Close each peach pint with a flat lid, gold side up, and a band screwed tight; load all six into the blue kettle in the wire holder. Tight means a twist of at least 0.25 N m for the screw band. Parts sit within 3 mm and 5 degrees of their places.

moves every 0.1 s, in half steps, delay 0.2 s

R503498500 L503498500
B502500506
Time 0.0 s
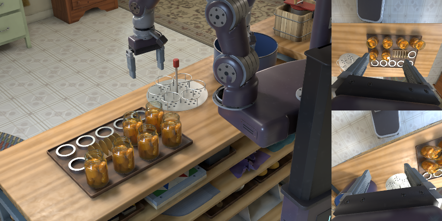C533 R564706634500600501414500450094e596590612 L482685588501600499414500450094e525582558

B508500521
R501500499 L501498499 B516500539
B521500551
B521500551
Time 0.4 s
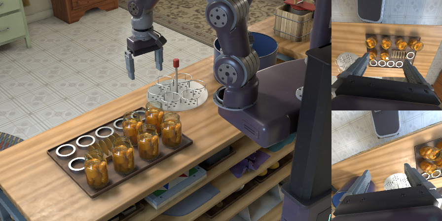C533 R560705634500600501416500446094e593590613 L481685585500600499416500446094e524582558

B516500541
B509500523
hold
hold
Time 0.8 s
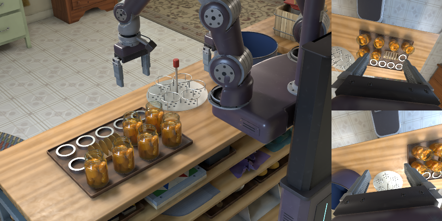C533 R543706636500600500424500435094e580590619 L471686577501600499424500435094e519582554

hold
hold
hold
hold
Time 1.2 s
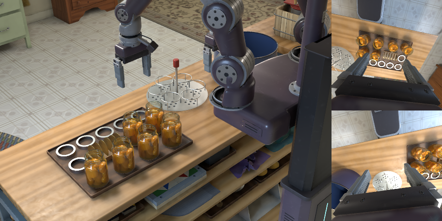C533 R545706635500600501424500435094e579590619 L473685575501600500424500435094e519582553

hold
hold
hold
hold
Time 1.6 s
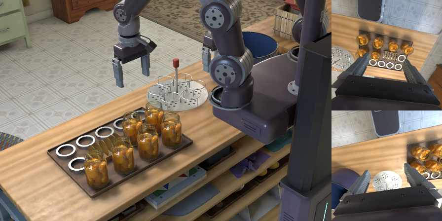C533 R544706635500600501424500435094e579590619 L472685576501600499424500435094e519582554

R501504502 L501504502
R501518502e498518501 L503518500e498518501
R502532499e502534499 L502530499e502534499
R503534498e503538498 L503534498e503540498
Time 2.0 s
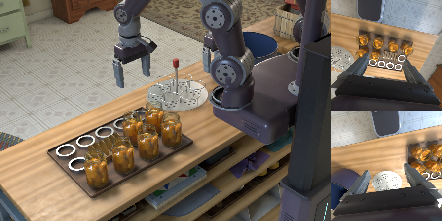C533 R544707635500600501424500435094e579590619 L472686576501600499424500435094e519582554

R503524498e503528498 L504524499e502530499
R504510499
L503500500
hold
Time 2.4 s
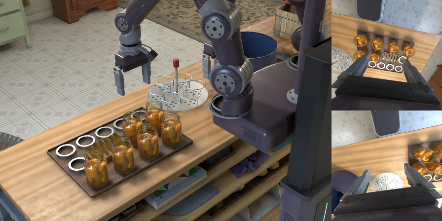C533 R544713635500600501424500435094e579597619 L472693576501600499424500435094e519589554

hold
hold
R510500513501504502476 L506506508500502500496
R518500531501508502500 L508516521
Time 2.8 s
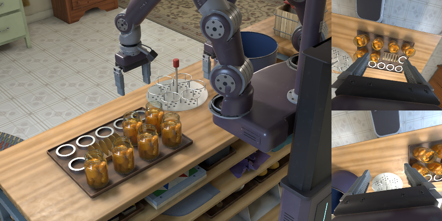C533 R544713635500600501424500435094e579598619 L472693576501600499424500435094e519589554

R530504560501516504500 L512534543500504500500
R541506584505522506500 L518548561500508500500
R550506597505524506500 L520556573501508502500
R551506602506526505500 L520560577501508502500
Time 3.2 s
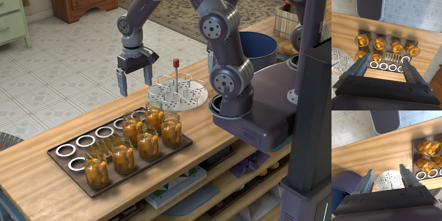C533 R548714645498600501419499442070e581598623 L474698582501600499422500437090e516591557

R552506603508526504500 L522562579503508500500
R553506605509524506500 L522562579503506500500
R554506602510520503500 L522562576503504500500
R554506602510518503500 L522562579503504500500
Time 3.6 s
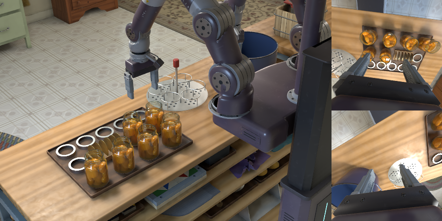C533 R559716667494600506409497458070e587599634 L478712599501600499419500442090e511598570

R553504605510518503500 L522564579
R553504608511516502500 L522564579501502502500
R553506605510512500500 L521560574
R552506603510512500500 L518554567
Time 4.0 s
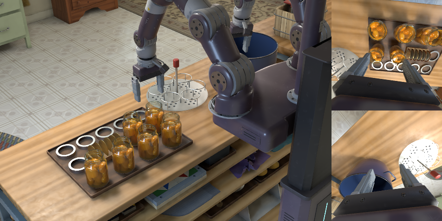C533 R570717689492599512405496470070e593603645 L482725616501600499418500443090e508609584

R552504603510510500500 L513538548
R552504603512508499500 L507524530
R552504599512506499500 L502510513
R547504592510504497500 L501502502503500500500
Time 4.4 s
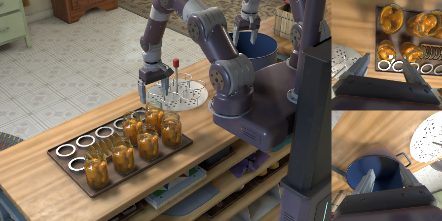C533 R582719711493598518403497478070e599609655 L485736629500600499417499444090e508621595

R534502569509504498500
R522500543
R512500519
R502498503
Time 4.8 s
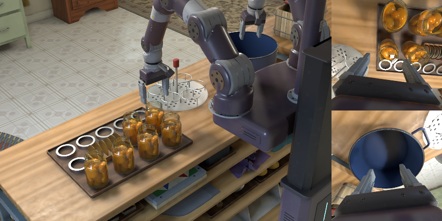C533 R591720729495597524402499481070e604616664 L485737630500600500417500444090e508622596

R499496498
hold
hold
hold
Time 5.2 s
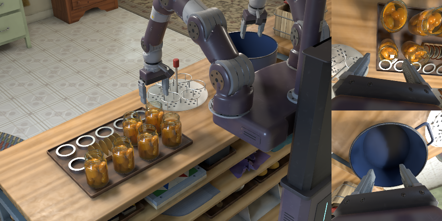C533 R591720730495597525402500481070e604617665 L485737630500600500417500444090e508622596

L500498497
R499496496
L501498494
hold
L500498497
hold
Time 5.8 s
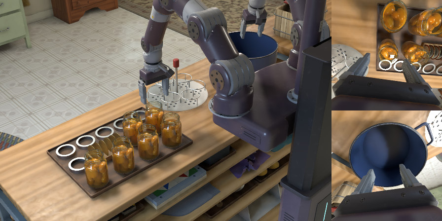C533 R591720730495597525402500481070e604617665 L485736629500600500417500444090e508622596

R492498493502498499500 L499502498
R479498488502494499500 L498508497
R456498478500488500500 L496518495500498500500
R429500468500482500500 L494526495
R408502461500478500500 L494530495502498499500
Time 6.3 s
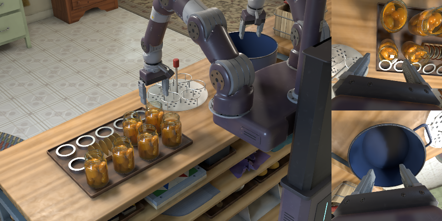C533 R589720730495597525402500479070e603617664 L485737630500600500417500444090e507622597

R398502457500476500500 L495528494
R396502455501474502500 L499524496
R398502454500474503500 L500522497
R396502455498474501500 L502518499
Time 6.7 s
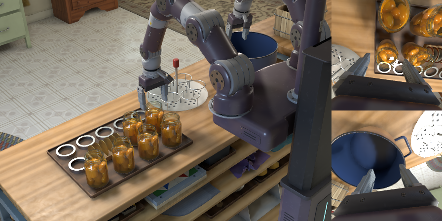C533 R571721722492597524407501464070e594616661 L484744629500600500418500443090e505627598

R395502456500474500500 L500512497
R395502456501476502500 L500506497500500500461
R396502455500476503500 L500502497
R395502454498476501500
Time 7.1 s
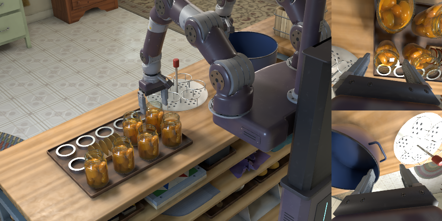C533 R549722713487597522415501447070e583618657 L484748629500600500418500443090e504630599

R395502454498476501500
R398502457501476502500
R400502457501478502500
R418502464500482503500
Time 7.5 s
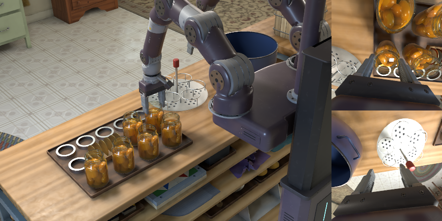C533 R526722704484597519425501433070e572623653 L484748629500600500418500443065e504631599

R444500475500488503500
R469500486
R489498496500498500500
R499498498
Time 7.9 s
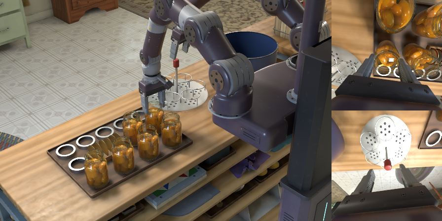C533 R509723697481597517435501424070e563628649 L484748629501600500418501443065e504631599

hold
hold
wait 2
R504498499
hold
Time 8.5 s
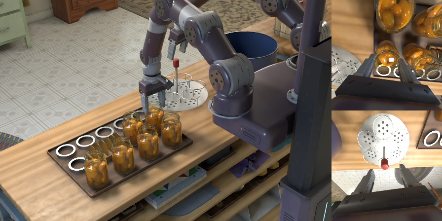C533 R507723697481597517435501424070e562629649 L484748629500600500418500443065e504631599

hold
hold
R500512500500502500500 L502486499
R499526506500506500500 L502472499
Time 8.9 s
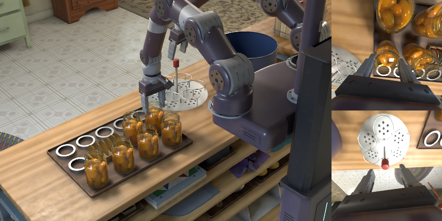C533 R507723697481597517435501424070e563629649 L484748629500600500418500443065e504631599

R499538508501510502500 L504450505501502502500
R499544508500510503500 L514434512501504502500
R499542506501506502500 L536446531500512500500
R499534506501504502500 L556470548500518500500
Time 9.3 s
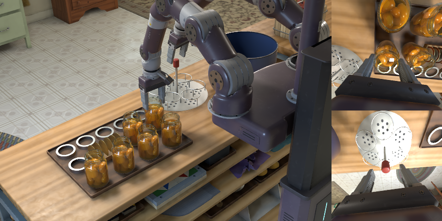C533 R507730698481597518432500427070e561633650 L485742629500600500418500443065e506627598

R500526503 L567488560501522502500
R501518502500500500460 L568496564501522502500
R502508499500500500460 L563506558500522500500
R503500498500500500460 L551518544500518500500
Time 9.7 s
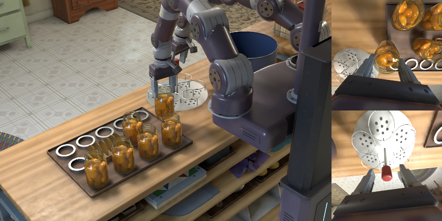C533 R506737700481597518430500429070e560640652 L496737640500600500411500455065e514623601

R502496496500500500480 L532536526
L513544510502504499500
R500498497 L504538502
L502524499
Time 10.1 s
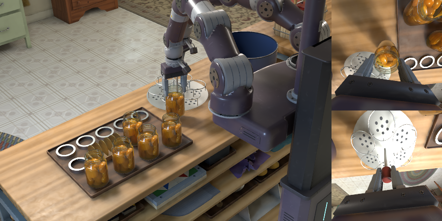C533 R506738700482597518430500429026e559641652 L505744648500600499407500464065e520630608

L500512497501500502500
L500506497
hold
hold
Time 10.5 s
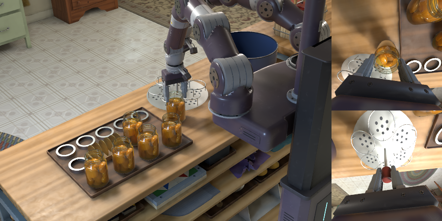C533 R506738700482597518430500429026e559641652 L505750649500600500406500465065e520635610

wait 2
R500482497 L500500497500500500519
R500464497
R503436500 L502500496
R507414500
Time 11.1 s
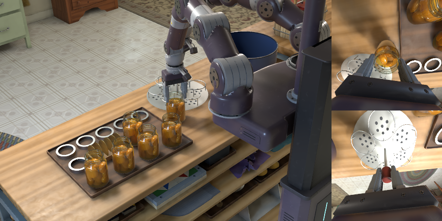C533 R506738699482597518430500429026e559641652 L505750649500600500406500465072e520636610

R512400503
R519394508 L500496497
R523396510501500502500 L500486497
R527396512 L496472495500496500500
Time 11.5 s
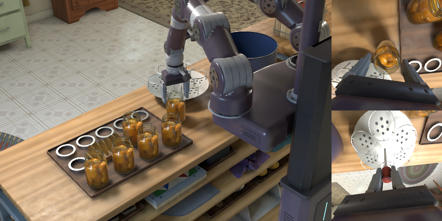C533 R508722700482597518430500429026e563630650 L505750649500600500406500465084e520636610

R536408515501502502500 L484464482500484500500
R546420521501506502500 L468462467500470500500
R556440528501508502500 L448468451500454500500
R565458534503510500500 L432478439500440500500
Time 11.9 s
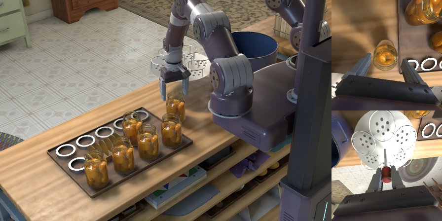C533 R513702703482597518429500429026e570618648 L503745647500600500408500460084e519632608

R579476538502514499500 L422484433500432500500
R588488544500516500500 L420486430500428500500
R593494548500518500500 L422490429500428500500
R595496546500518500500 L422494429500428500500
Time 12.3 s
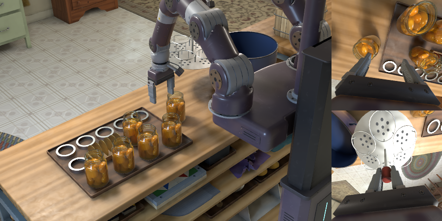C533 R527693710483596520424500435026e579611649 L490740636500600500432500427084e510626600

R595496546502518499500 L420496427500428500500
R595496546502518499500 L418496427498428501500
R594494545500518500500 L419498428498428501500
R592494546500518500500 L423502430500430500500
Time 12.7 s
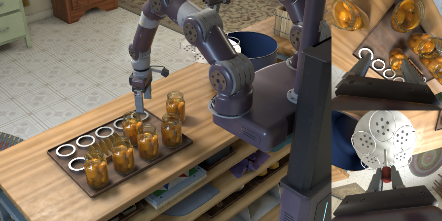C533 R547693721485596522416500445026e588609653 L473739621500600501479501402084e500624591

R592494546502518499500 L432514439500434500500
R592496546502518499500 L443528448498438501500
R591500544500516500500 L461548464498446501500
R586502545501516502500 L477562480500454503500
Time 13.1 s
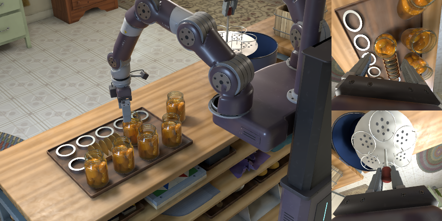C533 R567693731489597523410500457026e596610657 L457740607501600501531500405084e489626582

R568504534503512500500 L490556490500468503500
R543502520502508499500 L498536497501482502500
R522500506 L500518497
L500506497
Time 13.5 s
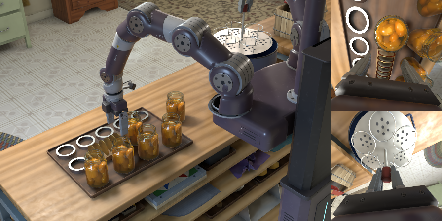C533 R585694741491596525406500467026e604613663 L451751602500600500561500421084e484636580

hold
L502498499500500500500
L502498499
hold
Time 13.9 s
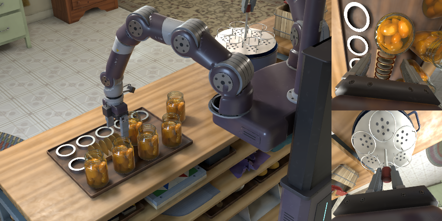C533 R588695742492597525405500469026e605614664 L451754602500600500563500423084e483638580

hold
hold
R499494496
hold
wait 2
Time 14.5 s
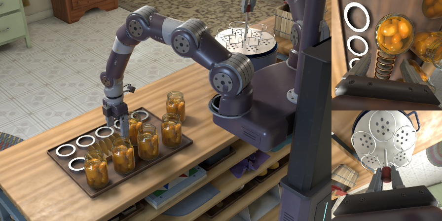C533 R588695742492597525405500469026e605614664 L451754602500600500563500423084e483638581

R502496496500498500500 L502508499
R504500495497498500500 L502520499500502500500
R502508496497498500500 L502530499
R503514498497498500500 L503536498
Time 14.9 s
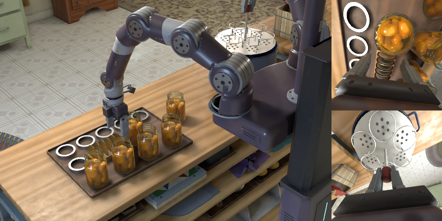C533 R588695742492597524405500468026e605614664 L451755602500600500563500423084e483639581

R502518496 L503536498
R502520496 L502532499
R502528496 L502524499
R502538496 L500516497500500500479
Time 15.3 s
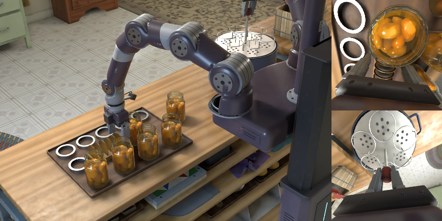C533 R588699742492597522406500467026e605616665 L451763602500600500563500422084e482645582

R502552496 L500508497
R502564496
R502572496
R500570497
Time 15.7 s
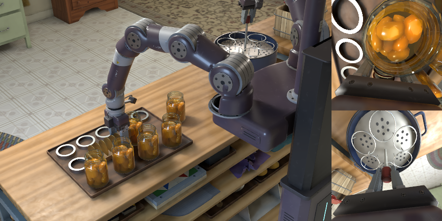C533 R588710742492597522406499467026e604620668 L451766602500600500563500422066e481649582

R501570494
R499568496
R500556497
R502540496
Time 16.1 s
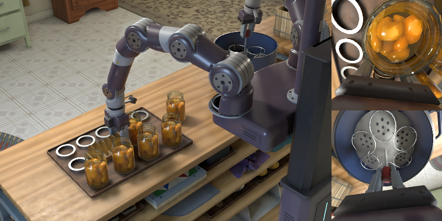C533 R588726742491597522406499467026e604628672 L451766602500600500563500422066e481649582

R502524496
R501518494
R499510498
R499506496
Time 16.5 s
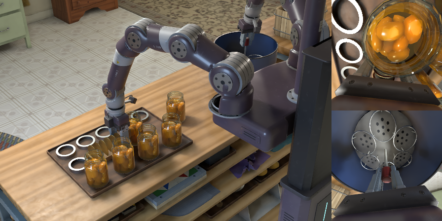C533 R588736742492597522406499467026e603635675 L451766602500600500563500422066e481649582

R499500496500500500500
hold
R500498497
hold
R500500497500500500540 L502498499
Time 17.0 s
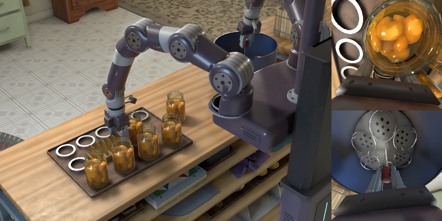C533 R588737741492597522406500467026e603637675 L451766602500600500563500422066e481649582

R500500497500500500540 L502488499
R500500497498500501525 L502472499
L504446499501502502500
R502496499501500502500 L507422502
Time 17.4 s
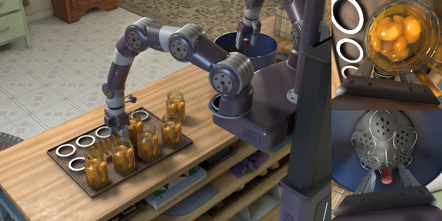C533 R588738741493597522406500467066e603637675 L451765602500600500563500422066e481648582

L513404508500504500500
L518396514499506498500
R502494496 L524398519499510498500
R501488494 L533408528499512498500
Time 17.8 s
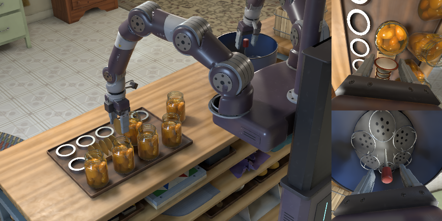C533 R588737741492597522406500467070e603637675 L453748604499600500561501421066e485635581

R503478490 L544428539499516498500
R505468486 L556450548502522499500
R507452480 L570470560502526499500
R510440470 L580486570499530498500
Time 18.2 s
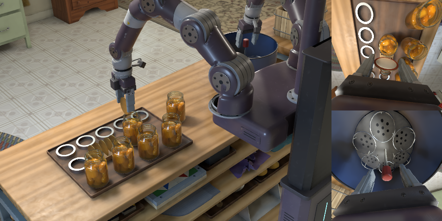C533 R588734740492597522406500467070e603635674 L461730611499600500552500415066e494620582

R512432466 L585498576499532498500
R512436466 L585504576502532499500
R510450473 L585510576502532499500
R507468482 L585514576502530499500
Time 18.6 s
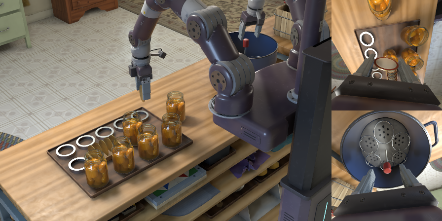C533 R590722735492597523406500467070e605624669 L478728626499600499533500405066e505617589

R503484490 L582516573502528499500
L576516568502528499500
L557514550502520499500
L536508531502512499500
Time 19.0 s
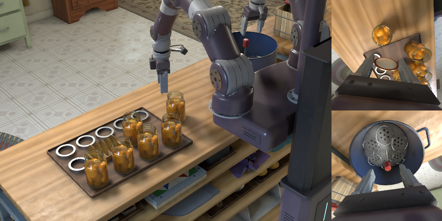C533 R592716732492597522406500467070e606617665 L495731642499600500511500401066e515621599

L517504512502506499500
hold
hold
hold
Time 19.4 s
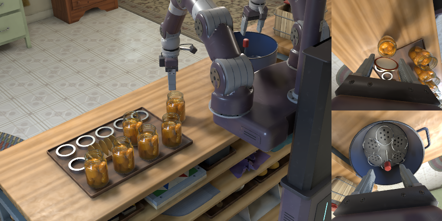C533 R591716732492597522406500467070e606617665 L502733648500600500503500400066e520624604

L486506498
L473516498
L473524498
L482526496
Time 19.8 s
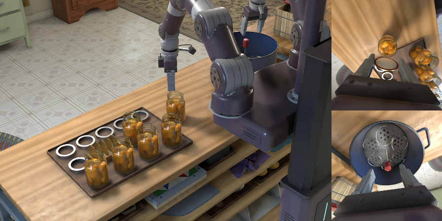C533 R592716732492597522406500467070e606617665 L500734648500600500503500400066e519625604

L498520497
L512514496
L520508497
L523506498
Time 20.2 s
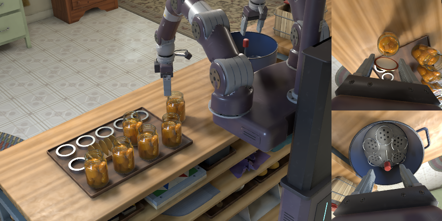C533 R591716732492597522406500467070e606617665 L498739648500600500503500400066e516630606

L523508498
L522512499
L519516498
L516516498
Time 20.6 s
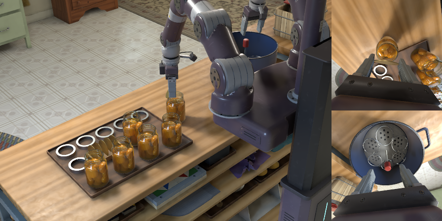C533 R592716732492597522406500467070e606617665 L503742648500600500503500400066e519630607

L514512499
L512508499
hold
L502500496500500500510
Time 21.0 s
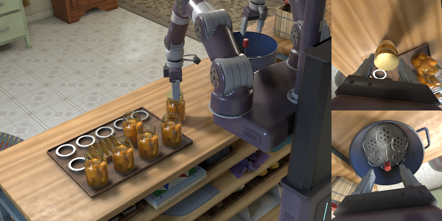C533 R591716732492597522406500467070e606617665 L506745649500600500503500400066e520632608

hold
hold
hold
hold
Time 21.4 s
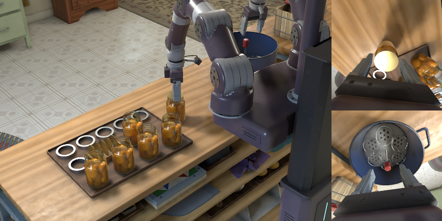C533 R591716732492597522406500467070e606617665 L506745649500600500503500400076e521632608

hold
R489500488500498500524 L494486495500492500506
R476502475500496500500e486490498 L483480490500480500500e499494496
R456506455502490499500 L456494481500452500500
R439510438502486499500 L430516473502424499500
R429514428500484500500 L415532474502410499500
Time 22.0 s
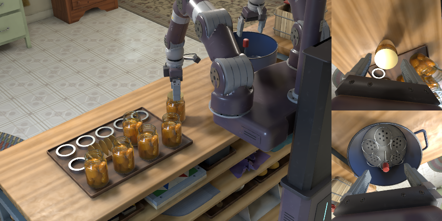C533 R589717730491597522406500465094e604616664 L505743648500600500510500400082e520631607

R424514425500482500500 L412536483500406500500
R425514424500480500500 L414540495500406500500
R425516424501478502500 L415542506501408502500
R424516422500476503500 L421542514501414502500
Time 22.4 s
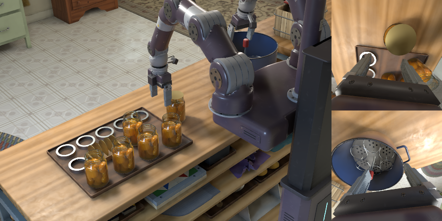C533 R574720716490597522411501455094e597613659 L488749644501600500566499425082e509638605

R424514425498476501500 L429540518501426502500
R424516425500476500500 L448530517501446502500
R424516422500476500500e475504484 L468518511501466502500e485540504
R424516422498476501500 L486506505501484502500
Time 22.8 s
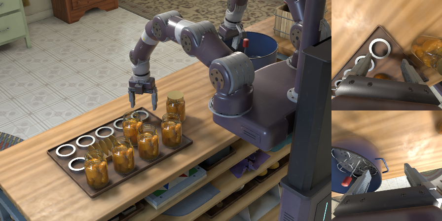C533 R558724700486597520420500440094e587612652 L471758647501600500598499479082e500654605

R424514425500476503500
R424516425501476502500
R425516424500476500500
R421516422498474501500
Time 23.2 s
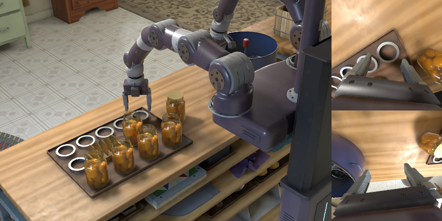C533 R541728684482597517432500427094e577613645 L467761648500600500600499495082e498659605

R421516422500476503500
R422516423500476503500
R424514425498476501500
R426514425498478501500
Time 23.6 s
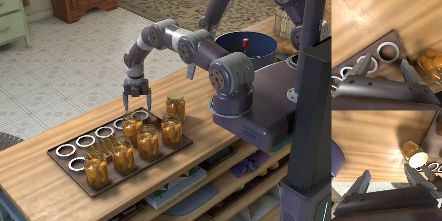C533 R524732668479597514445501416094e567617638 L467761648500600500600500495082e498659605

R432514433500482503500
R450510450500486503500
R468504467498490501500
R485500484
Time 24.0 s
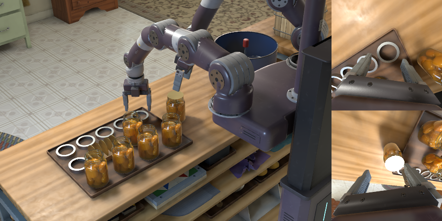C533 R509735653477597511459500409094e558622630 L467761648500600500600500495082e498659605

hold
R502498499501500502500
hold
hold
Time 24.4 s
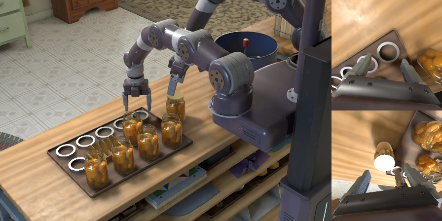C533 R504736649476597509463500407094e556623627 L467761648500600500600500495082e498659605

hold
hold
R504500502 L503498500
hold
hold
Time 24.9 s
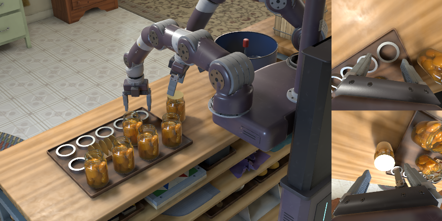C533 R504736649476597510463500407094e556623627 L467761648500600500600500495082e498659605

hold
R501504502502500506500 L504504499
R500514503505502514500 L506512501
R499526506511502524500 L506522501
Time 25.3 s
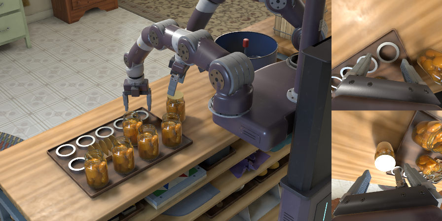C533 R505736649476597510463500407094e556624627 L467761648500600500600500495082e498659605

R496536505515502534500e486526508 L506530501501502502500e498520501
R496540505517502540500 L506530501
R496542505518502544500 L504526499
R498540507519500546500 L500520500
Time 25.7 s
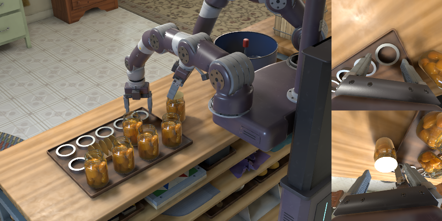C533 R504742650461590516462500407094e555627628 L467766649500600500600500494082e498663606

R501540504519500546500 L502522499
R500536503518500544500 L502516499
R498534501518500541500 L502510499500500500477
R500532500517500540500
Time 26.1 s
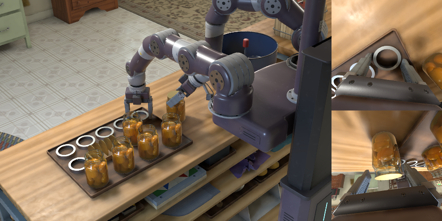C533 R503751651435571527462500408094e552641630 L468771649500600500600500494082e499668606

R503528498516500538500
R504520499512500529500
R503512500508500517469
R502506499504500509500
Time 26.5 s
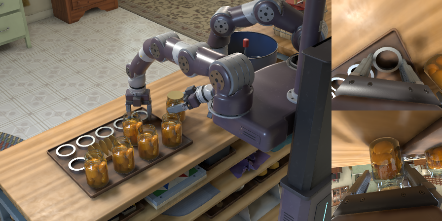C533 R502758651418546534462500408094e550662631 L468773649500600500600500494073e499670606

hold
hold
hold
hold
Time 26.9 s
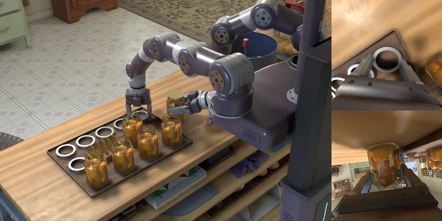C533 R502759651414537536462500408078e551669631 L468773649500600500600500494073e499670606

L504484499
L506466498
L516440498500496500500
L528420494500492500500
L538406494497488500500
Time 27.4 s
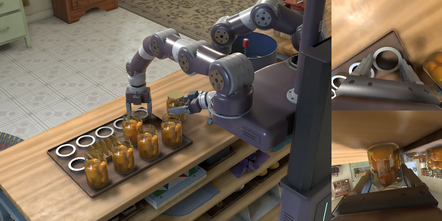C533 R502759651414537536462500408078e551669631 L468770649500600501600500494073e499666606

L545404494497486500500
L554410492499486498500
L563420490499488498500
L573440490499490498500
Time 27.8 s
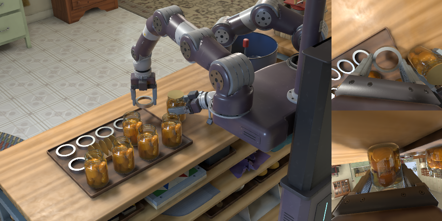C533 R502759651414537536462500408078e551669631 L475752648499600500600501502073e503645606

L583458488499492498500
L593478488
L593494488
L567506492
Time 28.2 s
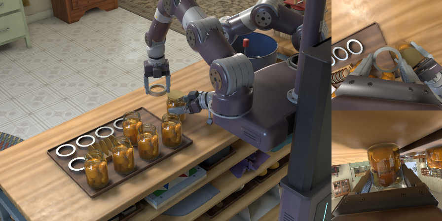C533 R502759651414537536462500408078e551669631 L490739646499600501600501510073e512628605

L534510499
L517510502
L508506501
hold
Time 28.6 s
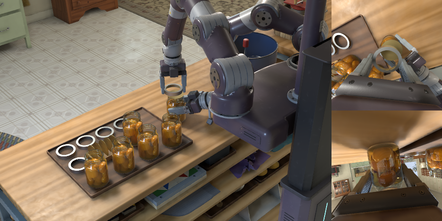C533 R502759651414537536462500408078e551669630 L504739645499600500600501510073e519625607

hold
hold
L502502503
L506504508
L507508512
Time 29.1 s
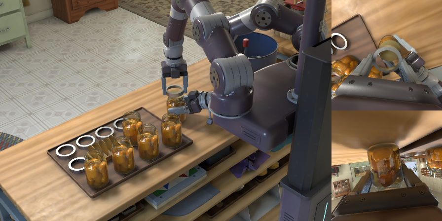C533 R502759651414537536462500408078e551669630 L505740645500600500600500510073e520626607

L506512515
L504512512
L502512506
L502508503
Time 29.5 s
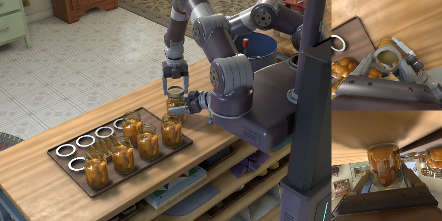C533 R502759651414537536462500408078e551669630 L506742648500600500600500510073e520628609

L503504500
L502504499
hold
L500504497
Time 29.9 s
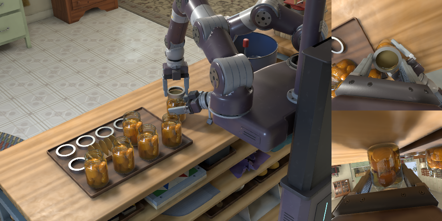C533 R502759651414537536462500408078e551669630 L506744649500600500600500510073e520630610

L500506497
L502508496
L503508498
L502504499
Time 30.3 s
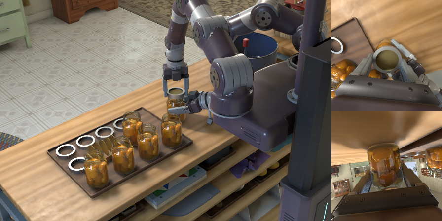C533 R502759651414537536462500408078e551669630 L506745649499600500600501510073e520631610

hold
hold
L502500499500524500500
L500500500500550500500
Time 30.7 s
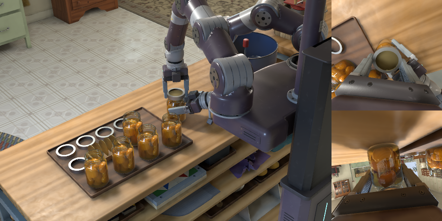C533 R502759651414537536461500408078e551669631 L506746649500600500600500510073e520632610

L500500500501578502500
L500500500501598502500
L500500503500610503500
L500500503500610503500
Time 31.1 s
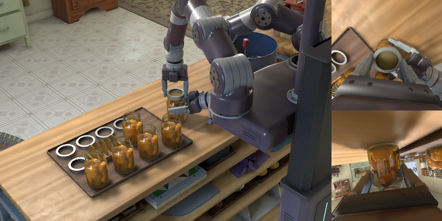C533 R502759651414537536461500408078e551669631 L505746649500600500597500477073e519632610

L500500503501612502500
L501502504501612502500
L501502504501612502500
L502502503501612502500
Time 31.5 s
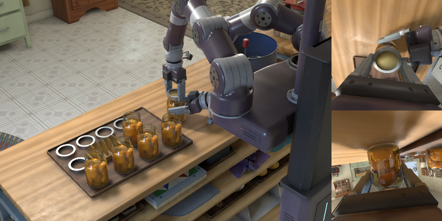C533 R502759651414537536461500408078e551669631 L505746649500600500550500413073e519633610

L504502505501612502500
L505502504501610502500
L505502504503612500500
L507502502502612499500
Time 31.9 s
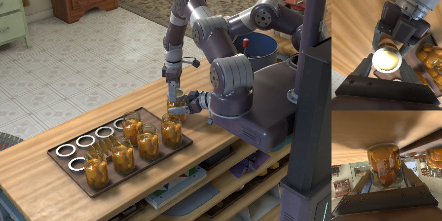C533 R502759651414537536461500408078e551669630 L505746650500600499470499405073e519633611

L507502502502612499500
L508500501502612499500
L507500500500610500500
L509500498500612500500
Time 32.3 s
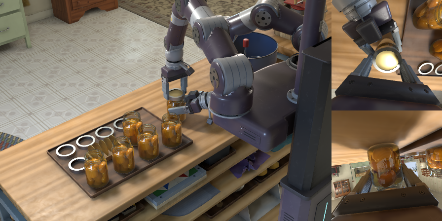C533 R502759651414537536461500408078e551669631 L505747651499600500410499457073e520634611

L508500497500614500500
L508500497500610500500
L506500495500608500500
L506500495500612500500
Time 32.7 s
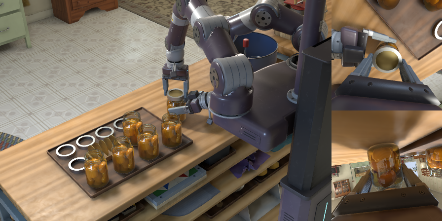C533 R502759651414537536461500408078e551669631 L506747651500600500407500538073e520634611

L505500494501610502500
L504500495501610502500
L504500495500610503500
L502500496500610503500
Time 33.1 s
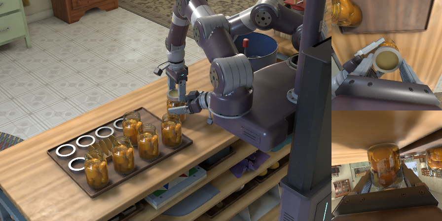C533 R502759651414537536461500408078e551669630 L507747650500600500464500593073e521633611

L501500494500608500500
L499500496500606500500
L500500497500590500500
L500500497501564502500
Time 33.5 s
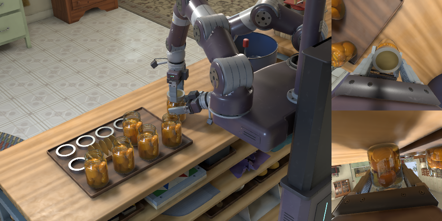C533 R502759651414537536461500408078e551669631 L507747649500600500543500590073e521633611

L502500499501534502500
L502500499500512500510
L503500500500502500509
hold
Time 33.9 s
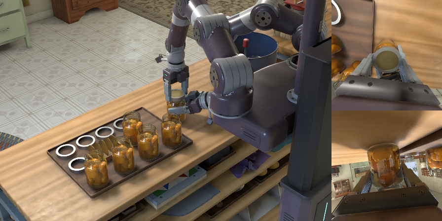C533 R502759651414537536461500408078e551669631 L506747649500600500581500559073e520633610

L502498499
L500498497500496500500
L498498501500478500500
L496496505500454500500
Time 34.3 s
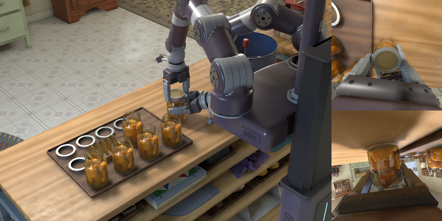C533 R502759651414537536461500408078e551669630 L507748649500600500581500558082e520633610

L498496504500428500500
L500498500500406500500
L500500497502398499500
L500498497502396499500
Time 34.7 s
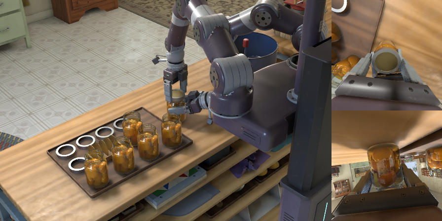C533 R502759651414537536461500408078e551669630 L506747650500600500558500581082e520634611

L500498500500394500500
L500498500499394498500
L502498499500394500500
L502498499500394500500
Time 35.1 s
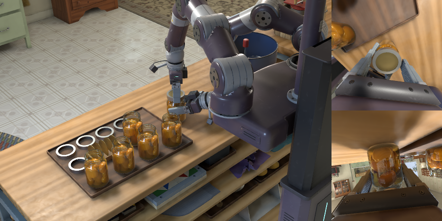C533 R502759651414537536461500408078e551669631 L506747650500600500485500599082e520634610

L502498499502396499500
L502498499502396499500
L500498497500394500500
L502498499499394498500
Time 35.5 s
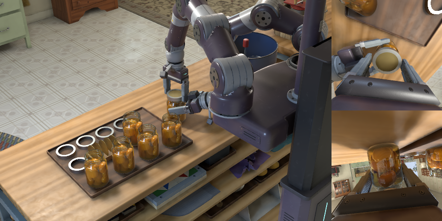C533 R502759651414537536461500408078e551669631 L506747650500600500419500559082e520634610

L502498499500396497500
L500498497502398499500
L500498497500416500500
L502500499500438500477
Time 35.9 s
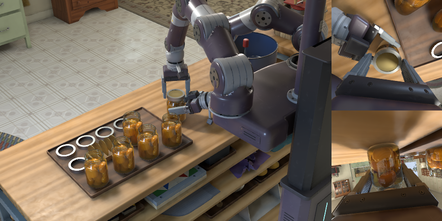C533 R502759651414537536461500408078e551669631 L506747650500600500401500484082e520634610

L502500499500468500500
hold
hold
hold
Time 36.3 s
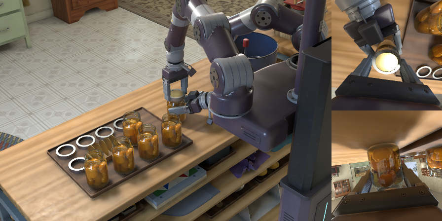C533 R502759652414537536461500408078e551669631 L506747650500600500419500441073e520634610

hold
L502500499500522500500
L502500499500548500500
L502500499500576500500
L502500499500596500500
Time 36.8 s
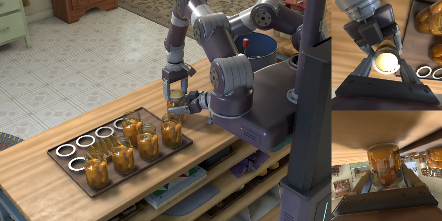C533 R502759652414537536461500408078e551669631 L506747650500600500416500446073e520634610

L502500499500604500500
L502500499501606502500
L502500499501604502500
L502500499500604503500
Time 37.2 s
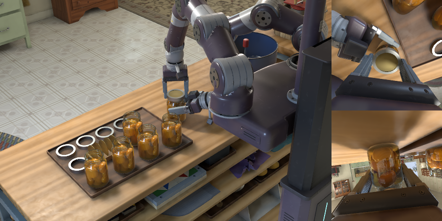C533 R502759652414537536461500408078e551669631 L506747650500600500400500508073e520634610

L502500499500604503500
L502500499501606502500
L502500499501604502500
L503500500501606502500
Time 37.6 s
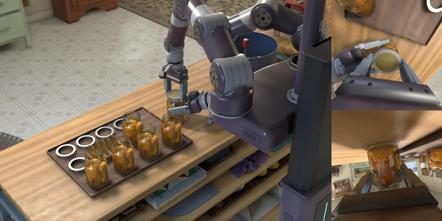C533 R502759651414537536461500408078e551669631 L506748650500600499435501576073e520635610

L503500500501606502500
L502500499501602502500
L502500499503586500500
R502500499500498497500 L500500500500562500500
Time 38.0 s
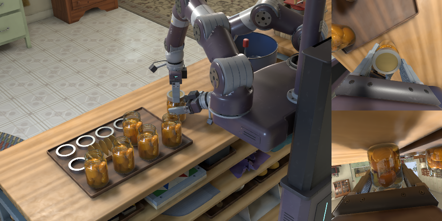C533 R502759652414537536461500408078e551669630 L506748650500600499507501600074e520635610

L500498500500536500500
L502498499
hold
hold
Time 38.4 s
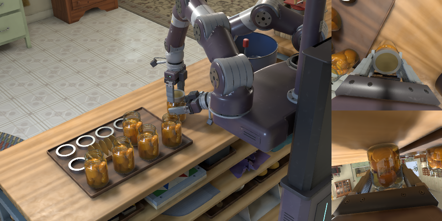C533 R503759651415537537460499408078e551669630 L506748650500600499550501586074e520635610

R500500497500498497514 L503498500500502500510
hold
L502498499
hold
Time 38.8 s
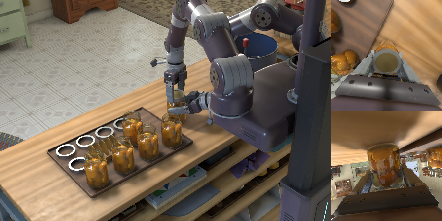C533 R503760651415537537460499408091e551669630 L506748650500600499551501586082e520635610

L500490497
R500498500 L500478497500498500500
R500496500499498498500 L490468493500482500500
R502494499497498492500 L475468484500458500500
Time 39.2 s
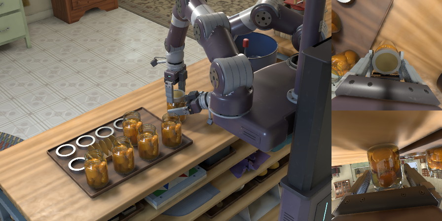C533 R503760651415538536461500408092e551669630 L506747650500600500552500585083e520635610

R502492499494500482500 L458472477502432499500
R502488496487502470500 L444484469500410500500
R502482496483500460500 L436490465500396500500
R502478496482500456500 L435492464500392500500
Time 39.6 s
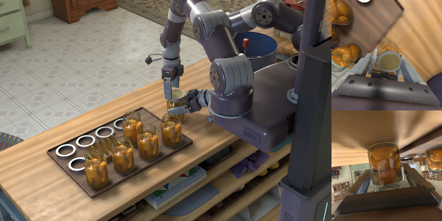C533 R503759652417544535462500408092e551664631 L501741647500600500525500597083e517629607

R505476496480500453500 L435492464500392500500
R504476495480500453500 L437494462500394500500
R504476495481500454500 L440494460500394500500
R504476495480500457500 L440494457500394500500
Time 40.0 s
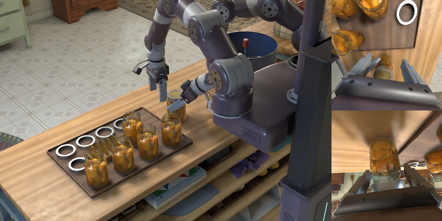C533 R503755651435571527461500408092e551645630 L486740640500600500448500586083e509628602

R503478498484500465500 L442496456500394500500
R503484498489500476500 L444498452499392498500
R503490498495500486467 L446498451497394500500
R502496499498500494500 L444498449498392501500
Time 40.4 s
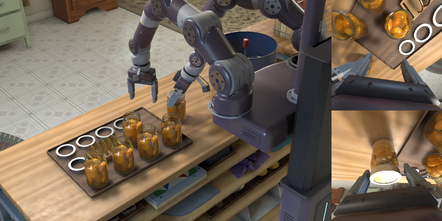C533 R503750651460590517461500408092e552634630 L473739631500600501403500523083e501628596

L444498449500392500500
L446498451500392500500
L449502448500392500500
L456508451500394500500
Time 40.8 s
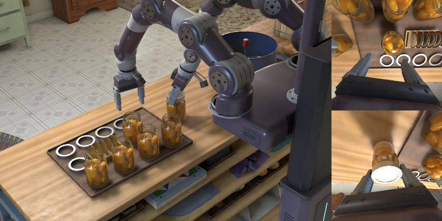C533 R503749651466593514461500408073e552633630 L461739621500600500416500446083e494629589

L464520452500394500500
L473532450498394501500
L481542452498396501500
L489548456501400502500
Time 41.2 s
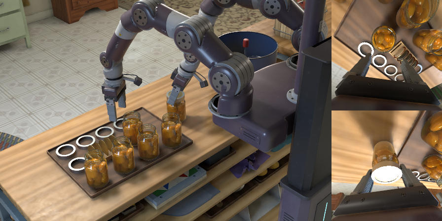C533 R503749651466593514461500408073e552633630 L450742610501600500481500402083e487631583

L497544462501418502500
L501532474500442500500
L502516486500466500500
L504506495
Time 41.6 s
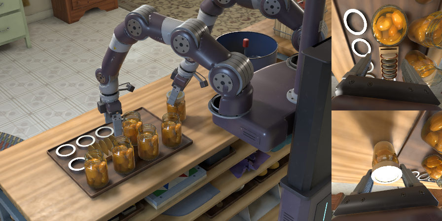C533 R503749651466593514461500408073e552633630 L447752600500600500550500413083e482637579

hold
hold
hold
L502508499
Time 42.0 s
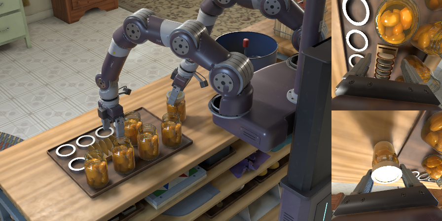C533 R503749651466593514461500408073e552633630 L447754599500600500563500422083e481639578

L503518500
L503528500
Re500504500 L501532502e489526508
L502534499
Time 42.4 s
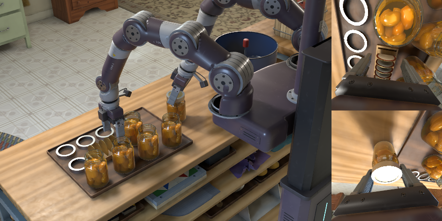C533 R503749651466593514461500408073e552633630 L447757599500600500562500422083e481641579

L502532499
L502526499
L503516500
L503506500
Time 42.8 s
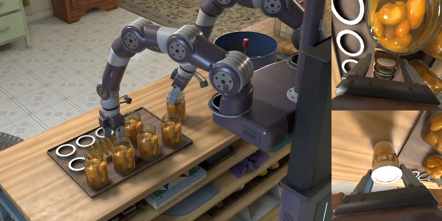C533 R503749651466593515461500408073e552633630 L447765599501600500562500422083e479647580

hold
hold
L502498499500500503480
hold
L503498500500500500500
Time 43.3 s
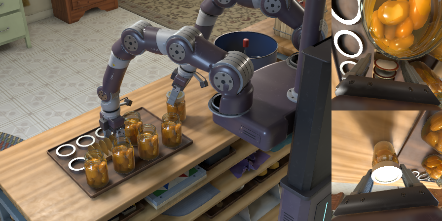C533 R503749651466593515461500408073e552633630 L447766599500600500562500422083e479649580

hold
hold
hold
R503484500 L503484500
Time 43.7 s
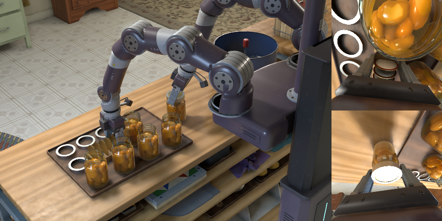C533 R503749651466593515461500408073e552633630 L447766599500600500562500422066e479649580

R505466504500502500500 L503470500
R515442516501506502500 L508448501
R530426527501508502500 L518426501500502500500
R544422545501514502500 L530408503500506500500
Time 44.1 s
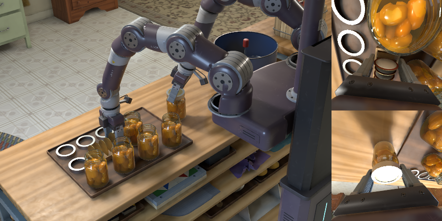C533 R504746651466593514460500408073e553631630 L447763599500600500562500422066e479647580

R553424558500518500500 L542402506500508500500
R560430563500520500500 L553410508499510498500
R559428566501522502500 L560418510499514498500
R560430563501522502500 L571436512499516498500
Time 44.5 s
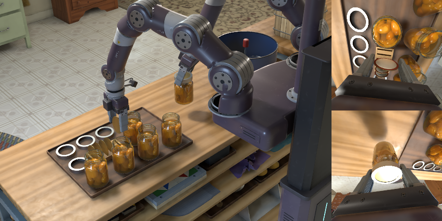C533 R513731661468593518451500413073e561618633 L454744600499600501559501419066e485630579

R558428564500522500500 L585454514499518498500
R561428564500524500500 L598476514499524498500
R561428564501528502500 L605490516499528498500
R561430564503534500500 L606498518500528497500
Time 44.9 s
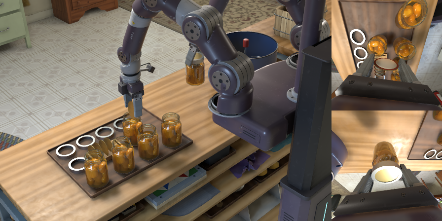C533 R526717675472593523437500422073e573607636 L469732603499600500548501412066e497615579

R559432566503538500500 L600502517500528497500
R560438567501540502500 L578502511500524497500
R564448569501540502500 L550500507502516499500
R568462571501540502500 L525500504
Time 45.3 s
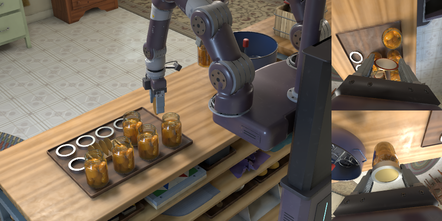C533 R539703689478593529420500440073e584600636 L491731606499600500529500404066e508610584

R571472574503540500500 L507500500500502500500
R573482578502538499500
R573490578503536500500
R576492578501534502500
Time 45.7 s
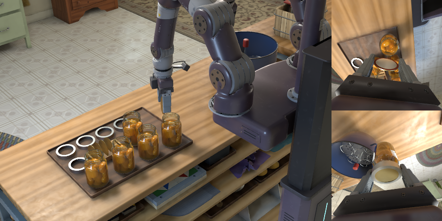C533 R554697704488593534406500466073e590598640 L495731607500600500524500403066e511609586

R579492578501532502500
R579492578503532500500
R576492578503532500500
R573490578503530500500
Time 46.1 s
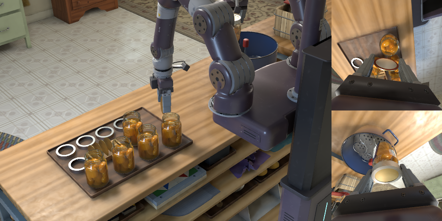C533 R570697721496593536401500489073e595601648 L495731607500600500524500403066e511609586

R575490576502528499500
R576492578502526499500
R576492578503526500500
R575492576503526500500
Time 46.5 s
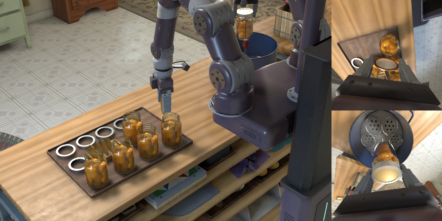C533 R586697738505593536401501511073e600608657 L495731607500600500524500403066e511609586

R572496573503524500500
R558518557504520499500
R538542537504514499500
R519560516503510500500
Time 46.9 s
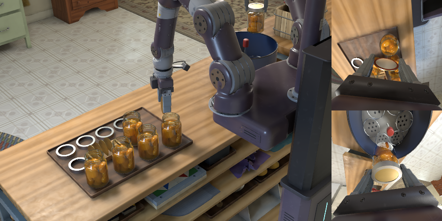C533 R601698754511593534404501528073e605618668 L495731607500600500524500403066e511609586

R507568502
R500570497502502499500
R499568496
R500566497
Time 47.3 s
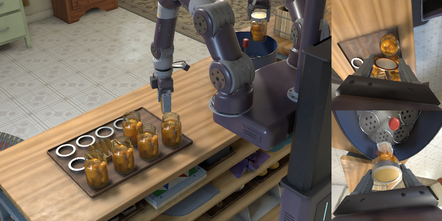C533 R605714758513593534406500534073e606629674 L495731607500600500524500403066e511609586

R500564497
R500550497
R499534496
R499516496
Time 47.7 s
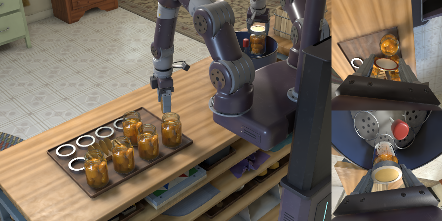C533 R605729758513593534406500534073e606639678 L495731607500600500524500403066e511609586

R499504496
R499496496
hold
hold
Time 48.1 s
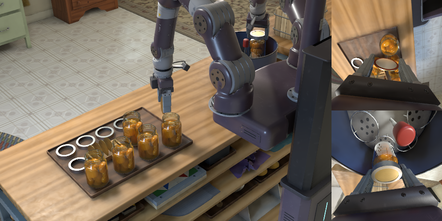C533 R605734758513593535406500534073e606643679 L495731607500600500524500403066e511609586

hold
hold
hold
R498490494 L498500494
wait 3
R500496493 L493512490
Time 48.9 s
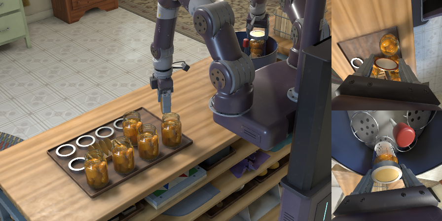C533 R605734757513593535406500534073e605643679 L495732607500600500524500403066e511610586

R498500494501500502500 L488524484
R497506492502500503500 L493528488
R498510494 L504524495
R500516493501500502500 L517516500
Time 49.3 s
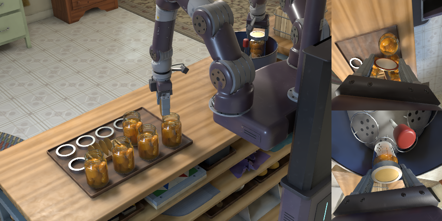C533 R605735757512593535406500534073e605643679 L494734606500600500524500403066e509612586

R501518494 L522506503
R501522494 L524506502
R499526496 L524512502
R498524497 L520516500
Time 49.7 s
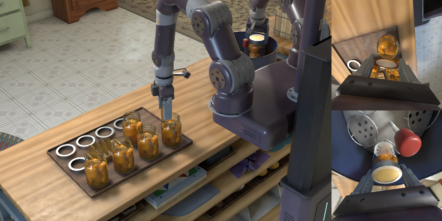C533 R604740757511593536406498534073e606645679 L496738606499600500524500403066e509614589

R498518497 L518516501
R499510496 L516512501
R501504494 L513508500
hold
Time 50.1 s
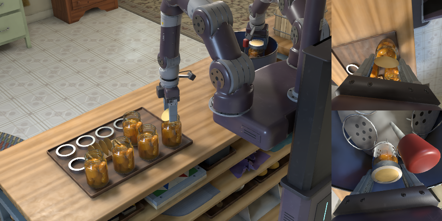C533 R604746757511593536406498534073e606651680 L501742607499600500524500403066e511617592

L502500496500500500510
R499494496
hold
hold
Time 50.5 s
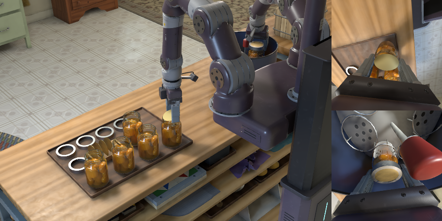C533 R604747757511593536406498534073e606652680 L502743608499600500524500403067e512618593

hold
hold
R500498497500500500510 L490484493502496499512
R500498497500500500507 L473470488502490499500
L442474476500478500500
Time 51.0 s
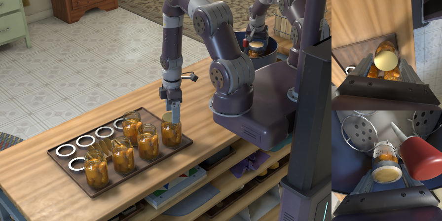C533 R604747757511593536406498534073e606652680 L502743608499600500524500403076e512618593

L412488463500468500500
L396496455500462500500
L392496456500462500500
R500492497 L391494454498464501500
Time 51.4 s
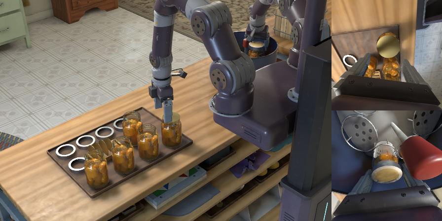C533 R605747757511593536406498534080e606652680 L491738603500600500539500408088e505615586

R502486496 L392494453498468501500
R502474496 L394496455498470501500
R500460497 L394496455500472503500
R499444496 L396500455500474503500
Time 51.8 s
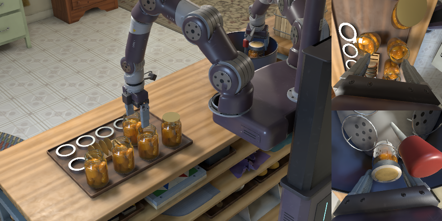C533 R604746757511593536406498534080e606651680 L468738594501600500562500421088e493618576

R499432498 L396504458500474503500
R499426498 L399518458500478503500
R500430497500500500500 L407534460500480500500
R500446497 L415552464500482500500
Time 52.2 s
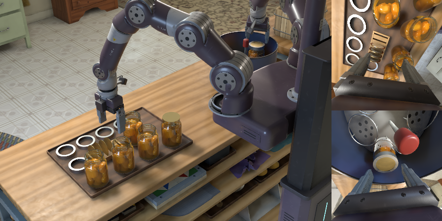C533 R604735757511593536406498534080e606643679 L446738586500600500576500435088e483624568

R500466497 L420564467500486503500
R502484499 L426572471500488503500
L432572473500488503500
L452554479500490503500
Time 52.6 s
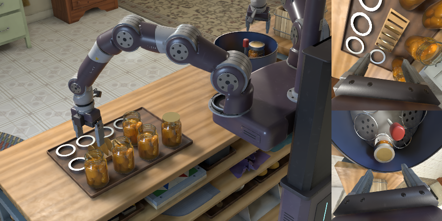C533 R604724756511593536406498534080e606635676 L427748578501600500584499446088e473641563

L469536486
L485516494500498503500
hold
hold
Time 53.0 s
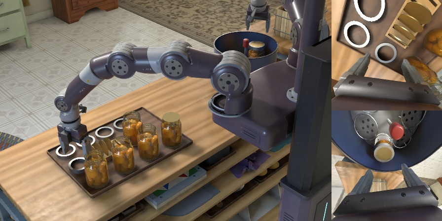C533 R604724757511593536406498534080e606635676 L416760574501600500587499451088e468660560

hold
hold
hold
R502498499
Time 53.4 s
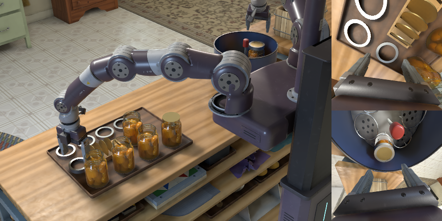C533 R604724757511593536406498534080e606635676 L415761574500600500588500452088e468661560

R503500500 L503498500
hold
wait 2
R492496483500496500514 L503506500
R480496467500492500500 L504514502
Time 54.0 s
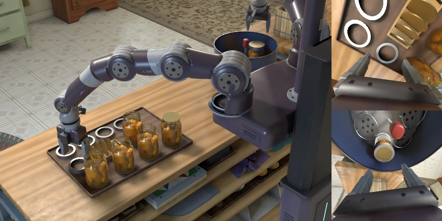C533 R604724757511593536406498534080e606635676 L415761574500600500588500452088e468661560

R462496443499488498500 L504524502501502502500
R447494422499480498500 L504530502
R437492410497466500500 L504530502
R434494405496452498500 L503526500
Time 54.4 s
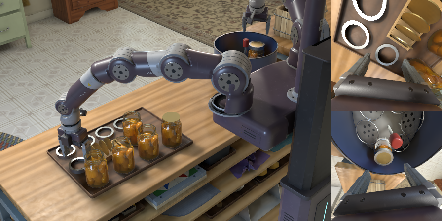C533 R600724751509593536404498529094e604630673 L416764575500600500587500451088e469663560

R434496405496448498500 L502522499
R434498405497448500500 L503520500
R433500403496450501500 L503516500
R432504403494452499500 L502510499500500500471
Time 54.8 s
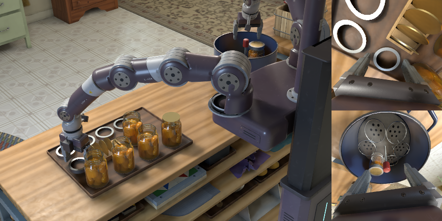C533 R585723731499593537400500498094e599618664 L416770575500600500587500451088e469670561

R432506403496456498500
R433508400497460500500 L502500499
R434510402496466501500
R434510402497470500500
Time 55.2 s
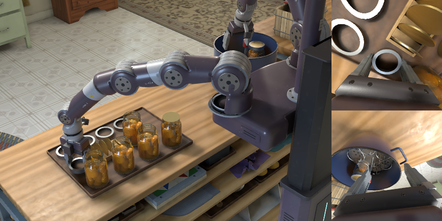C533 R570723711488594532407501463094e593612656 L416773575500600500587500451073e469673560

R432510403497472500500
R430510400496470498500
R429512398496468498500
R429510398499468498500e457506450
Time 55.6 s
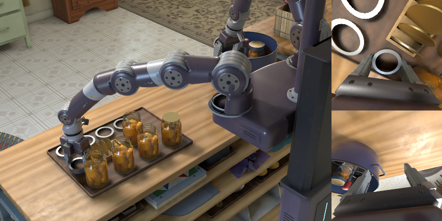C533 R557725691482594527418500443094e586609648 L416773575500600500587500451073e469673560

R429510398499468498500e460510447 Le500502500
R429510396499466498500
R430510397499466498500
R431510394499466498500
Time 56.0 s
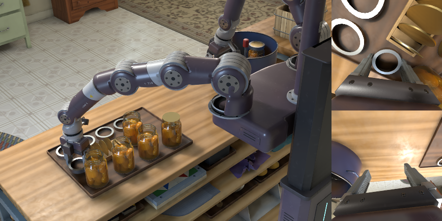C533 R542728671477595521434501425094e578610638 L416773575500600500587500451073e469673561

R432512396499466498500
R431512394499466498500e448512451
R433510393499468498500e447512450
R433510393497468500500
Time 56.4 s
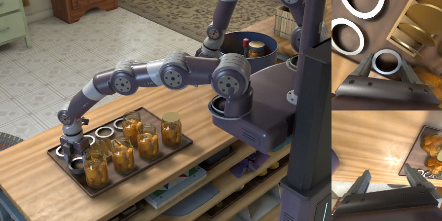C533 R528730651475596514454501411094e570612628 L416773575500600500587500451073e469673561

R434512395497468500500
R436512398497470500500
R437510402499474498500
R440508407499476498500
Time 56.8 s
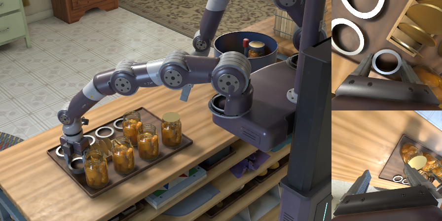C533 R513732630474596507476501403094e560615617 L416773575500600500587500451073e469673561

R457504430498482501500
R474502455498488501500
R486500478498492501500
R497500492
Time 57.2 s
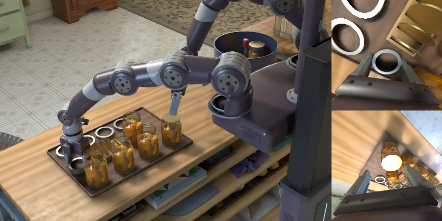C533 R501734612475597503493501400094e554620607 L416773575500600500587500451073e469673561

hold
hold
hold
hold
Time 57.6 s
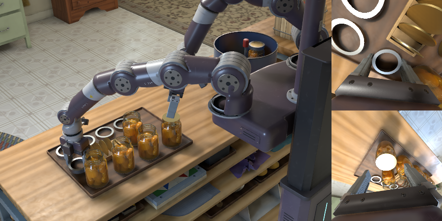C533 R499735609474597501496500400094e553621606 L416773575500600500587500451073e469673561

hold
R503498500
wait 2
R501506502500502507500 L504482499
R501514502501502514500 L504462499500496503500
R501526502500502527500 L503432500500486503500
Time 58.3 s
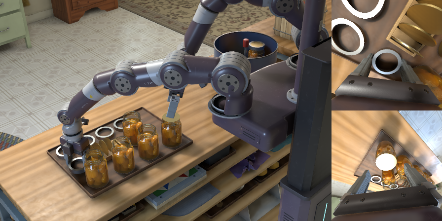C533 R499735609473596501496500400094e553621606 L416773575500600500587500451073e469673561

R500538500503500540500 L504410502500476500500
R500544500503500548500 L508400501500468497500
R500544503504500549500 L515402504500462497500
R500540503503500548500 L532418509500462497500
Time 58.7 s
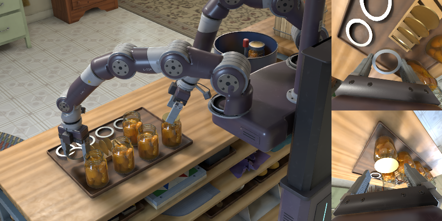C533 R498742609452588502495500400094e552625606 L416758575499600500593501462073e469659561

R500540500502500546500 L548434517499464498500
R500538500504500545500 L570458523499468498500
R503536500504500545500 L587476530502470499500
R503532500502500543500 L598488534502472499500
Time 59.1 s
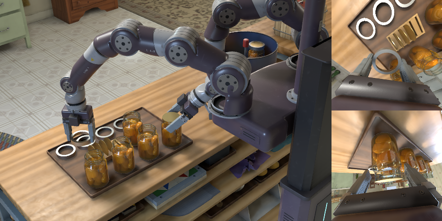C533 R498751609426567504495500400094e549641606 L423742578499600500599501489073e473640562

R503528500502500539500 L605494536500476497500
R504522499502500529500 L608498537499478498500
R506516501502500519469 L608498537499478498500
R503506500500500510500 L606496535502480499500
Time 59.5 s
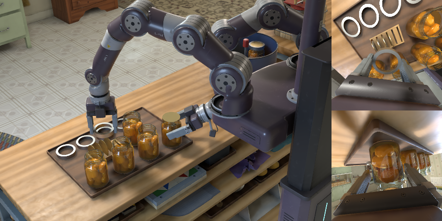C533 R497758609410543505495500400094e548662606 L444741585499600500600501508073e481628567

L608496537502482499500
L606494538500484497500
L606490538500486497500
L608488537502488499500
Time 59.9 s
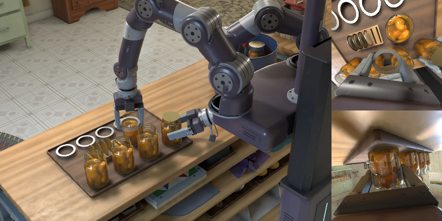C533 R498759609407538505495500400078e548669606 L466740592499600500598501522073e492621575

L605488536502490499500
L599488536500492497500
L588492531
L564498525500498497500
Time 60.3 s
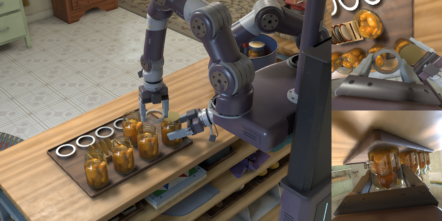C533 R498759609407537505495500400078e548669606 L489738600499600500595501530073e504615582

L542504519
L523506510500498500500
L511504504
hold
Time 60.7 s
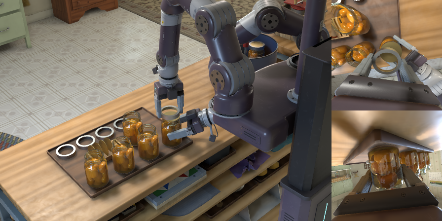C533 R498759609407537505495500400078e548669606 L500738604500600500595500532073e512614587

hold
L503498500
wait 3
L502502503
L502506509
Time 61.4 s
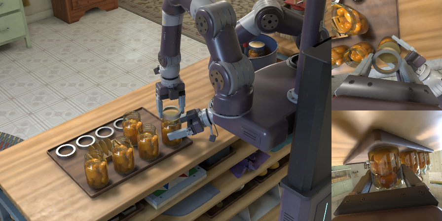C533 R498759609407537505495500400078e548669606 L501739605499600500595501532073e513614588

L504508515
L503510518
L504512515
L503512508
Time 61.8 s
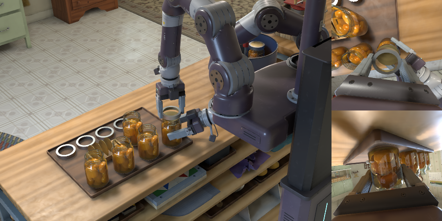C533 R498759609407537505495500400078e548669606 L501740607499600500595501533073e513616589

L502508503
L503506500
L502504499
L502502499
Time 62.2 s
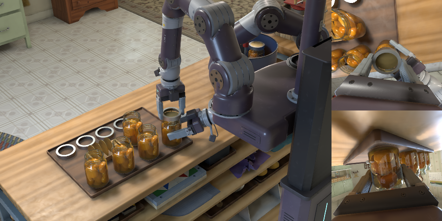C533 R498759609407537505495500400078e548669606 L501743609499600500595501532073e513619592

L502506499
L502508499
L503510500
L503512500
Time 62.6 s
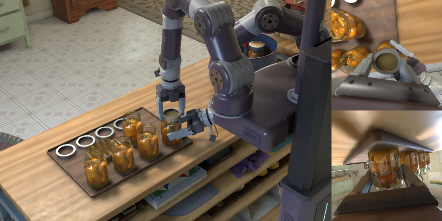C533 R498759609407537505495500400078e548669606 L501743609499600500595501532073e512619592

hold
L503506498
hold
hold
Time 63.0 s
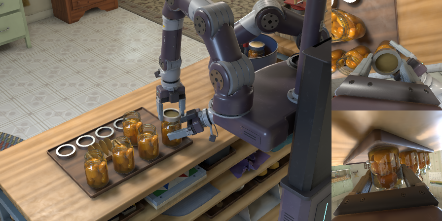C533 R498759609407537505495500400078e548669606 L501745609499600500595501532074e512620593

L503498498
L502490496
L497476490500500497500
L495464484502500496500
L499474486
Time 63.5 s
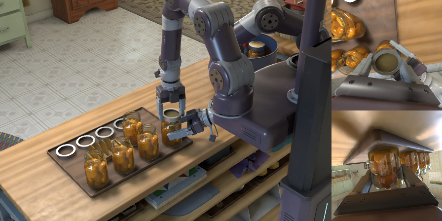C533 R498759609407537505495500400078e548669606 L501744609499600500595501532073e512620592

L502490493502500499500
L506500498
L506502501
hold
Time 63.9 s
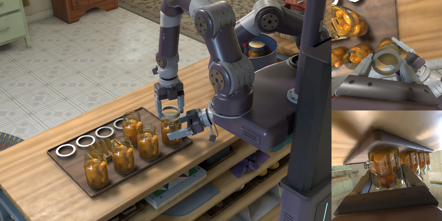C533 R498759609407537505495500400078e548669606 L500739606501600501595498532073e512615588

L504500502
hold
hold
L502502503
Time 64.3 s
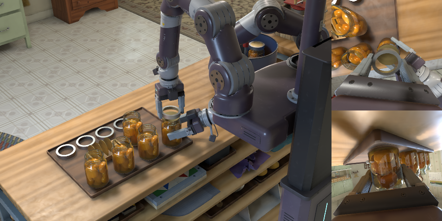C533 R498759609407537505495500400078e548669606 L501740606502600501595498532073e512616588

L502508506
L502514509503500500500
L502516509
L502512506
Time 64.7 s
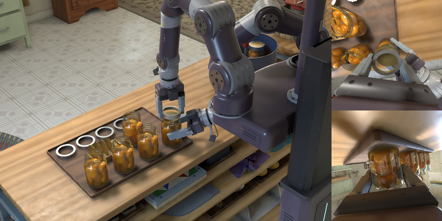C533 R498759609407537505495500400078e548669606 L501741607502600501595498532073e512617589

L502508503
L503504500
L502504499
L502504499
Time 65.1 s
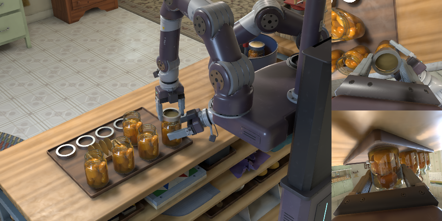C533 R498759609407538505495500400078e548669606 L501744608502600503595498532073e511619591

L503504500
L503506500
L502508499
hold
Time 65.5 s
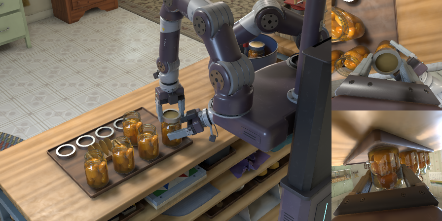C533 R498759609407537505495500400078e548669606 L501745608502600503595497532073e511620591

hold
L502506499497524502500
L502504499494550505500
L502504499496578505500
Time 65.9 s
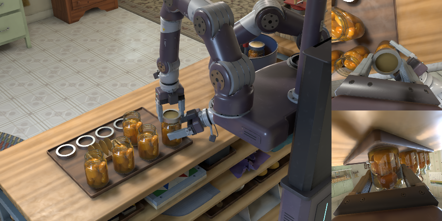C533 R498759609407537505495500400078e548669606 L501745608501600503595498532073e511621591

L502502499500598503500
L502502499500610503500
L502502499500612503500
L502502499498610501500
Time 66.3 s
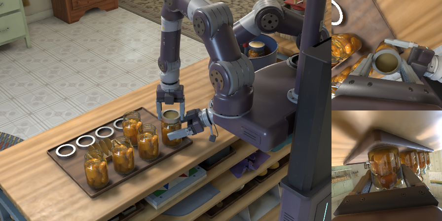C533 R498759609407537505495500400078e548669606 L501745608500600500598500480073e511621593

L503502498498612501500
L503502498500610503500
L503502498500610503500
L504502499498614501500
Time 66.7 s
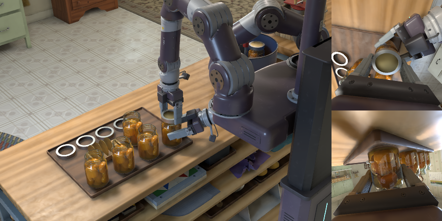C533 R498759609407537505495500400078e548669606 L501746608500600500552500415073e511621593

L504502499498614501500
L503502498500612500500
L503502498498610501500
L503502498498612501500
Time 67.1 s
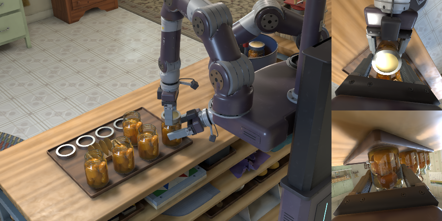C533 R498759609407537505495500400078e548669606 L501746608499600500473500404073e511621593

L503502498498612501500
L503502498498612501500
L503502498497612502500
L503502498497610502500
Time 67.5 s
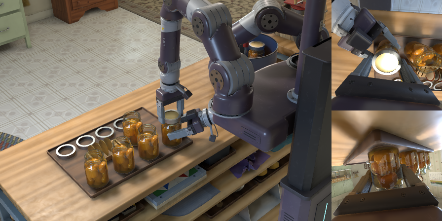C533 R498759609407537505495500400078e548669606 L501746609500600501411500454073e510621593

L503502498498612501500
L503502498500612503500
L503502498500610503500
L502502499500612503500
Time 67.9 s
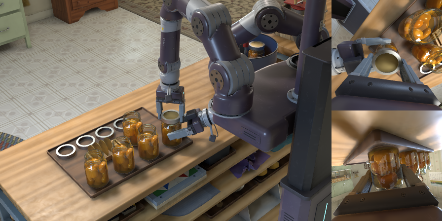C533 R498759609407538505495500400078e548669606 L501746609500600500406500534073e510621594

L500502497500612503500
L502502499500612503500
L502502499500612503500
L502502499500610500500
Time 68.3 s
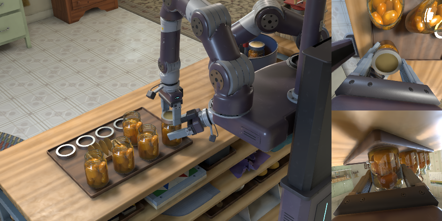C533 R498759609407538505495500400078e548669606 L501746608500600500461500592073e510621594

L502502499500606500500
L502502499500588503500
L502500499500566503500
L502500499500536500500
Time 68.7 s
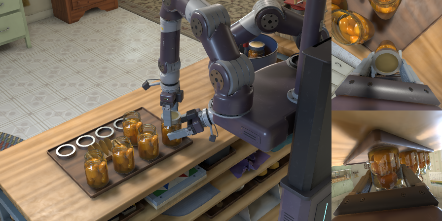C533 R498759609407538505495500400078e548669606 L501747608500600500540500592073e510621595

L502500499499514498510
L502500499500502500509
hold
hold
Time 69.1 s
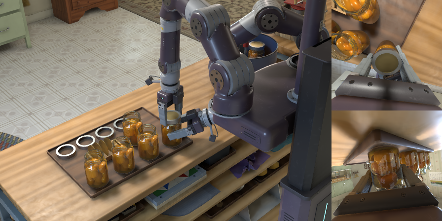C533 R498759609407537505495500400078e548669606 L501747608500600500566500575083e510621595

L503498498500496500500
L502498499500478500500
L503498500500456500500
L503498500500428500500
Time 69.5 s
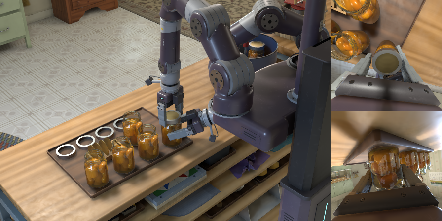C533 R498759609407538505495500400078e548669606 L501747608500600500565500576082e510621595

L503498500500406500500
L502498499500396500500
L502498499502396499500
L502498499502394499500
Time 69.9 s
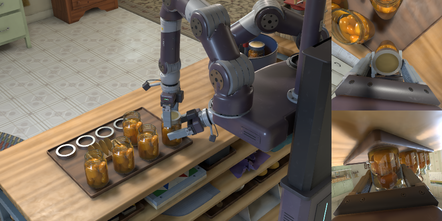C533 R498759609407538505495500400078e548669606 L501747608499600500520500598082e510621595

L503498500500396500500
L503498500500394500500
L502498499502394499500
L502498499502394499500
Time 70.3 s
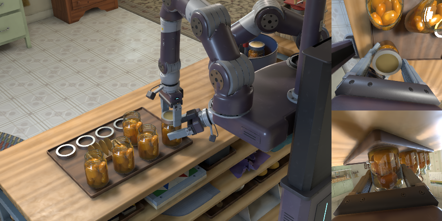C533 R498759609407538505495500400078e548669606 L501747608500600500446500584082e510621594

L502498499500394500500
L503498500500394500500
L503500500502394499500
L503500500502396499500
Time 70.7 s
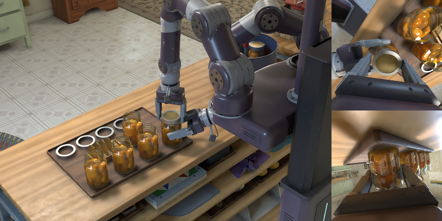C533 R498759609407538505495500400078e548669606 L501747608499600500402499520082e510621594

L502498499500398500500
L502498499500416500500
L502498499502438499477
L503498500502466499500
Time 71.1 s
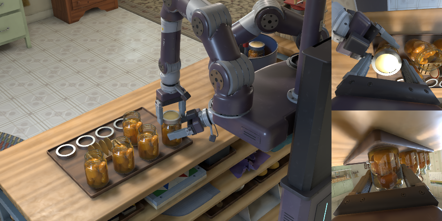C533 R498759609407538505495500400078e548669606 L501747608499600500416499446082e511622594

L503498500500490500500
hold
hold
hold
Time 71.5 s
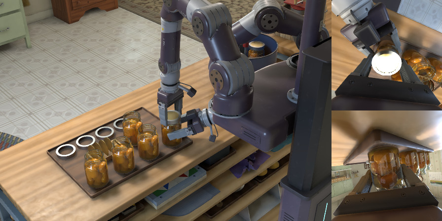C533 R498759609407537505495499400078e548669606 L501747608500600500435500424073e511622594

L502500499500522500500
L502500499500548500500
L502500499498574501500
L502500499498594501500
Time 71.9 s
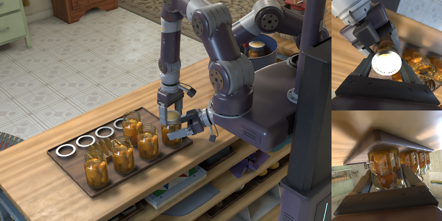C533 R498759609407537505495499400078e548669606 L501747608500600500430500428073e511622594

L502500499498602501500
L502500499498606501500
L502500499500606503500
L502500499500604503500
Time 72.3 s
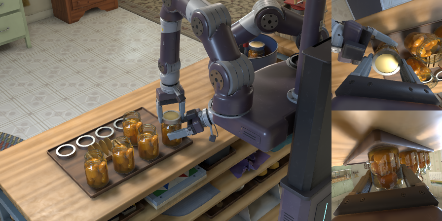C533 R498759609407537505495499400078e548669606 L501747608500600500401500484073e510622594

L502500499500604503500
L503500500500606503500
L503500500500606503500
L502502499500606503500
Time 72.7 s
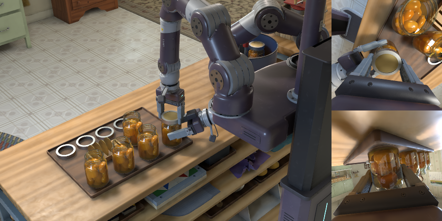C533 R498759609407537505495500400078e548669606 L501747608500600500419500559073e510622594

L502500499501606502500
L504500499500600500500
L504500499500584500500
L503500498501566502500
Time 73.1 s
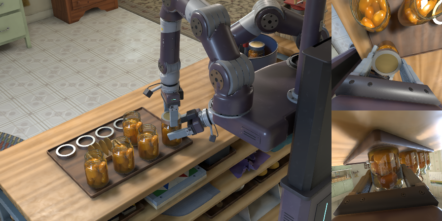C533 R498759609407537505494500400078e548669606 L501747608500600500484500599073e510622595

L503500498500536500500
L503500498500514500500
hold
hold
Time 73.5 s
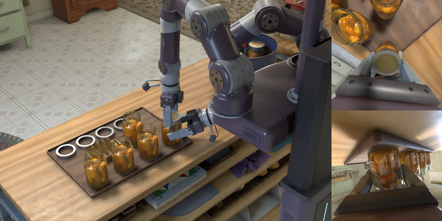C533 R498759609408538505494500400078e548669606 L501747608500600500530500595072e510622595

R502500499500498500514 L502498499500502500511
hold
hold
R500496500501498502500
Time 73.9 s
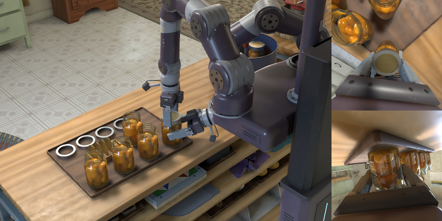C533 R498759609408538506494500400092e548669605 L501747608500600500531500595075e510622595

L502496499
L502484499500496500500
L500472500500490500507
R503494498500500493500 L487468500500468500500
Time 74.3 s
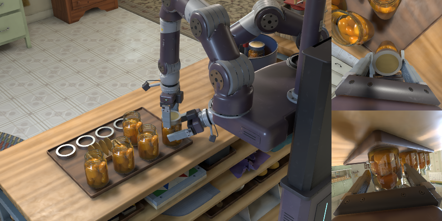C533 R498759609407537505495500400092e548669606 L501747608500600500532500595083e510622595

R503490498499500486500 L473468500500442500500
R502486499498500474500 L460478500500416500500
R503480500497500462500 L450488500500398500500
R504474499498500454500 L446492498500390500500
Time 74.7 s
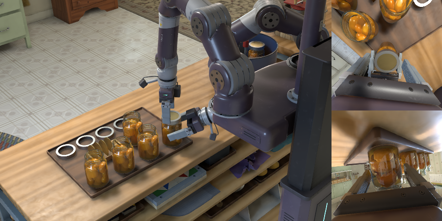C533 R498758609409542505495500400092e548665606 L498741608500600500508500600090e509617591

R506472498498500451500 L446492498500390500500
R508472497497500450500 L447492500500392500500
R508474497497500450500 L447492500500394500500
R506474498496500451500 L447492500500392500500
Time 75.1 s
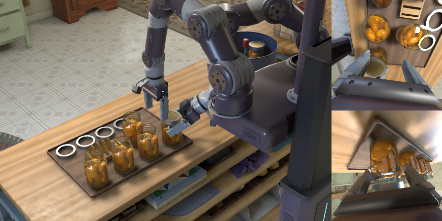C533 R498754609426568504495500400092e548646606 L486739608500600500435500576090e504617588

R503476498496500455500 L447492500501392502500
R502482499498500467500 L447492500501392502500
R503488498499500478467 L449492498500394500500
R504494499 L452492499500400500500
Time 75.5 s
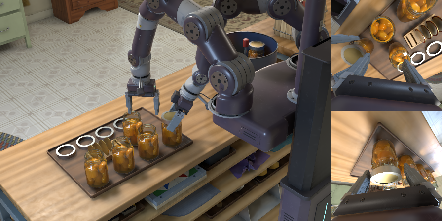C533 R499749609454589502495500400092e549632606 L474738608500600500400500506090e498619585

L456492501501406502500
L467494500501428502500
L480494500500456500500
L490496500500478500500
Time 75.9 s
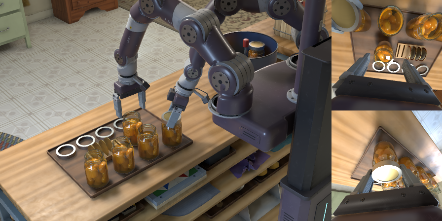C533 R499747609462593502495500400073e549630606 L463737608500600500424500435090e494622583

hold
hold
hold
hold
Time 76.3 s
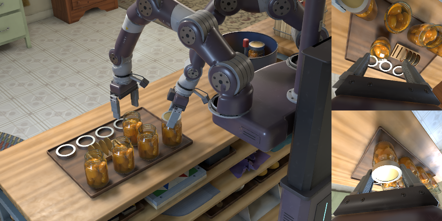C533 R499747609462593502495500400073e549630606 L459737608500600500439500421090e492623583

hold
L504496499
hold
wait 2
R503498500 L503498500
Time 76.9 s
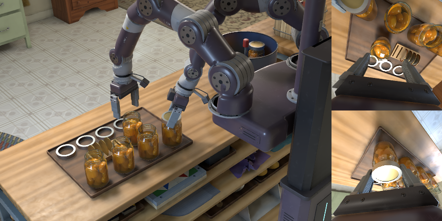C533 R499747609462593502495500400073e549630606 L460736608500600500439500421090e493623582

Re513508500 Le497502502
Re523512500 Le497500502
Re526514501
Re517512500
R502498499e511508502 Le497502502
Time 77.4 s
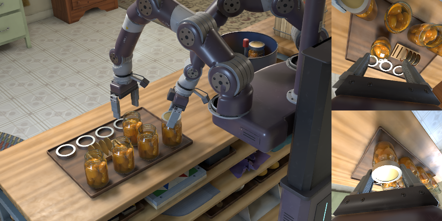C533 R499747609462593502495500400073e552631606 L460736608500600500439500421090e492622583

Re510508500
R502496499500498500500 L506498501
R504484499500494500500 L516498511500506500500
R506468501500490500500 L527496522500510500500
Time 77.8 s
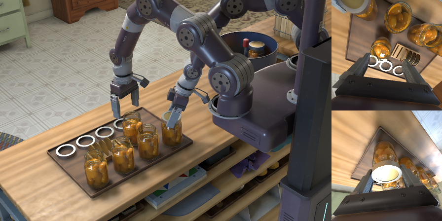C533 R499747609463593502495500400073e554633606 L460736608500600500439500421090e492622583

R506442515500496503500e537468510 L523496518
R514422529498504504500e533444518 Le502500506
R523414548500512503500e531432524 Le500502500
R530418560500516500500
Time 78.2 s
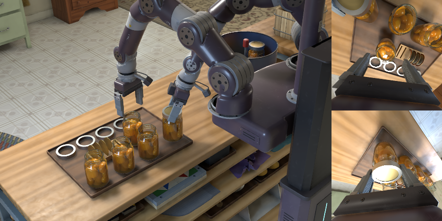C533 R500740611463593501498500400073e559630606 L463736612500600500435500424090e494622585

R533418568500518500500
R534416569500520500500
R534418569501520502500
R534418569501518502500
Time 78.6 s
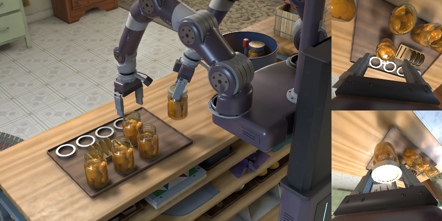C533 R506723623463593505487500401073e568615612 L463736612500600500435500424090e494622585

R534424569501518502500
R535432574500518500500
R538446581501518502500
R542458586501518502500 L503498500
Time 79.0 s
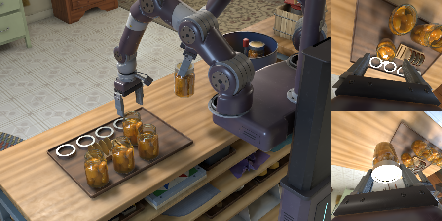C533 R513707638464593510474500403073e579604616 L463736612500600500435500424090e494622585

R544474589501520502500
R546482595501524502500
R549490596500524500500
R549492598501522502500
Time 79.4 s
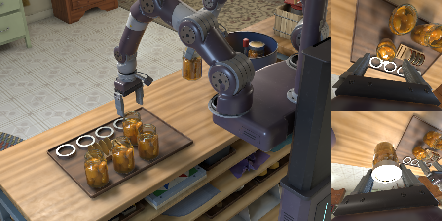C533 R522701657466593515461500408073e586600621 L463736612500600500435500424090e494622585

R549494598501522502500
R549494598503520500500
R550494600503516500500
R549492598501514502500
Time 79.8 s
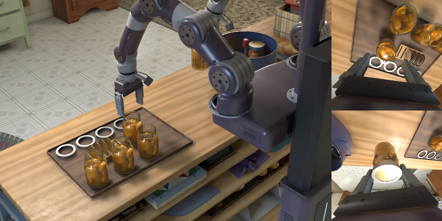C533 R532701678469593519447500415073e589601628 L463736612500600500435500424090e494622585

R550492597501512502500
R549494596503510500500
R548494597503510500500
R548496597503512500500
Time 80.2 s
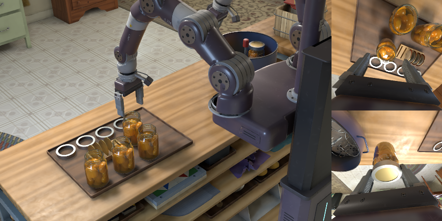C533 R543701698471593522439499420073e591605638 L463736612500600500435500424090e494622585

R549498598503512500500
R549500596503512500500 L502498499500502500500
R549502596503512500500
R549504596503512500500
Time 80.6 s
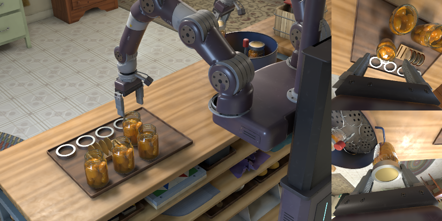C533 R553702719473593524434500425073e594611650 L463736612500600500435500424090e494622585

R547508590503510500500
R542516579503508500500
R531528562503506500500
R522540543
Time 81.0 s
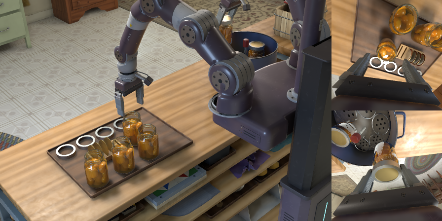C533 R562705739474593526428500430073e597620662 L464736612500600500435500424090e494622585

R514552522503504500500
R509562508
R504568499 L501498494
R502564499
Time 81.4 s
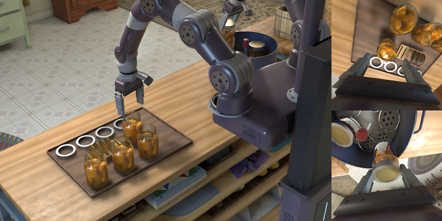C533 R566716747475593527427500432073e598631670 L464736612500600500435500424090e494622585

R503552498
R503538498
R502520496
R499506496
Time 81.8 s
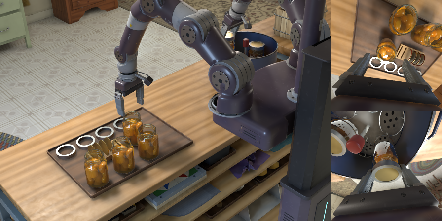C533 R566730747475593527427500432073e597640673 L464736612500600500435500424090e494622585

R499498496
hold
hold
hold
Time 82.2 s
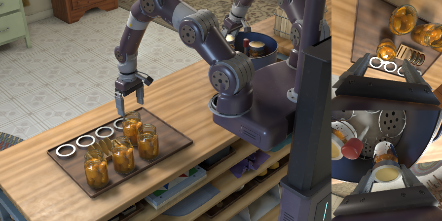C533 R566733747475593527426500432073e597643673 L464736612500600500435500424090e494622585

hold
L499498496
R501490494 L498500494
hold
L499498496
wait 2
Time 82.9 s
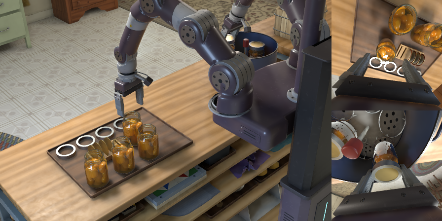C533 R566733747475593528426500432073e597642673 L463736612500600500435500424090e494622585

R502496496 L502506499
R502498496 L502514499
R500502497 L502524499
R502506499 L502530499
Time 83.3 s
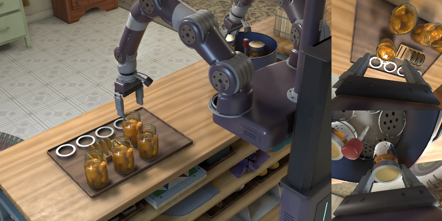C533 R566733747475593527426500432073e597643673 L463737612500600500435500424090e494622585

R502510499 L502530499
R503514498 L502526499
R502516496 L500524497
R502518496 L500522497
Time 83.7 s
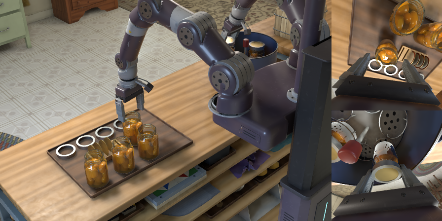C533 R566736747475593527426500432073e597645674 L464744612500600500435500424090e492627587

R499524496 L500516497
R500526497 L500510497500500500461
R501526494 L500504497
R500518497
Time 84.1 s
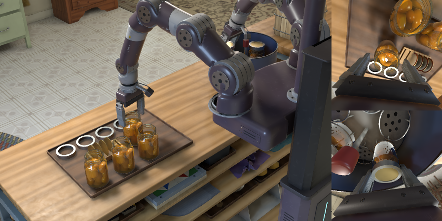C533 R566742747475593527426500432073e597649675 L464748612500600500435500424090e491631588

R502510496
R502502496
hold
hold
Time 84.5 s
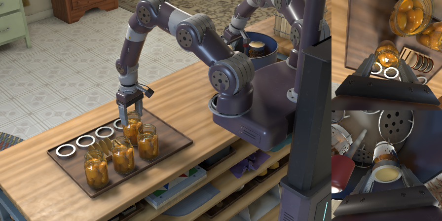C533 R567747747475593528426500432073e596654676 L464749612500600500435500424064e491631588

hold
hold
R499504496500500500510 L503486498
R499504496500500500507 L510476500501502502500
L530464513501508502500
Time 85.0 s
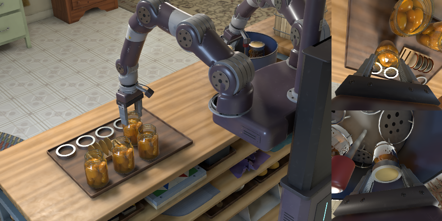C533 R567747747475593528426500432074e596654676 L464749612500600499435500424064e491631588

L554460522500514500500
L573458530500520500500
L582464536502524499500
R502492499 L584472542502526499500
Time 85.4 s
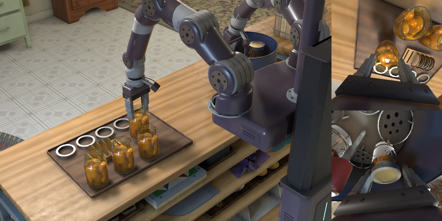C533 R566748747475593527426500432080e596654676 L472742616499600500429500429064e496626589

R500484497 L583478548500526500500
R500472497 L579484556500526500500
R502462496 L577488560500526500500
R502446496 L574492562500526500500
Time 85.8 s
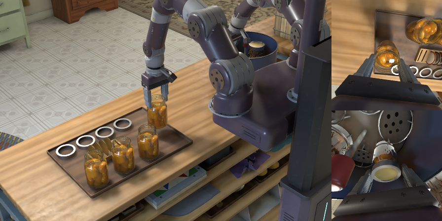C533 R566746747475593528426500432080e596653676 L489738625500600500417500444064e508620595

R500430497 L571496562502526499500
R499426496 L552508559502522499500
R499428496 L532522556501516502500
R499446496 L509534546
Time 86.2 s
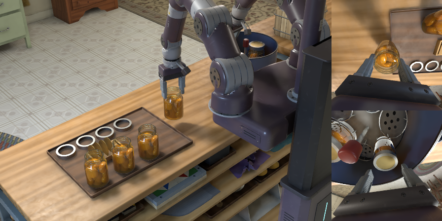C533 R567734747475593528426500432080e597645674 L505738639500600500408500461064e518621602

R500466497 L491538534
R500484497 L487534520502498499500
L492524509
R501496494 L496514501
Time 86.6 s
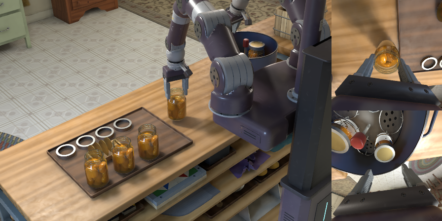C533 R567724747475593528426500432080e597637672 L506746648499600500406499465064e520631609

L499506498
L500500497
R500498497
hold
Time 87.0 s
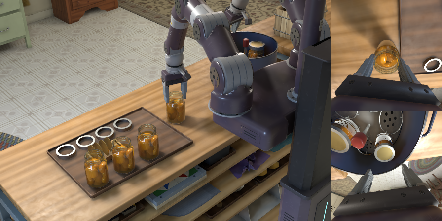C533 R567724747475593528426500432080e598637672 L505750649500600500407500464064e519636610

hold
L500500497500500500520
hold
hold
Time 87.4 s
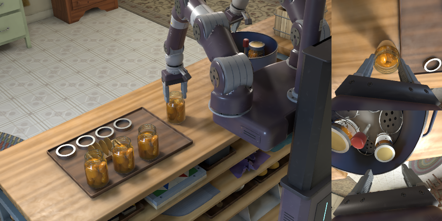C533 R567724747475593527426500432080e597637672 L505750649500600500407500464064e519636610

hold
L499496496
L498484494
L494470492502496499500
L479460478502480499500
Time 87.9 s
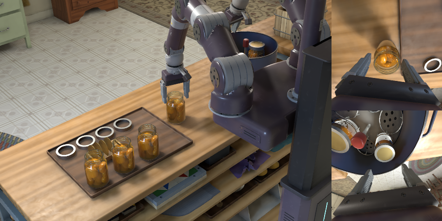C533 R567724747475593527426500432080e597637672 L505750649500600500407500464084e519636610

L458458461500464500500
L437470442500446500500
L423486430500434500500
L415498424499428498500
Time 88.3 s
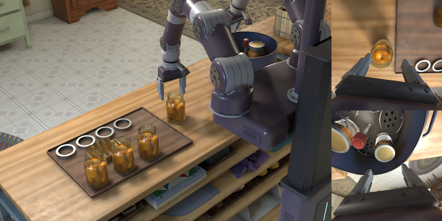C533 R567724747475593527426500432080e597637672 L500743645500600501413500451084e517629606

L414506425499426498500
L415516424500424500500
L415522424498424501500
L414524422498424501500
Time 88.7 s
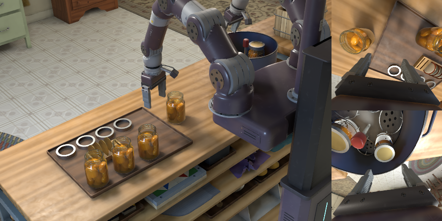C533 R567724747475593527426500432080e597637672 L483742630501600501448501415084e505626597

L414526425500426500500
L416526425500426500500
L416526425500428503500
L418526427500430503500
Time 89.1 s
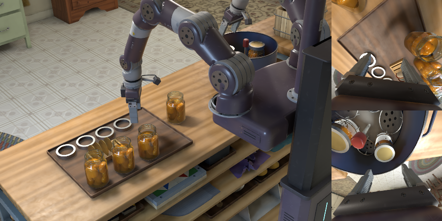C533 R567724747475593527426500432080e598637672 L465747614501600501502501400084e492631588

L424524435500436500500
L442518449500450500500
L462510466500468503500
L482504483500486503500
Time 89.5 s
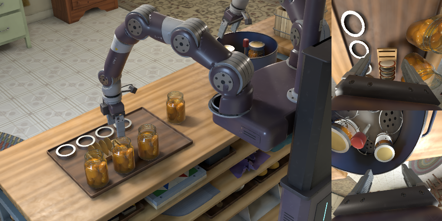C533 R567724747475593528426500432080e598637672 L448753599501600501551500414084e481638578

hold
hold
hold
hold
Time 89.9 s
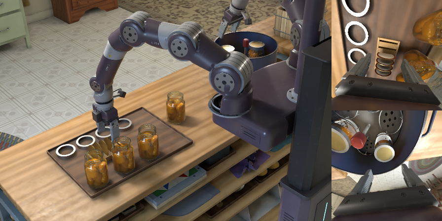C533 R566724747475593528426500432080e598637672 L443754595500600501563500422084e479640575

hold
hold
R502498499 L501498502
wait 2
L500498497500498500500
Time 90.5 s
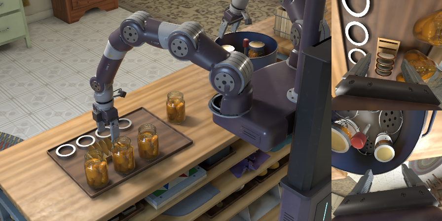C533 R566724747475593528426500432080e597637672 L443754595500600501563500422084e479640575

hold
L502504499
L502514499
L502524499
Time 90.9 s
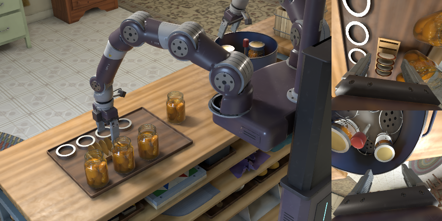C533 R566724747475593528426500432080e597637672 L443754595500600500563500422084e479640575

L502532499
L502534499
L500532497
L500526497
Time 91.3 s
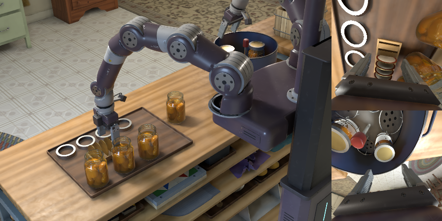C533 R566724747475593528426500432080e597637672 L443760595500600500563500422084e478645576

L503520498
L503512498
L502504499
hold
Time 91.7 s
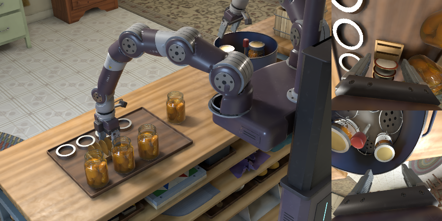C533 R566724747475593528426500432080e597637672 L443766595500600500563500422084e477650576

L500498500500498500479
hold
hold
hold
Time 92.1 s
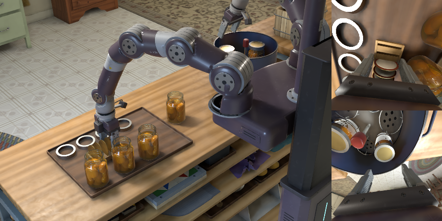C533 R566724747475593528426500432080e598637672 L443766595500600500564500423066e477651577

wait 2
L503488498
L504474499500502500500
L509460506500504500500
L519452516500506500500
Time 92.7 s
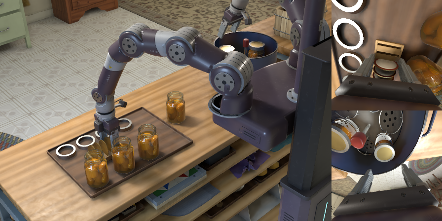C533 R566724747475593528426500432080e598637672 L443765595500600500564500423066e477650577

L540452533500512500500
L559458548500520500500
L568464561500524500500
L575466566500526500500
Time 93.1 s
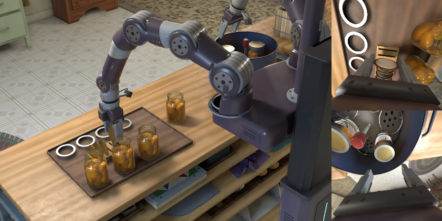C533 R566724747475593528426500432080e598637672 L449756600500600500558500419066e481641579

L578468567499528498500
L576468565499528498500
R500498497 L576468568502528499500
L578468567502528499500
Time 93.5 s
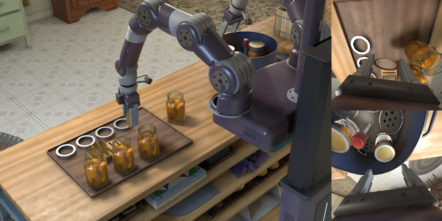C533 R567724747475593527426500432080e597637672 L464749615499600500541500409066e491633588

L578468567500528497500
L577468570499528498500
L577468570500530500500
L576468568502528499500
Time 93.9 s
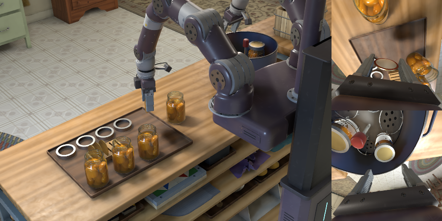C533 R567724747475593528426500432080e597637672 L481742629500600499521500402066e503628596

L572468563502526499500
L566472555502524499500
L550478543500518497500
L530486527500510497500
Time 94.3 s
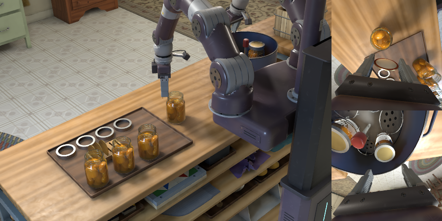C533 R567724747475593527426500432080e597637672 L496735643499600500501500400066e515625602

L513494510
L504496502
hold
L500498497
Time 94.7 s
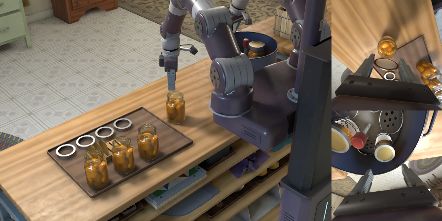C533 R567724747475593527426500432080e597637672 L502733649500600499495499400066e520624605

hold
hold
L499498496
L498498494
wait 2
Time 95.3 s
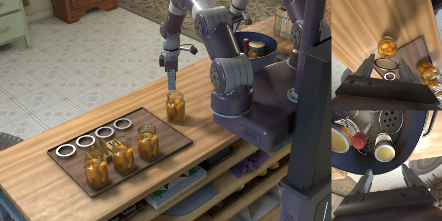C533 R567724747475593527426500432080e597637672 L502733649500600500495500400066e520624605

hold
L489508498
L477518500
L476526501
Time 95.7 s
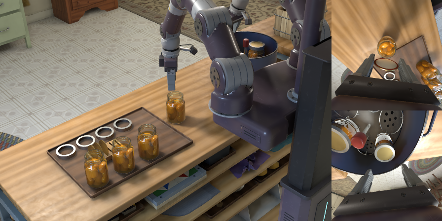C533 R567724747475593527426500432080e597637672 L502733648500600500495500400066e520624604

L484528499
L496522498
L508514497
L518510497
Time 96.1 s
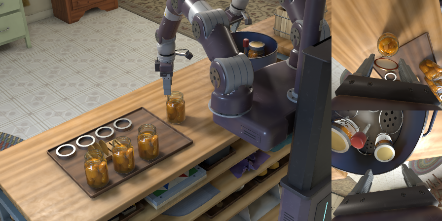C533 R566724747475593527426500432080e597637672 L498739649500600499495499400066e517629606

L522508496
L521508494
L519512496
L518514497
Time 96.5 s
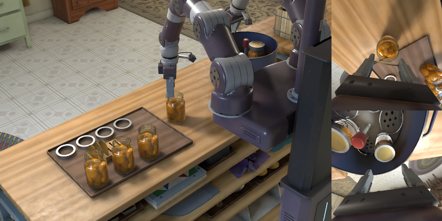C533 R567724747475593527426500432080e597637672 L501742649500600500495500400066e518631607

L518514497
L515510496
L512504496
hold
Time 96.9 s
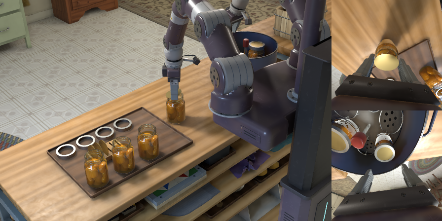C533 R567724747475593527426500432080e597637672 L505745649500600499495499400066e520632608

L502498496500500500510
L500500497
hold
hold
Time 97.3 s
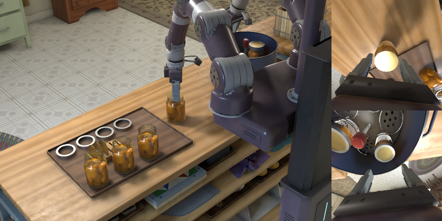C533 R567724747475593527426500432080e597637672 L506745648500600500495500400076e521632609

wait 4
R499496496
hold
hold
hold
R492500483500498500514 L492486496500494500512
R482502466 L480478493500482500500
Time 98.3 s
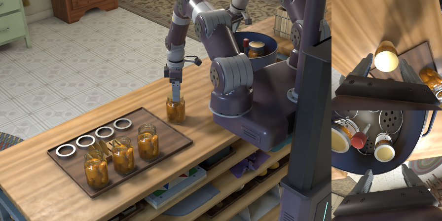C533 R566724747475593528426500432080e597637672 L506745648500600499495499400076e521632609

R464504439499496498500 L450494487503456500500
R450506420498494497500 L424516482503430500500
R440508407498492497500 L406528478500416500500
R438510404498492497500 L403532477500412500500
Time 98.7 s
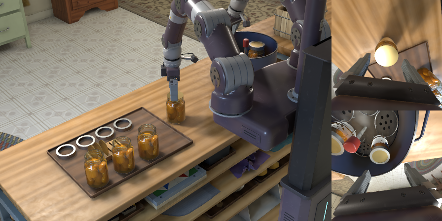C533 R563725741475593527428500431094e595634669 L501743648500600500511500401088e518631607

R440510403496490498500 L404532479500414500500
R441510402496490498500 L404532479501414502500
R441510402496490498500 L403532478501414502500
R440510403496488498500 L406532478501416502500
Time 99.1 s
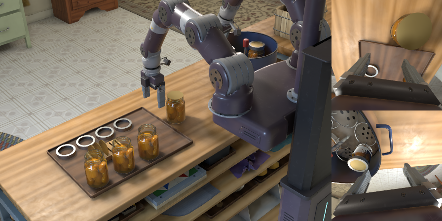C533 R549727721475594524432501427094e588627660 L481750644501600499568499427088e505640605

R440510403496486498500 L410530480501420502500
R438510401498486497500 L416528481501426502500
R440510403498486497500 L438520487501446502500
R441510402496484498500 L463512490501466502500
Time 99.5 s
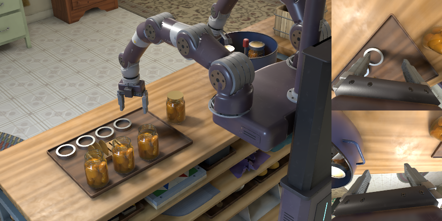C533 R536730701475595520438500421094e580624651 L461757639501600500598499480088e494653600

R441510402496484498500 L484504495500484503500
R440510403496484498500
R440512403498484497500
R440512403499484498500
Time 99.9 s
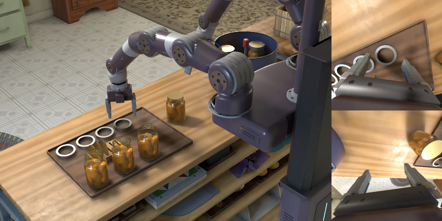C533 R523732680475596516447501415094e571623642 L451761637500600500600500509088e490661598

R442510406499484498500 L502498499
R445508414497484500500
R458506434497488500500
R476504458497494500500
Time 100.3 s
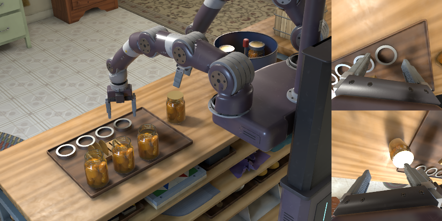C533 R510735660476596513458501409094e562625632 L451761637500600500600500509088e490661598

R490500480
hold
R502498499500500500500
hold
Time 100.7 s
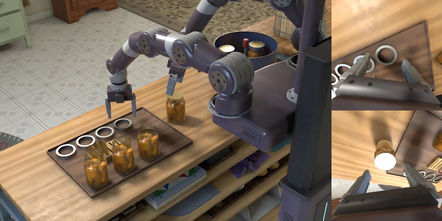C533 R503736650476597510463500407094e558627627 L451761637500600500600500509088e490661598

hold
R503498500
hold
R504498502
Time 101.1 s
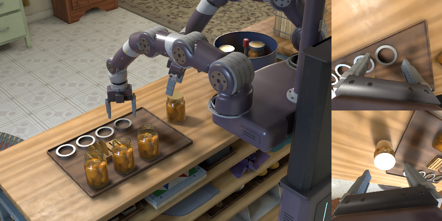C533 R503736650476597510463500407094e558627626 L451761637500600500600500509088e490661598

R505500504 L504496502
hold
R503498500 L504498499
hold
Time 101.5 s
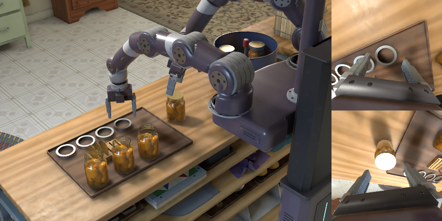C533 R503736650476597510463500407094e558627627 L451761638500600500600500509088e490661598

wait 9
R504498499
hold
R502504499501498504500 L502502499500498500500
R501510502504496512500 L500510497
R504514509510500513500 L502514496
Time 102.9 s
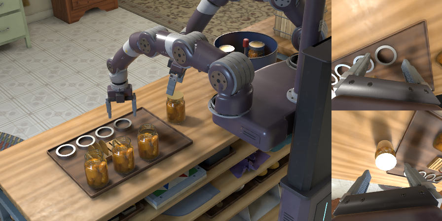C533 R503736650476596510463500407094e558627627 L451761638500600500600500509088e490661598

R501516502508500517500 L502514496
R500516493503498518500 L502512496
R500516497506500518500 L500512497503498500500
R503518500508502521500 L502514496
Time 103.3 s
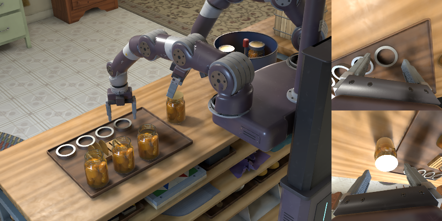C533 R503740651465593514464500407094e559628627 L451764637500600500600500510088e490664598

R501528502513502530500 L502518496
R504536502516504538500e464524515 L503520498e498516501
R504540502517504542500 L502522499
R497544490516498551500 L500526500
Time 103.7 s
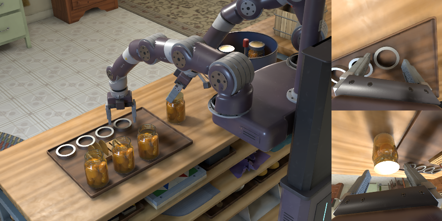C533 R503745651450584522463502407094e571641622 L451768637500600501599500511088e490667597

R497540490516498548500e371564554 L498518501e503520498
R503532498517500542500 L504506499500500500471
R511536494519500546500
R514534495519500546500
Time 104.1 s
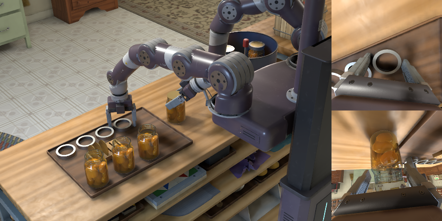C533 R501753652429564530462500408094e557647628 L451773637500600501599500510088e489672597

R509524496512500533500
R503512498507500520469 L503498498
hold
hold
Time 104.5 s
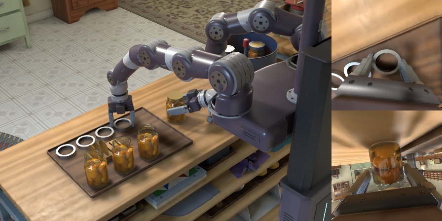C533 R502759651415539535462500408093e547666632 L451773637500600501599500510073e489672597

hold
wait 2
L504484499
L508468501
L524450505
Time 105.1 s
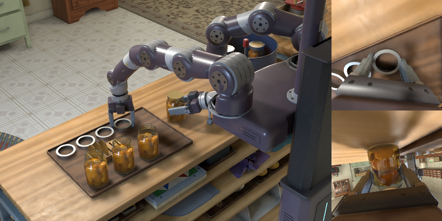C533 R502759651414537536461500408078e547669632 L451773637500600500599500511073e489673597

L542438506498498501500
L560430510498496501500
L574428512499496498500
L580430513499496498500
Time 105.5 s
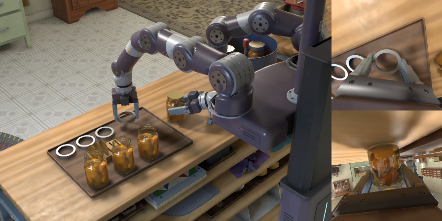C533 R502759651414537536461500408078e547669632 L457762638499600501599501511073e491659599

L581434514
L584442515
L589448516
L596460515499502498500
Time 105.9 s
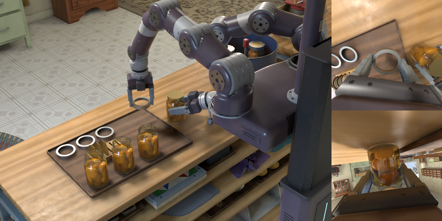C533 R502759651414537536461500408078e547669632 L473748641499600501599501513073e500640603

L596468515
L592478516499504498500
L579486516500504497500
L558496511500504497500
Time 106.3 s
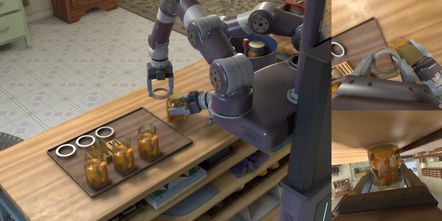C533 R502759651414537536461500408078e547669632 L493740644499600500599501512073e512629605

L535502506
L518504504
L510502503
hold
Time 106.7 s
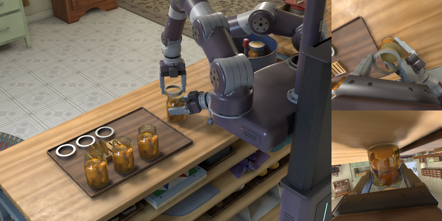C533 R502759651414537536461500408078e547669632 L504740646500600500600500510073e519626607

hold
hold
L502502503
L503506508
L506510511
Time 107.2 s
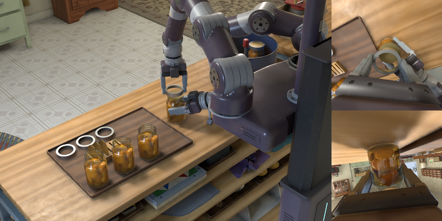C533 R502759651414537536462500408078e547669632 L504740647500600500599500510073e519627608

L506512515
L506512511
L504510505
L503508500
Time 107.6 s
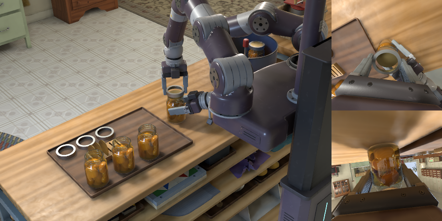C533 R502759651414537536462500408078e547669632 L505743649500600500600500510073e520629609

L502504499
L502502499
L502502499
L502504499
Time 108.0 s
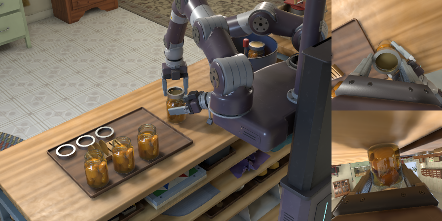C533 R502759651414537536462500408078e547669632 L505744650500600500600500510073e520631610

L500506500
L500506500
L502504499
hold
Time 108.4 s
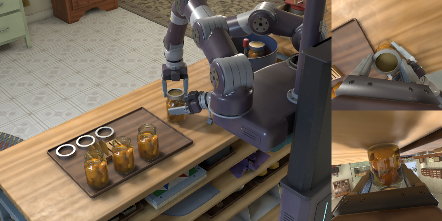C533 R502759651414537536462500408078e547669632 L505746650500600500600500510073e520632610

hold
L502502499501522502500
L502502499500550503500
L502502499498578501500
L502502499500598503500
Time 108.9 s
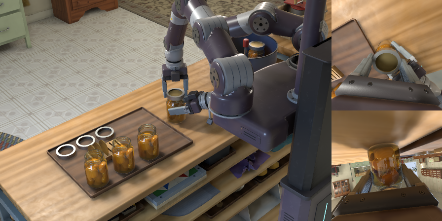C533 R502759651414537536462500408078e547669632 L505746650500600500600500504073e520633610

L502502499500608503500
L502502499500612503500
L502502499501612502500
L502502499501612502500
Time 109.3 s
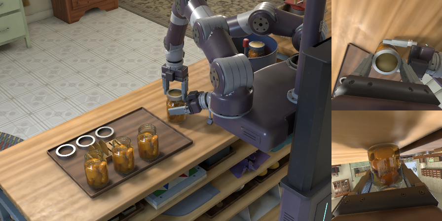C533 R502759651414537536461500408078e547669632 L505746650500600500581500441073e520633611

L502502499501612502500
L502502499501612502500
L502502499501610502500
L502502499501610502500
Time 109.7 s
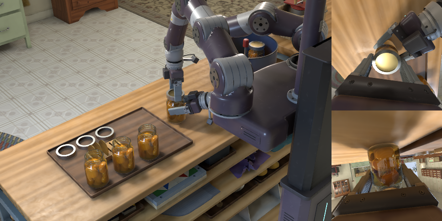C533 R502759651414537536461500408078e547669632 L505746649500600499511499401073e520633611

L502502499501614502500
L500502497501612502500
L500502497500610500500
L500502497500610500500
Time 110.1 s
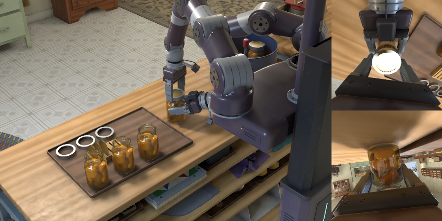C533 R502759651414537536461500408078e547669632 L505746649500600500435499424073e520633611

L500502497500612500500
L500502497498614501500
L500502497498612501500
L500502497500612503500
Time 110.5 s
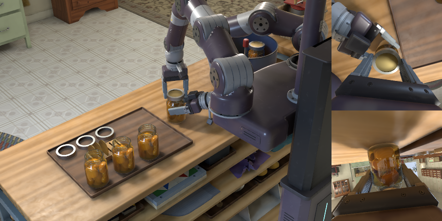C533 R502759651414537536461500408078e547669632 L505747649500600500400500496073e520633610

L499502498501610502500
L500502500500610503500
L500502500500612503500
L500502500501612502500
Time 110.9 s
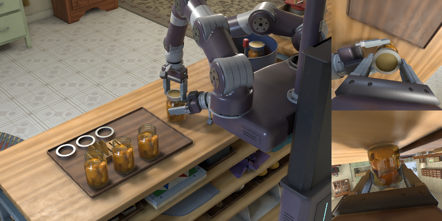C533 R502759651414537536462500408078e547669632 L505747649501600500429500570073e519633610

L500502500501612502500
L500502500501612502500
L500502500501610502500
L500502500501608502500
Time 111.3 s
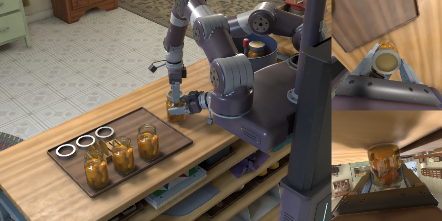C533 R502759651414537536462500408078e547669632 L505747649500600500504500600073e519634610

L500502500501588502500
L500502500501564502500
L500500500501534502500
L500500500500512500510
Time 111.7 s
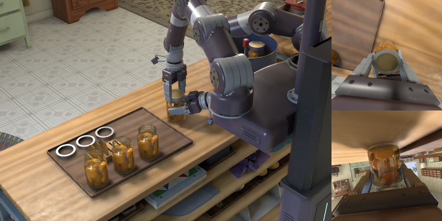C533 R502759651414537536462500408078e547669632 L505747650500600500571500570073e520634610

L500500500500504500509
L502500499
hold
L502498499500496500500
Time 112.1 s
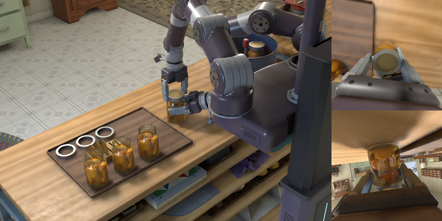C533 R502759651414537536462500408078e547669632 L505748650500600500581500558083e520634610

L502498499500478500500
L503498498500454500500
L503498498500428500500
L502498499500406500500
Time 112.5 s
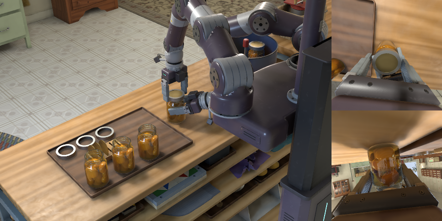C533 R502759651414537536462500408078e547669632 L505748650500600500577500564082e520634610

L502498499500396500500
L502498499500394500500
L502498499500396500500
L502498499500396500500
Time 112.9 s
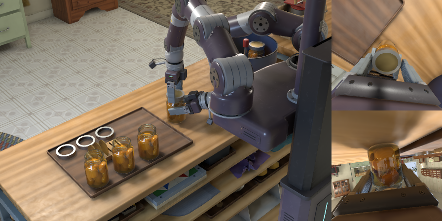C533 R502759651414537536462500408078e547669632 L505748649500600500523500597082e520634610

L502498499500394500500
L502498499502394499500
L502498499502394499500
L502498499500394500500
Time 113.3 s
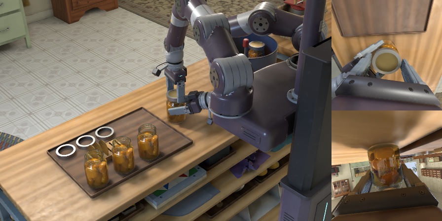C533 R502759651414537536462500408078e547669632 L505747649500600500448500585082e520634610

L500500500500396500500
L502500499500394500500
L500498497500394500500
L502498499502398499500
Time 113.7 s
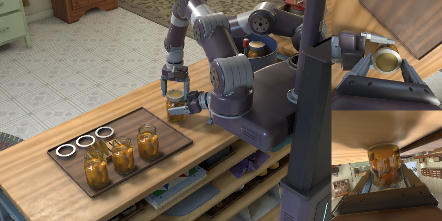C533 R502759651414537536462500408078e547669632 L505747650500600500403500523082e520634610

L502498499502416499500
L502498499500440500477
L502498499500468500500
hold
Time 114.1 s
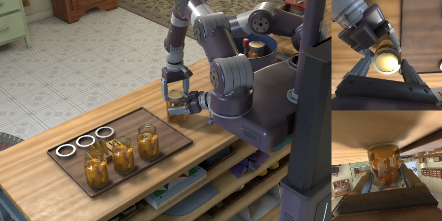C533 R502759651414537536462500408078e547669632 L505747649500600500412500453082e520634610

L502500499500498500500
hold
hold
L502500499500522500500
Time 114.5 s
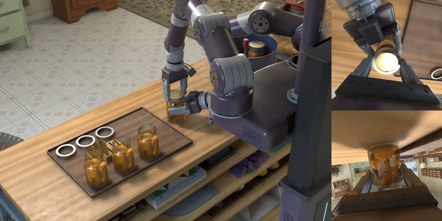C533 R502759651414537536462500408078e547669632 L505747649499600500420499441073e520634610

L502500499500548500500
L502500499500574500500
L502500499500594500500
L502500499500604500500
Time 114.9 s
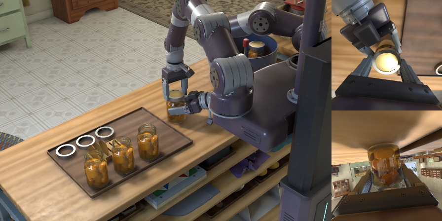C533 R502759651414537536462500408078e547669632 L505747649499600500411499455073e520634610

L502500499498604501500
L502500499498606501500
L502500499500604503500
L502500499501604502500
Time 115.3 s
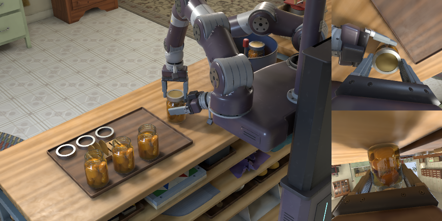C533 R502759651414537536462500408078e547669632 L505748649500600500404500527073e520634610

L502502499501604502500
L502502499500606503500
L502502499500606503500
L502500499501606502500
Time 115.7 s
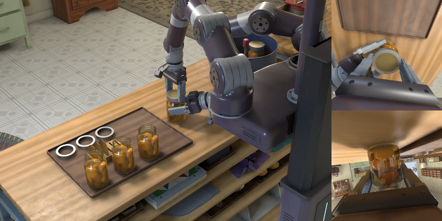C533 R502759651414537536462500408078e547669632 L505748649500600500450500587073e520635610

L502500499501602502500
L502500499500586500500
L502500499500564500500
L500500497501536502500
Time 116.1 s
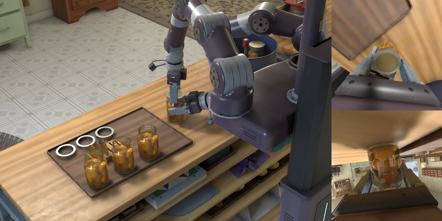C533 R503759651415537537461500408077e547669631 L505748649500600500524500597074e520635610

hold
hold
R500502500500496497515 L502498499500504500510
hold
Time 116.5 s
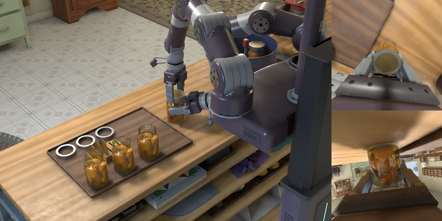C533 R503759651414537537460500408077e547670631 L505748650499600500551500586073e520635610

hold
hold
R502496499500500500500 L500496497
L500486497500498500500
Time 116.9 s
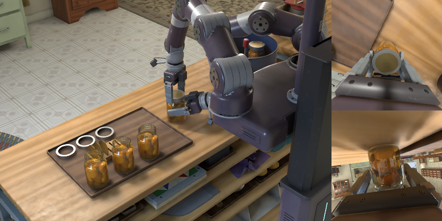C533 R502760651414538535462500408092e547669632 L505748650499600500552500585083e520635610

L500472493500492500507
R500496497498500494500 L494466479500474500500
R502492496496500488500 L485468464500452500500
R503486498490500477500 L476478445499426498500
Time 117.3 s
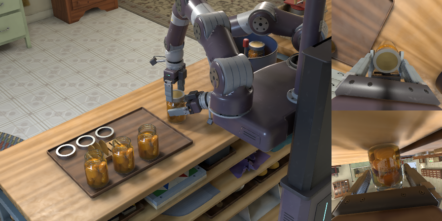C533 R502760651414538535462500408092e547669632 L505745649499600500550500587083e520632609

R503482498485500466500 L471488432500410497500
R502478499480500457500 L470492427500402500500
R500476497480500453500 L470492427500398500500
R502472499480500453500 L469492426500396500500
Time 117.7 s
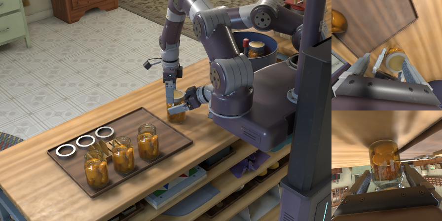C533 R503757651422553532462500408092e547658632 L500741638500600500502500600090e516625603

R500472497480500453500 L469492426499396498500
R500474497481498454500 L470492427499398498500
R498474497483496460500 L469492428498396501500
R499478498488496471500 L469492428498396501500
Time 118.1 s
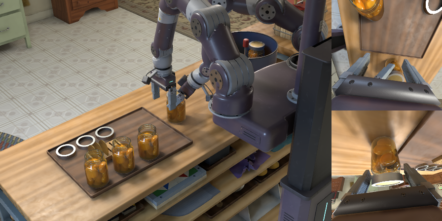C533 R503753651444580523462500408092e549638631 L493739623500600501432499573090e511620595

R500486500493498480467 L470494427499394498500
R503494500 L469494426499392498500
Re500500500 L469492428500394500500e467486462
L473492430500396500500
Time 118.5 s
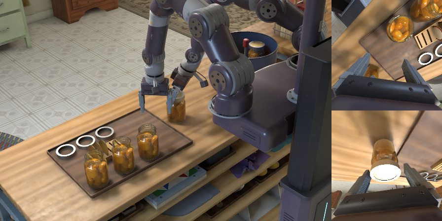C533 R502749651464592514464500407092e550632631 L487738607500600500400500503090e505616586

R502498499500500500500 L476492438500404500500
L482494453498430501500
L487496470498454501500
L495498486498478501500
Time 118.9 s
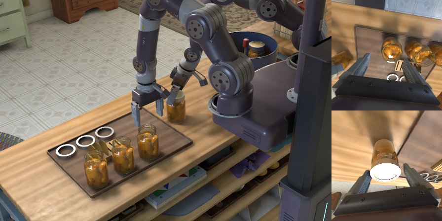C533 R502748651465593513464500407076e550632631 L480737593500600501426501432090e499613578

hold
L503498500500500500500
hold
L502498499
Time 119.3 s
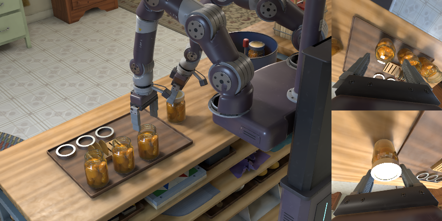C533 R502748651465593513464500407073e550632631 L478736589499600500443500418090e497613575

hold
L503504500
L504514502500502500500
L507524502
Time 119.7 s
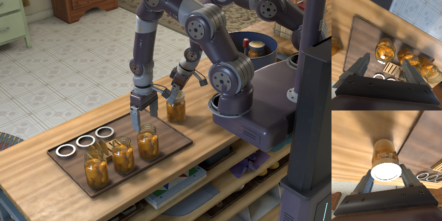C533 R502748651465593513464500407073e550632631 L478736589500600500443500418090e497613575

L507530502500502500500
L507530502
L506528501
L504526499
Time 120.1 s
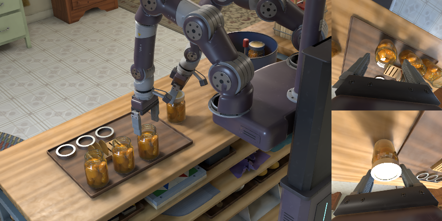C533 R502748651465593513464500407073e550632631 L479742590500600500441500419090e495617577

L503522500
L503516500
L502510499
hold
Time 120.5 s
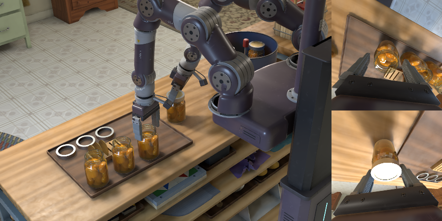C533 R502748651465593513464500407073e550632631 L479748590500600500441500419090e493622579

hold
hold
L503498500500502500461
hold
hold
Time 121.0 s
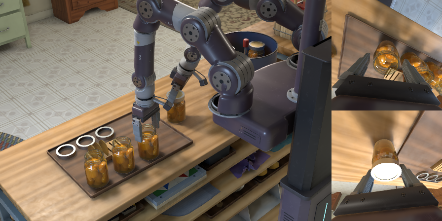C533 R502748651465593513464500407073e550632631 L479749590500600500441500419090e492623580

hold
hold
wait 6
R501484502500506500500 L504490499
R504468505500512500500 L508480504
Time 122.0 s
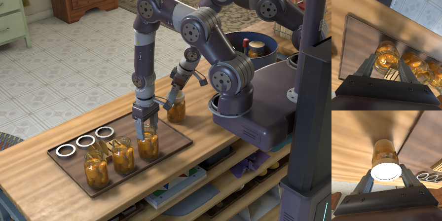C533 R502748651465593513464500407073e550632631 L479749590500600500440500420065e492623580

R513448520501512502500 L520470520501508502500
R531436534501512502500 L535464536501518502500
R546436555500518500500 L548460554500526500500
R554444572500522500500 L556464565500528500500
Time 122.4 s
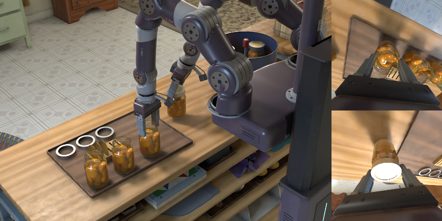C533 R504742654466593515457499410073e553627631 L482745593500600500437500422065e495621580

R557448582503524500500 L558470574501530502500
R558448584503524500500 L555476574501530502500
R558448581500524500500 L551480574500530500500
R558448581500524500500 L548486577500528500500
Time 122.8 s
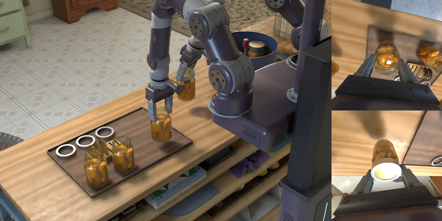C533 R515731670469593520444499417073e562618637 L493739607500600500423500437065e506616588

R558448581501524502500 L543490580501526502500
R560448583501524502500 L539492586501524502500
R560448583500522500500 L536496585503520500500
R557446582501520502500 L530502583503516500500
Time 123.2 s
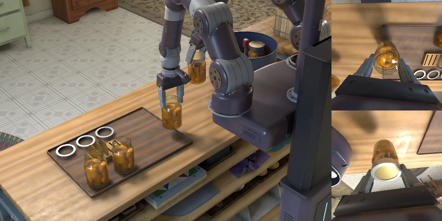C533 R527721687473593526430500428073e572611643 L503738623500600499411499454065e516617596

R557446582503520500500 L516514578503514500500
R558448581503520500500 L504524569502510499500
R556446581501520502500 L494532555
R556446581501518502500 L487534540501500502500
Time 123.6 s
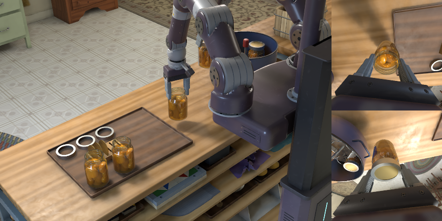C533 R540711705478593529420500440073e581608648 L507741641500600499407500464065e521623604

R558446581503518500500 L487528522
R560448580502520499500 L493520508
R557454580503520500500 L498510501
R557462580503520500500 L499504498
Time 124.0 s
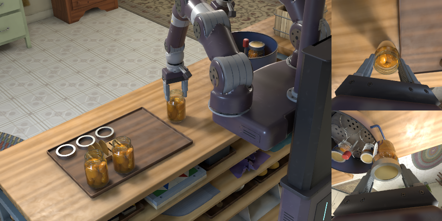C533 R552702723482593532413500451073e589607653 L505749649500600499406499465065e520634610

R557478580503518500500 L499500498
R558492584503518500500
R557510582503518500500
R558520581503516500500
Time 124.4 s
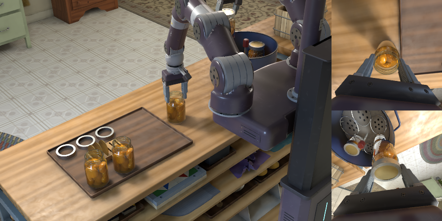C533 R565697740486593534407500464073e594611660 L505750649500600500406500465065e520636610

R556528575503514500500
R551534572503514500500
R539542556502510499500e511594542
R529550538502508499500e508586531
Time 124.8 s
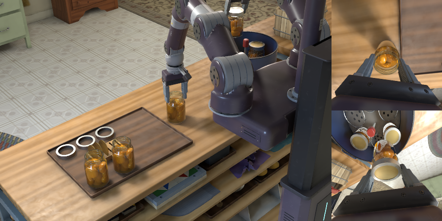C533 R577703758490593535403499475073e598625671 L505750649500600499406500465065e520636610

R516558518e504568522 L499498496
R506562505503502500500
R502568496
R500566497
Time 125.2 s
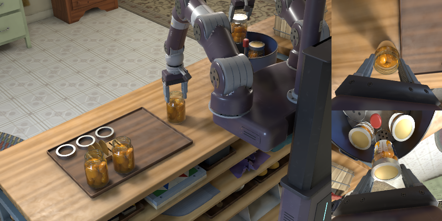C533 R583716765492593536402500480073e601641678 L505750649500600500406500465065e520636610

R499556496
R501538494
R501518494
R501506494
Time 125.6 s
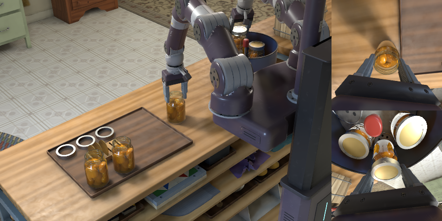C533 R583731766492593536402500480073e600651680 L505750649500600500406500465065e520636610

hold
hold
hold
hold
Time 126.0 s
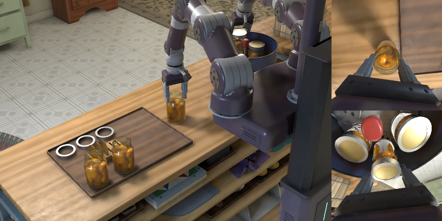C533 R583734766492593536402500480073e600654681 L505750649500600500406500465065e520636610

hold
hold
R500492493
R497490490
R497490490
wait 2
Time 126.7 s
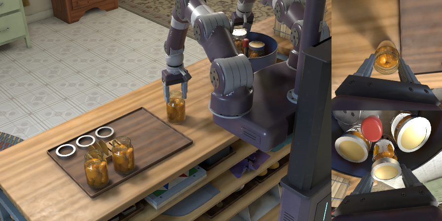C533 R582733765492593536402500480073e600653680 L505750649500600500406500465065e520636610

R500496493 L500498497500500500519
R501500492 L500502497
R500506490
R501510492
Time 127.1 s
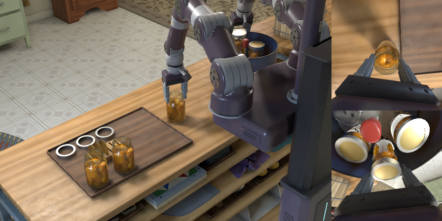C533 R582734765492593536402500480073e600653680 L505750649500600500406500465075e520636610

R500516493
R501518494 L499494496
R501522494 L499484496
R501524494 L497472492500498500500
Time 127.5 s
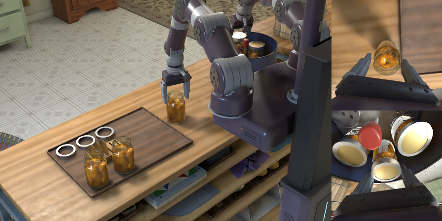C533 R582737764492593536402500480073e600655681 L505751649500600500406500465084e520637610

R501522494 L483462480500486500500
R499514496 L465460466500472500500
R500508493 L442472449502454499500
R500502493 L425486434500440500500
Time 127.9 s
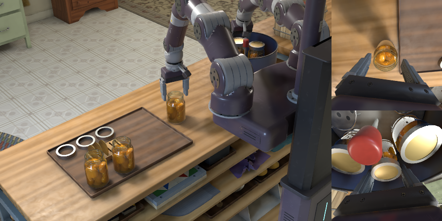C533 R582744764492593536402500480073e600660681 L504746647500600500408500461084e519632608

L419494426500434500500
R501496494 L418498427500434500500
L416498425500432500500
L419500426498434501500
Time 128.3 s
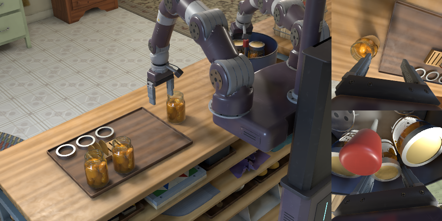C533 R582746764492593536402500480073e600662681 L489742635500600500431500428084e510627600

L418504427498434501500
L419508428500434500500
L420514427500434500500
L419520428498434501500
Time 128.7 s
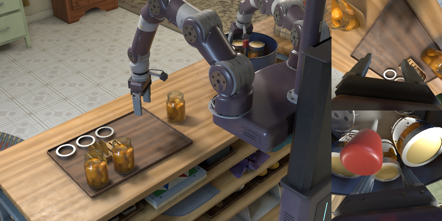C533 R582746764492593536402499480073e600663681 L472742620500600500474500403084e498627591

L420526430498436501500
L421530432500436503500
L425532434501438502500
L432530439501444502500
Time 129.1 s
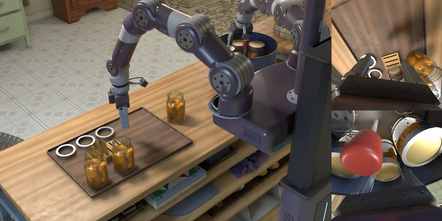C533 R582746764492593536402499480073e600663681 L455747606501600500523500403084e487632582

L448522451498460501500
L467514470498476501500
L485506486500488503500
hold
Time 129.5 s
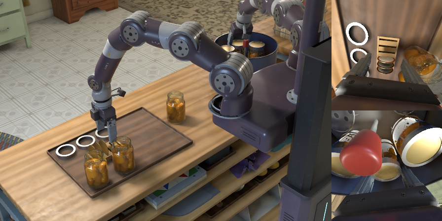C533 R582746764492593536402500480073e600663681 L440753593501600500559500419084e478640574

hold
L502498499500500500500
hold
L500500497
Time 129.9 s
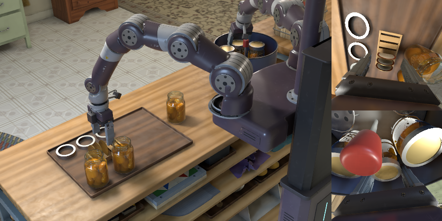C533 R582746764492593536402499480073e600663681 L438754592499600500563500423084e478641573

R500492497 L500510497
R500490497 L500520497
R502490499 L500528497
R501490502 L500534497
R500494500 L502536496
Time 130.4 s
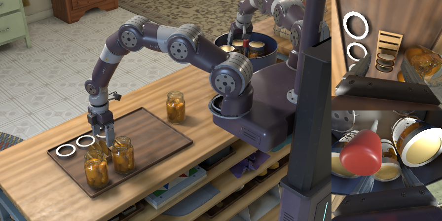C533 R582746764492593536402500480073e600663681 L438756592500600500563500423084e477643573

R500496497 L502532496
L500526497
L500518500
hold
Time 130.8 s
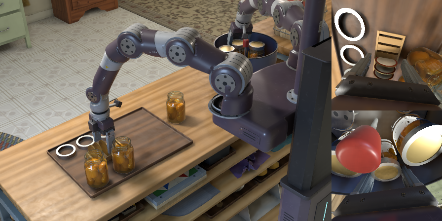C533 R582746765492593536402500480073e600664681 L439764592500600500563500423084e476650573

L500500497
hold
L500498497502500499479
hold
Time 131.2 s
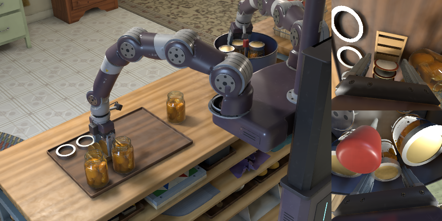C533 R582746765492593536402500480073e600664681 L438766592500600500563500423084e475652574

L500498497500500500500
hold
hold
hold
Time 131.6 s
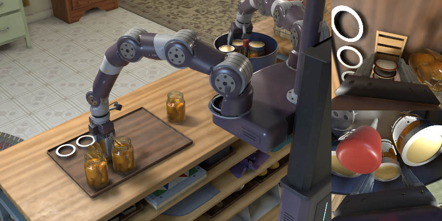C533 R582746765492593536402500480073e600664681 L438766592500600500563500423066e475652573

hold
hold
L500500497
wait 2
R502500496500500500510 L500488497
R502500496500500500507 L502474499
L510458507500504500500
R500498497 L524450519500508500500
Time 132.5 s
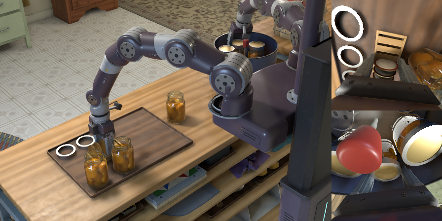C533 R582746764492593536402499480083e600664681 L438765592500600500563500423066e475652573

L544452539500514500500
L564458555499520498500
R502492499 L576464565499524498500
R500484497 L580468570502526499500
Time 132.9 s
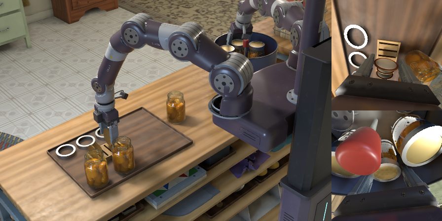C533 R582746764492593536402500480080e600665681 L445755598499600500557500418066e479642576

R502472496 L581468572502528499500
R501462494 L580468570500530497500
R501444494e499486498 L581468572500530497500e547470550
R501432494e500456493 L581468572502530499500e524484529
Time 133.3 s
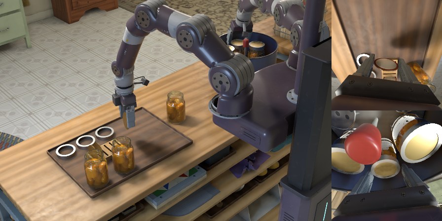C533 R582743765492593536402500480080e600662681 L462749613499600500540500408066e490634586

R502424496e499464498 L580468570502530499500e554478542
R501430494 L583468570500530500500
R501446494 L582468569500528500500
R499466496 L580468570502528499500
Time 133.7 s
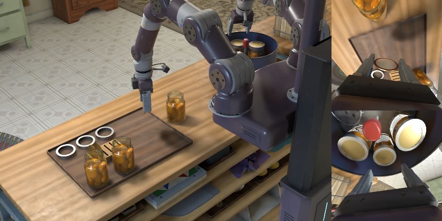C533 R582729765492593536402500480080e600653679 L479742628500600500518500402066e501627595

R500482497 L577470570500528497500
L570472563500526497500
L554478545502518499500
L534484529502510499500
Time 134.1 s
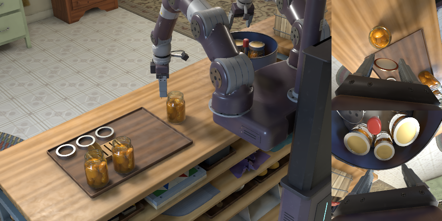C533 R582723764492593536402500480080e600648678 L495735643500600499498499400066e514624602

L517492512502506499500
hold
hold
hold
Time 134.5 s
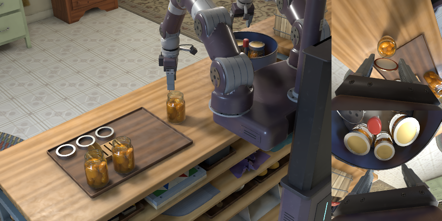C533 R582723764492593536402500480080e600648678 L502733649500600500490500400066e519624605

hold
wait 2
R499498498
Re496488505
hold
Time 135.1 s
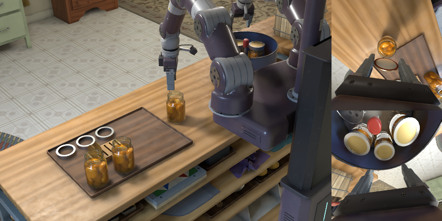C533 R582723764492593536402500480080e601648678 L502733649500600500490500400066e519624605

hold
L487508500
L477518500
L477526500
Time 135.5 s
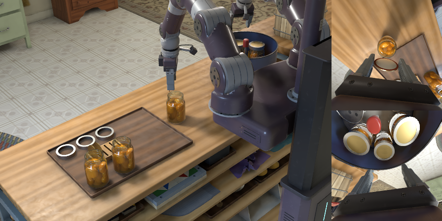C533 R582723765492593536402500480080e600649678 L502733649500600500490500400066e519624605

L484528499
L497522500
L510514497
L519508496
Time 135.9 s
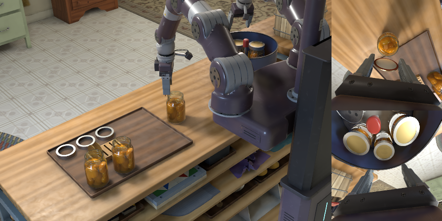C533 R582723765492593536402500480080e600649678 L497739649501600500490500400066e516629606

L522506493
L524508495
L521512494
L519514496
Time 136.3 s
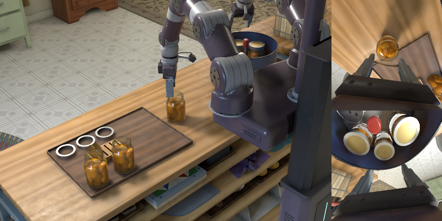C533 R582723765492593536402500480080e601649678 L501741649500600500490500400066e518630607

L518514497
L515510496
L511506494
L506502495
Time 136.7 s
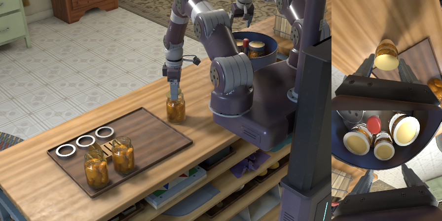C533 R582723765492593536402500480080e600649678 L505745649500600500490500400066e520631609

L502500499500500500510
L499498498
hold
hold
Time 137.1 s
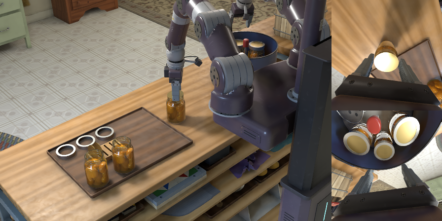C533 R582723765492593536402500480080e600649678 L507745649500600500490500400077e521632609

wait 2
R492498483500498500514 L490484493
R480498467500496500500 L473472488501504502460
R464500442499492498500 L441480474504510502460
R448500421499488498500 L411498462504514502460
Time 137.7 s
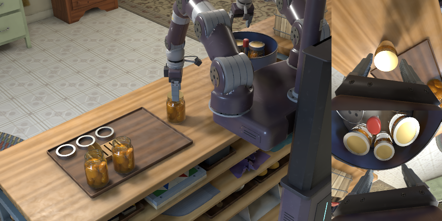C533 R582723764492593536402500479087e600648678 L506744648500600500490500400076e520631608

R439502408499484498500 L395512456504516505460
R437504405497482500500 L393518457504518505467
R438506404494482499500 L394524459504520505500
R439506406496482498500 L396528461503520508500
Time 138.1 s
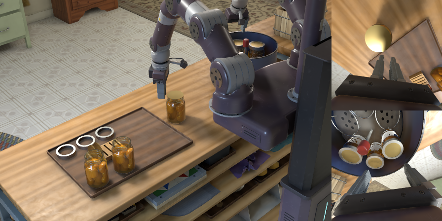C533 R572724749490593535404500471094e595636671 L489743642499600503481502402004e510630603

R436506405496480498500 L396532458502520509500
R435506404497478500500 L396532458502522509500
R435504404497478500500 L395532456502522509500
R438506404496478498500 L396532458502522509500
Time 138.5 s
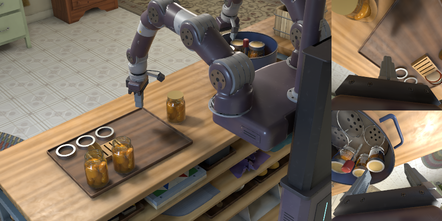C533 R558726730486594532409501458094e589628662 L467749634496600505467504406000e497637597

R438508404494476499500 L400532460500524510500
R438510407494476499500 L407528462500524510500
R438512407496476498500 L430520473499518508500
R438512407496474498500 L457512482500510507500
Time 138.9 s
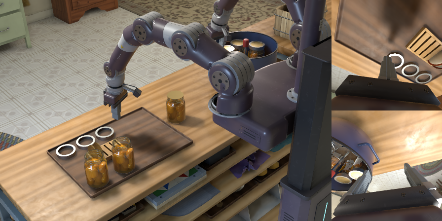C533 R544727709482595527418501443094e582623653 L444756625492599507451502413000e486648590

R438512407497474500500 L480506490499506506500
R438512407497474500500 L495500496500502503500
R439514406496472498500
R438516404496472498500
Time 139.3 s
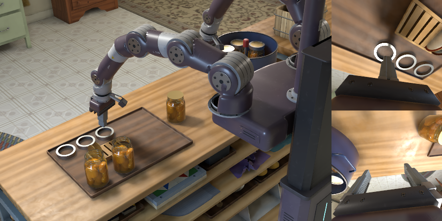C533 R530730690479595522429501429094e575622644 L433760621489599508443500418000e481655587

R438514407497472500500
R439514408497472500500
R442514409498474497500
R444512415498476497500
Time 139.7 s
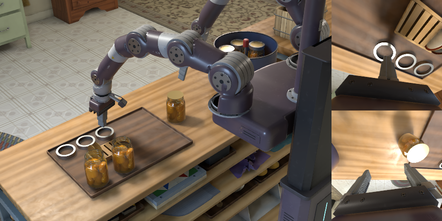C533 R517733670477596516445501417094e567624636 L433760621489599508443500418000e481655587

R458508437497482500500
R474504459498488501500
R490502480498494501500
hold
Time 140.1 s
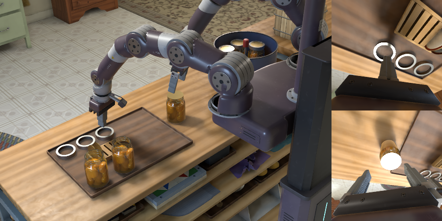C533 R505736653477597511460501408094e560627628 L433760621489599508443500418000e481655587

hold
hold
hold
hold
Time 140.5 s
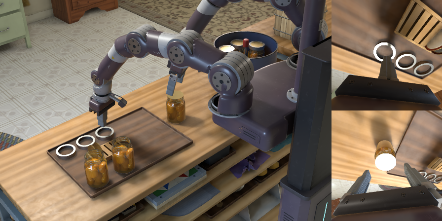C533 R504737650477597510462501407094e559627627 L433760621488599508443500418000e481655587

R504498502 L506498501
hold
R504498502
L503496500
hold
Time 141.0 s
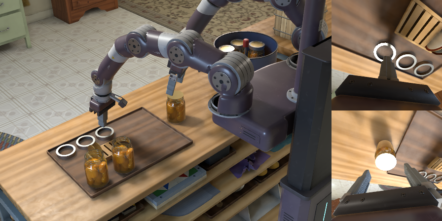C533 R504737651476597510462500407094e559627627 L433760621489599508443500418000e481655587

hold
R503504500502500506500 L502508503
R501512502505502514500 L504520505500502500500
R501524502511502524500 L505532506500504500500
R501534502515500534500 L504540509500504500500
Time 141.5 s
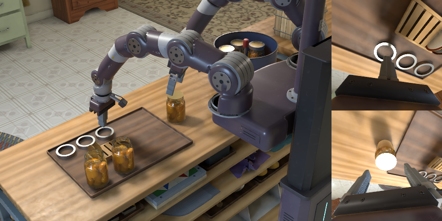C533 R504737651475596510462500407094e559628627 L433761622489599508443500418000e481656587

R501540502517500540500 L505538506
R500540503518500541500 L504530502
R501540502518500544500 L509520496
R501536502519500546500 L519510488500500500500
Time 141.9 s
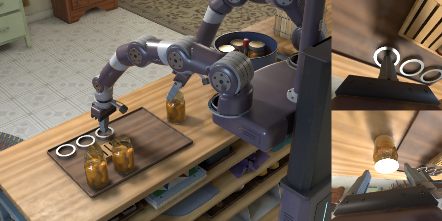C533 R503744651454587519462500408094e560633627 L434769623489599508441500419000e482665588

R501534502519502546500 L527502482495500494500
R501532502518502544500 L531498482490502487500
R503530500518500541500 L525498486488502484500
R503526500516500538500 L514492495490500487500
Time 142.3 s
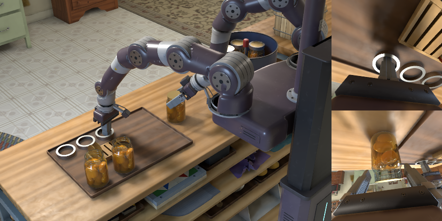C533 R502752652430565530461500408094e559648627 L437772621491599507441500419000e482666588

R503518500512500529500 L504480502495496494500
R504512499509500518469 L498468504498488497500
L498466504499464498500
L498472501500436500540
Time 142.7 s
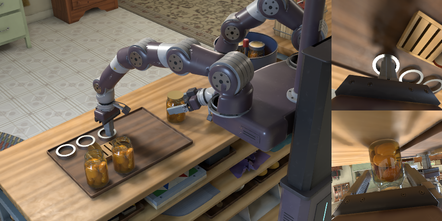C533 R502758652416541535461500408094e560666627 L439771620500600500441500419000e482667588

L501482502500412500540
L503488500500396500540
L503488500500392500540
L502488499502390499540
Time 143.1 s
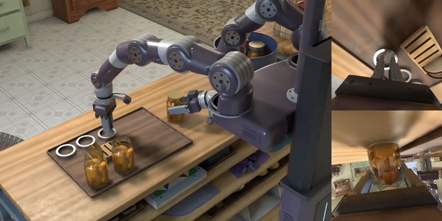C533 R502759652415537536461501408079e560669627 L439765620500600500481500402032e482663588

L502490499502390499515
L503492500500390500500
L503490500500390500500
L503490500500390500500
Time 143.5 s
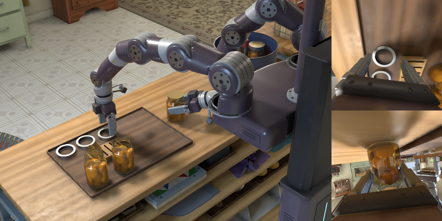C533 R502759652415537536461501408079e560669627 L438763620500600500559500419085e482662588

L503490500500388500500
L503490500500392500500
L502490499500394500500
L502490499500402500500
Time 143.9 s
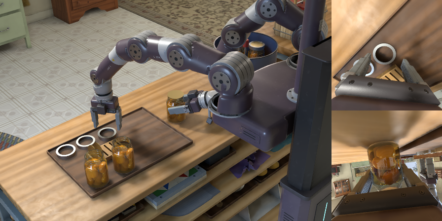C533 R502759652415537536461501408079e560669627 L438762621500600500599500488085e482661588

L503492500500426500500
L503494500500454500500
L503494500501478502500
L503496500501492502500
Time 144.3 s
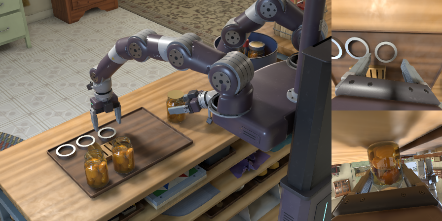C533 R502759652415537536461501408079e560669627 L438761621500600500584500554085e482660588

hold
hold
L500504500500502500497
L498512501
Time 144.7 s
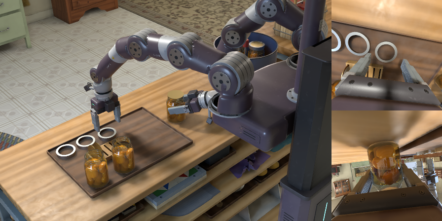C533 R502759652415537536461501408079e560669627 L438760621500600500578500563085e482659588

L497522502
L497530502
L497530502
L498528501
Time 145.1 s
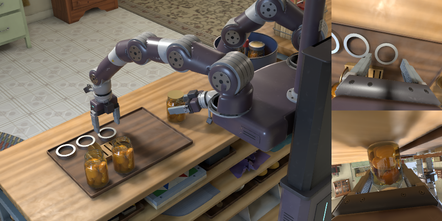C533 R502759652415537536461501408079e560669627 L437763621500600500578500562082e482663588

L503524500
L504522499
L503516500
L503510500
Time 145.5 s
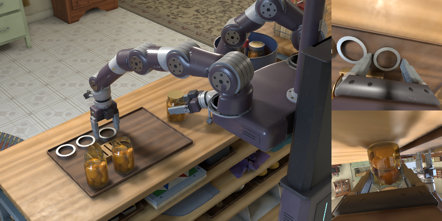C533 R502759652415537536461501408079e560669627 L437770621500600500578500562082e482672588

hold
hold
hold
L502498499500500500477
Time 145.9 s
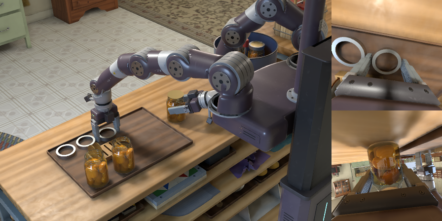C533 R502759652415537536461501408079e560669627 L437773622500600500578500562082e482675588

hold
hold
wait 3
L506482501
L512466503500502500500
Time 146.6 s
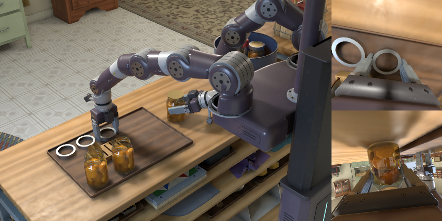C533 R502759652415537536461501408079e560669627 L437773622500600500578500562073e482676587

L531454512500506500500
L554448519498510501500
L574446525498516501500
L588446531499518498500
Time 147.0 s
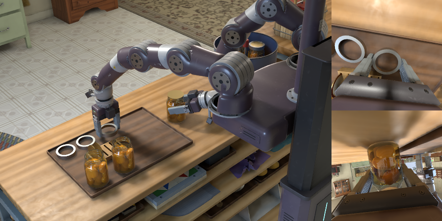C533 R502759652415537536461501408079e560669627 L439768623500600500580500560073e483667589

L592448533499520498500
L592448533499522498500
L592450533499522498500
L592450533500522497500
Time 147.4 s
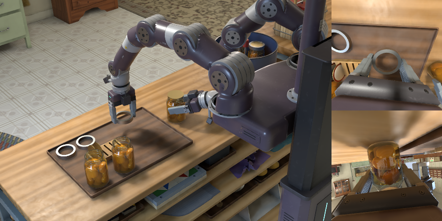C533 R502759652415537536461501408079e560669627 L456757629499600500587501550073e491648595

L592452533500524497500
L594454535499524498500
L595460534499524498500
L598468534499526498500
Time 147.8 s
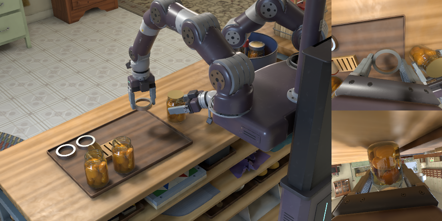C533 R502759652415537536461501408079e560669627 L475746636499600500594501534073e502635600

L592478533499526498500
L580486530499522498500
L560496523500514497500
L538502514502508499500
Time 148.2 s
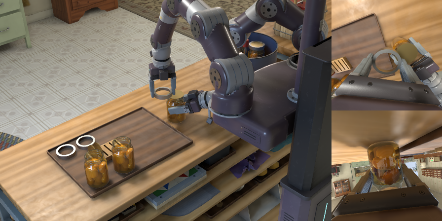C533 R502759652414537536461501408079e560669627 L495740643499600500599501517073e515628604

L520504507
L510504503
L506502501
hold
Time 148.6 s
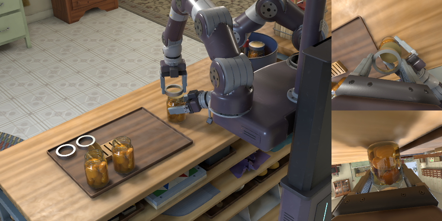C533 R502759652414537536461501408079e560669627 L504740646500600500600500510073e520628606

hold
hold
L502500503
L503504508
L506508511
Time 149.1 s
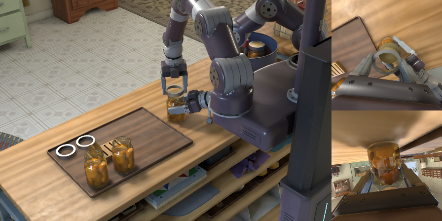C533 R502759652414537536461501408079e560669627 L504740647500600500600500510073e520628606

L507512512
L506512511
L504510505
L501508502
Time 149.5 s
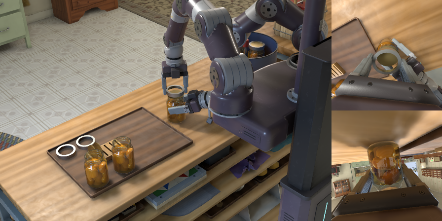C533 R502759652415537536461501408079e560669627 L505742649500600500600500510073e521631608

L500504500
L502502499
L503502498
L502504499
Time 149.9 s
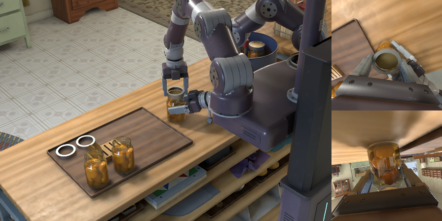C533 R502759652415537536461501408079e560669627 L505744650500600500600500510073e521633608

L502506499
L502506499
L502504499
L502502499
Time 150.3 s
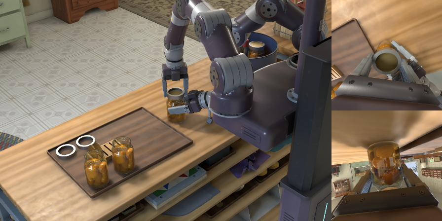C533 R502759652415537536461501408079e560669627 L505746650500600500600500510073e520634609

hold
hold
L502500499500522500500
L502500499500550500500
L502500499501578502500
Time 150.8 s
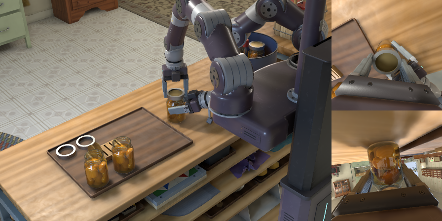C533 R502759652415537536461501408079e560669627 L505746650500600500600500510073e520634609

L502500499501600502500
L502500499500606503500
L502500499500610503500
L502500499501610502500
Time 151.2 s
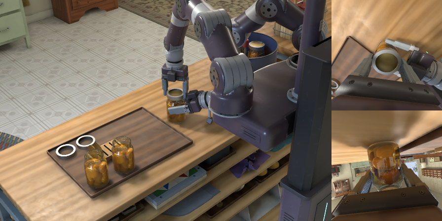C533 R502759652415537536461500408079e560669627 L505746650500600500590500457073e520634609

L502500499501610502500
L502500499501610502500
L502500499501612502500
L502500499501612502500
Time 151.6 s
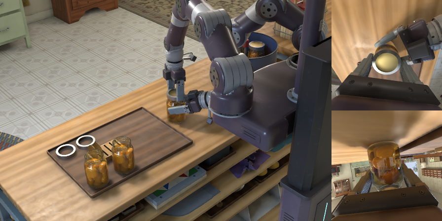C533 R502759652415537536461501408079e560669626 L506746650500600500531499405073e520635609

L502500499501608502500
L502500499501610502500
L500500497500610500500
L500500497500610500500
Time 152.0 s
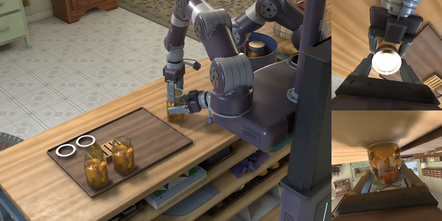C533 R502759652415537536461501408079e560669626 L505747650500600499451499413073e521635609

L502500496500612500500
L500500497500612500500
L500500497500610500500
L500500497500608500500
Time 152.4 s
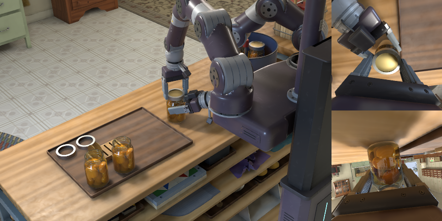C533 R502759652415537536461501408079e560669626 L505747650500600500403500477073e520635609

L500500497500610500500
L500500497501610502500
L500500497501610502500
L500500497500610503500
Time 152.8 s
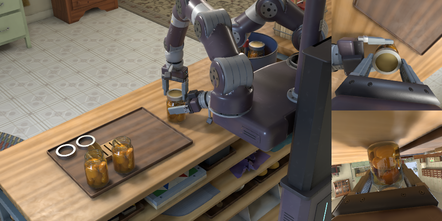C533 R502759652415537536461500408079e560669626 L505747650500600500417500555073e520635609

L502500499500610503500
L502500499501608502500
L502500499500612500500
L502500499500612500500
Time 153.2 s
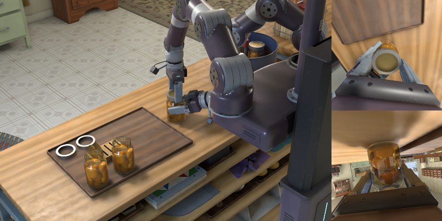C533 R502759652415537536461500408079e560669626 L505747650500600500484500599073e520635609

L502500499501606502500
L502500499501586502500
L502500499500562500500
L502500499500534500500
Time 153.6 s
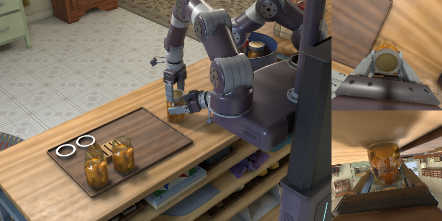C533 R502759652415537536461500408079e560669626 L505747650500600500561500579073e520636609

L502500499500512500510
L502500499500502500509
hold
hold
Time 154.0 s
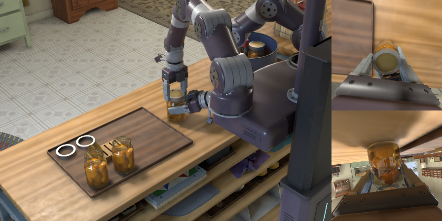C533 R502759652415537536461500408079e560669627 L505748650500600500582500558074e520636609

L502496499500496500500
L502496499500478500500
L502496499500454500500
L502498499500426500500
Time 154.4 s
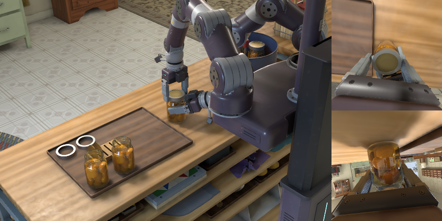C533 R502759652415537536461500408079e560669627 L505748650500600499581500559082e520636609

L502498499500406500500
L502498499500396500500
L502498499500394500500
L502498499500394500500
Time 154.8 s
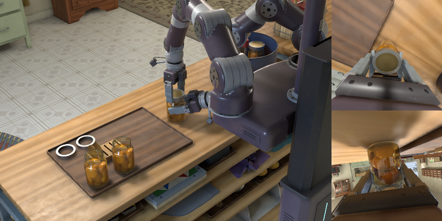C533 R502759652415537536461500408079e560669627 L505747650500600499543500590082e520636609

L502498499500396500500
L502498499500394500500
L502498499500394500500
L503498500500396500500
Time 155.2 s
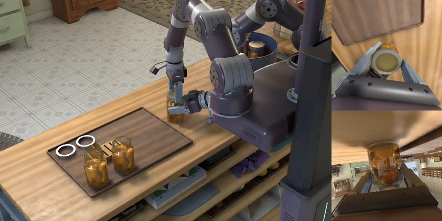C533 R502759652415537536461500408079e560669627 L505747650500600500466500594082e520636609

L505498506503394500500
L503500500500394500500
L502500499500394500500
L502500499500394500500
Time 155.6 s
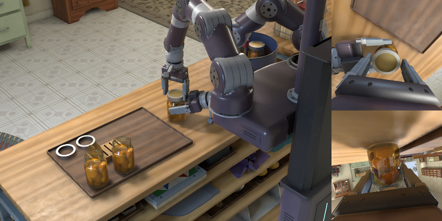C533 R503759651414537536461500408078e560669627 L506747650500600500410500543082e520636609

L502498499500396500500
L502498499500414500500
L502498499502442499477
L500498497502468499500
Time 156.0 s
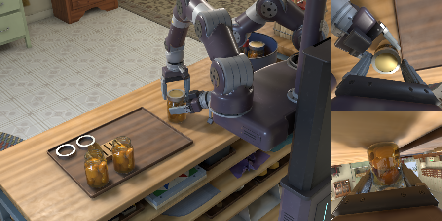C533 R503759651414537536461500408078e560669627 L506748650499600500406499466082e521636609

Le494494512
Le495494514
Le493496510
hold
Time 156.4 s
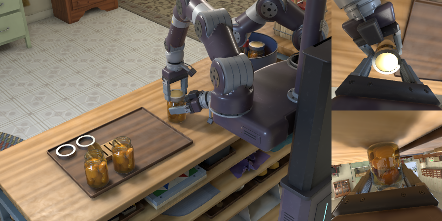C533 R503759651414537536461500408078e560669627 L506747650500600500419500441073e520635609

hold
L500500497500522500500
R498500501500500500500 L500500497498548501500
L500500497498574501500
L500500497498594501500
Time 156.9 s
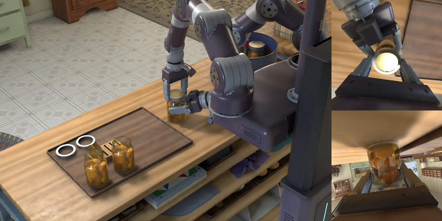C533 R503759651414537536461500408078e560669627 L506747650500600500416500446073e520635609

L500500497500602500500
L499500498498606501500
L499500498498606501500
L499500498501606502500
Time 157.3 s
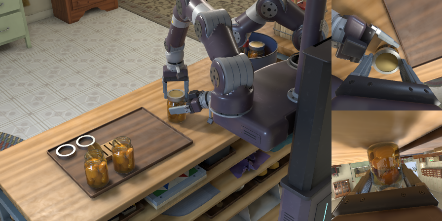C533 R503759651414537536462500408078e560669627 L506748650500600500400500508073e520636609

L499500498501606502500
L499500498500604503500
L499500498500604503500
R500500500 L499500498501606502500
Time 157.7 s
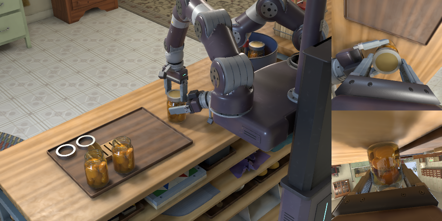C533 R503759651414537536462500408078e560669627 L506748650501600500435501576073e520636609

L499500498501606502500
L499500498501602502500
L500500497500584500500
L502500496500564500500
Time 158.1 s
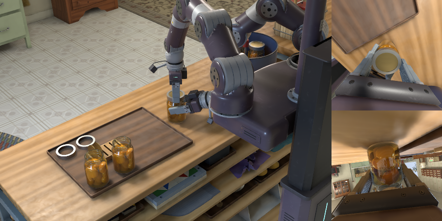C533 R503759651414537536461500408078e560669627 L506748650500600500508500600073e520636609

L502500496500536500500
L502500496500514500500
hold
L500500497
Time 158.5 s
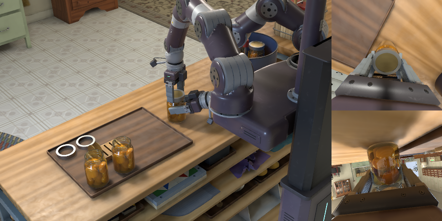C533 R503759651415537536461500408078e560669626 L506748650500600500551500586074e520636609

R500500500502498499515 L500500497500500500510
hold
R499500498500500500500
hold
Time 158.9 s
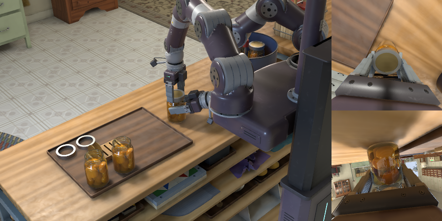C533 R503759651414537536461500408084e560669627 L506748650500600500552500586083e520636609

L502494499
L502482496500498500500
R502498499 L500472493500496500500
Re490498507 L498478494
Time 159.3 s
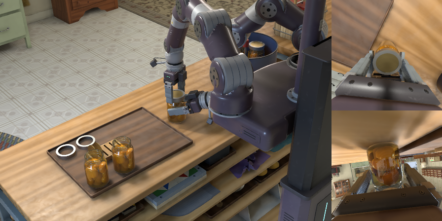C533 R503759651414537536461500408093e560669627 L505748650500600500552500585083e520636609

Re478496511
Re474498512
Re478496511 L500498497500496500507
R502496499498500494500 L488488477500474500500
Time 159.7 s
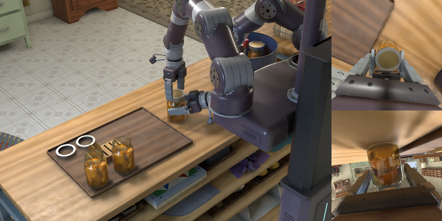C533 R503759651414537536461500408093e558669628 L505744649500600500550500586083e520633608

R502490499495500486500 L473476450500446500500
R502486496490500473500 L459478428500420500500
R504482495483500460500 L450486413500402500500
R502480496480500453500 L446492408500394500500
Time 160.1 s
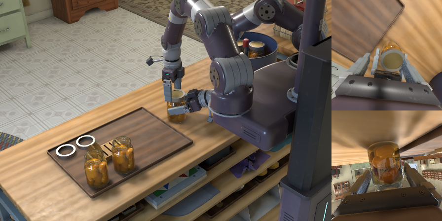C533 R503758652416542535461500408093e555665629 L502742644500600500532500595090e518629605

R503478498476500448500 L445492406497390500500
R505478496476500448500 L445492406497390500500
R503478498478498447500 L443492408498388501500
R502478496478498451500e488452507 L447492410498390501500e478492471
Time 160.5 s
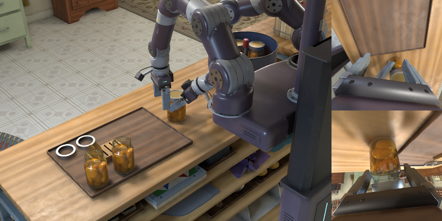C533 R503755651435571527461500408093e555646629 L491740625500600500457500590090e510623595

R503478500481500454500 L448492414500392500500
R503482500485500464500 L448492414500392500500
R502486496489500476467 L446492408499388498500
R502492496493500488500 L445490406498386501500
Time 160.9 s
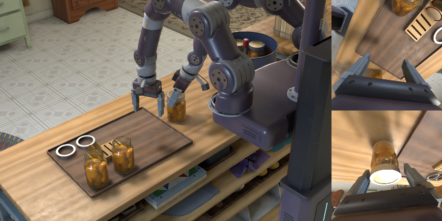C533 R503751651464592515462500408093e553635630 L479738607500600501405500530090e502619584

L446492405498384501500
L447492410500386500500
L448492414500392500500
L459492428497412500500
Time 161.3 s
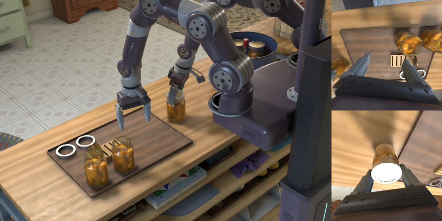C533 R503749651476597510462499408074e552634630 L467737587500600500415500448090e494617571

L474494452497440500500
L486496475498468501500
R503498500
hold
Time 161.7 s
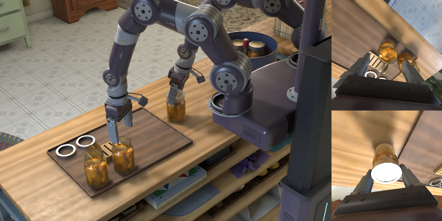C533 R503749651476597510462500408074e552634630 L458736572501600500463500407090e489617561

hold
L503504500
L502514503
L504524505
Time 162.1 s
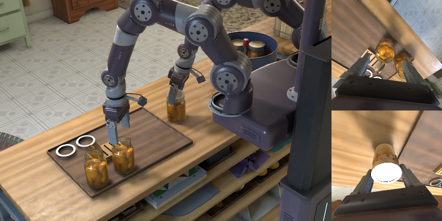C533 R503749651476597510462499408074e552634630 L457736571500600500468500405090e489617560

L504528505501502502500
L502530503
L504526502
L503524500
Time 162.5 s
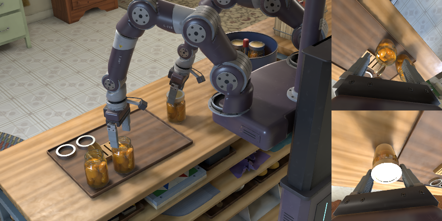C533 R503749651476597510462499408074e552634630 L457741572500600500467500406090e487621561

L503520500
L503516500
L502508499
L503504498
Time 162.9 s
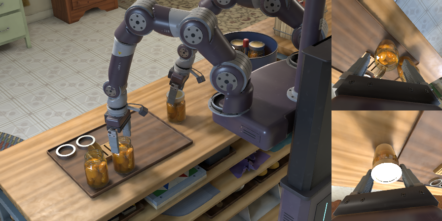C533 R503749651476597510462500408074e552634630 L457747572500600500467500406090e485625562

hold
L503498500
L503496500500500500461
hold
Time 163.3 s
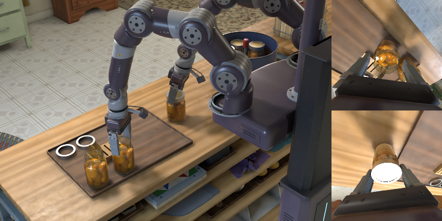C533 R503749651476597510462500408074e552634630 L457748572500600500467500406090e484627563

hold
hold
hold
hold
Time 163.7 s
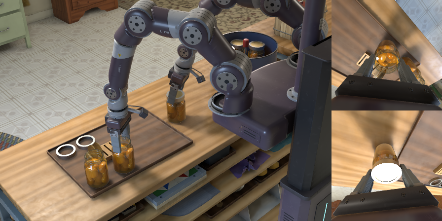C533 R503749651476597509462499408074e552634630 L457748573500600500467500406064e484627563

R504484499 L503488500500502500500
R507466502 L509478506
R518446514 L523468520498508501500
R538432527500500500500 L540466537498516501500
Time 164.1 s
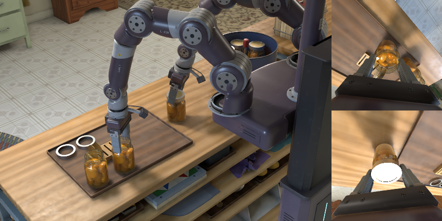C533 R504748651476597510461500408074e552633630 L458748572500600500466500406065e484626563

R556432541 L555466554500522500500
R567436552 L562470563500526500500
R573440558 L565476566500528500500
R573442558500502500500 L565478566500530500500
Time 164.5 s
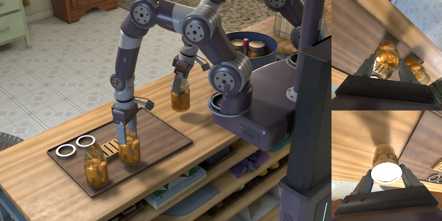C533 R510737656476597510462500408074e559623632 L464742580500600499457499410065e490621568

R572442556501504502500 L565480566502530499500
R575440556501504502500 L564482569502530499500
R574442555500504500500 L560484570500530500500
R573442558500504500500 L557486572500532500500
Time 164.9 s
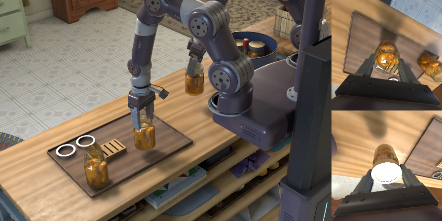C533 R525725669476597510460500408074e572612637 L478739594500600500438500421065e500617577

R573442558500506500500 L555492576500530500500
R573444558501506502500 L553494578501528502500
R573446558501506502500 L552494579503528500500
R574452559502506499500 L550494577502526499500
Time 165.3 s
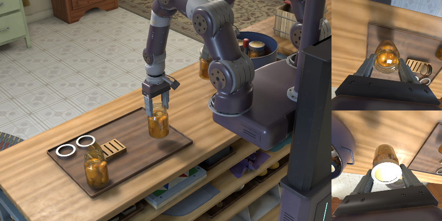C533 R541714681477597510458499409074e584605640 L490737610500600499422499437065e509616587

R577460562502506499500 L550494577500526500500
R577472562503508500500 L549496578501524502500
R581484564501508502500 L549498578503522500500
R584492565500508500500 L542500576502520499500
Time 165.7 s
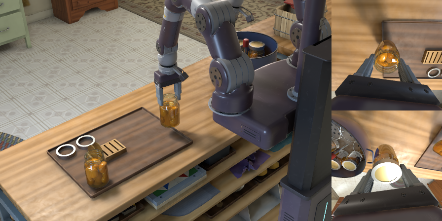C533 R557705693477597511454499411073e595601642 L500737626500600499412499453065e517619596

R584496565502508499500 L524512565502514499500
R582496566503506500500 L505526554
R581496564503506500500 L488534537
R581496564503506500500 L478536521501498502500
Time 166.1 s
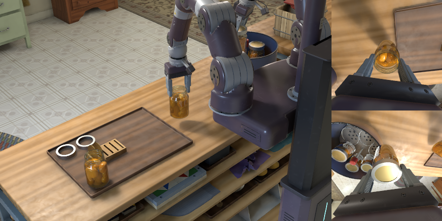C533 R574704707478597512449499414073e603602649 L509739642500600499406500466065e523625604

R584496565 L483530510
R582498563502504499500 L492520503
R578504557 L497510500
R568512551503502500500 L499506496
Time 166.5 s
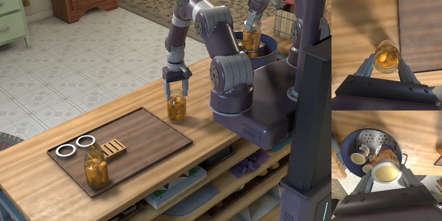C533 R592704722478597513446499416073e611608657 L506748649500600499406499466065e521635608

R550526537
R534540525
R517554512 L498498497500498500500
R507562502
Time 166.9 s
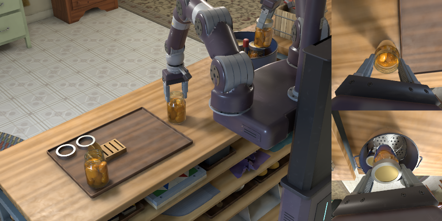C533 R606709733478597514445499416073e618616665 L506750649500600500406499466065e520637609

R502568496
R500564497 L499498496
R499552496
R499536496
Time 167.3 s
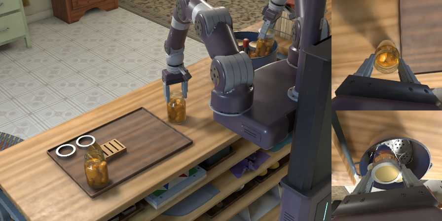C533 R609723735478597514445500416073e619625671 L506750649500600500406500465065e520637609

R500518497
R499504496
R499496496
hold
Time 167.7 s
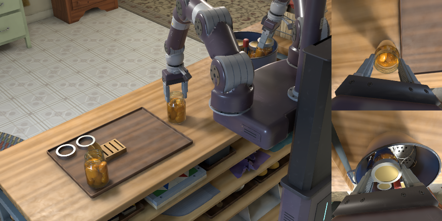C533 R609733735478597514445499416073e619631673 L506750649500600500406500465065e520637609

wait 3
R499492496
R498492494
hold
hold
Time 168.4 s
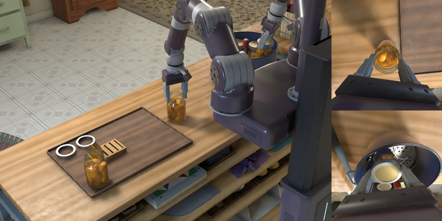C533 R608733735478597514445500417073e619632673 L506750649500600500406500465065e520637609

hold
R500496497 L499502496500500500519
R500500497499500498500
R502506499
R502510499497500500500
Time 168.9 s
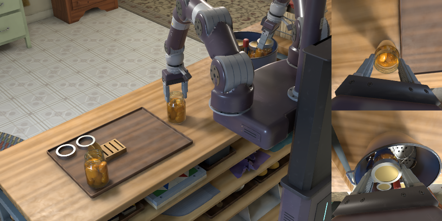C533 R608733734478597514445500417073e619632673 L506750649500600500406500465078e520637609

R502514499 L500498497
R500518497 L500496497
R500522497 L499484496
R501528494 L495468494500498500500
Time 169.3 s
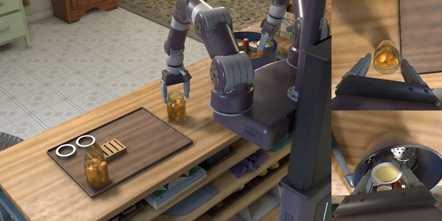C533 R608737735479597512445498417073e619635675 L505750649500600500406500465083e520637609

R501526494 L479462478500484500500
R500522497 L458464461500468500500
R500512497 L437476442500452500500
R499506496 L419486428500440500500
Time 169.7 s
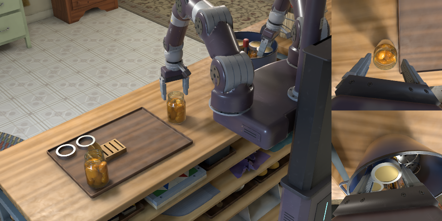C533 R609745735479597512445498417073e619641677 L504745647500600499408500460083e519633607

L412494423500434500500
L412498423500434500500
R502496496500500500500 L412500423500434500500
L414500422498432501500
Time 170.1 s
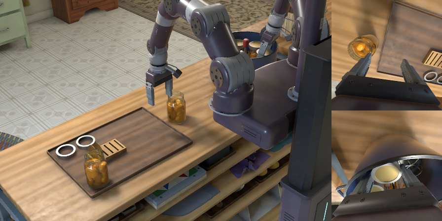C533 R608747735479597512445498417073e619643677 L488742634500600500432500427083e509628599

L415502424498432501500
L414508425498434501500
L414514425500434500500
L414520425501434502500
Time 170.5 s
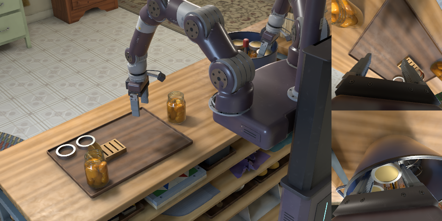C533 R609747735479597512445498417073e619643677 L470742618500600500475500403083e498628589

L416526425500436503500
L416530425498438501500
L419532428498440501500
L426530435500446503500
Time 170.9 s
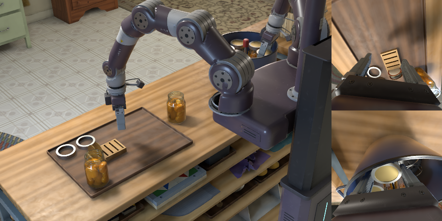C533 R609747735479597512445498417073e619643677 L451747603500600500523500403083e486633579

L444524449500458503500
L463514468500474503500
L482506483501488502500
L495500494501496502500
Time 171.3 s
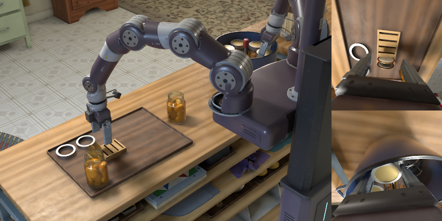C533 R609747735479597512445498417073e619643677 L436753590500600500559500419083e478643571

hold
hold
hold
hold
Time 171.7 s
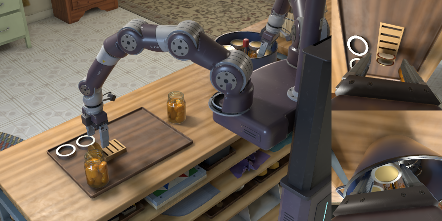C533 R609747735479597512445498417073e619643677 L434754588500600500563500423083e477644570

hold
L499500498
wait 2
L500498497
hold
R499500498500500500510 L500502497
R499500498500500500507 L500508497
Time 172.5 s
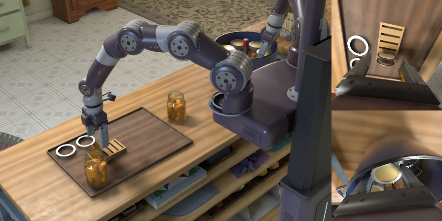C533 R609747735479597512445498417073e619643677 L434754588500600500563500422083e476644570

L500518497
L500526497
L500530497
L502528499
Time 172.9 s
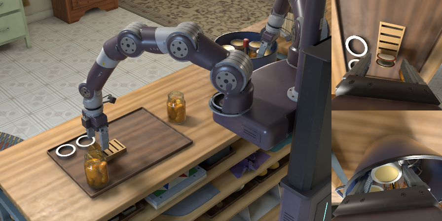C533 R608747735479597511445498417080e619644678 L434757588500600500563500422083e476646570

R500494497 L502526499500500500500
R500488497 L502524499
R502480499 L500522497
R502470499 L500514497
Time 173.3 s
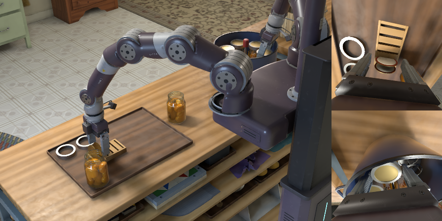C533 R608747735479597511445498417080e619643677 L434763588500600500563500422083e475652570

R500454497 L500508497500500500479
R500438497
R500428497
R500424497
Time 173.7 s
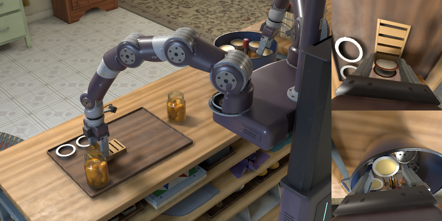C533 R608739735479597512445498417080e619638676 L434766588500600500563499422066e475655570

R500436497
R500458497500500500500
R502476499
hold
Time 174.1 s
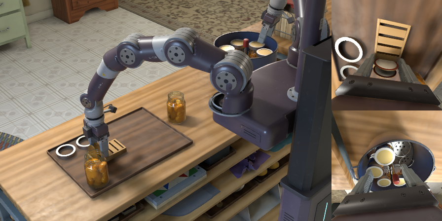C533 R608725735480597512445499417080e619628672 L434766588500600500563500422066e475656570

hold
hold
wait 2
R502498499
hold
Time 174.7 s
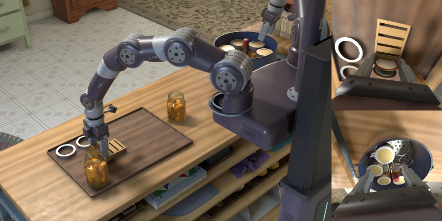C533 R609724735480597512445499417080e619627672 L434766588500600500563500422066e475655570

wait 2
L502488499
L503476500
L509460506500502500500
L521452514500506500500
L538452534500512500500
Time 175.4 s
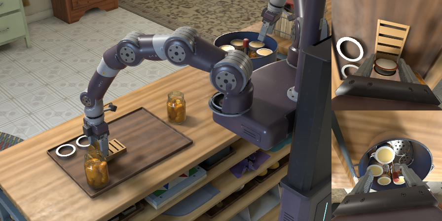C533 R608724735480597512445499417080e619627672 L434764588500600500563500422066e475653570

L558460551500518500500
L571466562500522500500
L576470565500524497500
L576472568500526497500
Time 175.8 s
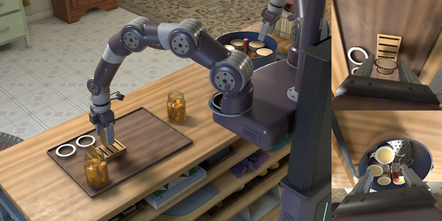C533 R609724735480597512445499417080e619627672 L442755595499600500556500417066e480643575

R500498497 L578472567500526497500
L579472568502528499500
L578472567502528499500
L576470568502528499500
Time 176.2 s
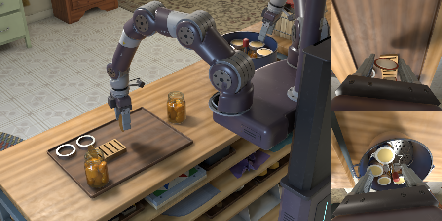C533 R609724735480597512445499417080e619627672 L458749609500600499540500408066e490635584

L576470568502528499500
L579472568500528497500
L578472567499528498500
L575472566502528499500
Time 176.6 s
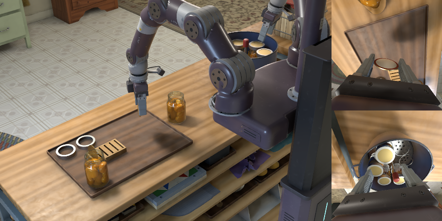C533 R609724735480597512445498417080e619627672 L474743624499600500520500402066e501629593

L575472566502528499500
L572472563502526499500
L569474558502522499500
L550480543502516499500
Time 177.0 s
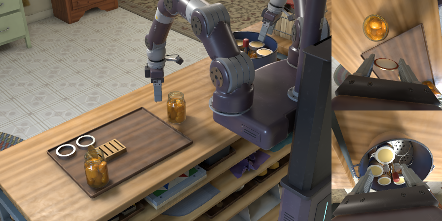C533 R609724735480597512445498417080e619627672 L490737639499600500500500400066e512626600

L530488527502510499500
L513494510
L503498500500502500500
L500498497
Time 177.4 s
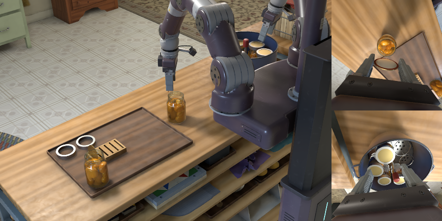C533 R609724735479597512445498417080e619627672 L501733649500600500487500401066e520626603

hold
L498500497
L489508498
L479518498
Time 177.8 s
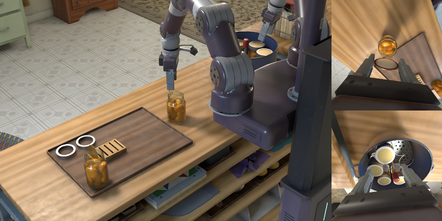C533 R609724735480597512445498417080e619627672 L502733649500600500486500401066e520626604

L479526498
L486528498
L499522498
L512514496
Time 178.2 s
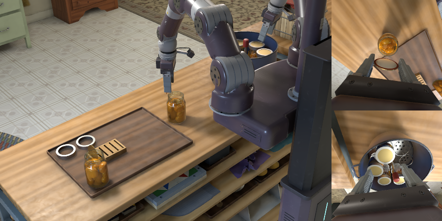C533 R609724735480597512445498417080e619627672 L499737649500600500486500401066e518629605

L518508494
L521506494
L521508494
L518512494
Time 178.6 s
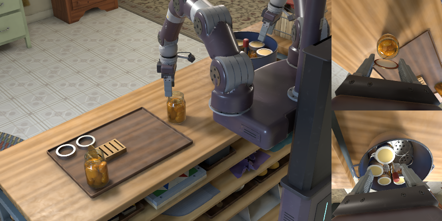C533 R609724735479597512445498417080e619627672 L500741649499600500486500401066e518631606

L518514494
L516516495
L515510496
L512504496
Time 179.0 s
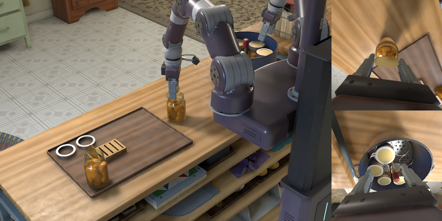C533 R609724735480597512445498417080e619627672 L504744649499600500486500401066e520632607

hold
L502500496500500500510
hold
hold
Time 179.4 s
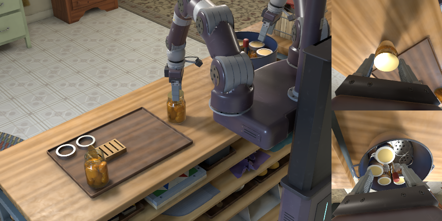C533 R609724735479597512445498417080e619627672 L507745648499600500486500401066e521633607

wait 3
L499496496
R499496496
hold
hold
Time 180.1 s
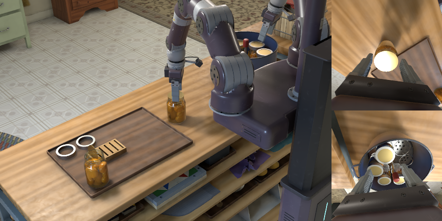C533 R609724735480597512445498417080e619627672 L507745648499600500486500401076e521633607

hold
R489498488500500500514 L492484496
R475500476 L480474490502498499460
R452500459 L456480478503494500460
R431500442 L435492466503492500460
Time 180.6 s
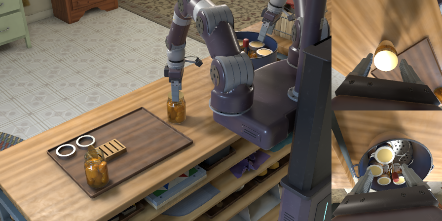C533 R608724734479597512445498417094e618626671 L506744648499600500486500401076e521632607

R418502431503500500500 L421500462503490500500
R416504428 L417504460502490503500
R418504427501498502500 L416508461502492506460
R418502427 L416512461502492506464
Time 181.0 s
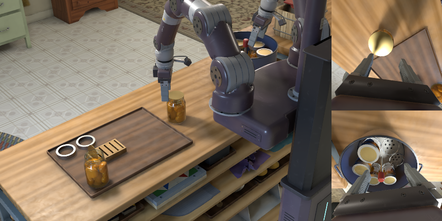C533 R594725724480597513445499417094e611620666 L494742642500600502492502400057e514630602

R417502430498496501500 L414516459501490504500
R416504428500494500500 L412520459501490504500
R416504428501492502500 L410522457502492506500
R416504428501492502500 L410522457500492507500
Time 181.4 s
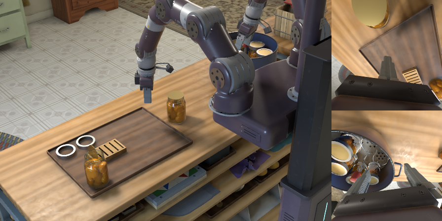C533 R576726709479597513446500416094e601615659 L476745634497600503498503400000e503633597

R416506428498492501500 L410522457500494507500
R416508428498492501500 L409522458499494506500
R416510431500492503500 L409524458498494507500
R416510431500492503500 L412524459498494507500
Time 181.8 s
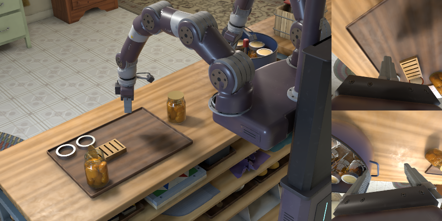C533 R558727694478597513451501413094e590614652 L456750626494600503504504400000e493640592

R414512429498492501500 L413522458498496507500
R417512430498492501500 L413520458498498507500
R418512431498492501500 L416520461498498507500
R416512431500492500500 L422520463496498505500
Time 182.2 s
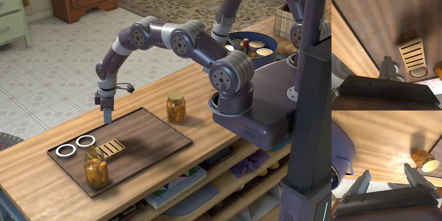C533 R540730679477597512456501410094e578615645 L437755617490600502508502400000e484650586

R417512432500494500500 L442514473496498505500
R417512432498494501500 L464508482
R421512434 L485502494
R429512438500498503500 L499498498
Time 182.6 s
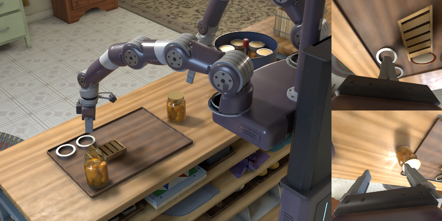C533 R522733664477597511460501408094e565618637 L421760610488599499509500400000e478663581

R445508454
R464502472
R483500488
R498500497500498500500
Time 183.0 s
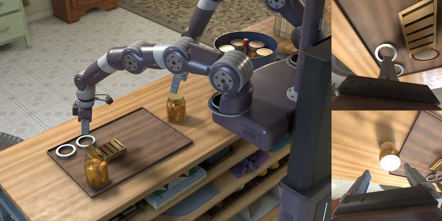C533 R506736651476597510462501408094e556622629 L418760609487599499510500400000e477666580

hold
hold
hold
hold
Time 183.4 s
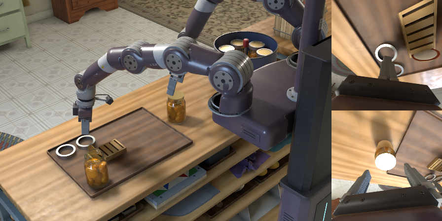C533 R504736650476597510463501407094e555623628 L418760609487599499510500400000e477666580

R504498502
R505498504 L506496501
hold
hold
hold
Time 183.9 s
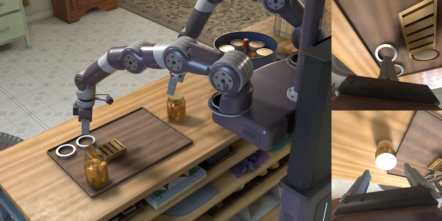C533 R504736650476597510463500407094e555623629 L419760609487599499510500400000e477666580

R502506499502502506500 L500508500499502506500
R502514499505504514500 L498522501498502511500
R501526502509502526500 L497534502499502516500
R500534503514500535500 L496538501499502516500
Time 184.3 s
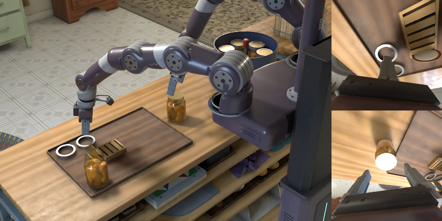C533 R504737650473596511462500408094e555623629 L418762609484599499509500400000e477666580

R500542503518500541500 L499538498
R500542503520500543500 L503530500
R501540502518500544500 L511518502500502503500
R501538502518500544500 L525508504500504500500
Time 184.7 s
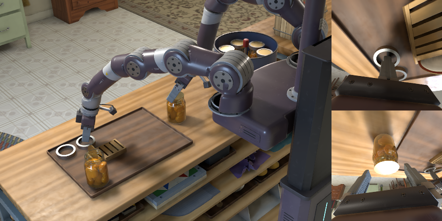C533 R503746651450584521461500408094e554630629 L417770609477597498508500400000e479672581

R502536503518500544500 L542500509501506492500
R502534503520500543500 L552498513501508484500
R503532500518502541500 L559500518500510477500
R503528500515502536500 L560500520501510474500
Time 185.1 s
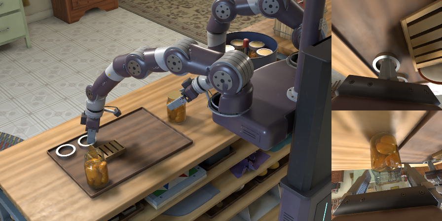C533 R503754651427561530462500408094e552646630 L423772611480598499504500400000e480672582

R503520500512500529500 L555500516500508477500
R503512500509500518469 L542496513500506483500
L523488508500504487500
R503500498 L502478503501498494500
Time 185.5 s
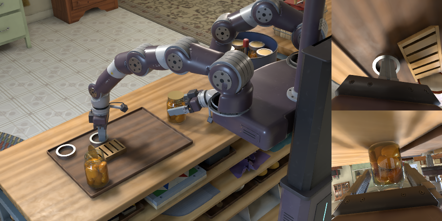C533 R503759651415540536461500408094e552666630 L434773614496600500498500400000e481670584

L493470500500484497500
L496464501500464500500
L500470500500434500500
L502482499500408500540
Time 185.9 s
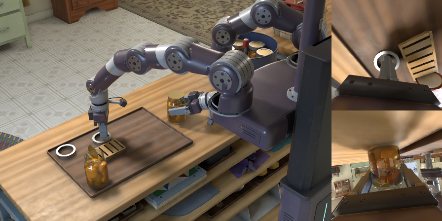C533 R503760651415538536461501408078e552669629 L434768615500600500505500400000e480669584

R503498500498500501500 L502486499502392499540
L502486499502390499540
L502488499500388500540
L503490500500388500540
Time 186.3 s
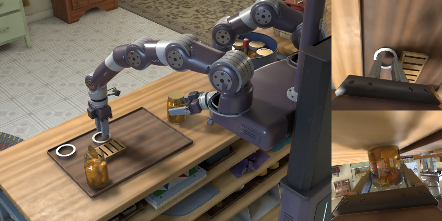C533 R503760651415538536461500408078e552669629 L434764615500600500568500427040e480665584

L503488500500386500520
L502488499502388499500
L502488499502392499500
L503488500500402500500
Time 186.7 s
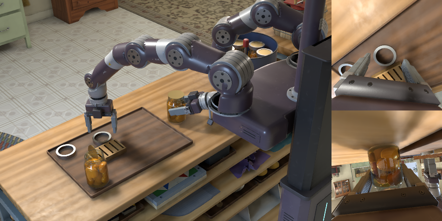C533 R503760651415538536461500408078e552669629 L434762615500600500600500502088e480663584

L503490500500424500500
L504492499500450500500
L503496498500476500500
hold
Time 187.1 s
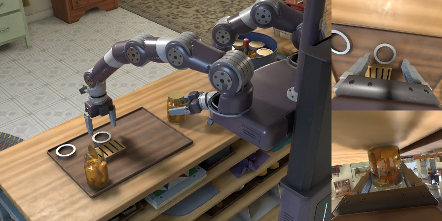C533 R503760651415538536461500408078e552669629 L434761615500600500579500561088e480662584

L503498500
hold
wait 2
L502504499
L500512497500498500500
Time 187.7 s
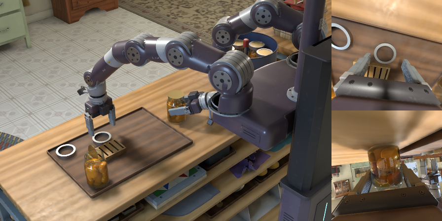C533 R503760651415538536461500408078e552669629 L434761615500600500575500566088e480661584

L498524497
L495528496
L498528497
L502524499
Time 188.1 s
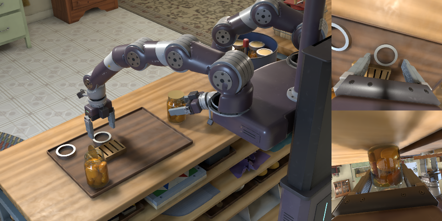C533 R503760651415538536461500408078e552669629 L433765615501600500575500567088e480665584

L503522500
L504522499
L503516500
L503510500
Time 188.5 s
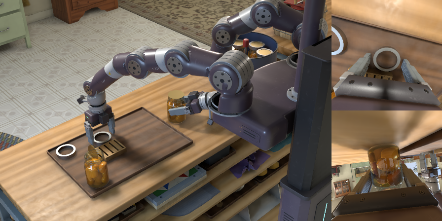C533 R503760651415538536461500408078e552669629 L432771614500600500575500567088e480672583

hold
L503500498
hold
L504498499500500500471
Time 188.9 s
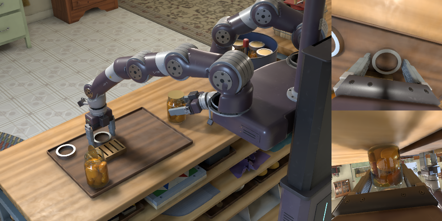C533 R503760651415538536461500408078e552669629 L432773615500600500575500567088e480676583

L503496500
L503496500
hold
hold
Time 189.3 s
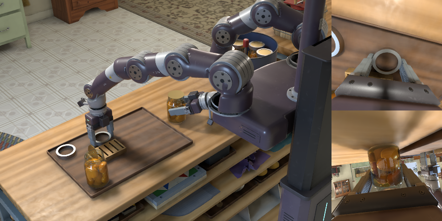C533 R503760651415538536461500408078e552669629 L432773614500600500575500567073e480676583

hold
L506480501
L512464503
L537450512498506501500
L561444524498512501500
L580442533500516500500
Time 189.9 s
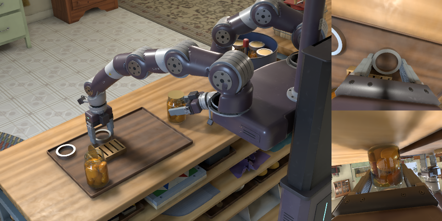C533 R503760651415538536461500408078e552669629 L433770615500600500575500567073e480671584

L589444538499520498500
L594444539499522498500
L594446539499522498500
L596450541499524498500
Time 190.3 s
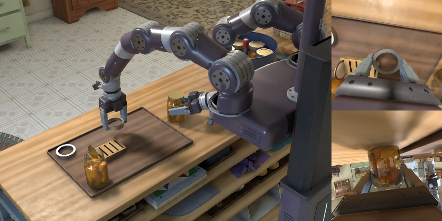C533 R503760651415538536461500408078e552669629 L448758622499600500582501558073e487651590

L600454543499526498500
L601462542500526497500
L601468544500526497500
L604472545499528498500
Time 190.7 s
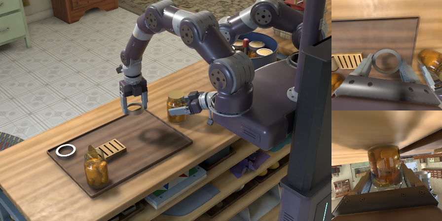C533 R503760651415538536461500408078e552669629 L468748630498600500591502542073e499637596

L604474545499530498500
L598478541499528498500
L589482538500524497500
L569492528500516497500
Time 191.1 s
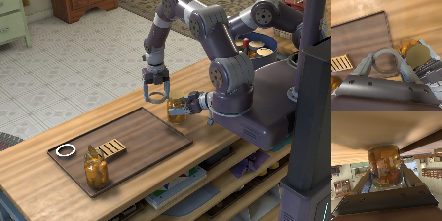C533 R503760651415538536461500408078e552669629 L489742639499600500597501523073e512630601

L545502516500510500500
L524504509500504500500
L511504504
hold
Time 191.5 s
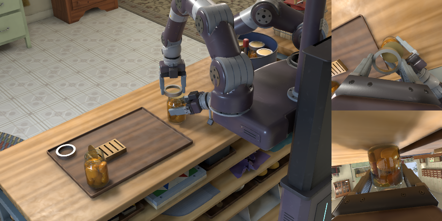C533 R503760651415538536461500408078e552669629 L504740646499600500599501510073e520629604

hold
hold
L504500502
L506504508
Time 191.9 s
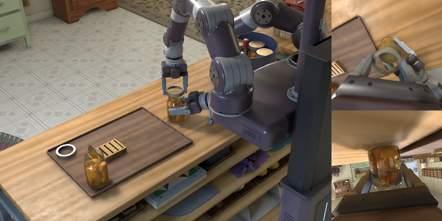C533 R503760651415538536461500408078e552669629 L505741646499600500600501510073e521629605

L507508512
L506510515502502499500
L506510511
L504510505
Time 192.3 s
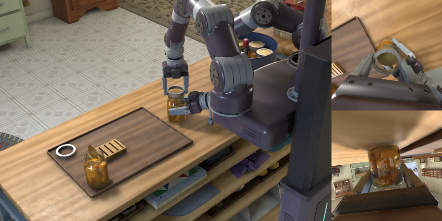C533 R503760651415538536461500408078e552669629 L506742648500600500600500510073e521631606

L503508500
L502504499
L502502499
L502502499
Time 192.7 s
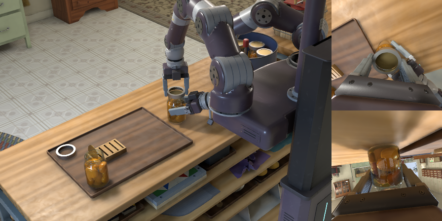C533 R503760651415538536461500408078e552669629 L506744649500600500600500509073e521633607

L502504499
L502506499
L502506499
L502504499
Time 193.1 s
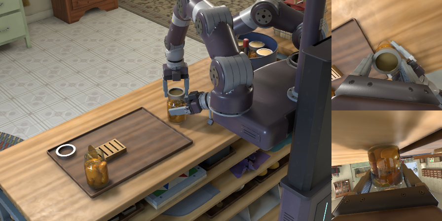C533 R503760651415538536461500408078e552669629 L506746649500600500600500509073e521634607

hold
hold
hold
L503500500500522500500
L503500500500548500500
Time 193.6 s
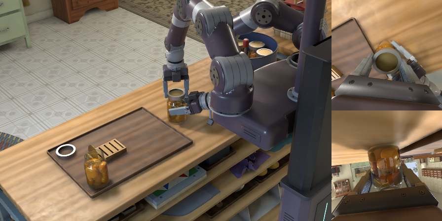C533 R503760651415537536461500408078e552669629 L506746649500600500600500509072e521635608

L502500499501578502500
L502500499501600502500
L502500499500608503500
L502500499500610503500
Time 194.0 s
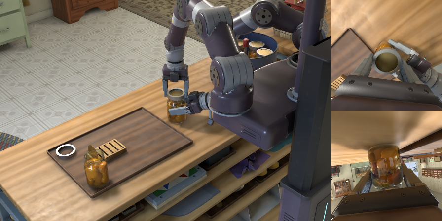C533 R503760651415537536461500408078e552669630 L506746649500600500597500476072e521635608

L500500500500610503500
L501500502501610502500
L501500502501612502500
L503500500501610502500
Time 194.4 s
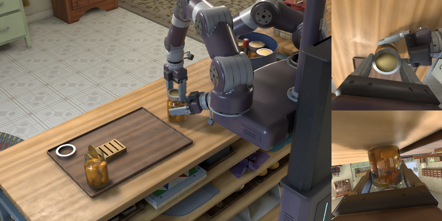C533 R503760651415537536461500408078e552669629 L506746649500600500550499413072e521635608

L503500500503610500500
L503500500503610500500
L503500500503608500500
L503500500503610500500
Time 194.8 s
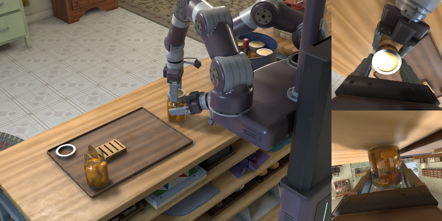C533 R503760651415537537461501408078e552669629 L506747649500600499469499405072e521636608

L503500500503612500500
L504500499503610500500
L504500499501610502500
L504500499500610500500
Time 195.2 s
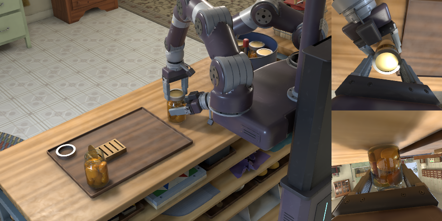C533 R503760651415538536461501408078e552669629 L506747649500600500409500458072e521636608

L502500499500612500500
L502500499500610500500
L503500498501610502500
L502500499501610502500
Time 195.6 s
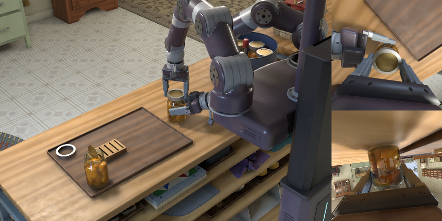C533 R503760651415538536461500408078e552669629 L506747650500600500407500537072e521636608

L502500499500612503500
L502500499501610502500
L502500499501610502500
L502500499501610502500
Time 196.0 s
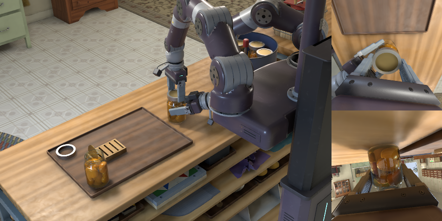C533 R503760651415538536461500408078e552669629 L506747649501600499464501593072e521636608

L502500499502610503500
L502500499503608500500
L502500499503588500500
L503500500501562502500
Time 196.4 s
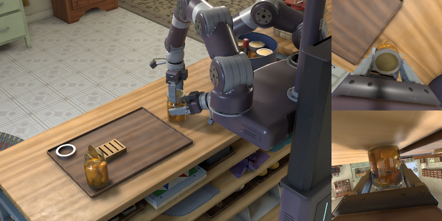C533 R503760651415538536461500408078e552669629 L506748649500600499544501590072e521636608

L503500500500534500500
L503500500502512499510
hold
L502498499
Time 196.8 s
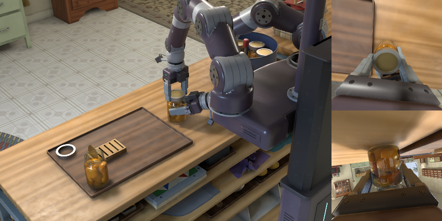C533 R503760651415538536461500408078e552669630 L506748649499600499581501558072e521636608

L500498497500500500500
L502498499500496500500
L502498499500478500500
L500496500500454500500
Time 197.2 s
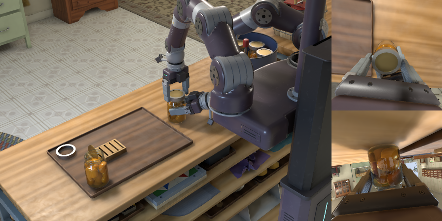C533 R503760651415538536461500408078e552669629 L506748649500600500582500558082e521636608

L500496500500428500500
L502498499500406500500
L502498499500398500500
L502498499502394499500
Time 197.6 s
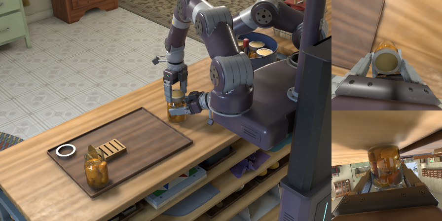C533 R503760651415538536461500408078e552669629 L506748650500600500559500581082e521636608

L502498499502394499500
L500498497499394498500
L502498499499394498500
L502498499500394500500
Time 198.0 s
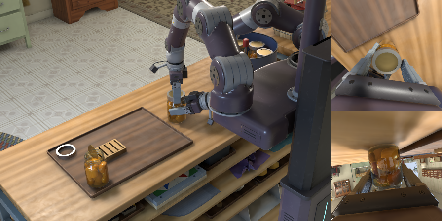C533 R503760651415538536461500408078e552669629 L506748649500600500485500599082e521636608

L502500499500394500500
L502498499500396500500
L502498499500396500500
L502498499502394499500
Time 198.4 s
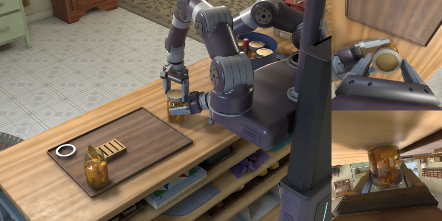C533 R503760651415538536461500408078e552669629 L506748649500600500419500559082e521636608

L502498499502394499500
L500498497499398498500
L502498499499418498500
L502498499500438500500
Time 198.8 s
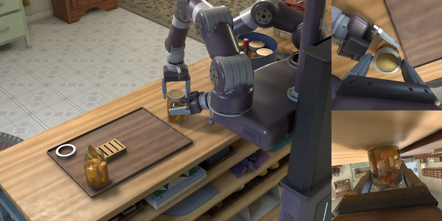C533 R503760651415538536461500408078e552669629 L506748650500600500401500484082e521636608

L502498499501466502500
hold
hold
L502498499500502500477
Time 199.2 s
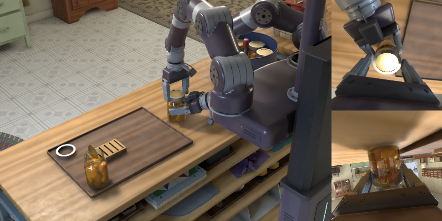C533 R503760651415538536461500408078e552669629 L506747649499600500419499441082e521636608

hold
hold
hold
hold
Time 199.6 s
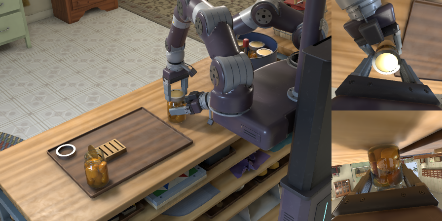C533 R503760651415538536461500408078e552669629 L506747649499600500419499442072e521636608

hold
L502500499502522499500
L502500499500546500500
L502500499500574500500
L502500499500594500500
L502500499500602500500
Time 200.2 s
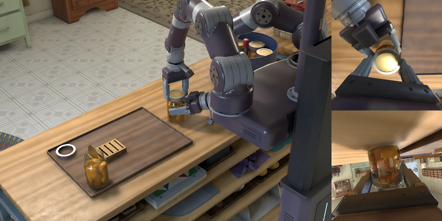C533 R503760651415538536461500408078e552669629 L506748649500600500407500462072e521636608

L503500500500606500500
L503500500501606502500
L503500500501604502500
L502500499501606502500
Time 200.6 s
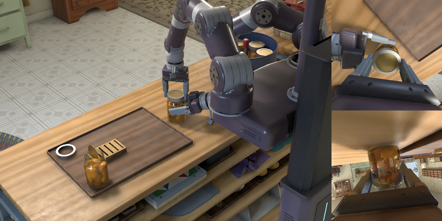C533 R503760651415538536461500408078e552669629 L506748649500600500407500537072e521636608

L502502499501606502500
L502502499501606502500
L503500500500606503500
L503500500502604503500
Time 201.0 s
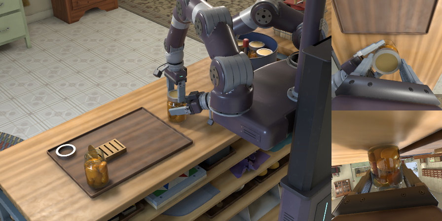C533 R503760651415537537461500408078e552669629 L506748649501600500460501592072e521636608

L503500500501602502500
L503500498501586502500
L502500499501564502500
L500500500500536500500
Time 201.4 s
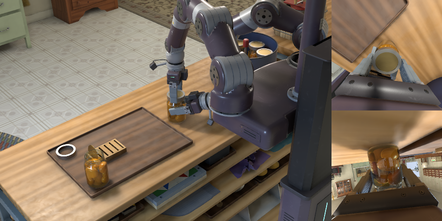C533 R503759651415537537459499409077e552669629 L506748649500600499532501595074e521637608

hold
R500500497
hold
R500500497502494499510 L500498500500504500511
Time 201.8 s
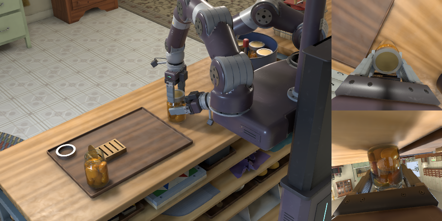C533 R503760651415537538459499409077e552669629 L506748649500600500551500586072e521637608

hold
hold
hold
L502496496
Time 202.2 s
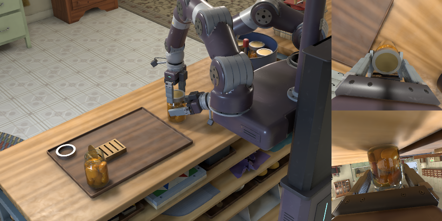C533 R503760651415537536461500408087e552669629 L506748650500600500552500585083e521637608

R502494499498498494500 L501484494
R502490499495496486500 L496470491500494500507
R502484499488494474500 L482466473500474500500
R502480496485490464500 L467470452500450500500
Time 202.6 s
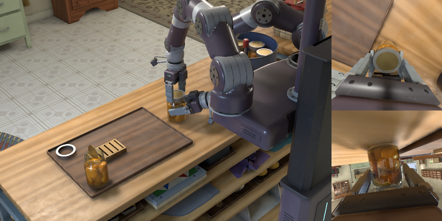C533 R503759651415540534462500407087e552668630 L506746649500600500552500585083e521636608

R502478496485490456500 L450480430500430500500
R502478496482492453500 L439488416500414500500
R503478498482498449500 L434492409500408500500
R502478499482502449500 L433494408500404500500
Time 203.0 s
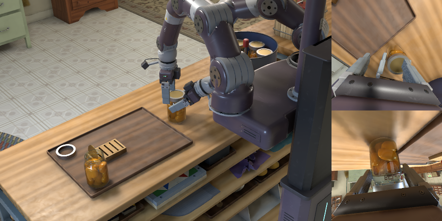C533 R503756651428565524468500405087e552652633 L497741638500600500514500599090e517628602

R502480499482508449500e501464494 L433494408500402500500e449478458
R500480500481514452500 L438494411497406500500
R500482500486512461500 L450494427497424500500
R502490496490506473500 L463498448498444501500
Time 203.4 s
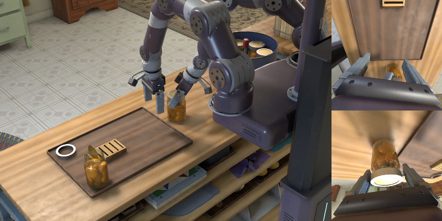C533 R503752651457589515465499406087e553637631 L483740619500600501445499584090e507623592

R504492495490500480500 L470496460498454501500
R502492496490498483500 L474496462498458501500
R502492499492500483500 L468494451498448501500
R503492500494500485500 L453494430500424500500
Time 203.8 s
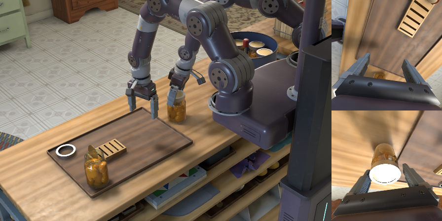C533 R503750651476597509462500408087e550634631 L475739608500600500416500554090e500621585

R502494499495500486472 L438494414500406500500
L433494408500400500500
R502498499 L436492408500402500500
L437492410498404501500
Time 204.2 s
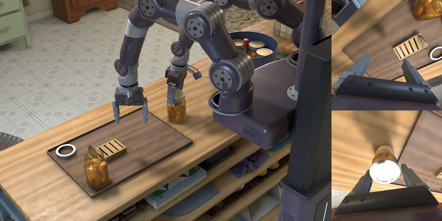C533 R503748651487599505461500408073e549635631 L464738592500600501400500497090e494620575

L437492412498404501500
L436492411498404501500
L436492411500406500500
L438494414500410500500
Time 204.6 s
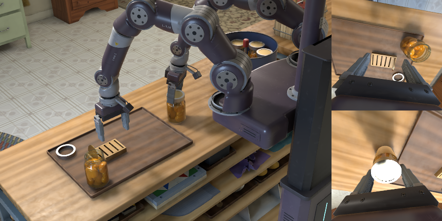C533 R503748651487599505461500408073e549635631 L449737573500600501427501432090e486621562

L450494427498426501500
L464494449498448501500
L481496472498470501500
L493496488498488501500
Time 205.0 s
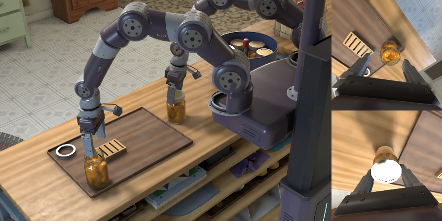C533 R503748651487599505461500408073e549635631 L437736556500600501479501402090e480624551

hold
hold
L503504500
L504512502
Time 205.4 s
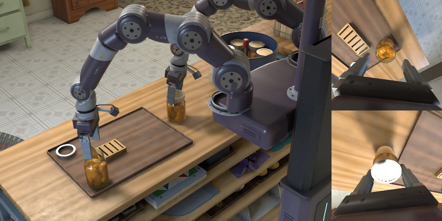C533 R503748651487599505461500408073e549635631 L435736554500600500488500401090e479625548

L505522504
L505528504
L507528502
L506526501
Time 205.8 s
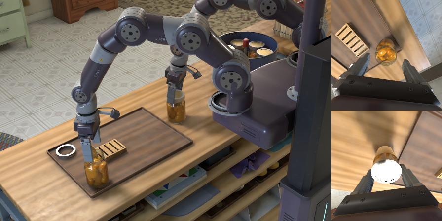C533 R503748651487599505461500408073e549635631 L436740554500600500488500401090e478627549

L503522500
L503520500
L503514500
L503510500
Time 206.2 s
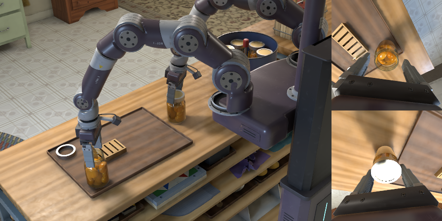C533 R503748651487599505461500408073e549635631 L436746555500600500488500401090e477631549

hold
hold
L503498500500500500461
hold
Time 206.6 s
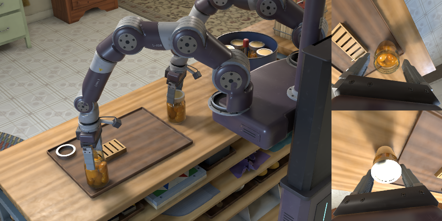C533 R503748651487599505461500408073e549635631 L436748555500600500488500401090e476633549

hold
hold
hold
hold
R504484499 L504486502
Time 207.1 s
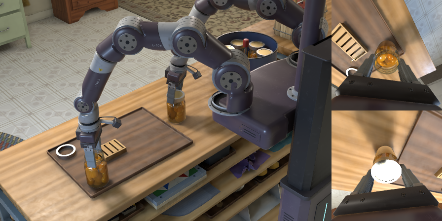C533 R503748651487599505461500408073e549635631 L436748555500600500488500401065e476633549

R507468502500502500500 L508476507500502500500
R515448516501508502500 L520468523501508502500
R530434530501516502500 L538468544501514502500
R548436547500526500500 L551466562498520501500
R557446560500532500500 L556472571500522500500
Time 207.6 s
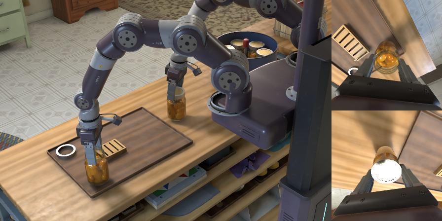C533 R504744652487599506459500409073e551631631 L437746557500600500486500401065e477630551

R559450566500536500500 L556478575500524500500
R559450566500536500500 L558480574500526500500
R560450563500536500500 L558480574500526500500
R561450564500538500500 L558480574500526500500
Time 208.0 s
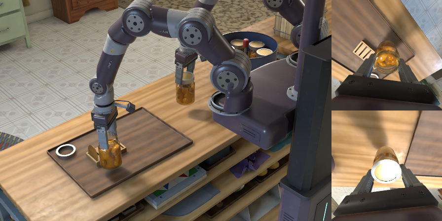C533 R515732664489599508440500420073e559620637 L448741572500600500470500405065e484624560

R562450566500538500500 L559482576500526500500
R562450566501538502500 L559486576500528500500
R562450566501538502500 L558488577500530500500
R561450564500538500500 L558490574502528499500
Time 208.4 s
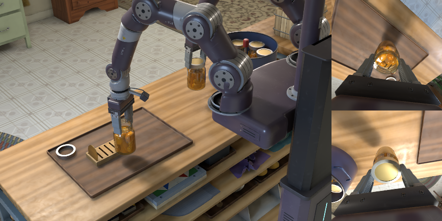C533 R528723678492599510421500439073e569613642 L460738587500600500452499412065e491620571

R561448564500540500500 L559492576502528499500
R561448564502538499500 L559492576500528500500
R561452564502536499500 L558494574500528500500
R560454567501538502500 L559494576501528502500
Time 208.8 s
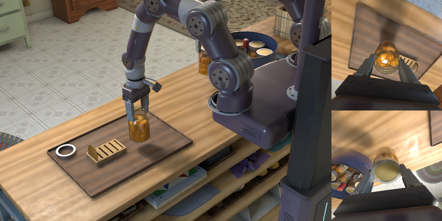C533 R541713692495599512407500464073e578608646 L473737604500600500435500424065e499619581

R560462567501538502500 L558494577501526502500
R563472568503536500500 L556494575500526500500
R564482569503536500500 L556494575502526499500
R564492569500538500500 L556496575502524499500
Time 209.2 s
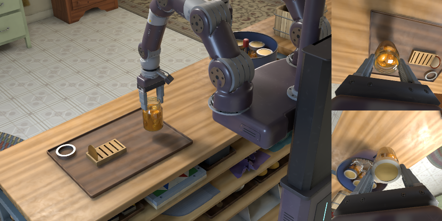C533 R554705706499599513400500491073e585607651 L485737620499600499421499439065e508620591

R560506563500534500500 L556494575501524502500
R551518554503528500500 L555496574501522502500
R538532541503520500500 L548506564502518499500
R525542526503514500500 L538520551502516499500
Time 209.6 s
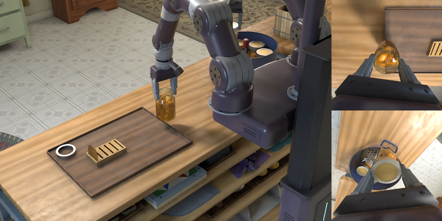C533 R568705721503599513402500518073e591611659 L497737637500600499411499455065e516623599

R513554510500508500500 L523536530
R503562500 L510544513
R500566497 L503536500500502500500
R499562496 L500522497
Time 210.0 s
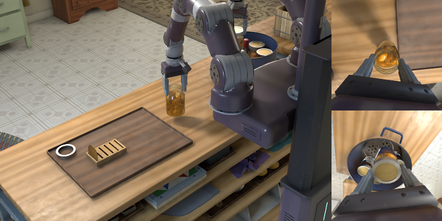C533 R574715728504599513404500529073e592619665 L505742648500600500406500465065e521631606

R501550494 L500512497
R501532494 L499506496
R500516497
R499506496
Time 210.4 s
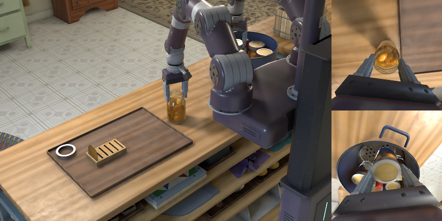C533 R574730728504599513404500529073e591628669 L506750649500600499406500466065e521636609

hold
hold
hold
hold
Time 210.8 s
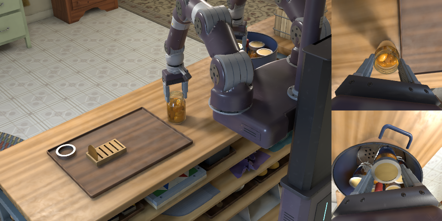C533 R574734728504599513404500529073e590630670 L506750649500600500406500466065e520637609

hold
R498492494
R497490492
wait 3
R499498496501502502500 L500500497501500502519
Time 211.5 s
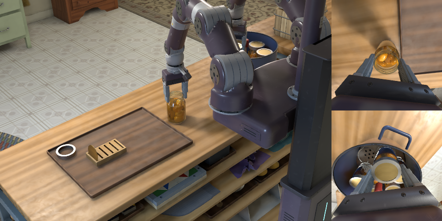C533 R573733727504599513404500529073e590630670 L506750649500600500406500466065e520637609

R498502494
R498506494500500503500
R496510495
R499516496
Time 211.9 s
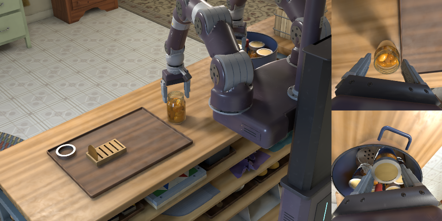C533 R573735727503599513404499530073e590630670 L506750649500600500406500466084e520637609

R500520497 L499496496
R500522497 L499486496500498500500
R500526497501500502500 L497472492500496500500
R499522496 L482462479500486500500
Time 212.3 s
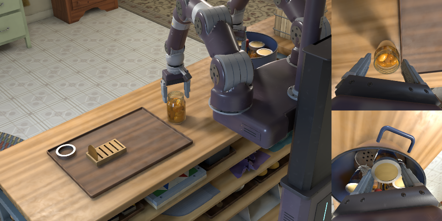C533 R573740727502599513404498529073e590634671 L506750649499600500406499465084e520637609

R499514496 L464462465500474500500
R499508496 L443468448500460500500
R499502496 L426478435499450498500
L420488430499442498500
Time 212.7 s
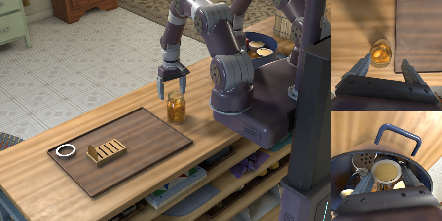C533 R573746727501599513404498529072e589639673 L500742644499600500412499452084e518631605

R499496496 L419498428500440500500
R500496497 L419504428501440502500
L419510428500440500500
L419516428500440500500
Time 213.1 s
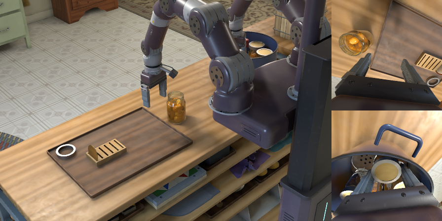C533 R573746727502599513404498529072e589639673 L483741630500600500439500420084e508627597

L419520428498440501500
L419520428498440501500
L419520428498440501500
L416520428501440502500
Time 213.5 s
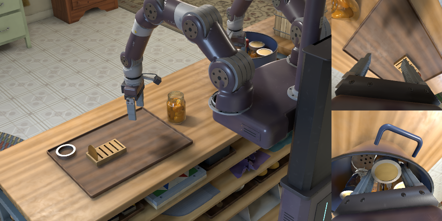C533 R573746727502599513404498529072e589640673 L466744615500600500480500402084e496629588

L419520428501442502500
L422520429498444501500
L420520430498444501500
L421520432500446503500
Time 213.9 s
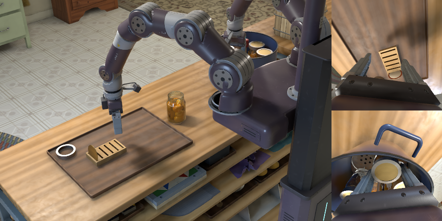C533 R573746727502599513404498529072e589639673 L449749600501600500523500403084e486635579

L430518437500452503500
L448512454501464502500
L467508470501478502500
L485504484498490501500
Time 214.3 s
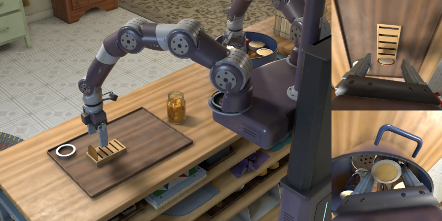C533 R573746727502599513404498529072e589640673 L433753587500600500557500418084e477643570

hold
hold
hold
R502500499500500500510 L500508500
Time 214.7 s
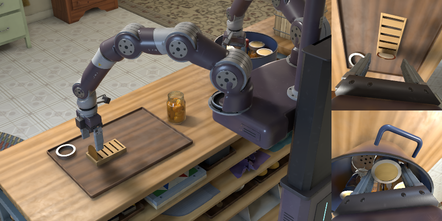C533 R573746727502599513404498529072e589640673 L430754584500600500563500422084e475646567

R502500499500500500508 L500520500
L502530499
L502534499
L502534499
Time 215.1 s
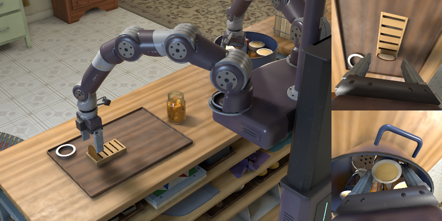C533 R573746727502599513404498529080e589640673 L429757585500600500563500422084e474648567

L502532499
R500494497 L502526499
R500486497 L502518499501498502479
R502474499
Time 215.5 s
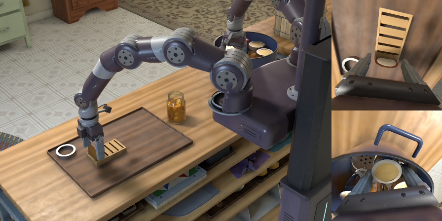C533 R573746727502599513404498529080e589640673 L429765585500600500563500422084e474655568

R503462498 L503500498500500500500
R503446498 L502498499
R502432499
R500426497
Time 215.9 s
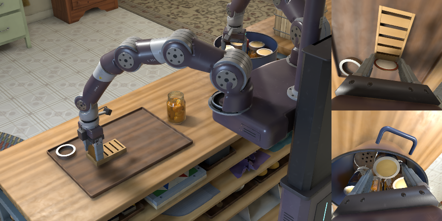C533 R573740727502599513404498529080e590636672 L429766585500600500563500423066e473657568

R499430498
R502446499
R502466499
R502484499
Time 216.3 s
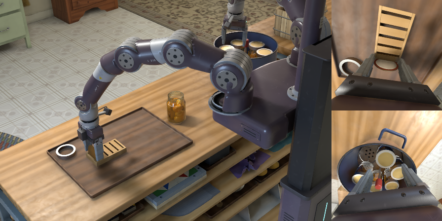C533 R572725727502599513404498529080e591626668 L429766585500600500563500423066e473658568

hold
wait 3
R503500500
R504500502
hold
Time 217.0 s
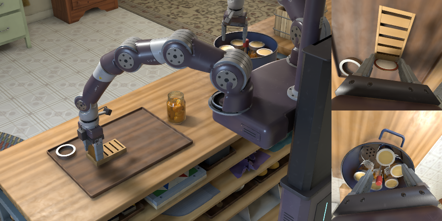C533 R573723727502599513404498529080e591623667 L429766585500600500563500423066e473657568

R502498499501500502500
hold
R503498498
L500492497
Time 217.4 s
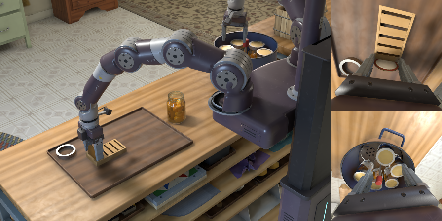C533 R573723727502599513404498529080e592623667 L429766585500600500563500423066e473657568

L502480499
L508466504500502500500
L517454512500504500500
L536452528500510500500
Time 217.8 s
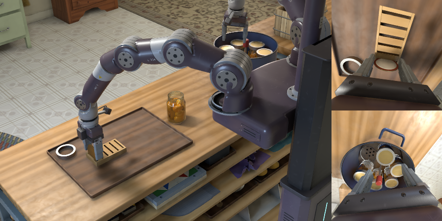C533 R573723727502599513404498529080e592623667 L429765584500600500563500423066e473656568

L556456548500516500500
L571464562500522500500
L579468568502524499500
L583472570500526497500
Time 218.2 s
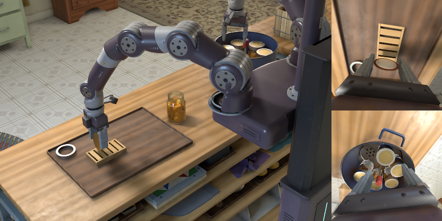C533 R573723727502599513404498529080e592623667 L436756591499600500558500418066e478645572

L583472570499528498500
L584470572500528500500
L583472570500528497500
L583472570500528497500
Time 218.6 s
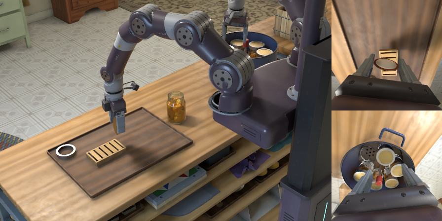C533 R573723727502599513404498529080e592623667 L453749606499600500541500409066e487636582

L583472570502530499500
L583472570502530499500
L584470572500530497500
L583470570499530498500
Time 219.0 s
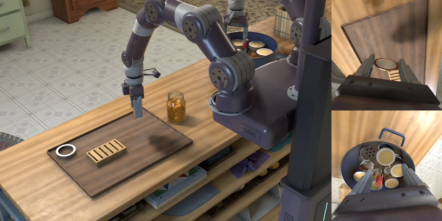C533 R573723727502599513404498529080e592623667 L470743621499600500521500402066e499629591

L580472570502528499500
L580472570502528499500
R500498497 L578472567502526499500
L564478555500522497500
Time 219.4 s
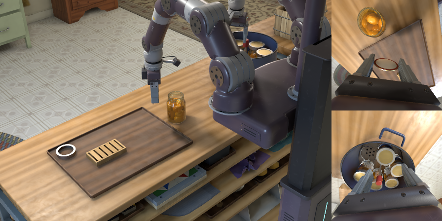C533 R573723727502599513404498529080e592623667 L488737636499600500499500400066e511626598

L543484538500516497500
L524492519
hold
L502498499
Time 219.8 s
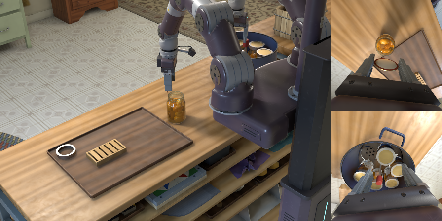C533 R573723727502599513404498529080e592623667 L501733648500600500483500401066e519625603

hold
hold
hold
hold
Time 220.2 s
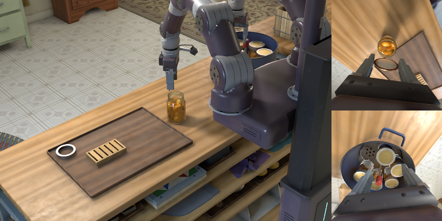C533 R573723727502599513404498529080e592623667 L502733649500600500483500402066e520625604

R498496497 L498498497
hold
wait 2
L489508498
L478520501
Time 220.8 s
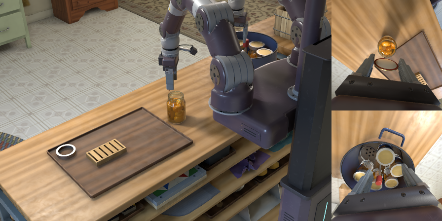C533 R573723727502599513404498529080e592623667 L502733649500600500483500402066e520625604

L478528501
L487528502501502502500
L500522497
L511516494
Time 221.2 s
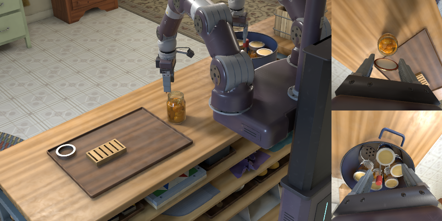C533 R573723727502599513404498529080e592623667 L499736650501600500483500402066e518629605

L518508494
L522506493500500500500
L522508493
L520512493
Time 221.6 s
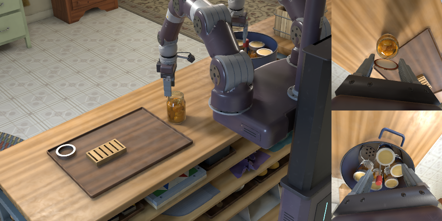C533 R573723727502599513404498529080e592623667 L500741649500600500482500402066e518631606

L518516494
L516516495
L515510496
L512504496
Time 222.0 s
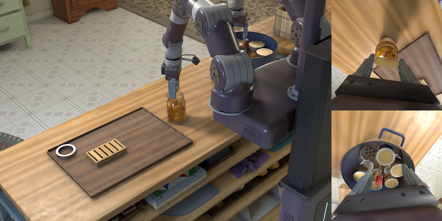C533 R573723727502599513404498529080e592623667 L504743649500600500482500402067e520632607

hold
L500500497500500500510
R499498496
L500498497
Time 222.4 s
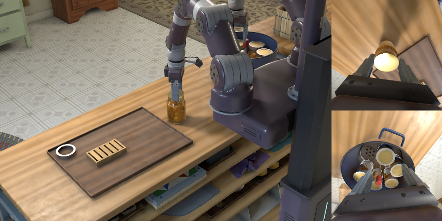C533 R573723727502599513404498529080e592623667 L507745648500600500482500402066e522633607

hold
hold
hold
hold
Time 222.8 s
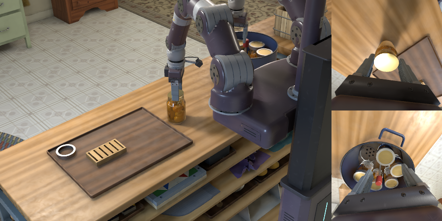C533 R573723727502599513404498529080e592623667 L507745648500600500482500402073e522633607

hold
R490500487500494500514 L492484493
R478502471502486499500 L480472487503496500460
R459504448504476499500 L456478475503492500460
R440506430504466499500 L432492463504490502460
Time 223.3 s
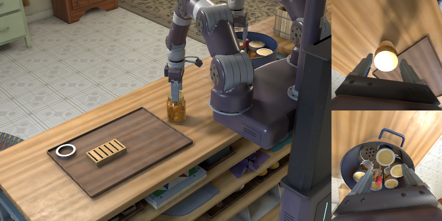C533 R572723726501599513404498528093e591623667 L506744648500600500482500402076e521632607

R429510418504458499500 L418500457502488503464
R426512415504456499500 L415504456504486505500
R426514415504454499500 L413506458504486505500
R426512415504454499500 L414508455504488505500
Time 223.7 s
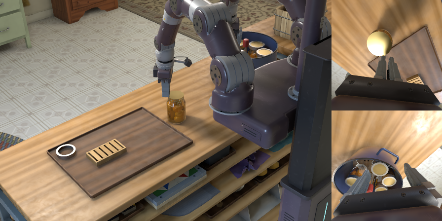C533 R560725713499599516400498504094e585619660 L494742642499600502489502401000e514629602

R426512415504454502500 L410510453503488508500
R426512415504452502500 L408514451502486509500
R428512414503452500500 L406518451500486507500
R425512414501452502500 L404520452500488507500
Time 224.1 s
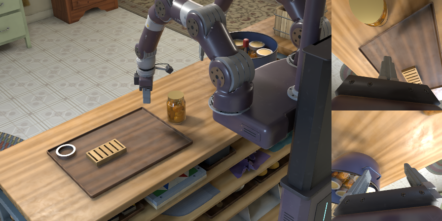C533 R544728695493598519404499470094e576617651 L475744633495600505499505400000e503631596

R424512415502452503500 L404520452502488509500
R426514415502452503500 L406520451500488510500
R428514414502452503500 L406520451497490510500
R428514414502452503500 L406520451497490510500
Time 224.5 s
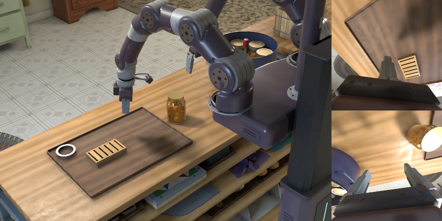C533 R528731677486597518421500439094e567618642 L454748623490599505508506400000e493637589

R429514416501454504500 L406520451496492508500
R434512422501458504500 L406518451496492508500
R451508442500468503500 L406518451496494508500
R470502463500480503500 L406518451494494509500
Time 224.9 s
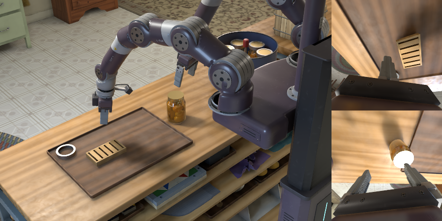C533 R512735659479597514447501415094e559621633 L434753612485599502515505401000e483647583

R487500482500490503500 L411518454494494509500
L420516460493496508500
L439512468495498506500
L463508478
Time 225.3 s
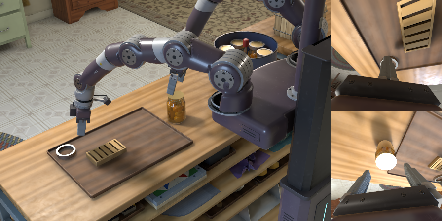C533 R504736650476597511462501408094e555623628 L413758602480598498519502402000e476662577

L484502489
hold
hold
hold
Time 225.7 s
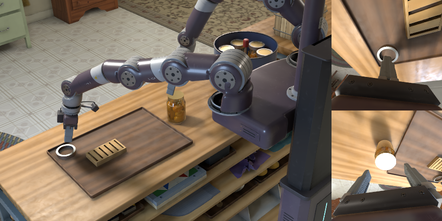C533 R504736650476597510462500408094e555623629 L403760597478598496520500402000e474676573

hold
R502498499
L507496500
L510494500
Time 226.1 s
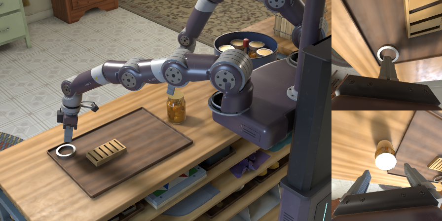C533 R504736650476597510462500408094e555623629 L403760597478597496520500402000e474677573

hold
hold
hold
R503506500502500506500 L499506496496498508500
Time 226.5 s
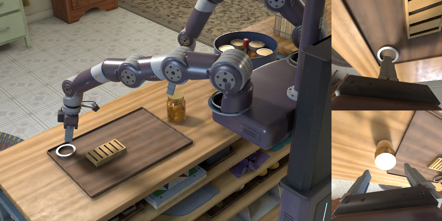C533 R504736650476597510462500408094e555623628 L404760597478597496520500402000e474674573

R501514502505502514500 L495514494495498516500
R501526502511502524500 L492524493495500524500
R502534503515500534500 L490530493495500526500
R502540503517500540500 L491532494496500521500
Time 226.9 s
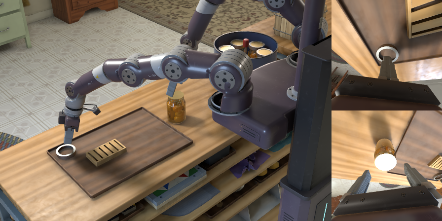C533 R503738651469594513461500408094e555624629 L402762597470595493521500402000e475674574

R500542503520500543500 L495530496498500511500
R500542503519500546500 L504526499499500506500
R501538502518500544500 L512516499501502502500
R504536502518500541500 L524506492502500493500
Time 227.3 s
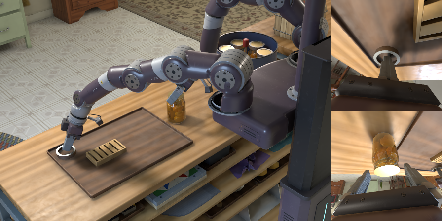C533 R503748651444579524461500408094e554633629 L401770595459591491521500402000e477679575

R504534502518500541500 L534500479504498485500
R503530500518500541500 L542498466506498478500
R503528500516500538500 L545500456507496472500
R502520499512500529500 L544502452506494471500
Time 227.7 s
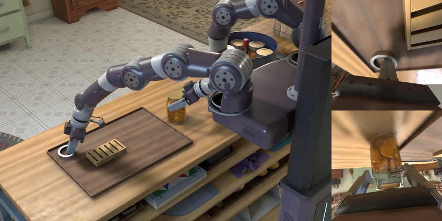C533 R503755651423555532461500408094e552652630 L406772593466594493521500402000e477677574

R504512499506500518469 L544500455506494468500
R504504499504500509500 L542500459507494470500
L537498462508496474500
R503500500 L527496470506496481500
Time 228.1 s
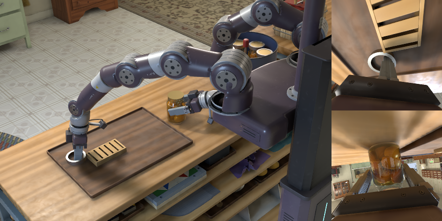C533 R503759651415538535462500408078e553668630 L414772583487599496525500403000e473671568

L514490479503496488500
L502480489502496493500
L495468494500494497500
L495466496500482500500
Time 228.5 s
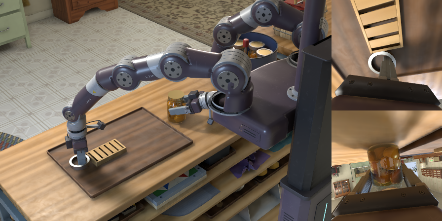C533 R503759651414537536461500408078e553669630 L419772577499600500528500404000e471670563

L498470497500468500540
L500474497500454500540
L502480499499446498540
L501484502500444500540
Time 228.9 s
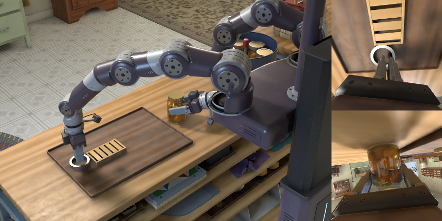C533 R503759651414537536461500408078e553669630 L417765577500600500545500410026e470665562

L503486500500442500537
L502484499500444500500
L502484499500448500500
L502488499500462500500
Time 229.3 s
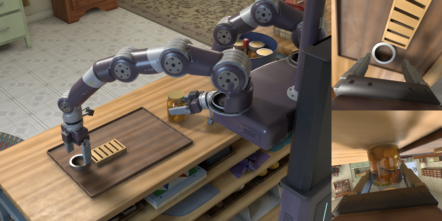C533 R503759651414537536461500408078e553669630 L417762577500600500577500437088e470663562

L503492500500476500500
L503494500501488502500
L503496500
hold
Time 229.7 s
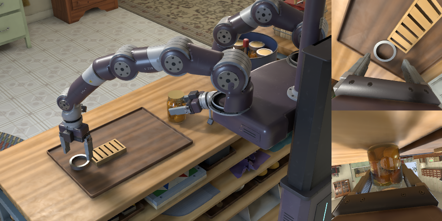C533 R503759651414537536461500408078e553669630 L417761577500600500591500458088e470661562

hold
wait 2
L500498500
hold
hold
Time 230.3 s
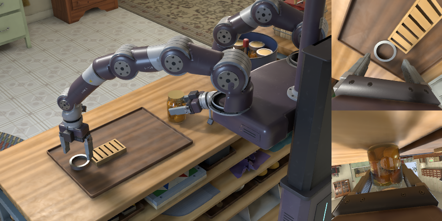C533 R503759651414537536461500408078e553669630 L417760577499600500591500459088e470660562

L503496500500500500500
hold
L503498500
L502504503500504500500
L502512506500510500500
L501522512500516500500
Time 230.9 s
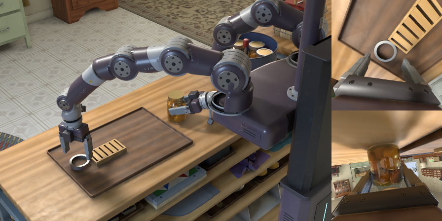C533 R503759651414537536461500408078e553669630 L417761577500600500591500459088e470661562

L501528514500518500500
L503530510500512500500
L504526505500506500500
L504524502
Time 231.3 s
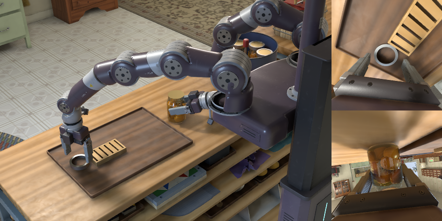C533 R503759651414537536461500408078e553669630 L416765579500600500586500450088e470667563

L503522500
L502516499501500502500
L502510499
L503504500
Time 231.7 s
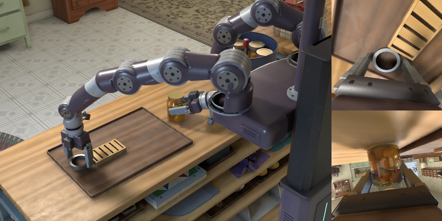C533 R503759651414537536461500408078e553669630 L416771580501600500585499447088e471675563

hold
hold
L503496500500500500471
hold
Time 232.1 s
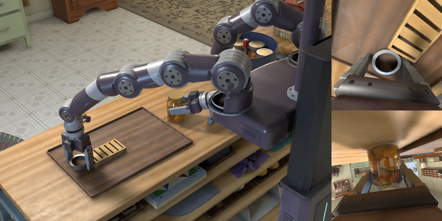C533 R503759651414537536461500408078e553669630 L416773580500600500585500447088e471677563

hold
hold
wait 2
L504478499
L507456502500496503500
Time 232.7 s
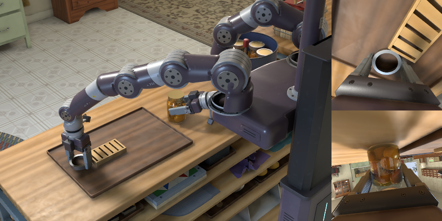C533 R503759651414537536461500408078e553669630 L416773580501600500585500447073e471677563

L518432511500488500500
L532416523499480498500
L547412532499474498500
L557420540500472497500
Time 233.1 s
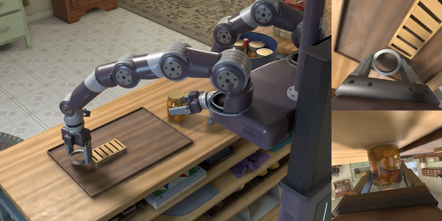C533 R503759651414537536461500408078e553669630 L417765581499600500587501451073e471666564

L566440548500474497500
L575458556500476497500
L584478562502478499500
L592490569502482499500
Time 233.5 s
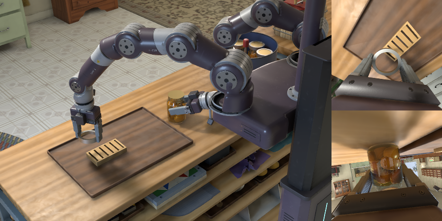C533 R503759651414537536461500408078e553669630 L428749589499600500595501468073e476644569

L594496572499484498500
L594498572499484498500
L596498571502486499500
L596496571502486499500
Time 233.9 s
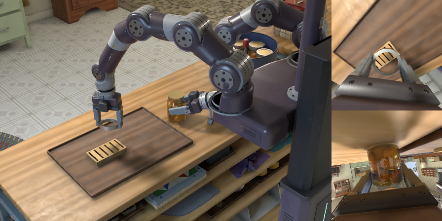C533 R503759651414537536461500408078e553669630 L446746603499600500598501482073e485636579

L596492571502488499500
L593490570500488497500
L593486570500488497500
L596482571502488499500
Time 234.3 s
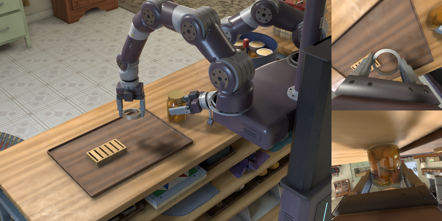C533 R503759651414537536461500408078e553669630 L466746618499600500600501492073e496632589

L594478572502488499500
L592478569500488497500
L588480567500488497500
L580484560500490500500
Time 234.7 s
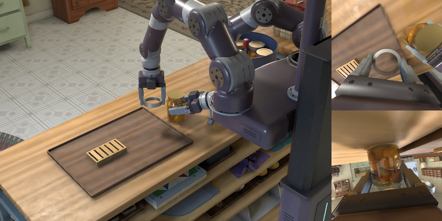C533 R503759651414537536461500408078e553669629 L486742633499600500600501501073e509629598

L564492545500492500500
L543500528
L525504514
L511504504
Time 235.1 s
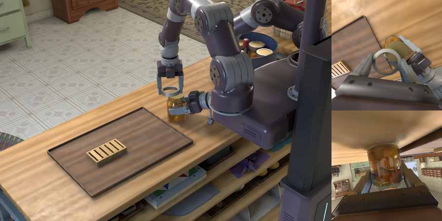C533 R503759651414537536461500408078e553669629 L501739645499600499600501509073e519628604

hold
hold
hold
hold
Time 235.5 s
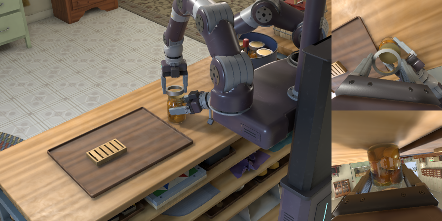C533 R503759651414537536461500408078e553669630 L505740647500600500600500509073e521629605

L502500499
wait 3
L501502502506500501500
L503506508510498500500
L507510512516498501500
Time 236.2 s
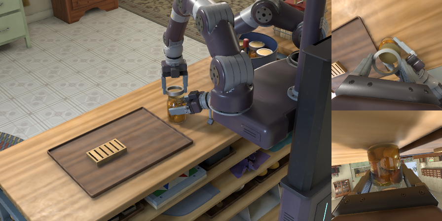C533 R503759651414537536461500408078e553669630 L505740647500600500600500509073e521629605

L508512514518500501500
L507512510514500502500
L502510503508500501500
L500508500
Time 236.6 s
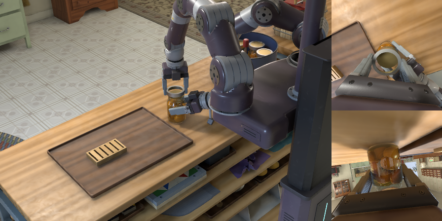C533 R503759651414537536461500408078e553669630 L506743649499599510600500510073e521630605

L502504499
L503502500
L502502499
L502506499
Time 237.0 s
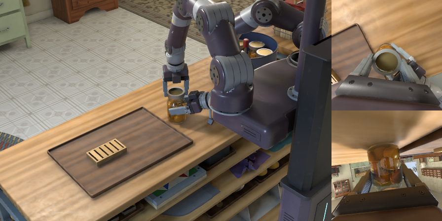C533 R503759651414537536461500408078e553669630 L506745650499599514600500510073e521631605

L500506500
L502506499
L502504499
hold
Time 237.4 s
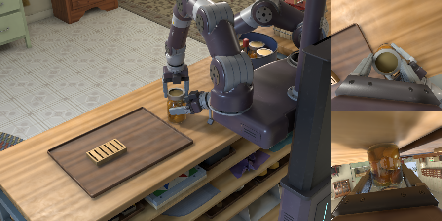C533 R503759651414537536462500408078e553669630 L506746650499599513600500510073e521632605

hold
L500504500500500500510
hold
hold
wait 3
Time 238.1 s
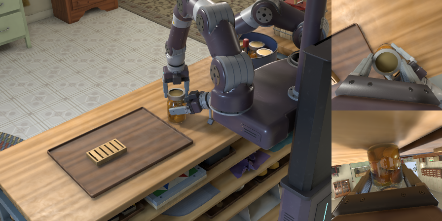C533 R503759651414537536462499408078e553669630 L506746650498599513600500509073e521632605

hold
hold
L503496498492500499500
L504494495478500497500
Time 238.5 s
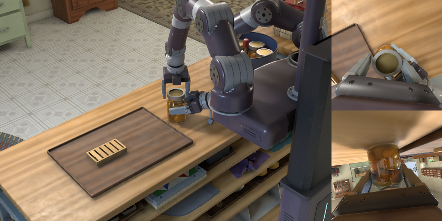C533 R503759651414537536462499408078e553669630 L506747650499599513600500510083e521632605

L502494496476500498476
L500496497487502500500
hold
L502498499500500500500
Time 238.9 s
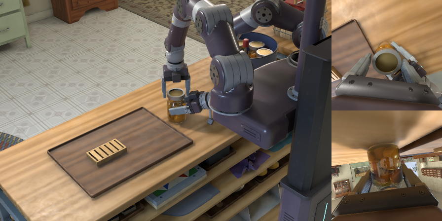C533 R503759651414537536461499408078e553669630 L506746650500600502600500510073e521634607

hold
hold
L502500499500522500500
L502500499500548500500
L502500499500578500500
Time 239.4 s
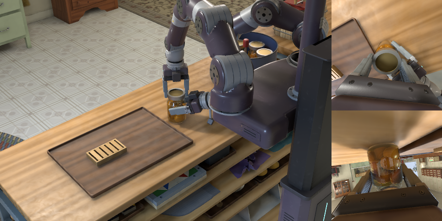C533 R503759651414537536462499408078e553669630 L506746650500600500600500509073e521635608

L502502499500598500500
L502502499501608502500
L502502499501612502500
L500502500500610503500
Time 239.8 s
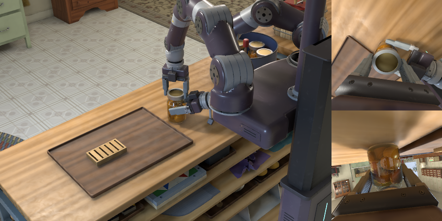C533 R503759651414537536462499408078e553669630 L506746650500600500591500458073e521635608

L500502500501610502500
L500502500501610502500
L500502500501610502500
L500502500501610502500
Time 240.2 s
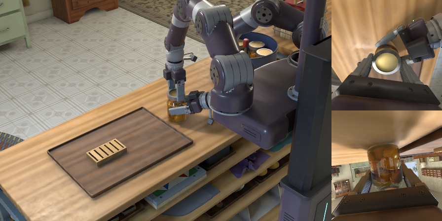C533 R503759651414537536461499408078e553669630 L506746650501600500530499405073e521635608

L500502500501610502500
L500502500501610502500
L500500500503610500500
L500500500503610500500
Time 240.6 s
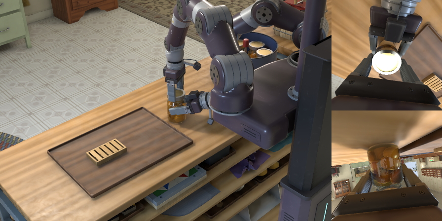C533 R503759651414537536461499408078e553669630 L506747649500600499451499413073e521636608

L500502500501610502500
L500502500501610502500
L500502500501610502500
L500500500501612502500
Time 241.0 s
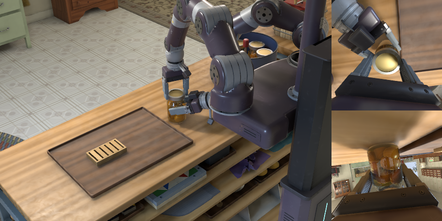C533 R503759651414537536461499408078e553669630 L506747649500600499403500477073e521636608

L500500500501610502500
L502500499501608502500
L502502499501608502500
L502502499501610502500
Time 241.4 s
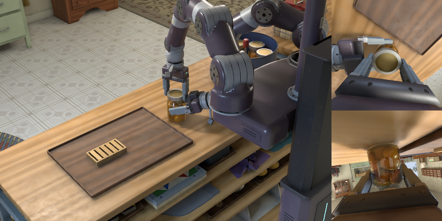C533 R503759651414537536461499408078e553669630 L506747649500600500417500556073e521636608

L502502499501610502500
L502502499501610502500
L502502499501610502500
L502502499503610500500
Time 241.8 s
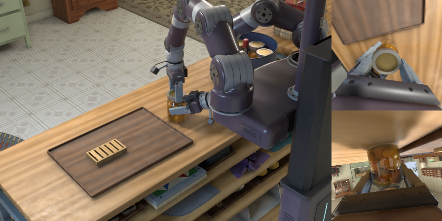C533 R503759651414537536461499408078e553669630 L506747649500600499484501599073e521636608

L502502499503606500500
L502500499501588502500
L502500499500564500500
L502500499502534499500
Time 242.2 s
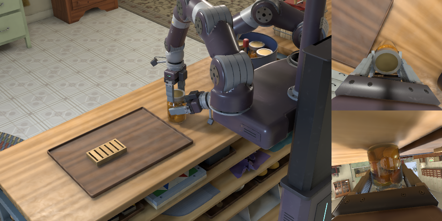C533 R503759651414537536461500408078e553669630 L506747649500600500561500579073e521636608

L502500499502512499510
L502500499502502499509
hold
hold
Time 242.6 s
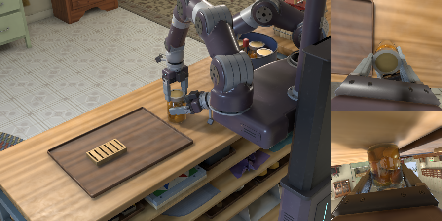C533 R503759651414537536461500408078e553669630 L506748649500600500582500558076e521636608

L502498499500496500500
L502498499500478500500
L502498499500454500500
L502498499500426500500
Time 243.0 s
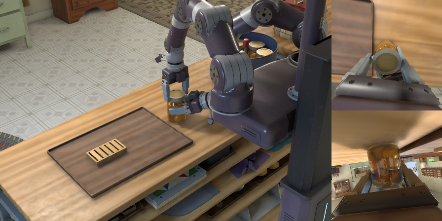C533 R503759651414537536461499408078e553669630 L506748649500600500581500558082e521636608

L500498500500406500500
L500498500500396500500
L502498499500396500500
L502498499499396498500
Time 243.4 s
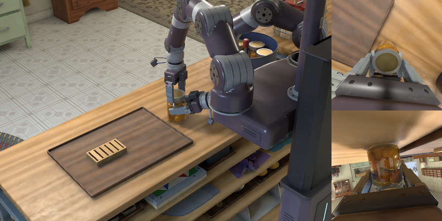C533 R503759651414537536461499408078e553669630 L506748650500600500542500591082e521636608

L502498499499396498500
L502498499500394500500
L502498499500394500500
L502498499500394500500
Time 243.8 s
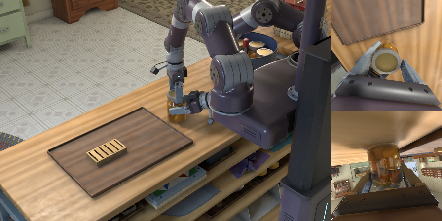C533 R503759651414537536461499408078e553669630 L506748650500600500466500594082e521636608

L500498497500396500500
L502500499502396499500
L502500499502396499500
L502498499499394498500
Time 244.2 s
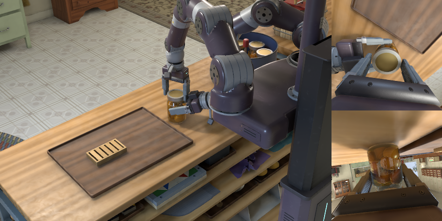C533 R503759651414537536461499408078e553669630 L506748650500600500409500542082e521636608

L502498499499398498500
L502498499500416500500
L502498499500440500477
L502498499500468500500
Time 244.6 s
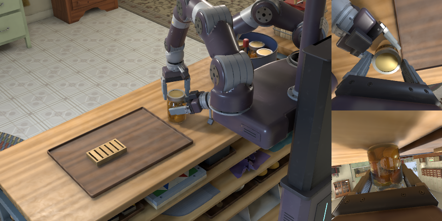C533 R503759651414537536461499408078e553669630 L506748650500600500406500467082e521636608

L500498500500488500500
hold
hold
hold
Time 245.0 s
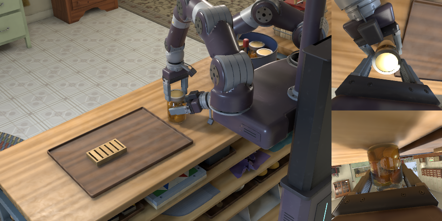C533 R503759651414537536461499408078e553669630 L506748649500600500419500441073e521636608

L502500499500522500500
L502500499501548502500
L502500499501574502500
L502500499500594500500
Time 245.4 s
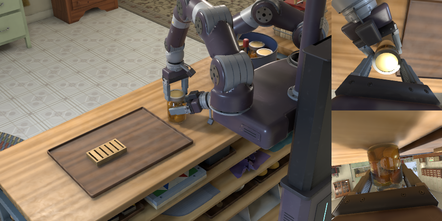C533 R503759651414537536461499408078e553669630 L506748650500600500413500451073e521636608

L502500499500604500500
L502500499500604500500
L502500499501604502500
L502500499501606502500
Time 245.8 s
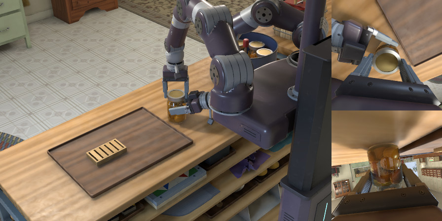C533 R503759651414537536461499408078e553669630 L506748650500600500402500518073e521636608

L500500500501606502500
L500500500501606502500
L500500500501604502500
L502500499502604503500
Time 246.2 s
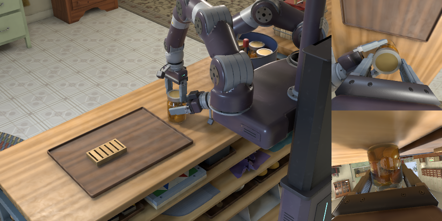C533 R503759651414537536461499408078e553669630 L506748650501600500443501582073e521636608

L502500499502604503500
L500500500501602502500
L502500499501586502500
L502500499503564500500
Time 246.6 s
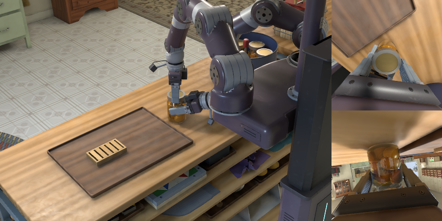C533 R503759651414537536461499408078e553669630 L506748650500600500517500599073e521637608

L502500499500536500500
L502500499500514500500
hold
hold
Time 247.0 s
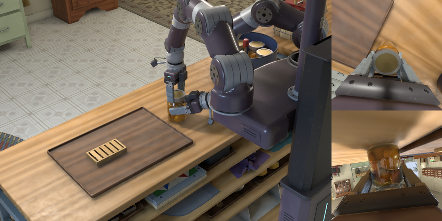C533 R503759651415537536461499408078e553669629 L506748650500600500552500585072e521637608

R500500500502498499514 L500498497500500500511
hold
hold
L502498499
R500496497500500500500 L502496499
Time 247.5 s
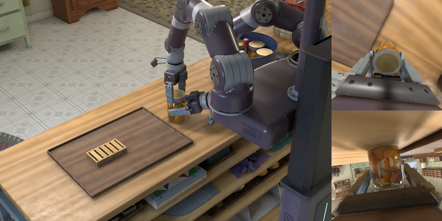C533 R503760651414537536461500408092e553669630 L506748650500600500552500585083e521637608

L502484499502498499500
L499470496502492499511
L489464488500470500500
L479466478500442500500
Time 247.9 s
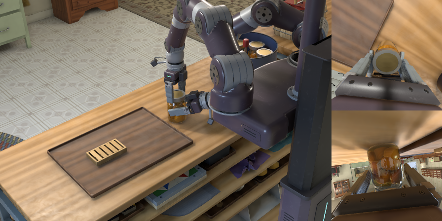C533 R503759651414537536461500408092e553669630 L506747650500600500552500586083e521636608

L468474471500416500500
R502498499499500498500 L464482465499400498500
R502496499498500494500 L461488464499394498500
R502492499495500486500 L460488463500390500500
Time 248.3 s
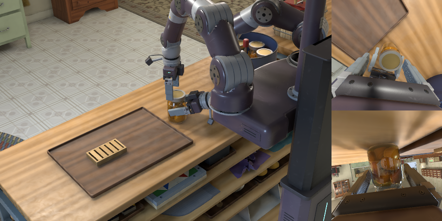C533 R503759651414537536461500408092e553669630 L501741646500600501514499599094e519629604

R502486499488500474500 L462488463498390501500
R503480498485500464500 L462486463499392498500
R503478498482500456500 L461486464499392498500
R505478496480500453500 L461488462500390500500
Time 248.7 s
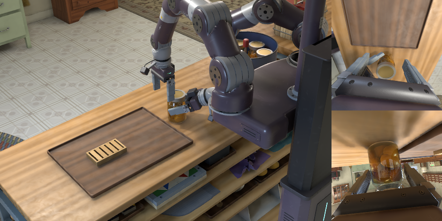C533 R503758651419548534462500408092e552661630 L493738638500600500438500579094e514626600

R506480495478500451500 L461488464500390500500
R506482495477500450500 L461486464500392500500
R508482494479500448500 L464488465499394498500
R509482496480500450500 L466488468499402498500
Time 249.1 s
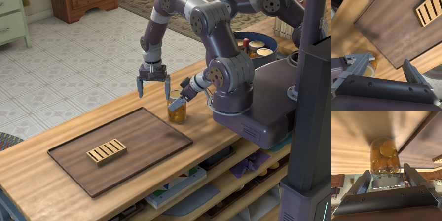C533 R504754651440576525462500408092e552642630 L484736631500600501400500509094e508623594

R508482494480500453500 L475490476498426501500
R508484494480500457500 L485494484498454501500
R508486497486500468500 L496496491500478500500
R506490498493500480467
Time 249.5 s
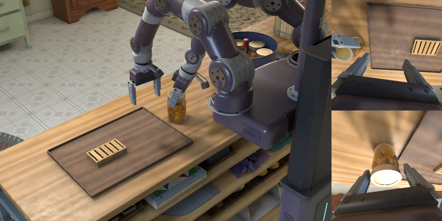C533 R505751650471595512461500408092e551634630 L477734624500600500418500443094e505622590

R503494498496500491500
R502500496498500497500
R502498499
hold
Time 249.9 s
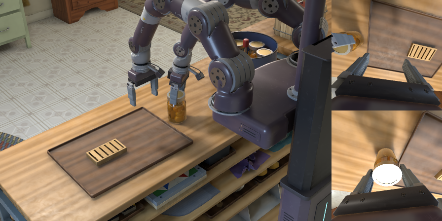C533 R506749650487599506461500408074e550635631 L476733623500600500424500435094e504621589

hold
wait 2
R503498500
hold
hold
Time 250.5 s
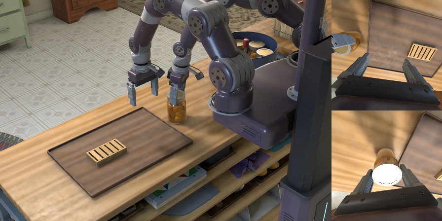C533 R506749650488599505461500408074e550635631 L476733623500600500424500435094e504621589

hold
R503484500
R505468504
R518448514501504502500
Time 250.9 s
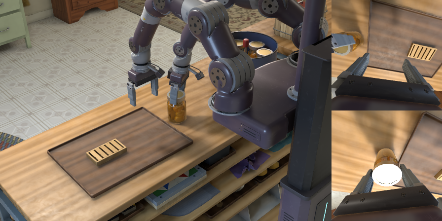C533 R506749650488599505461500408074e550635631 L476733623500600500424500435094e504621589

R536434525500510500500
R556434541500516500500
R567442552501520502500
R576446558500522500500
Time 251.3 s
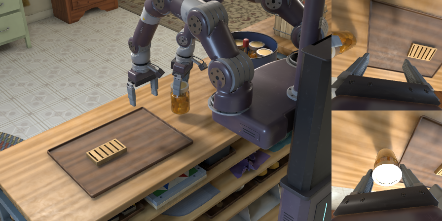C533 R511738654488599506457500410074e554627632 L476733623500600500424500435094e504621589

R576446558500524500500
R576446558500524500500
R576446558500524500500 L502498499
R575446556500526500500
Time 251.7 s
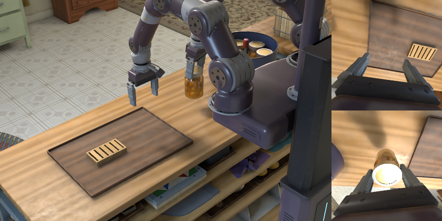C533 R527728667489599508443500418074e565615637 L476733623500600500424500435094e504621589

R573448558503526500500
R574446559503526500500
R576446558500526500500
R575446556500526500500
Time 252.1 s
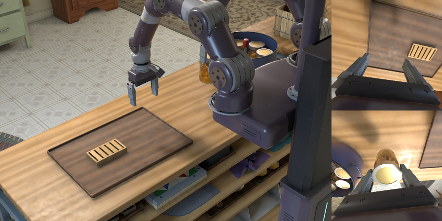C533 R543718679491599510429500430074e577607641 L476733623500600500424500435094e504621589

R573448558501528502500
R574448559503528500500
R576452558502526499500
R577460560500526500500
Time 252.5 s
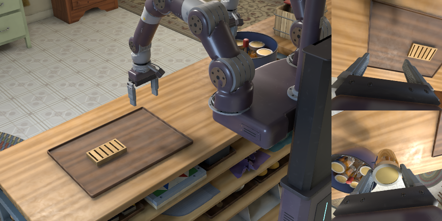C533 R558708692492599511416500446074e589601643 L476733623500600500424500435094e504621589

R576472561501526502500
R578488561503526500500
R578500561503526500500
R573514558500524500500
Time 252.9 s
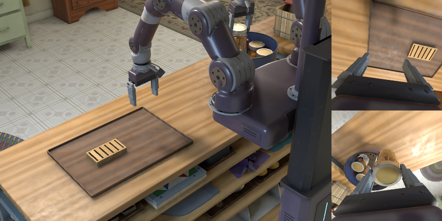C533 R575702704495599513407500463073e597599647 L476733623500600500424500435094e504622589

R566524551502520499500
R548536537503514500500
R534548525503510500500
R518558511
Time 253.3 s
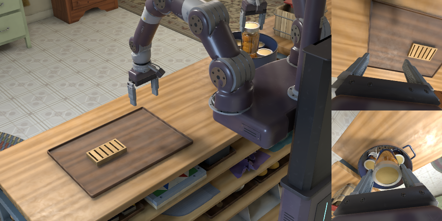C533 R590707716497599514402501478073e603604655 L476733624500600500424500435094e504622589

R507564502500502500500
R500568497
R500564497
R499550498
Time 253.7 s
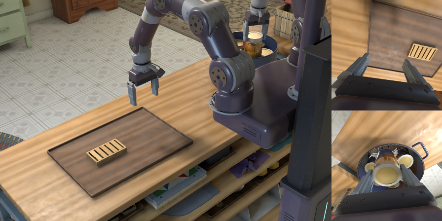C533 R593721719498599514402500481074e605612662 L476733623500600500424500435094e504621589

R499536496
R499518496
R499504496
R499498498
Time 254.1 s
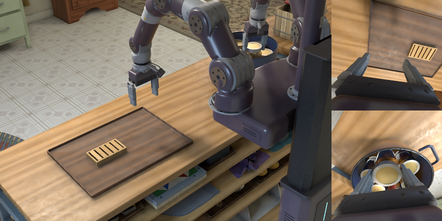C533 R593732719497599513402500481073e604620667 L476733624500600500424500435094e504621589

hold
hold
hold
hold
R501492494
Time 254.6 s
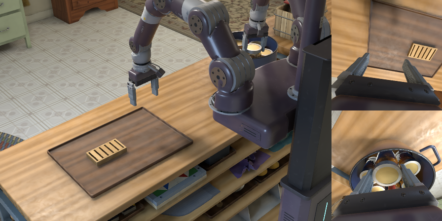C533 R593733719497599514402500481073e603622668 L476733624500600500424500435094e504621589

R500490493 L500498493
hold
L499498496
hold
hold
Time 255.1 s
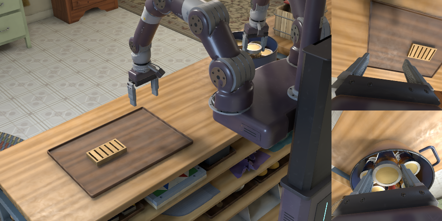C533 R593733719497599514402500481073e603621668 L476733623500600500424500435094e504621589

R500496497
R500500497
R500506497
R500512497
R500516497
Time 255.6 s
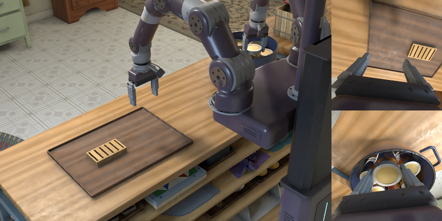C533 R593734719497599514402500481073e603622668 L476733623500600500424500435094e504621589

R501520494
R501524494502500499500
R500526497
R499528498
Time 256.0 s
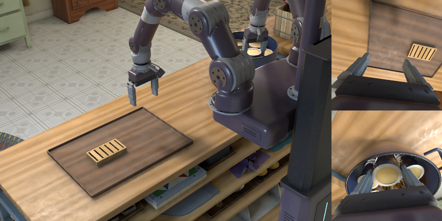C533 R593739719498599513402500481074e603625670 L476733623500600500424500435094e504621589

R500522497
R500512497
R500504497
R499498496
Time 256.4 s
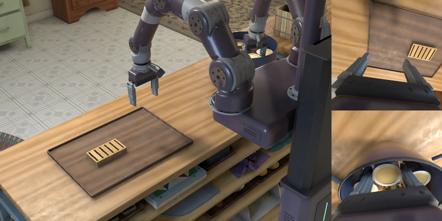C533 R593746719498599514402501481073e602631672 L476733623500600500424500435094e504621589

R499496496
hold
hold
R500500497500500500510
R500500497500500500507
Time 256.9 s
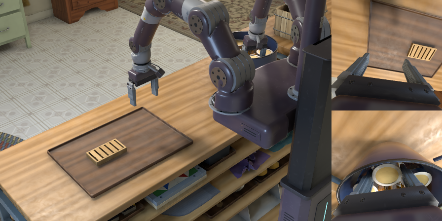C533 R593747719498599514402500481073e602632672 L476733623500600500424500435094e504621589

hold
hold
R500494497
R500488497
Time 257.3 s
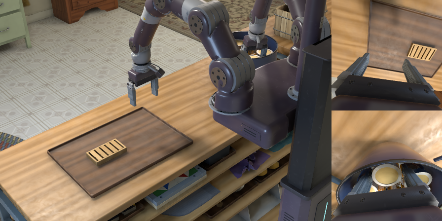C533 R593747719498599514402500481080e602632672 L476733623500600500424500435094e504621589

R500476497
R500464497
R500446497
R500428497
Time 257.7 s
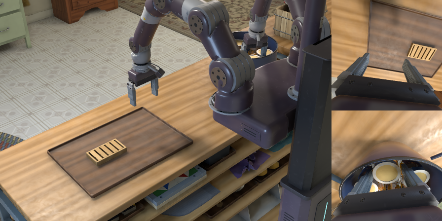C533 R593744719498599514402500481080e602630672 L476733623500600500424500435094e504621589

R499414496
R499408496
R500410497500500500514
R499414498
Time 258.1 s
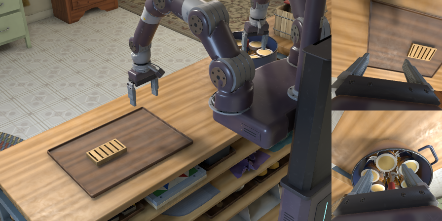C533 R593728719498599515402501481080e603620667 L476733623500600500424500435094e504621589

R499426498
R500450497
R500472497
R500488497
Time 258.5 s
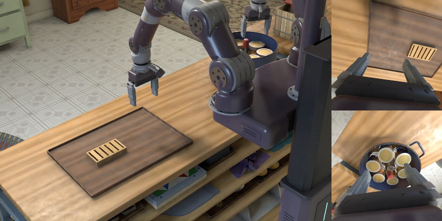C533 R593712718498599515402501481094e605609660 L476733623500600500424500435094e504621589

hold
R502498499
hold
hold
hold
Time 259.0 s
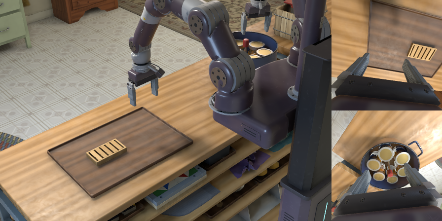C533 R593710719498599514402501481094e605607658 L476733623500600500424500435094e504621589

hold
R502500499
hold
hold
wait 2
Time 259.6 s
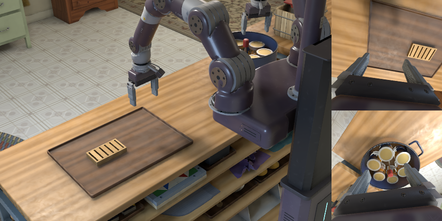C533 R594710719498599514402501481094e605607658 L476733623500600500424500435094e504621589

hold
hold
hold
hold
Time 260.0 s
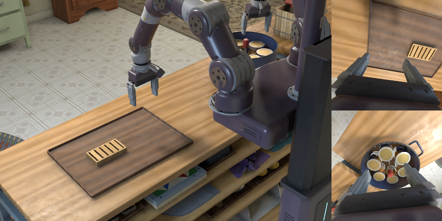C533 R594710719498599514402501481094e605607658 L476733623500600500424500435094e504621589

hold
hold
hold
hold
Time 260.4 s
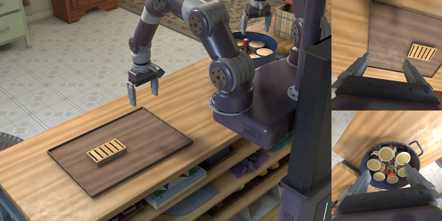C533 R593710719498599514402501481094e605607658 L476733623500600500424500435094e504621589

done
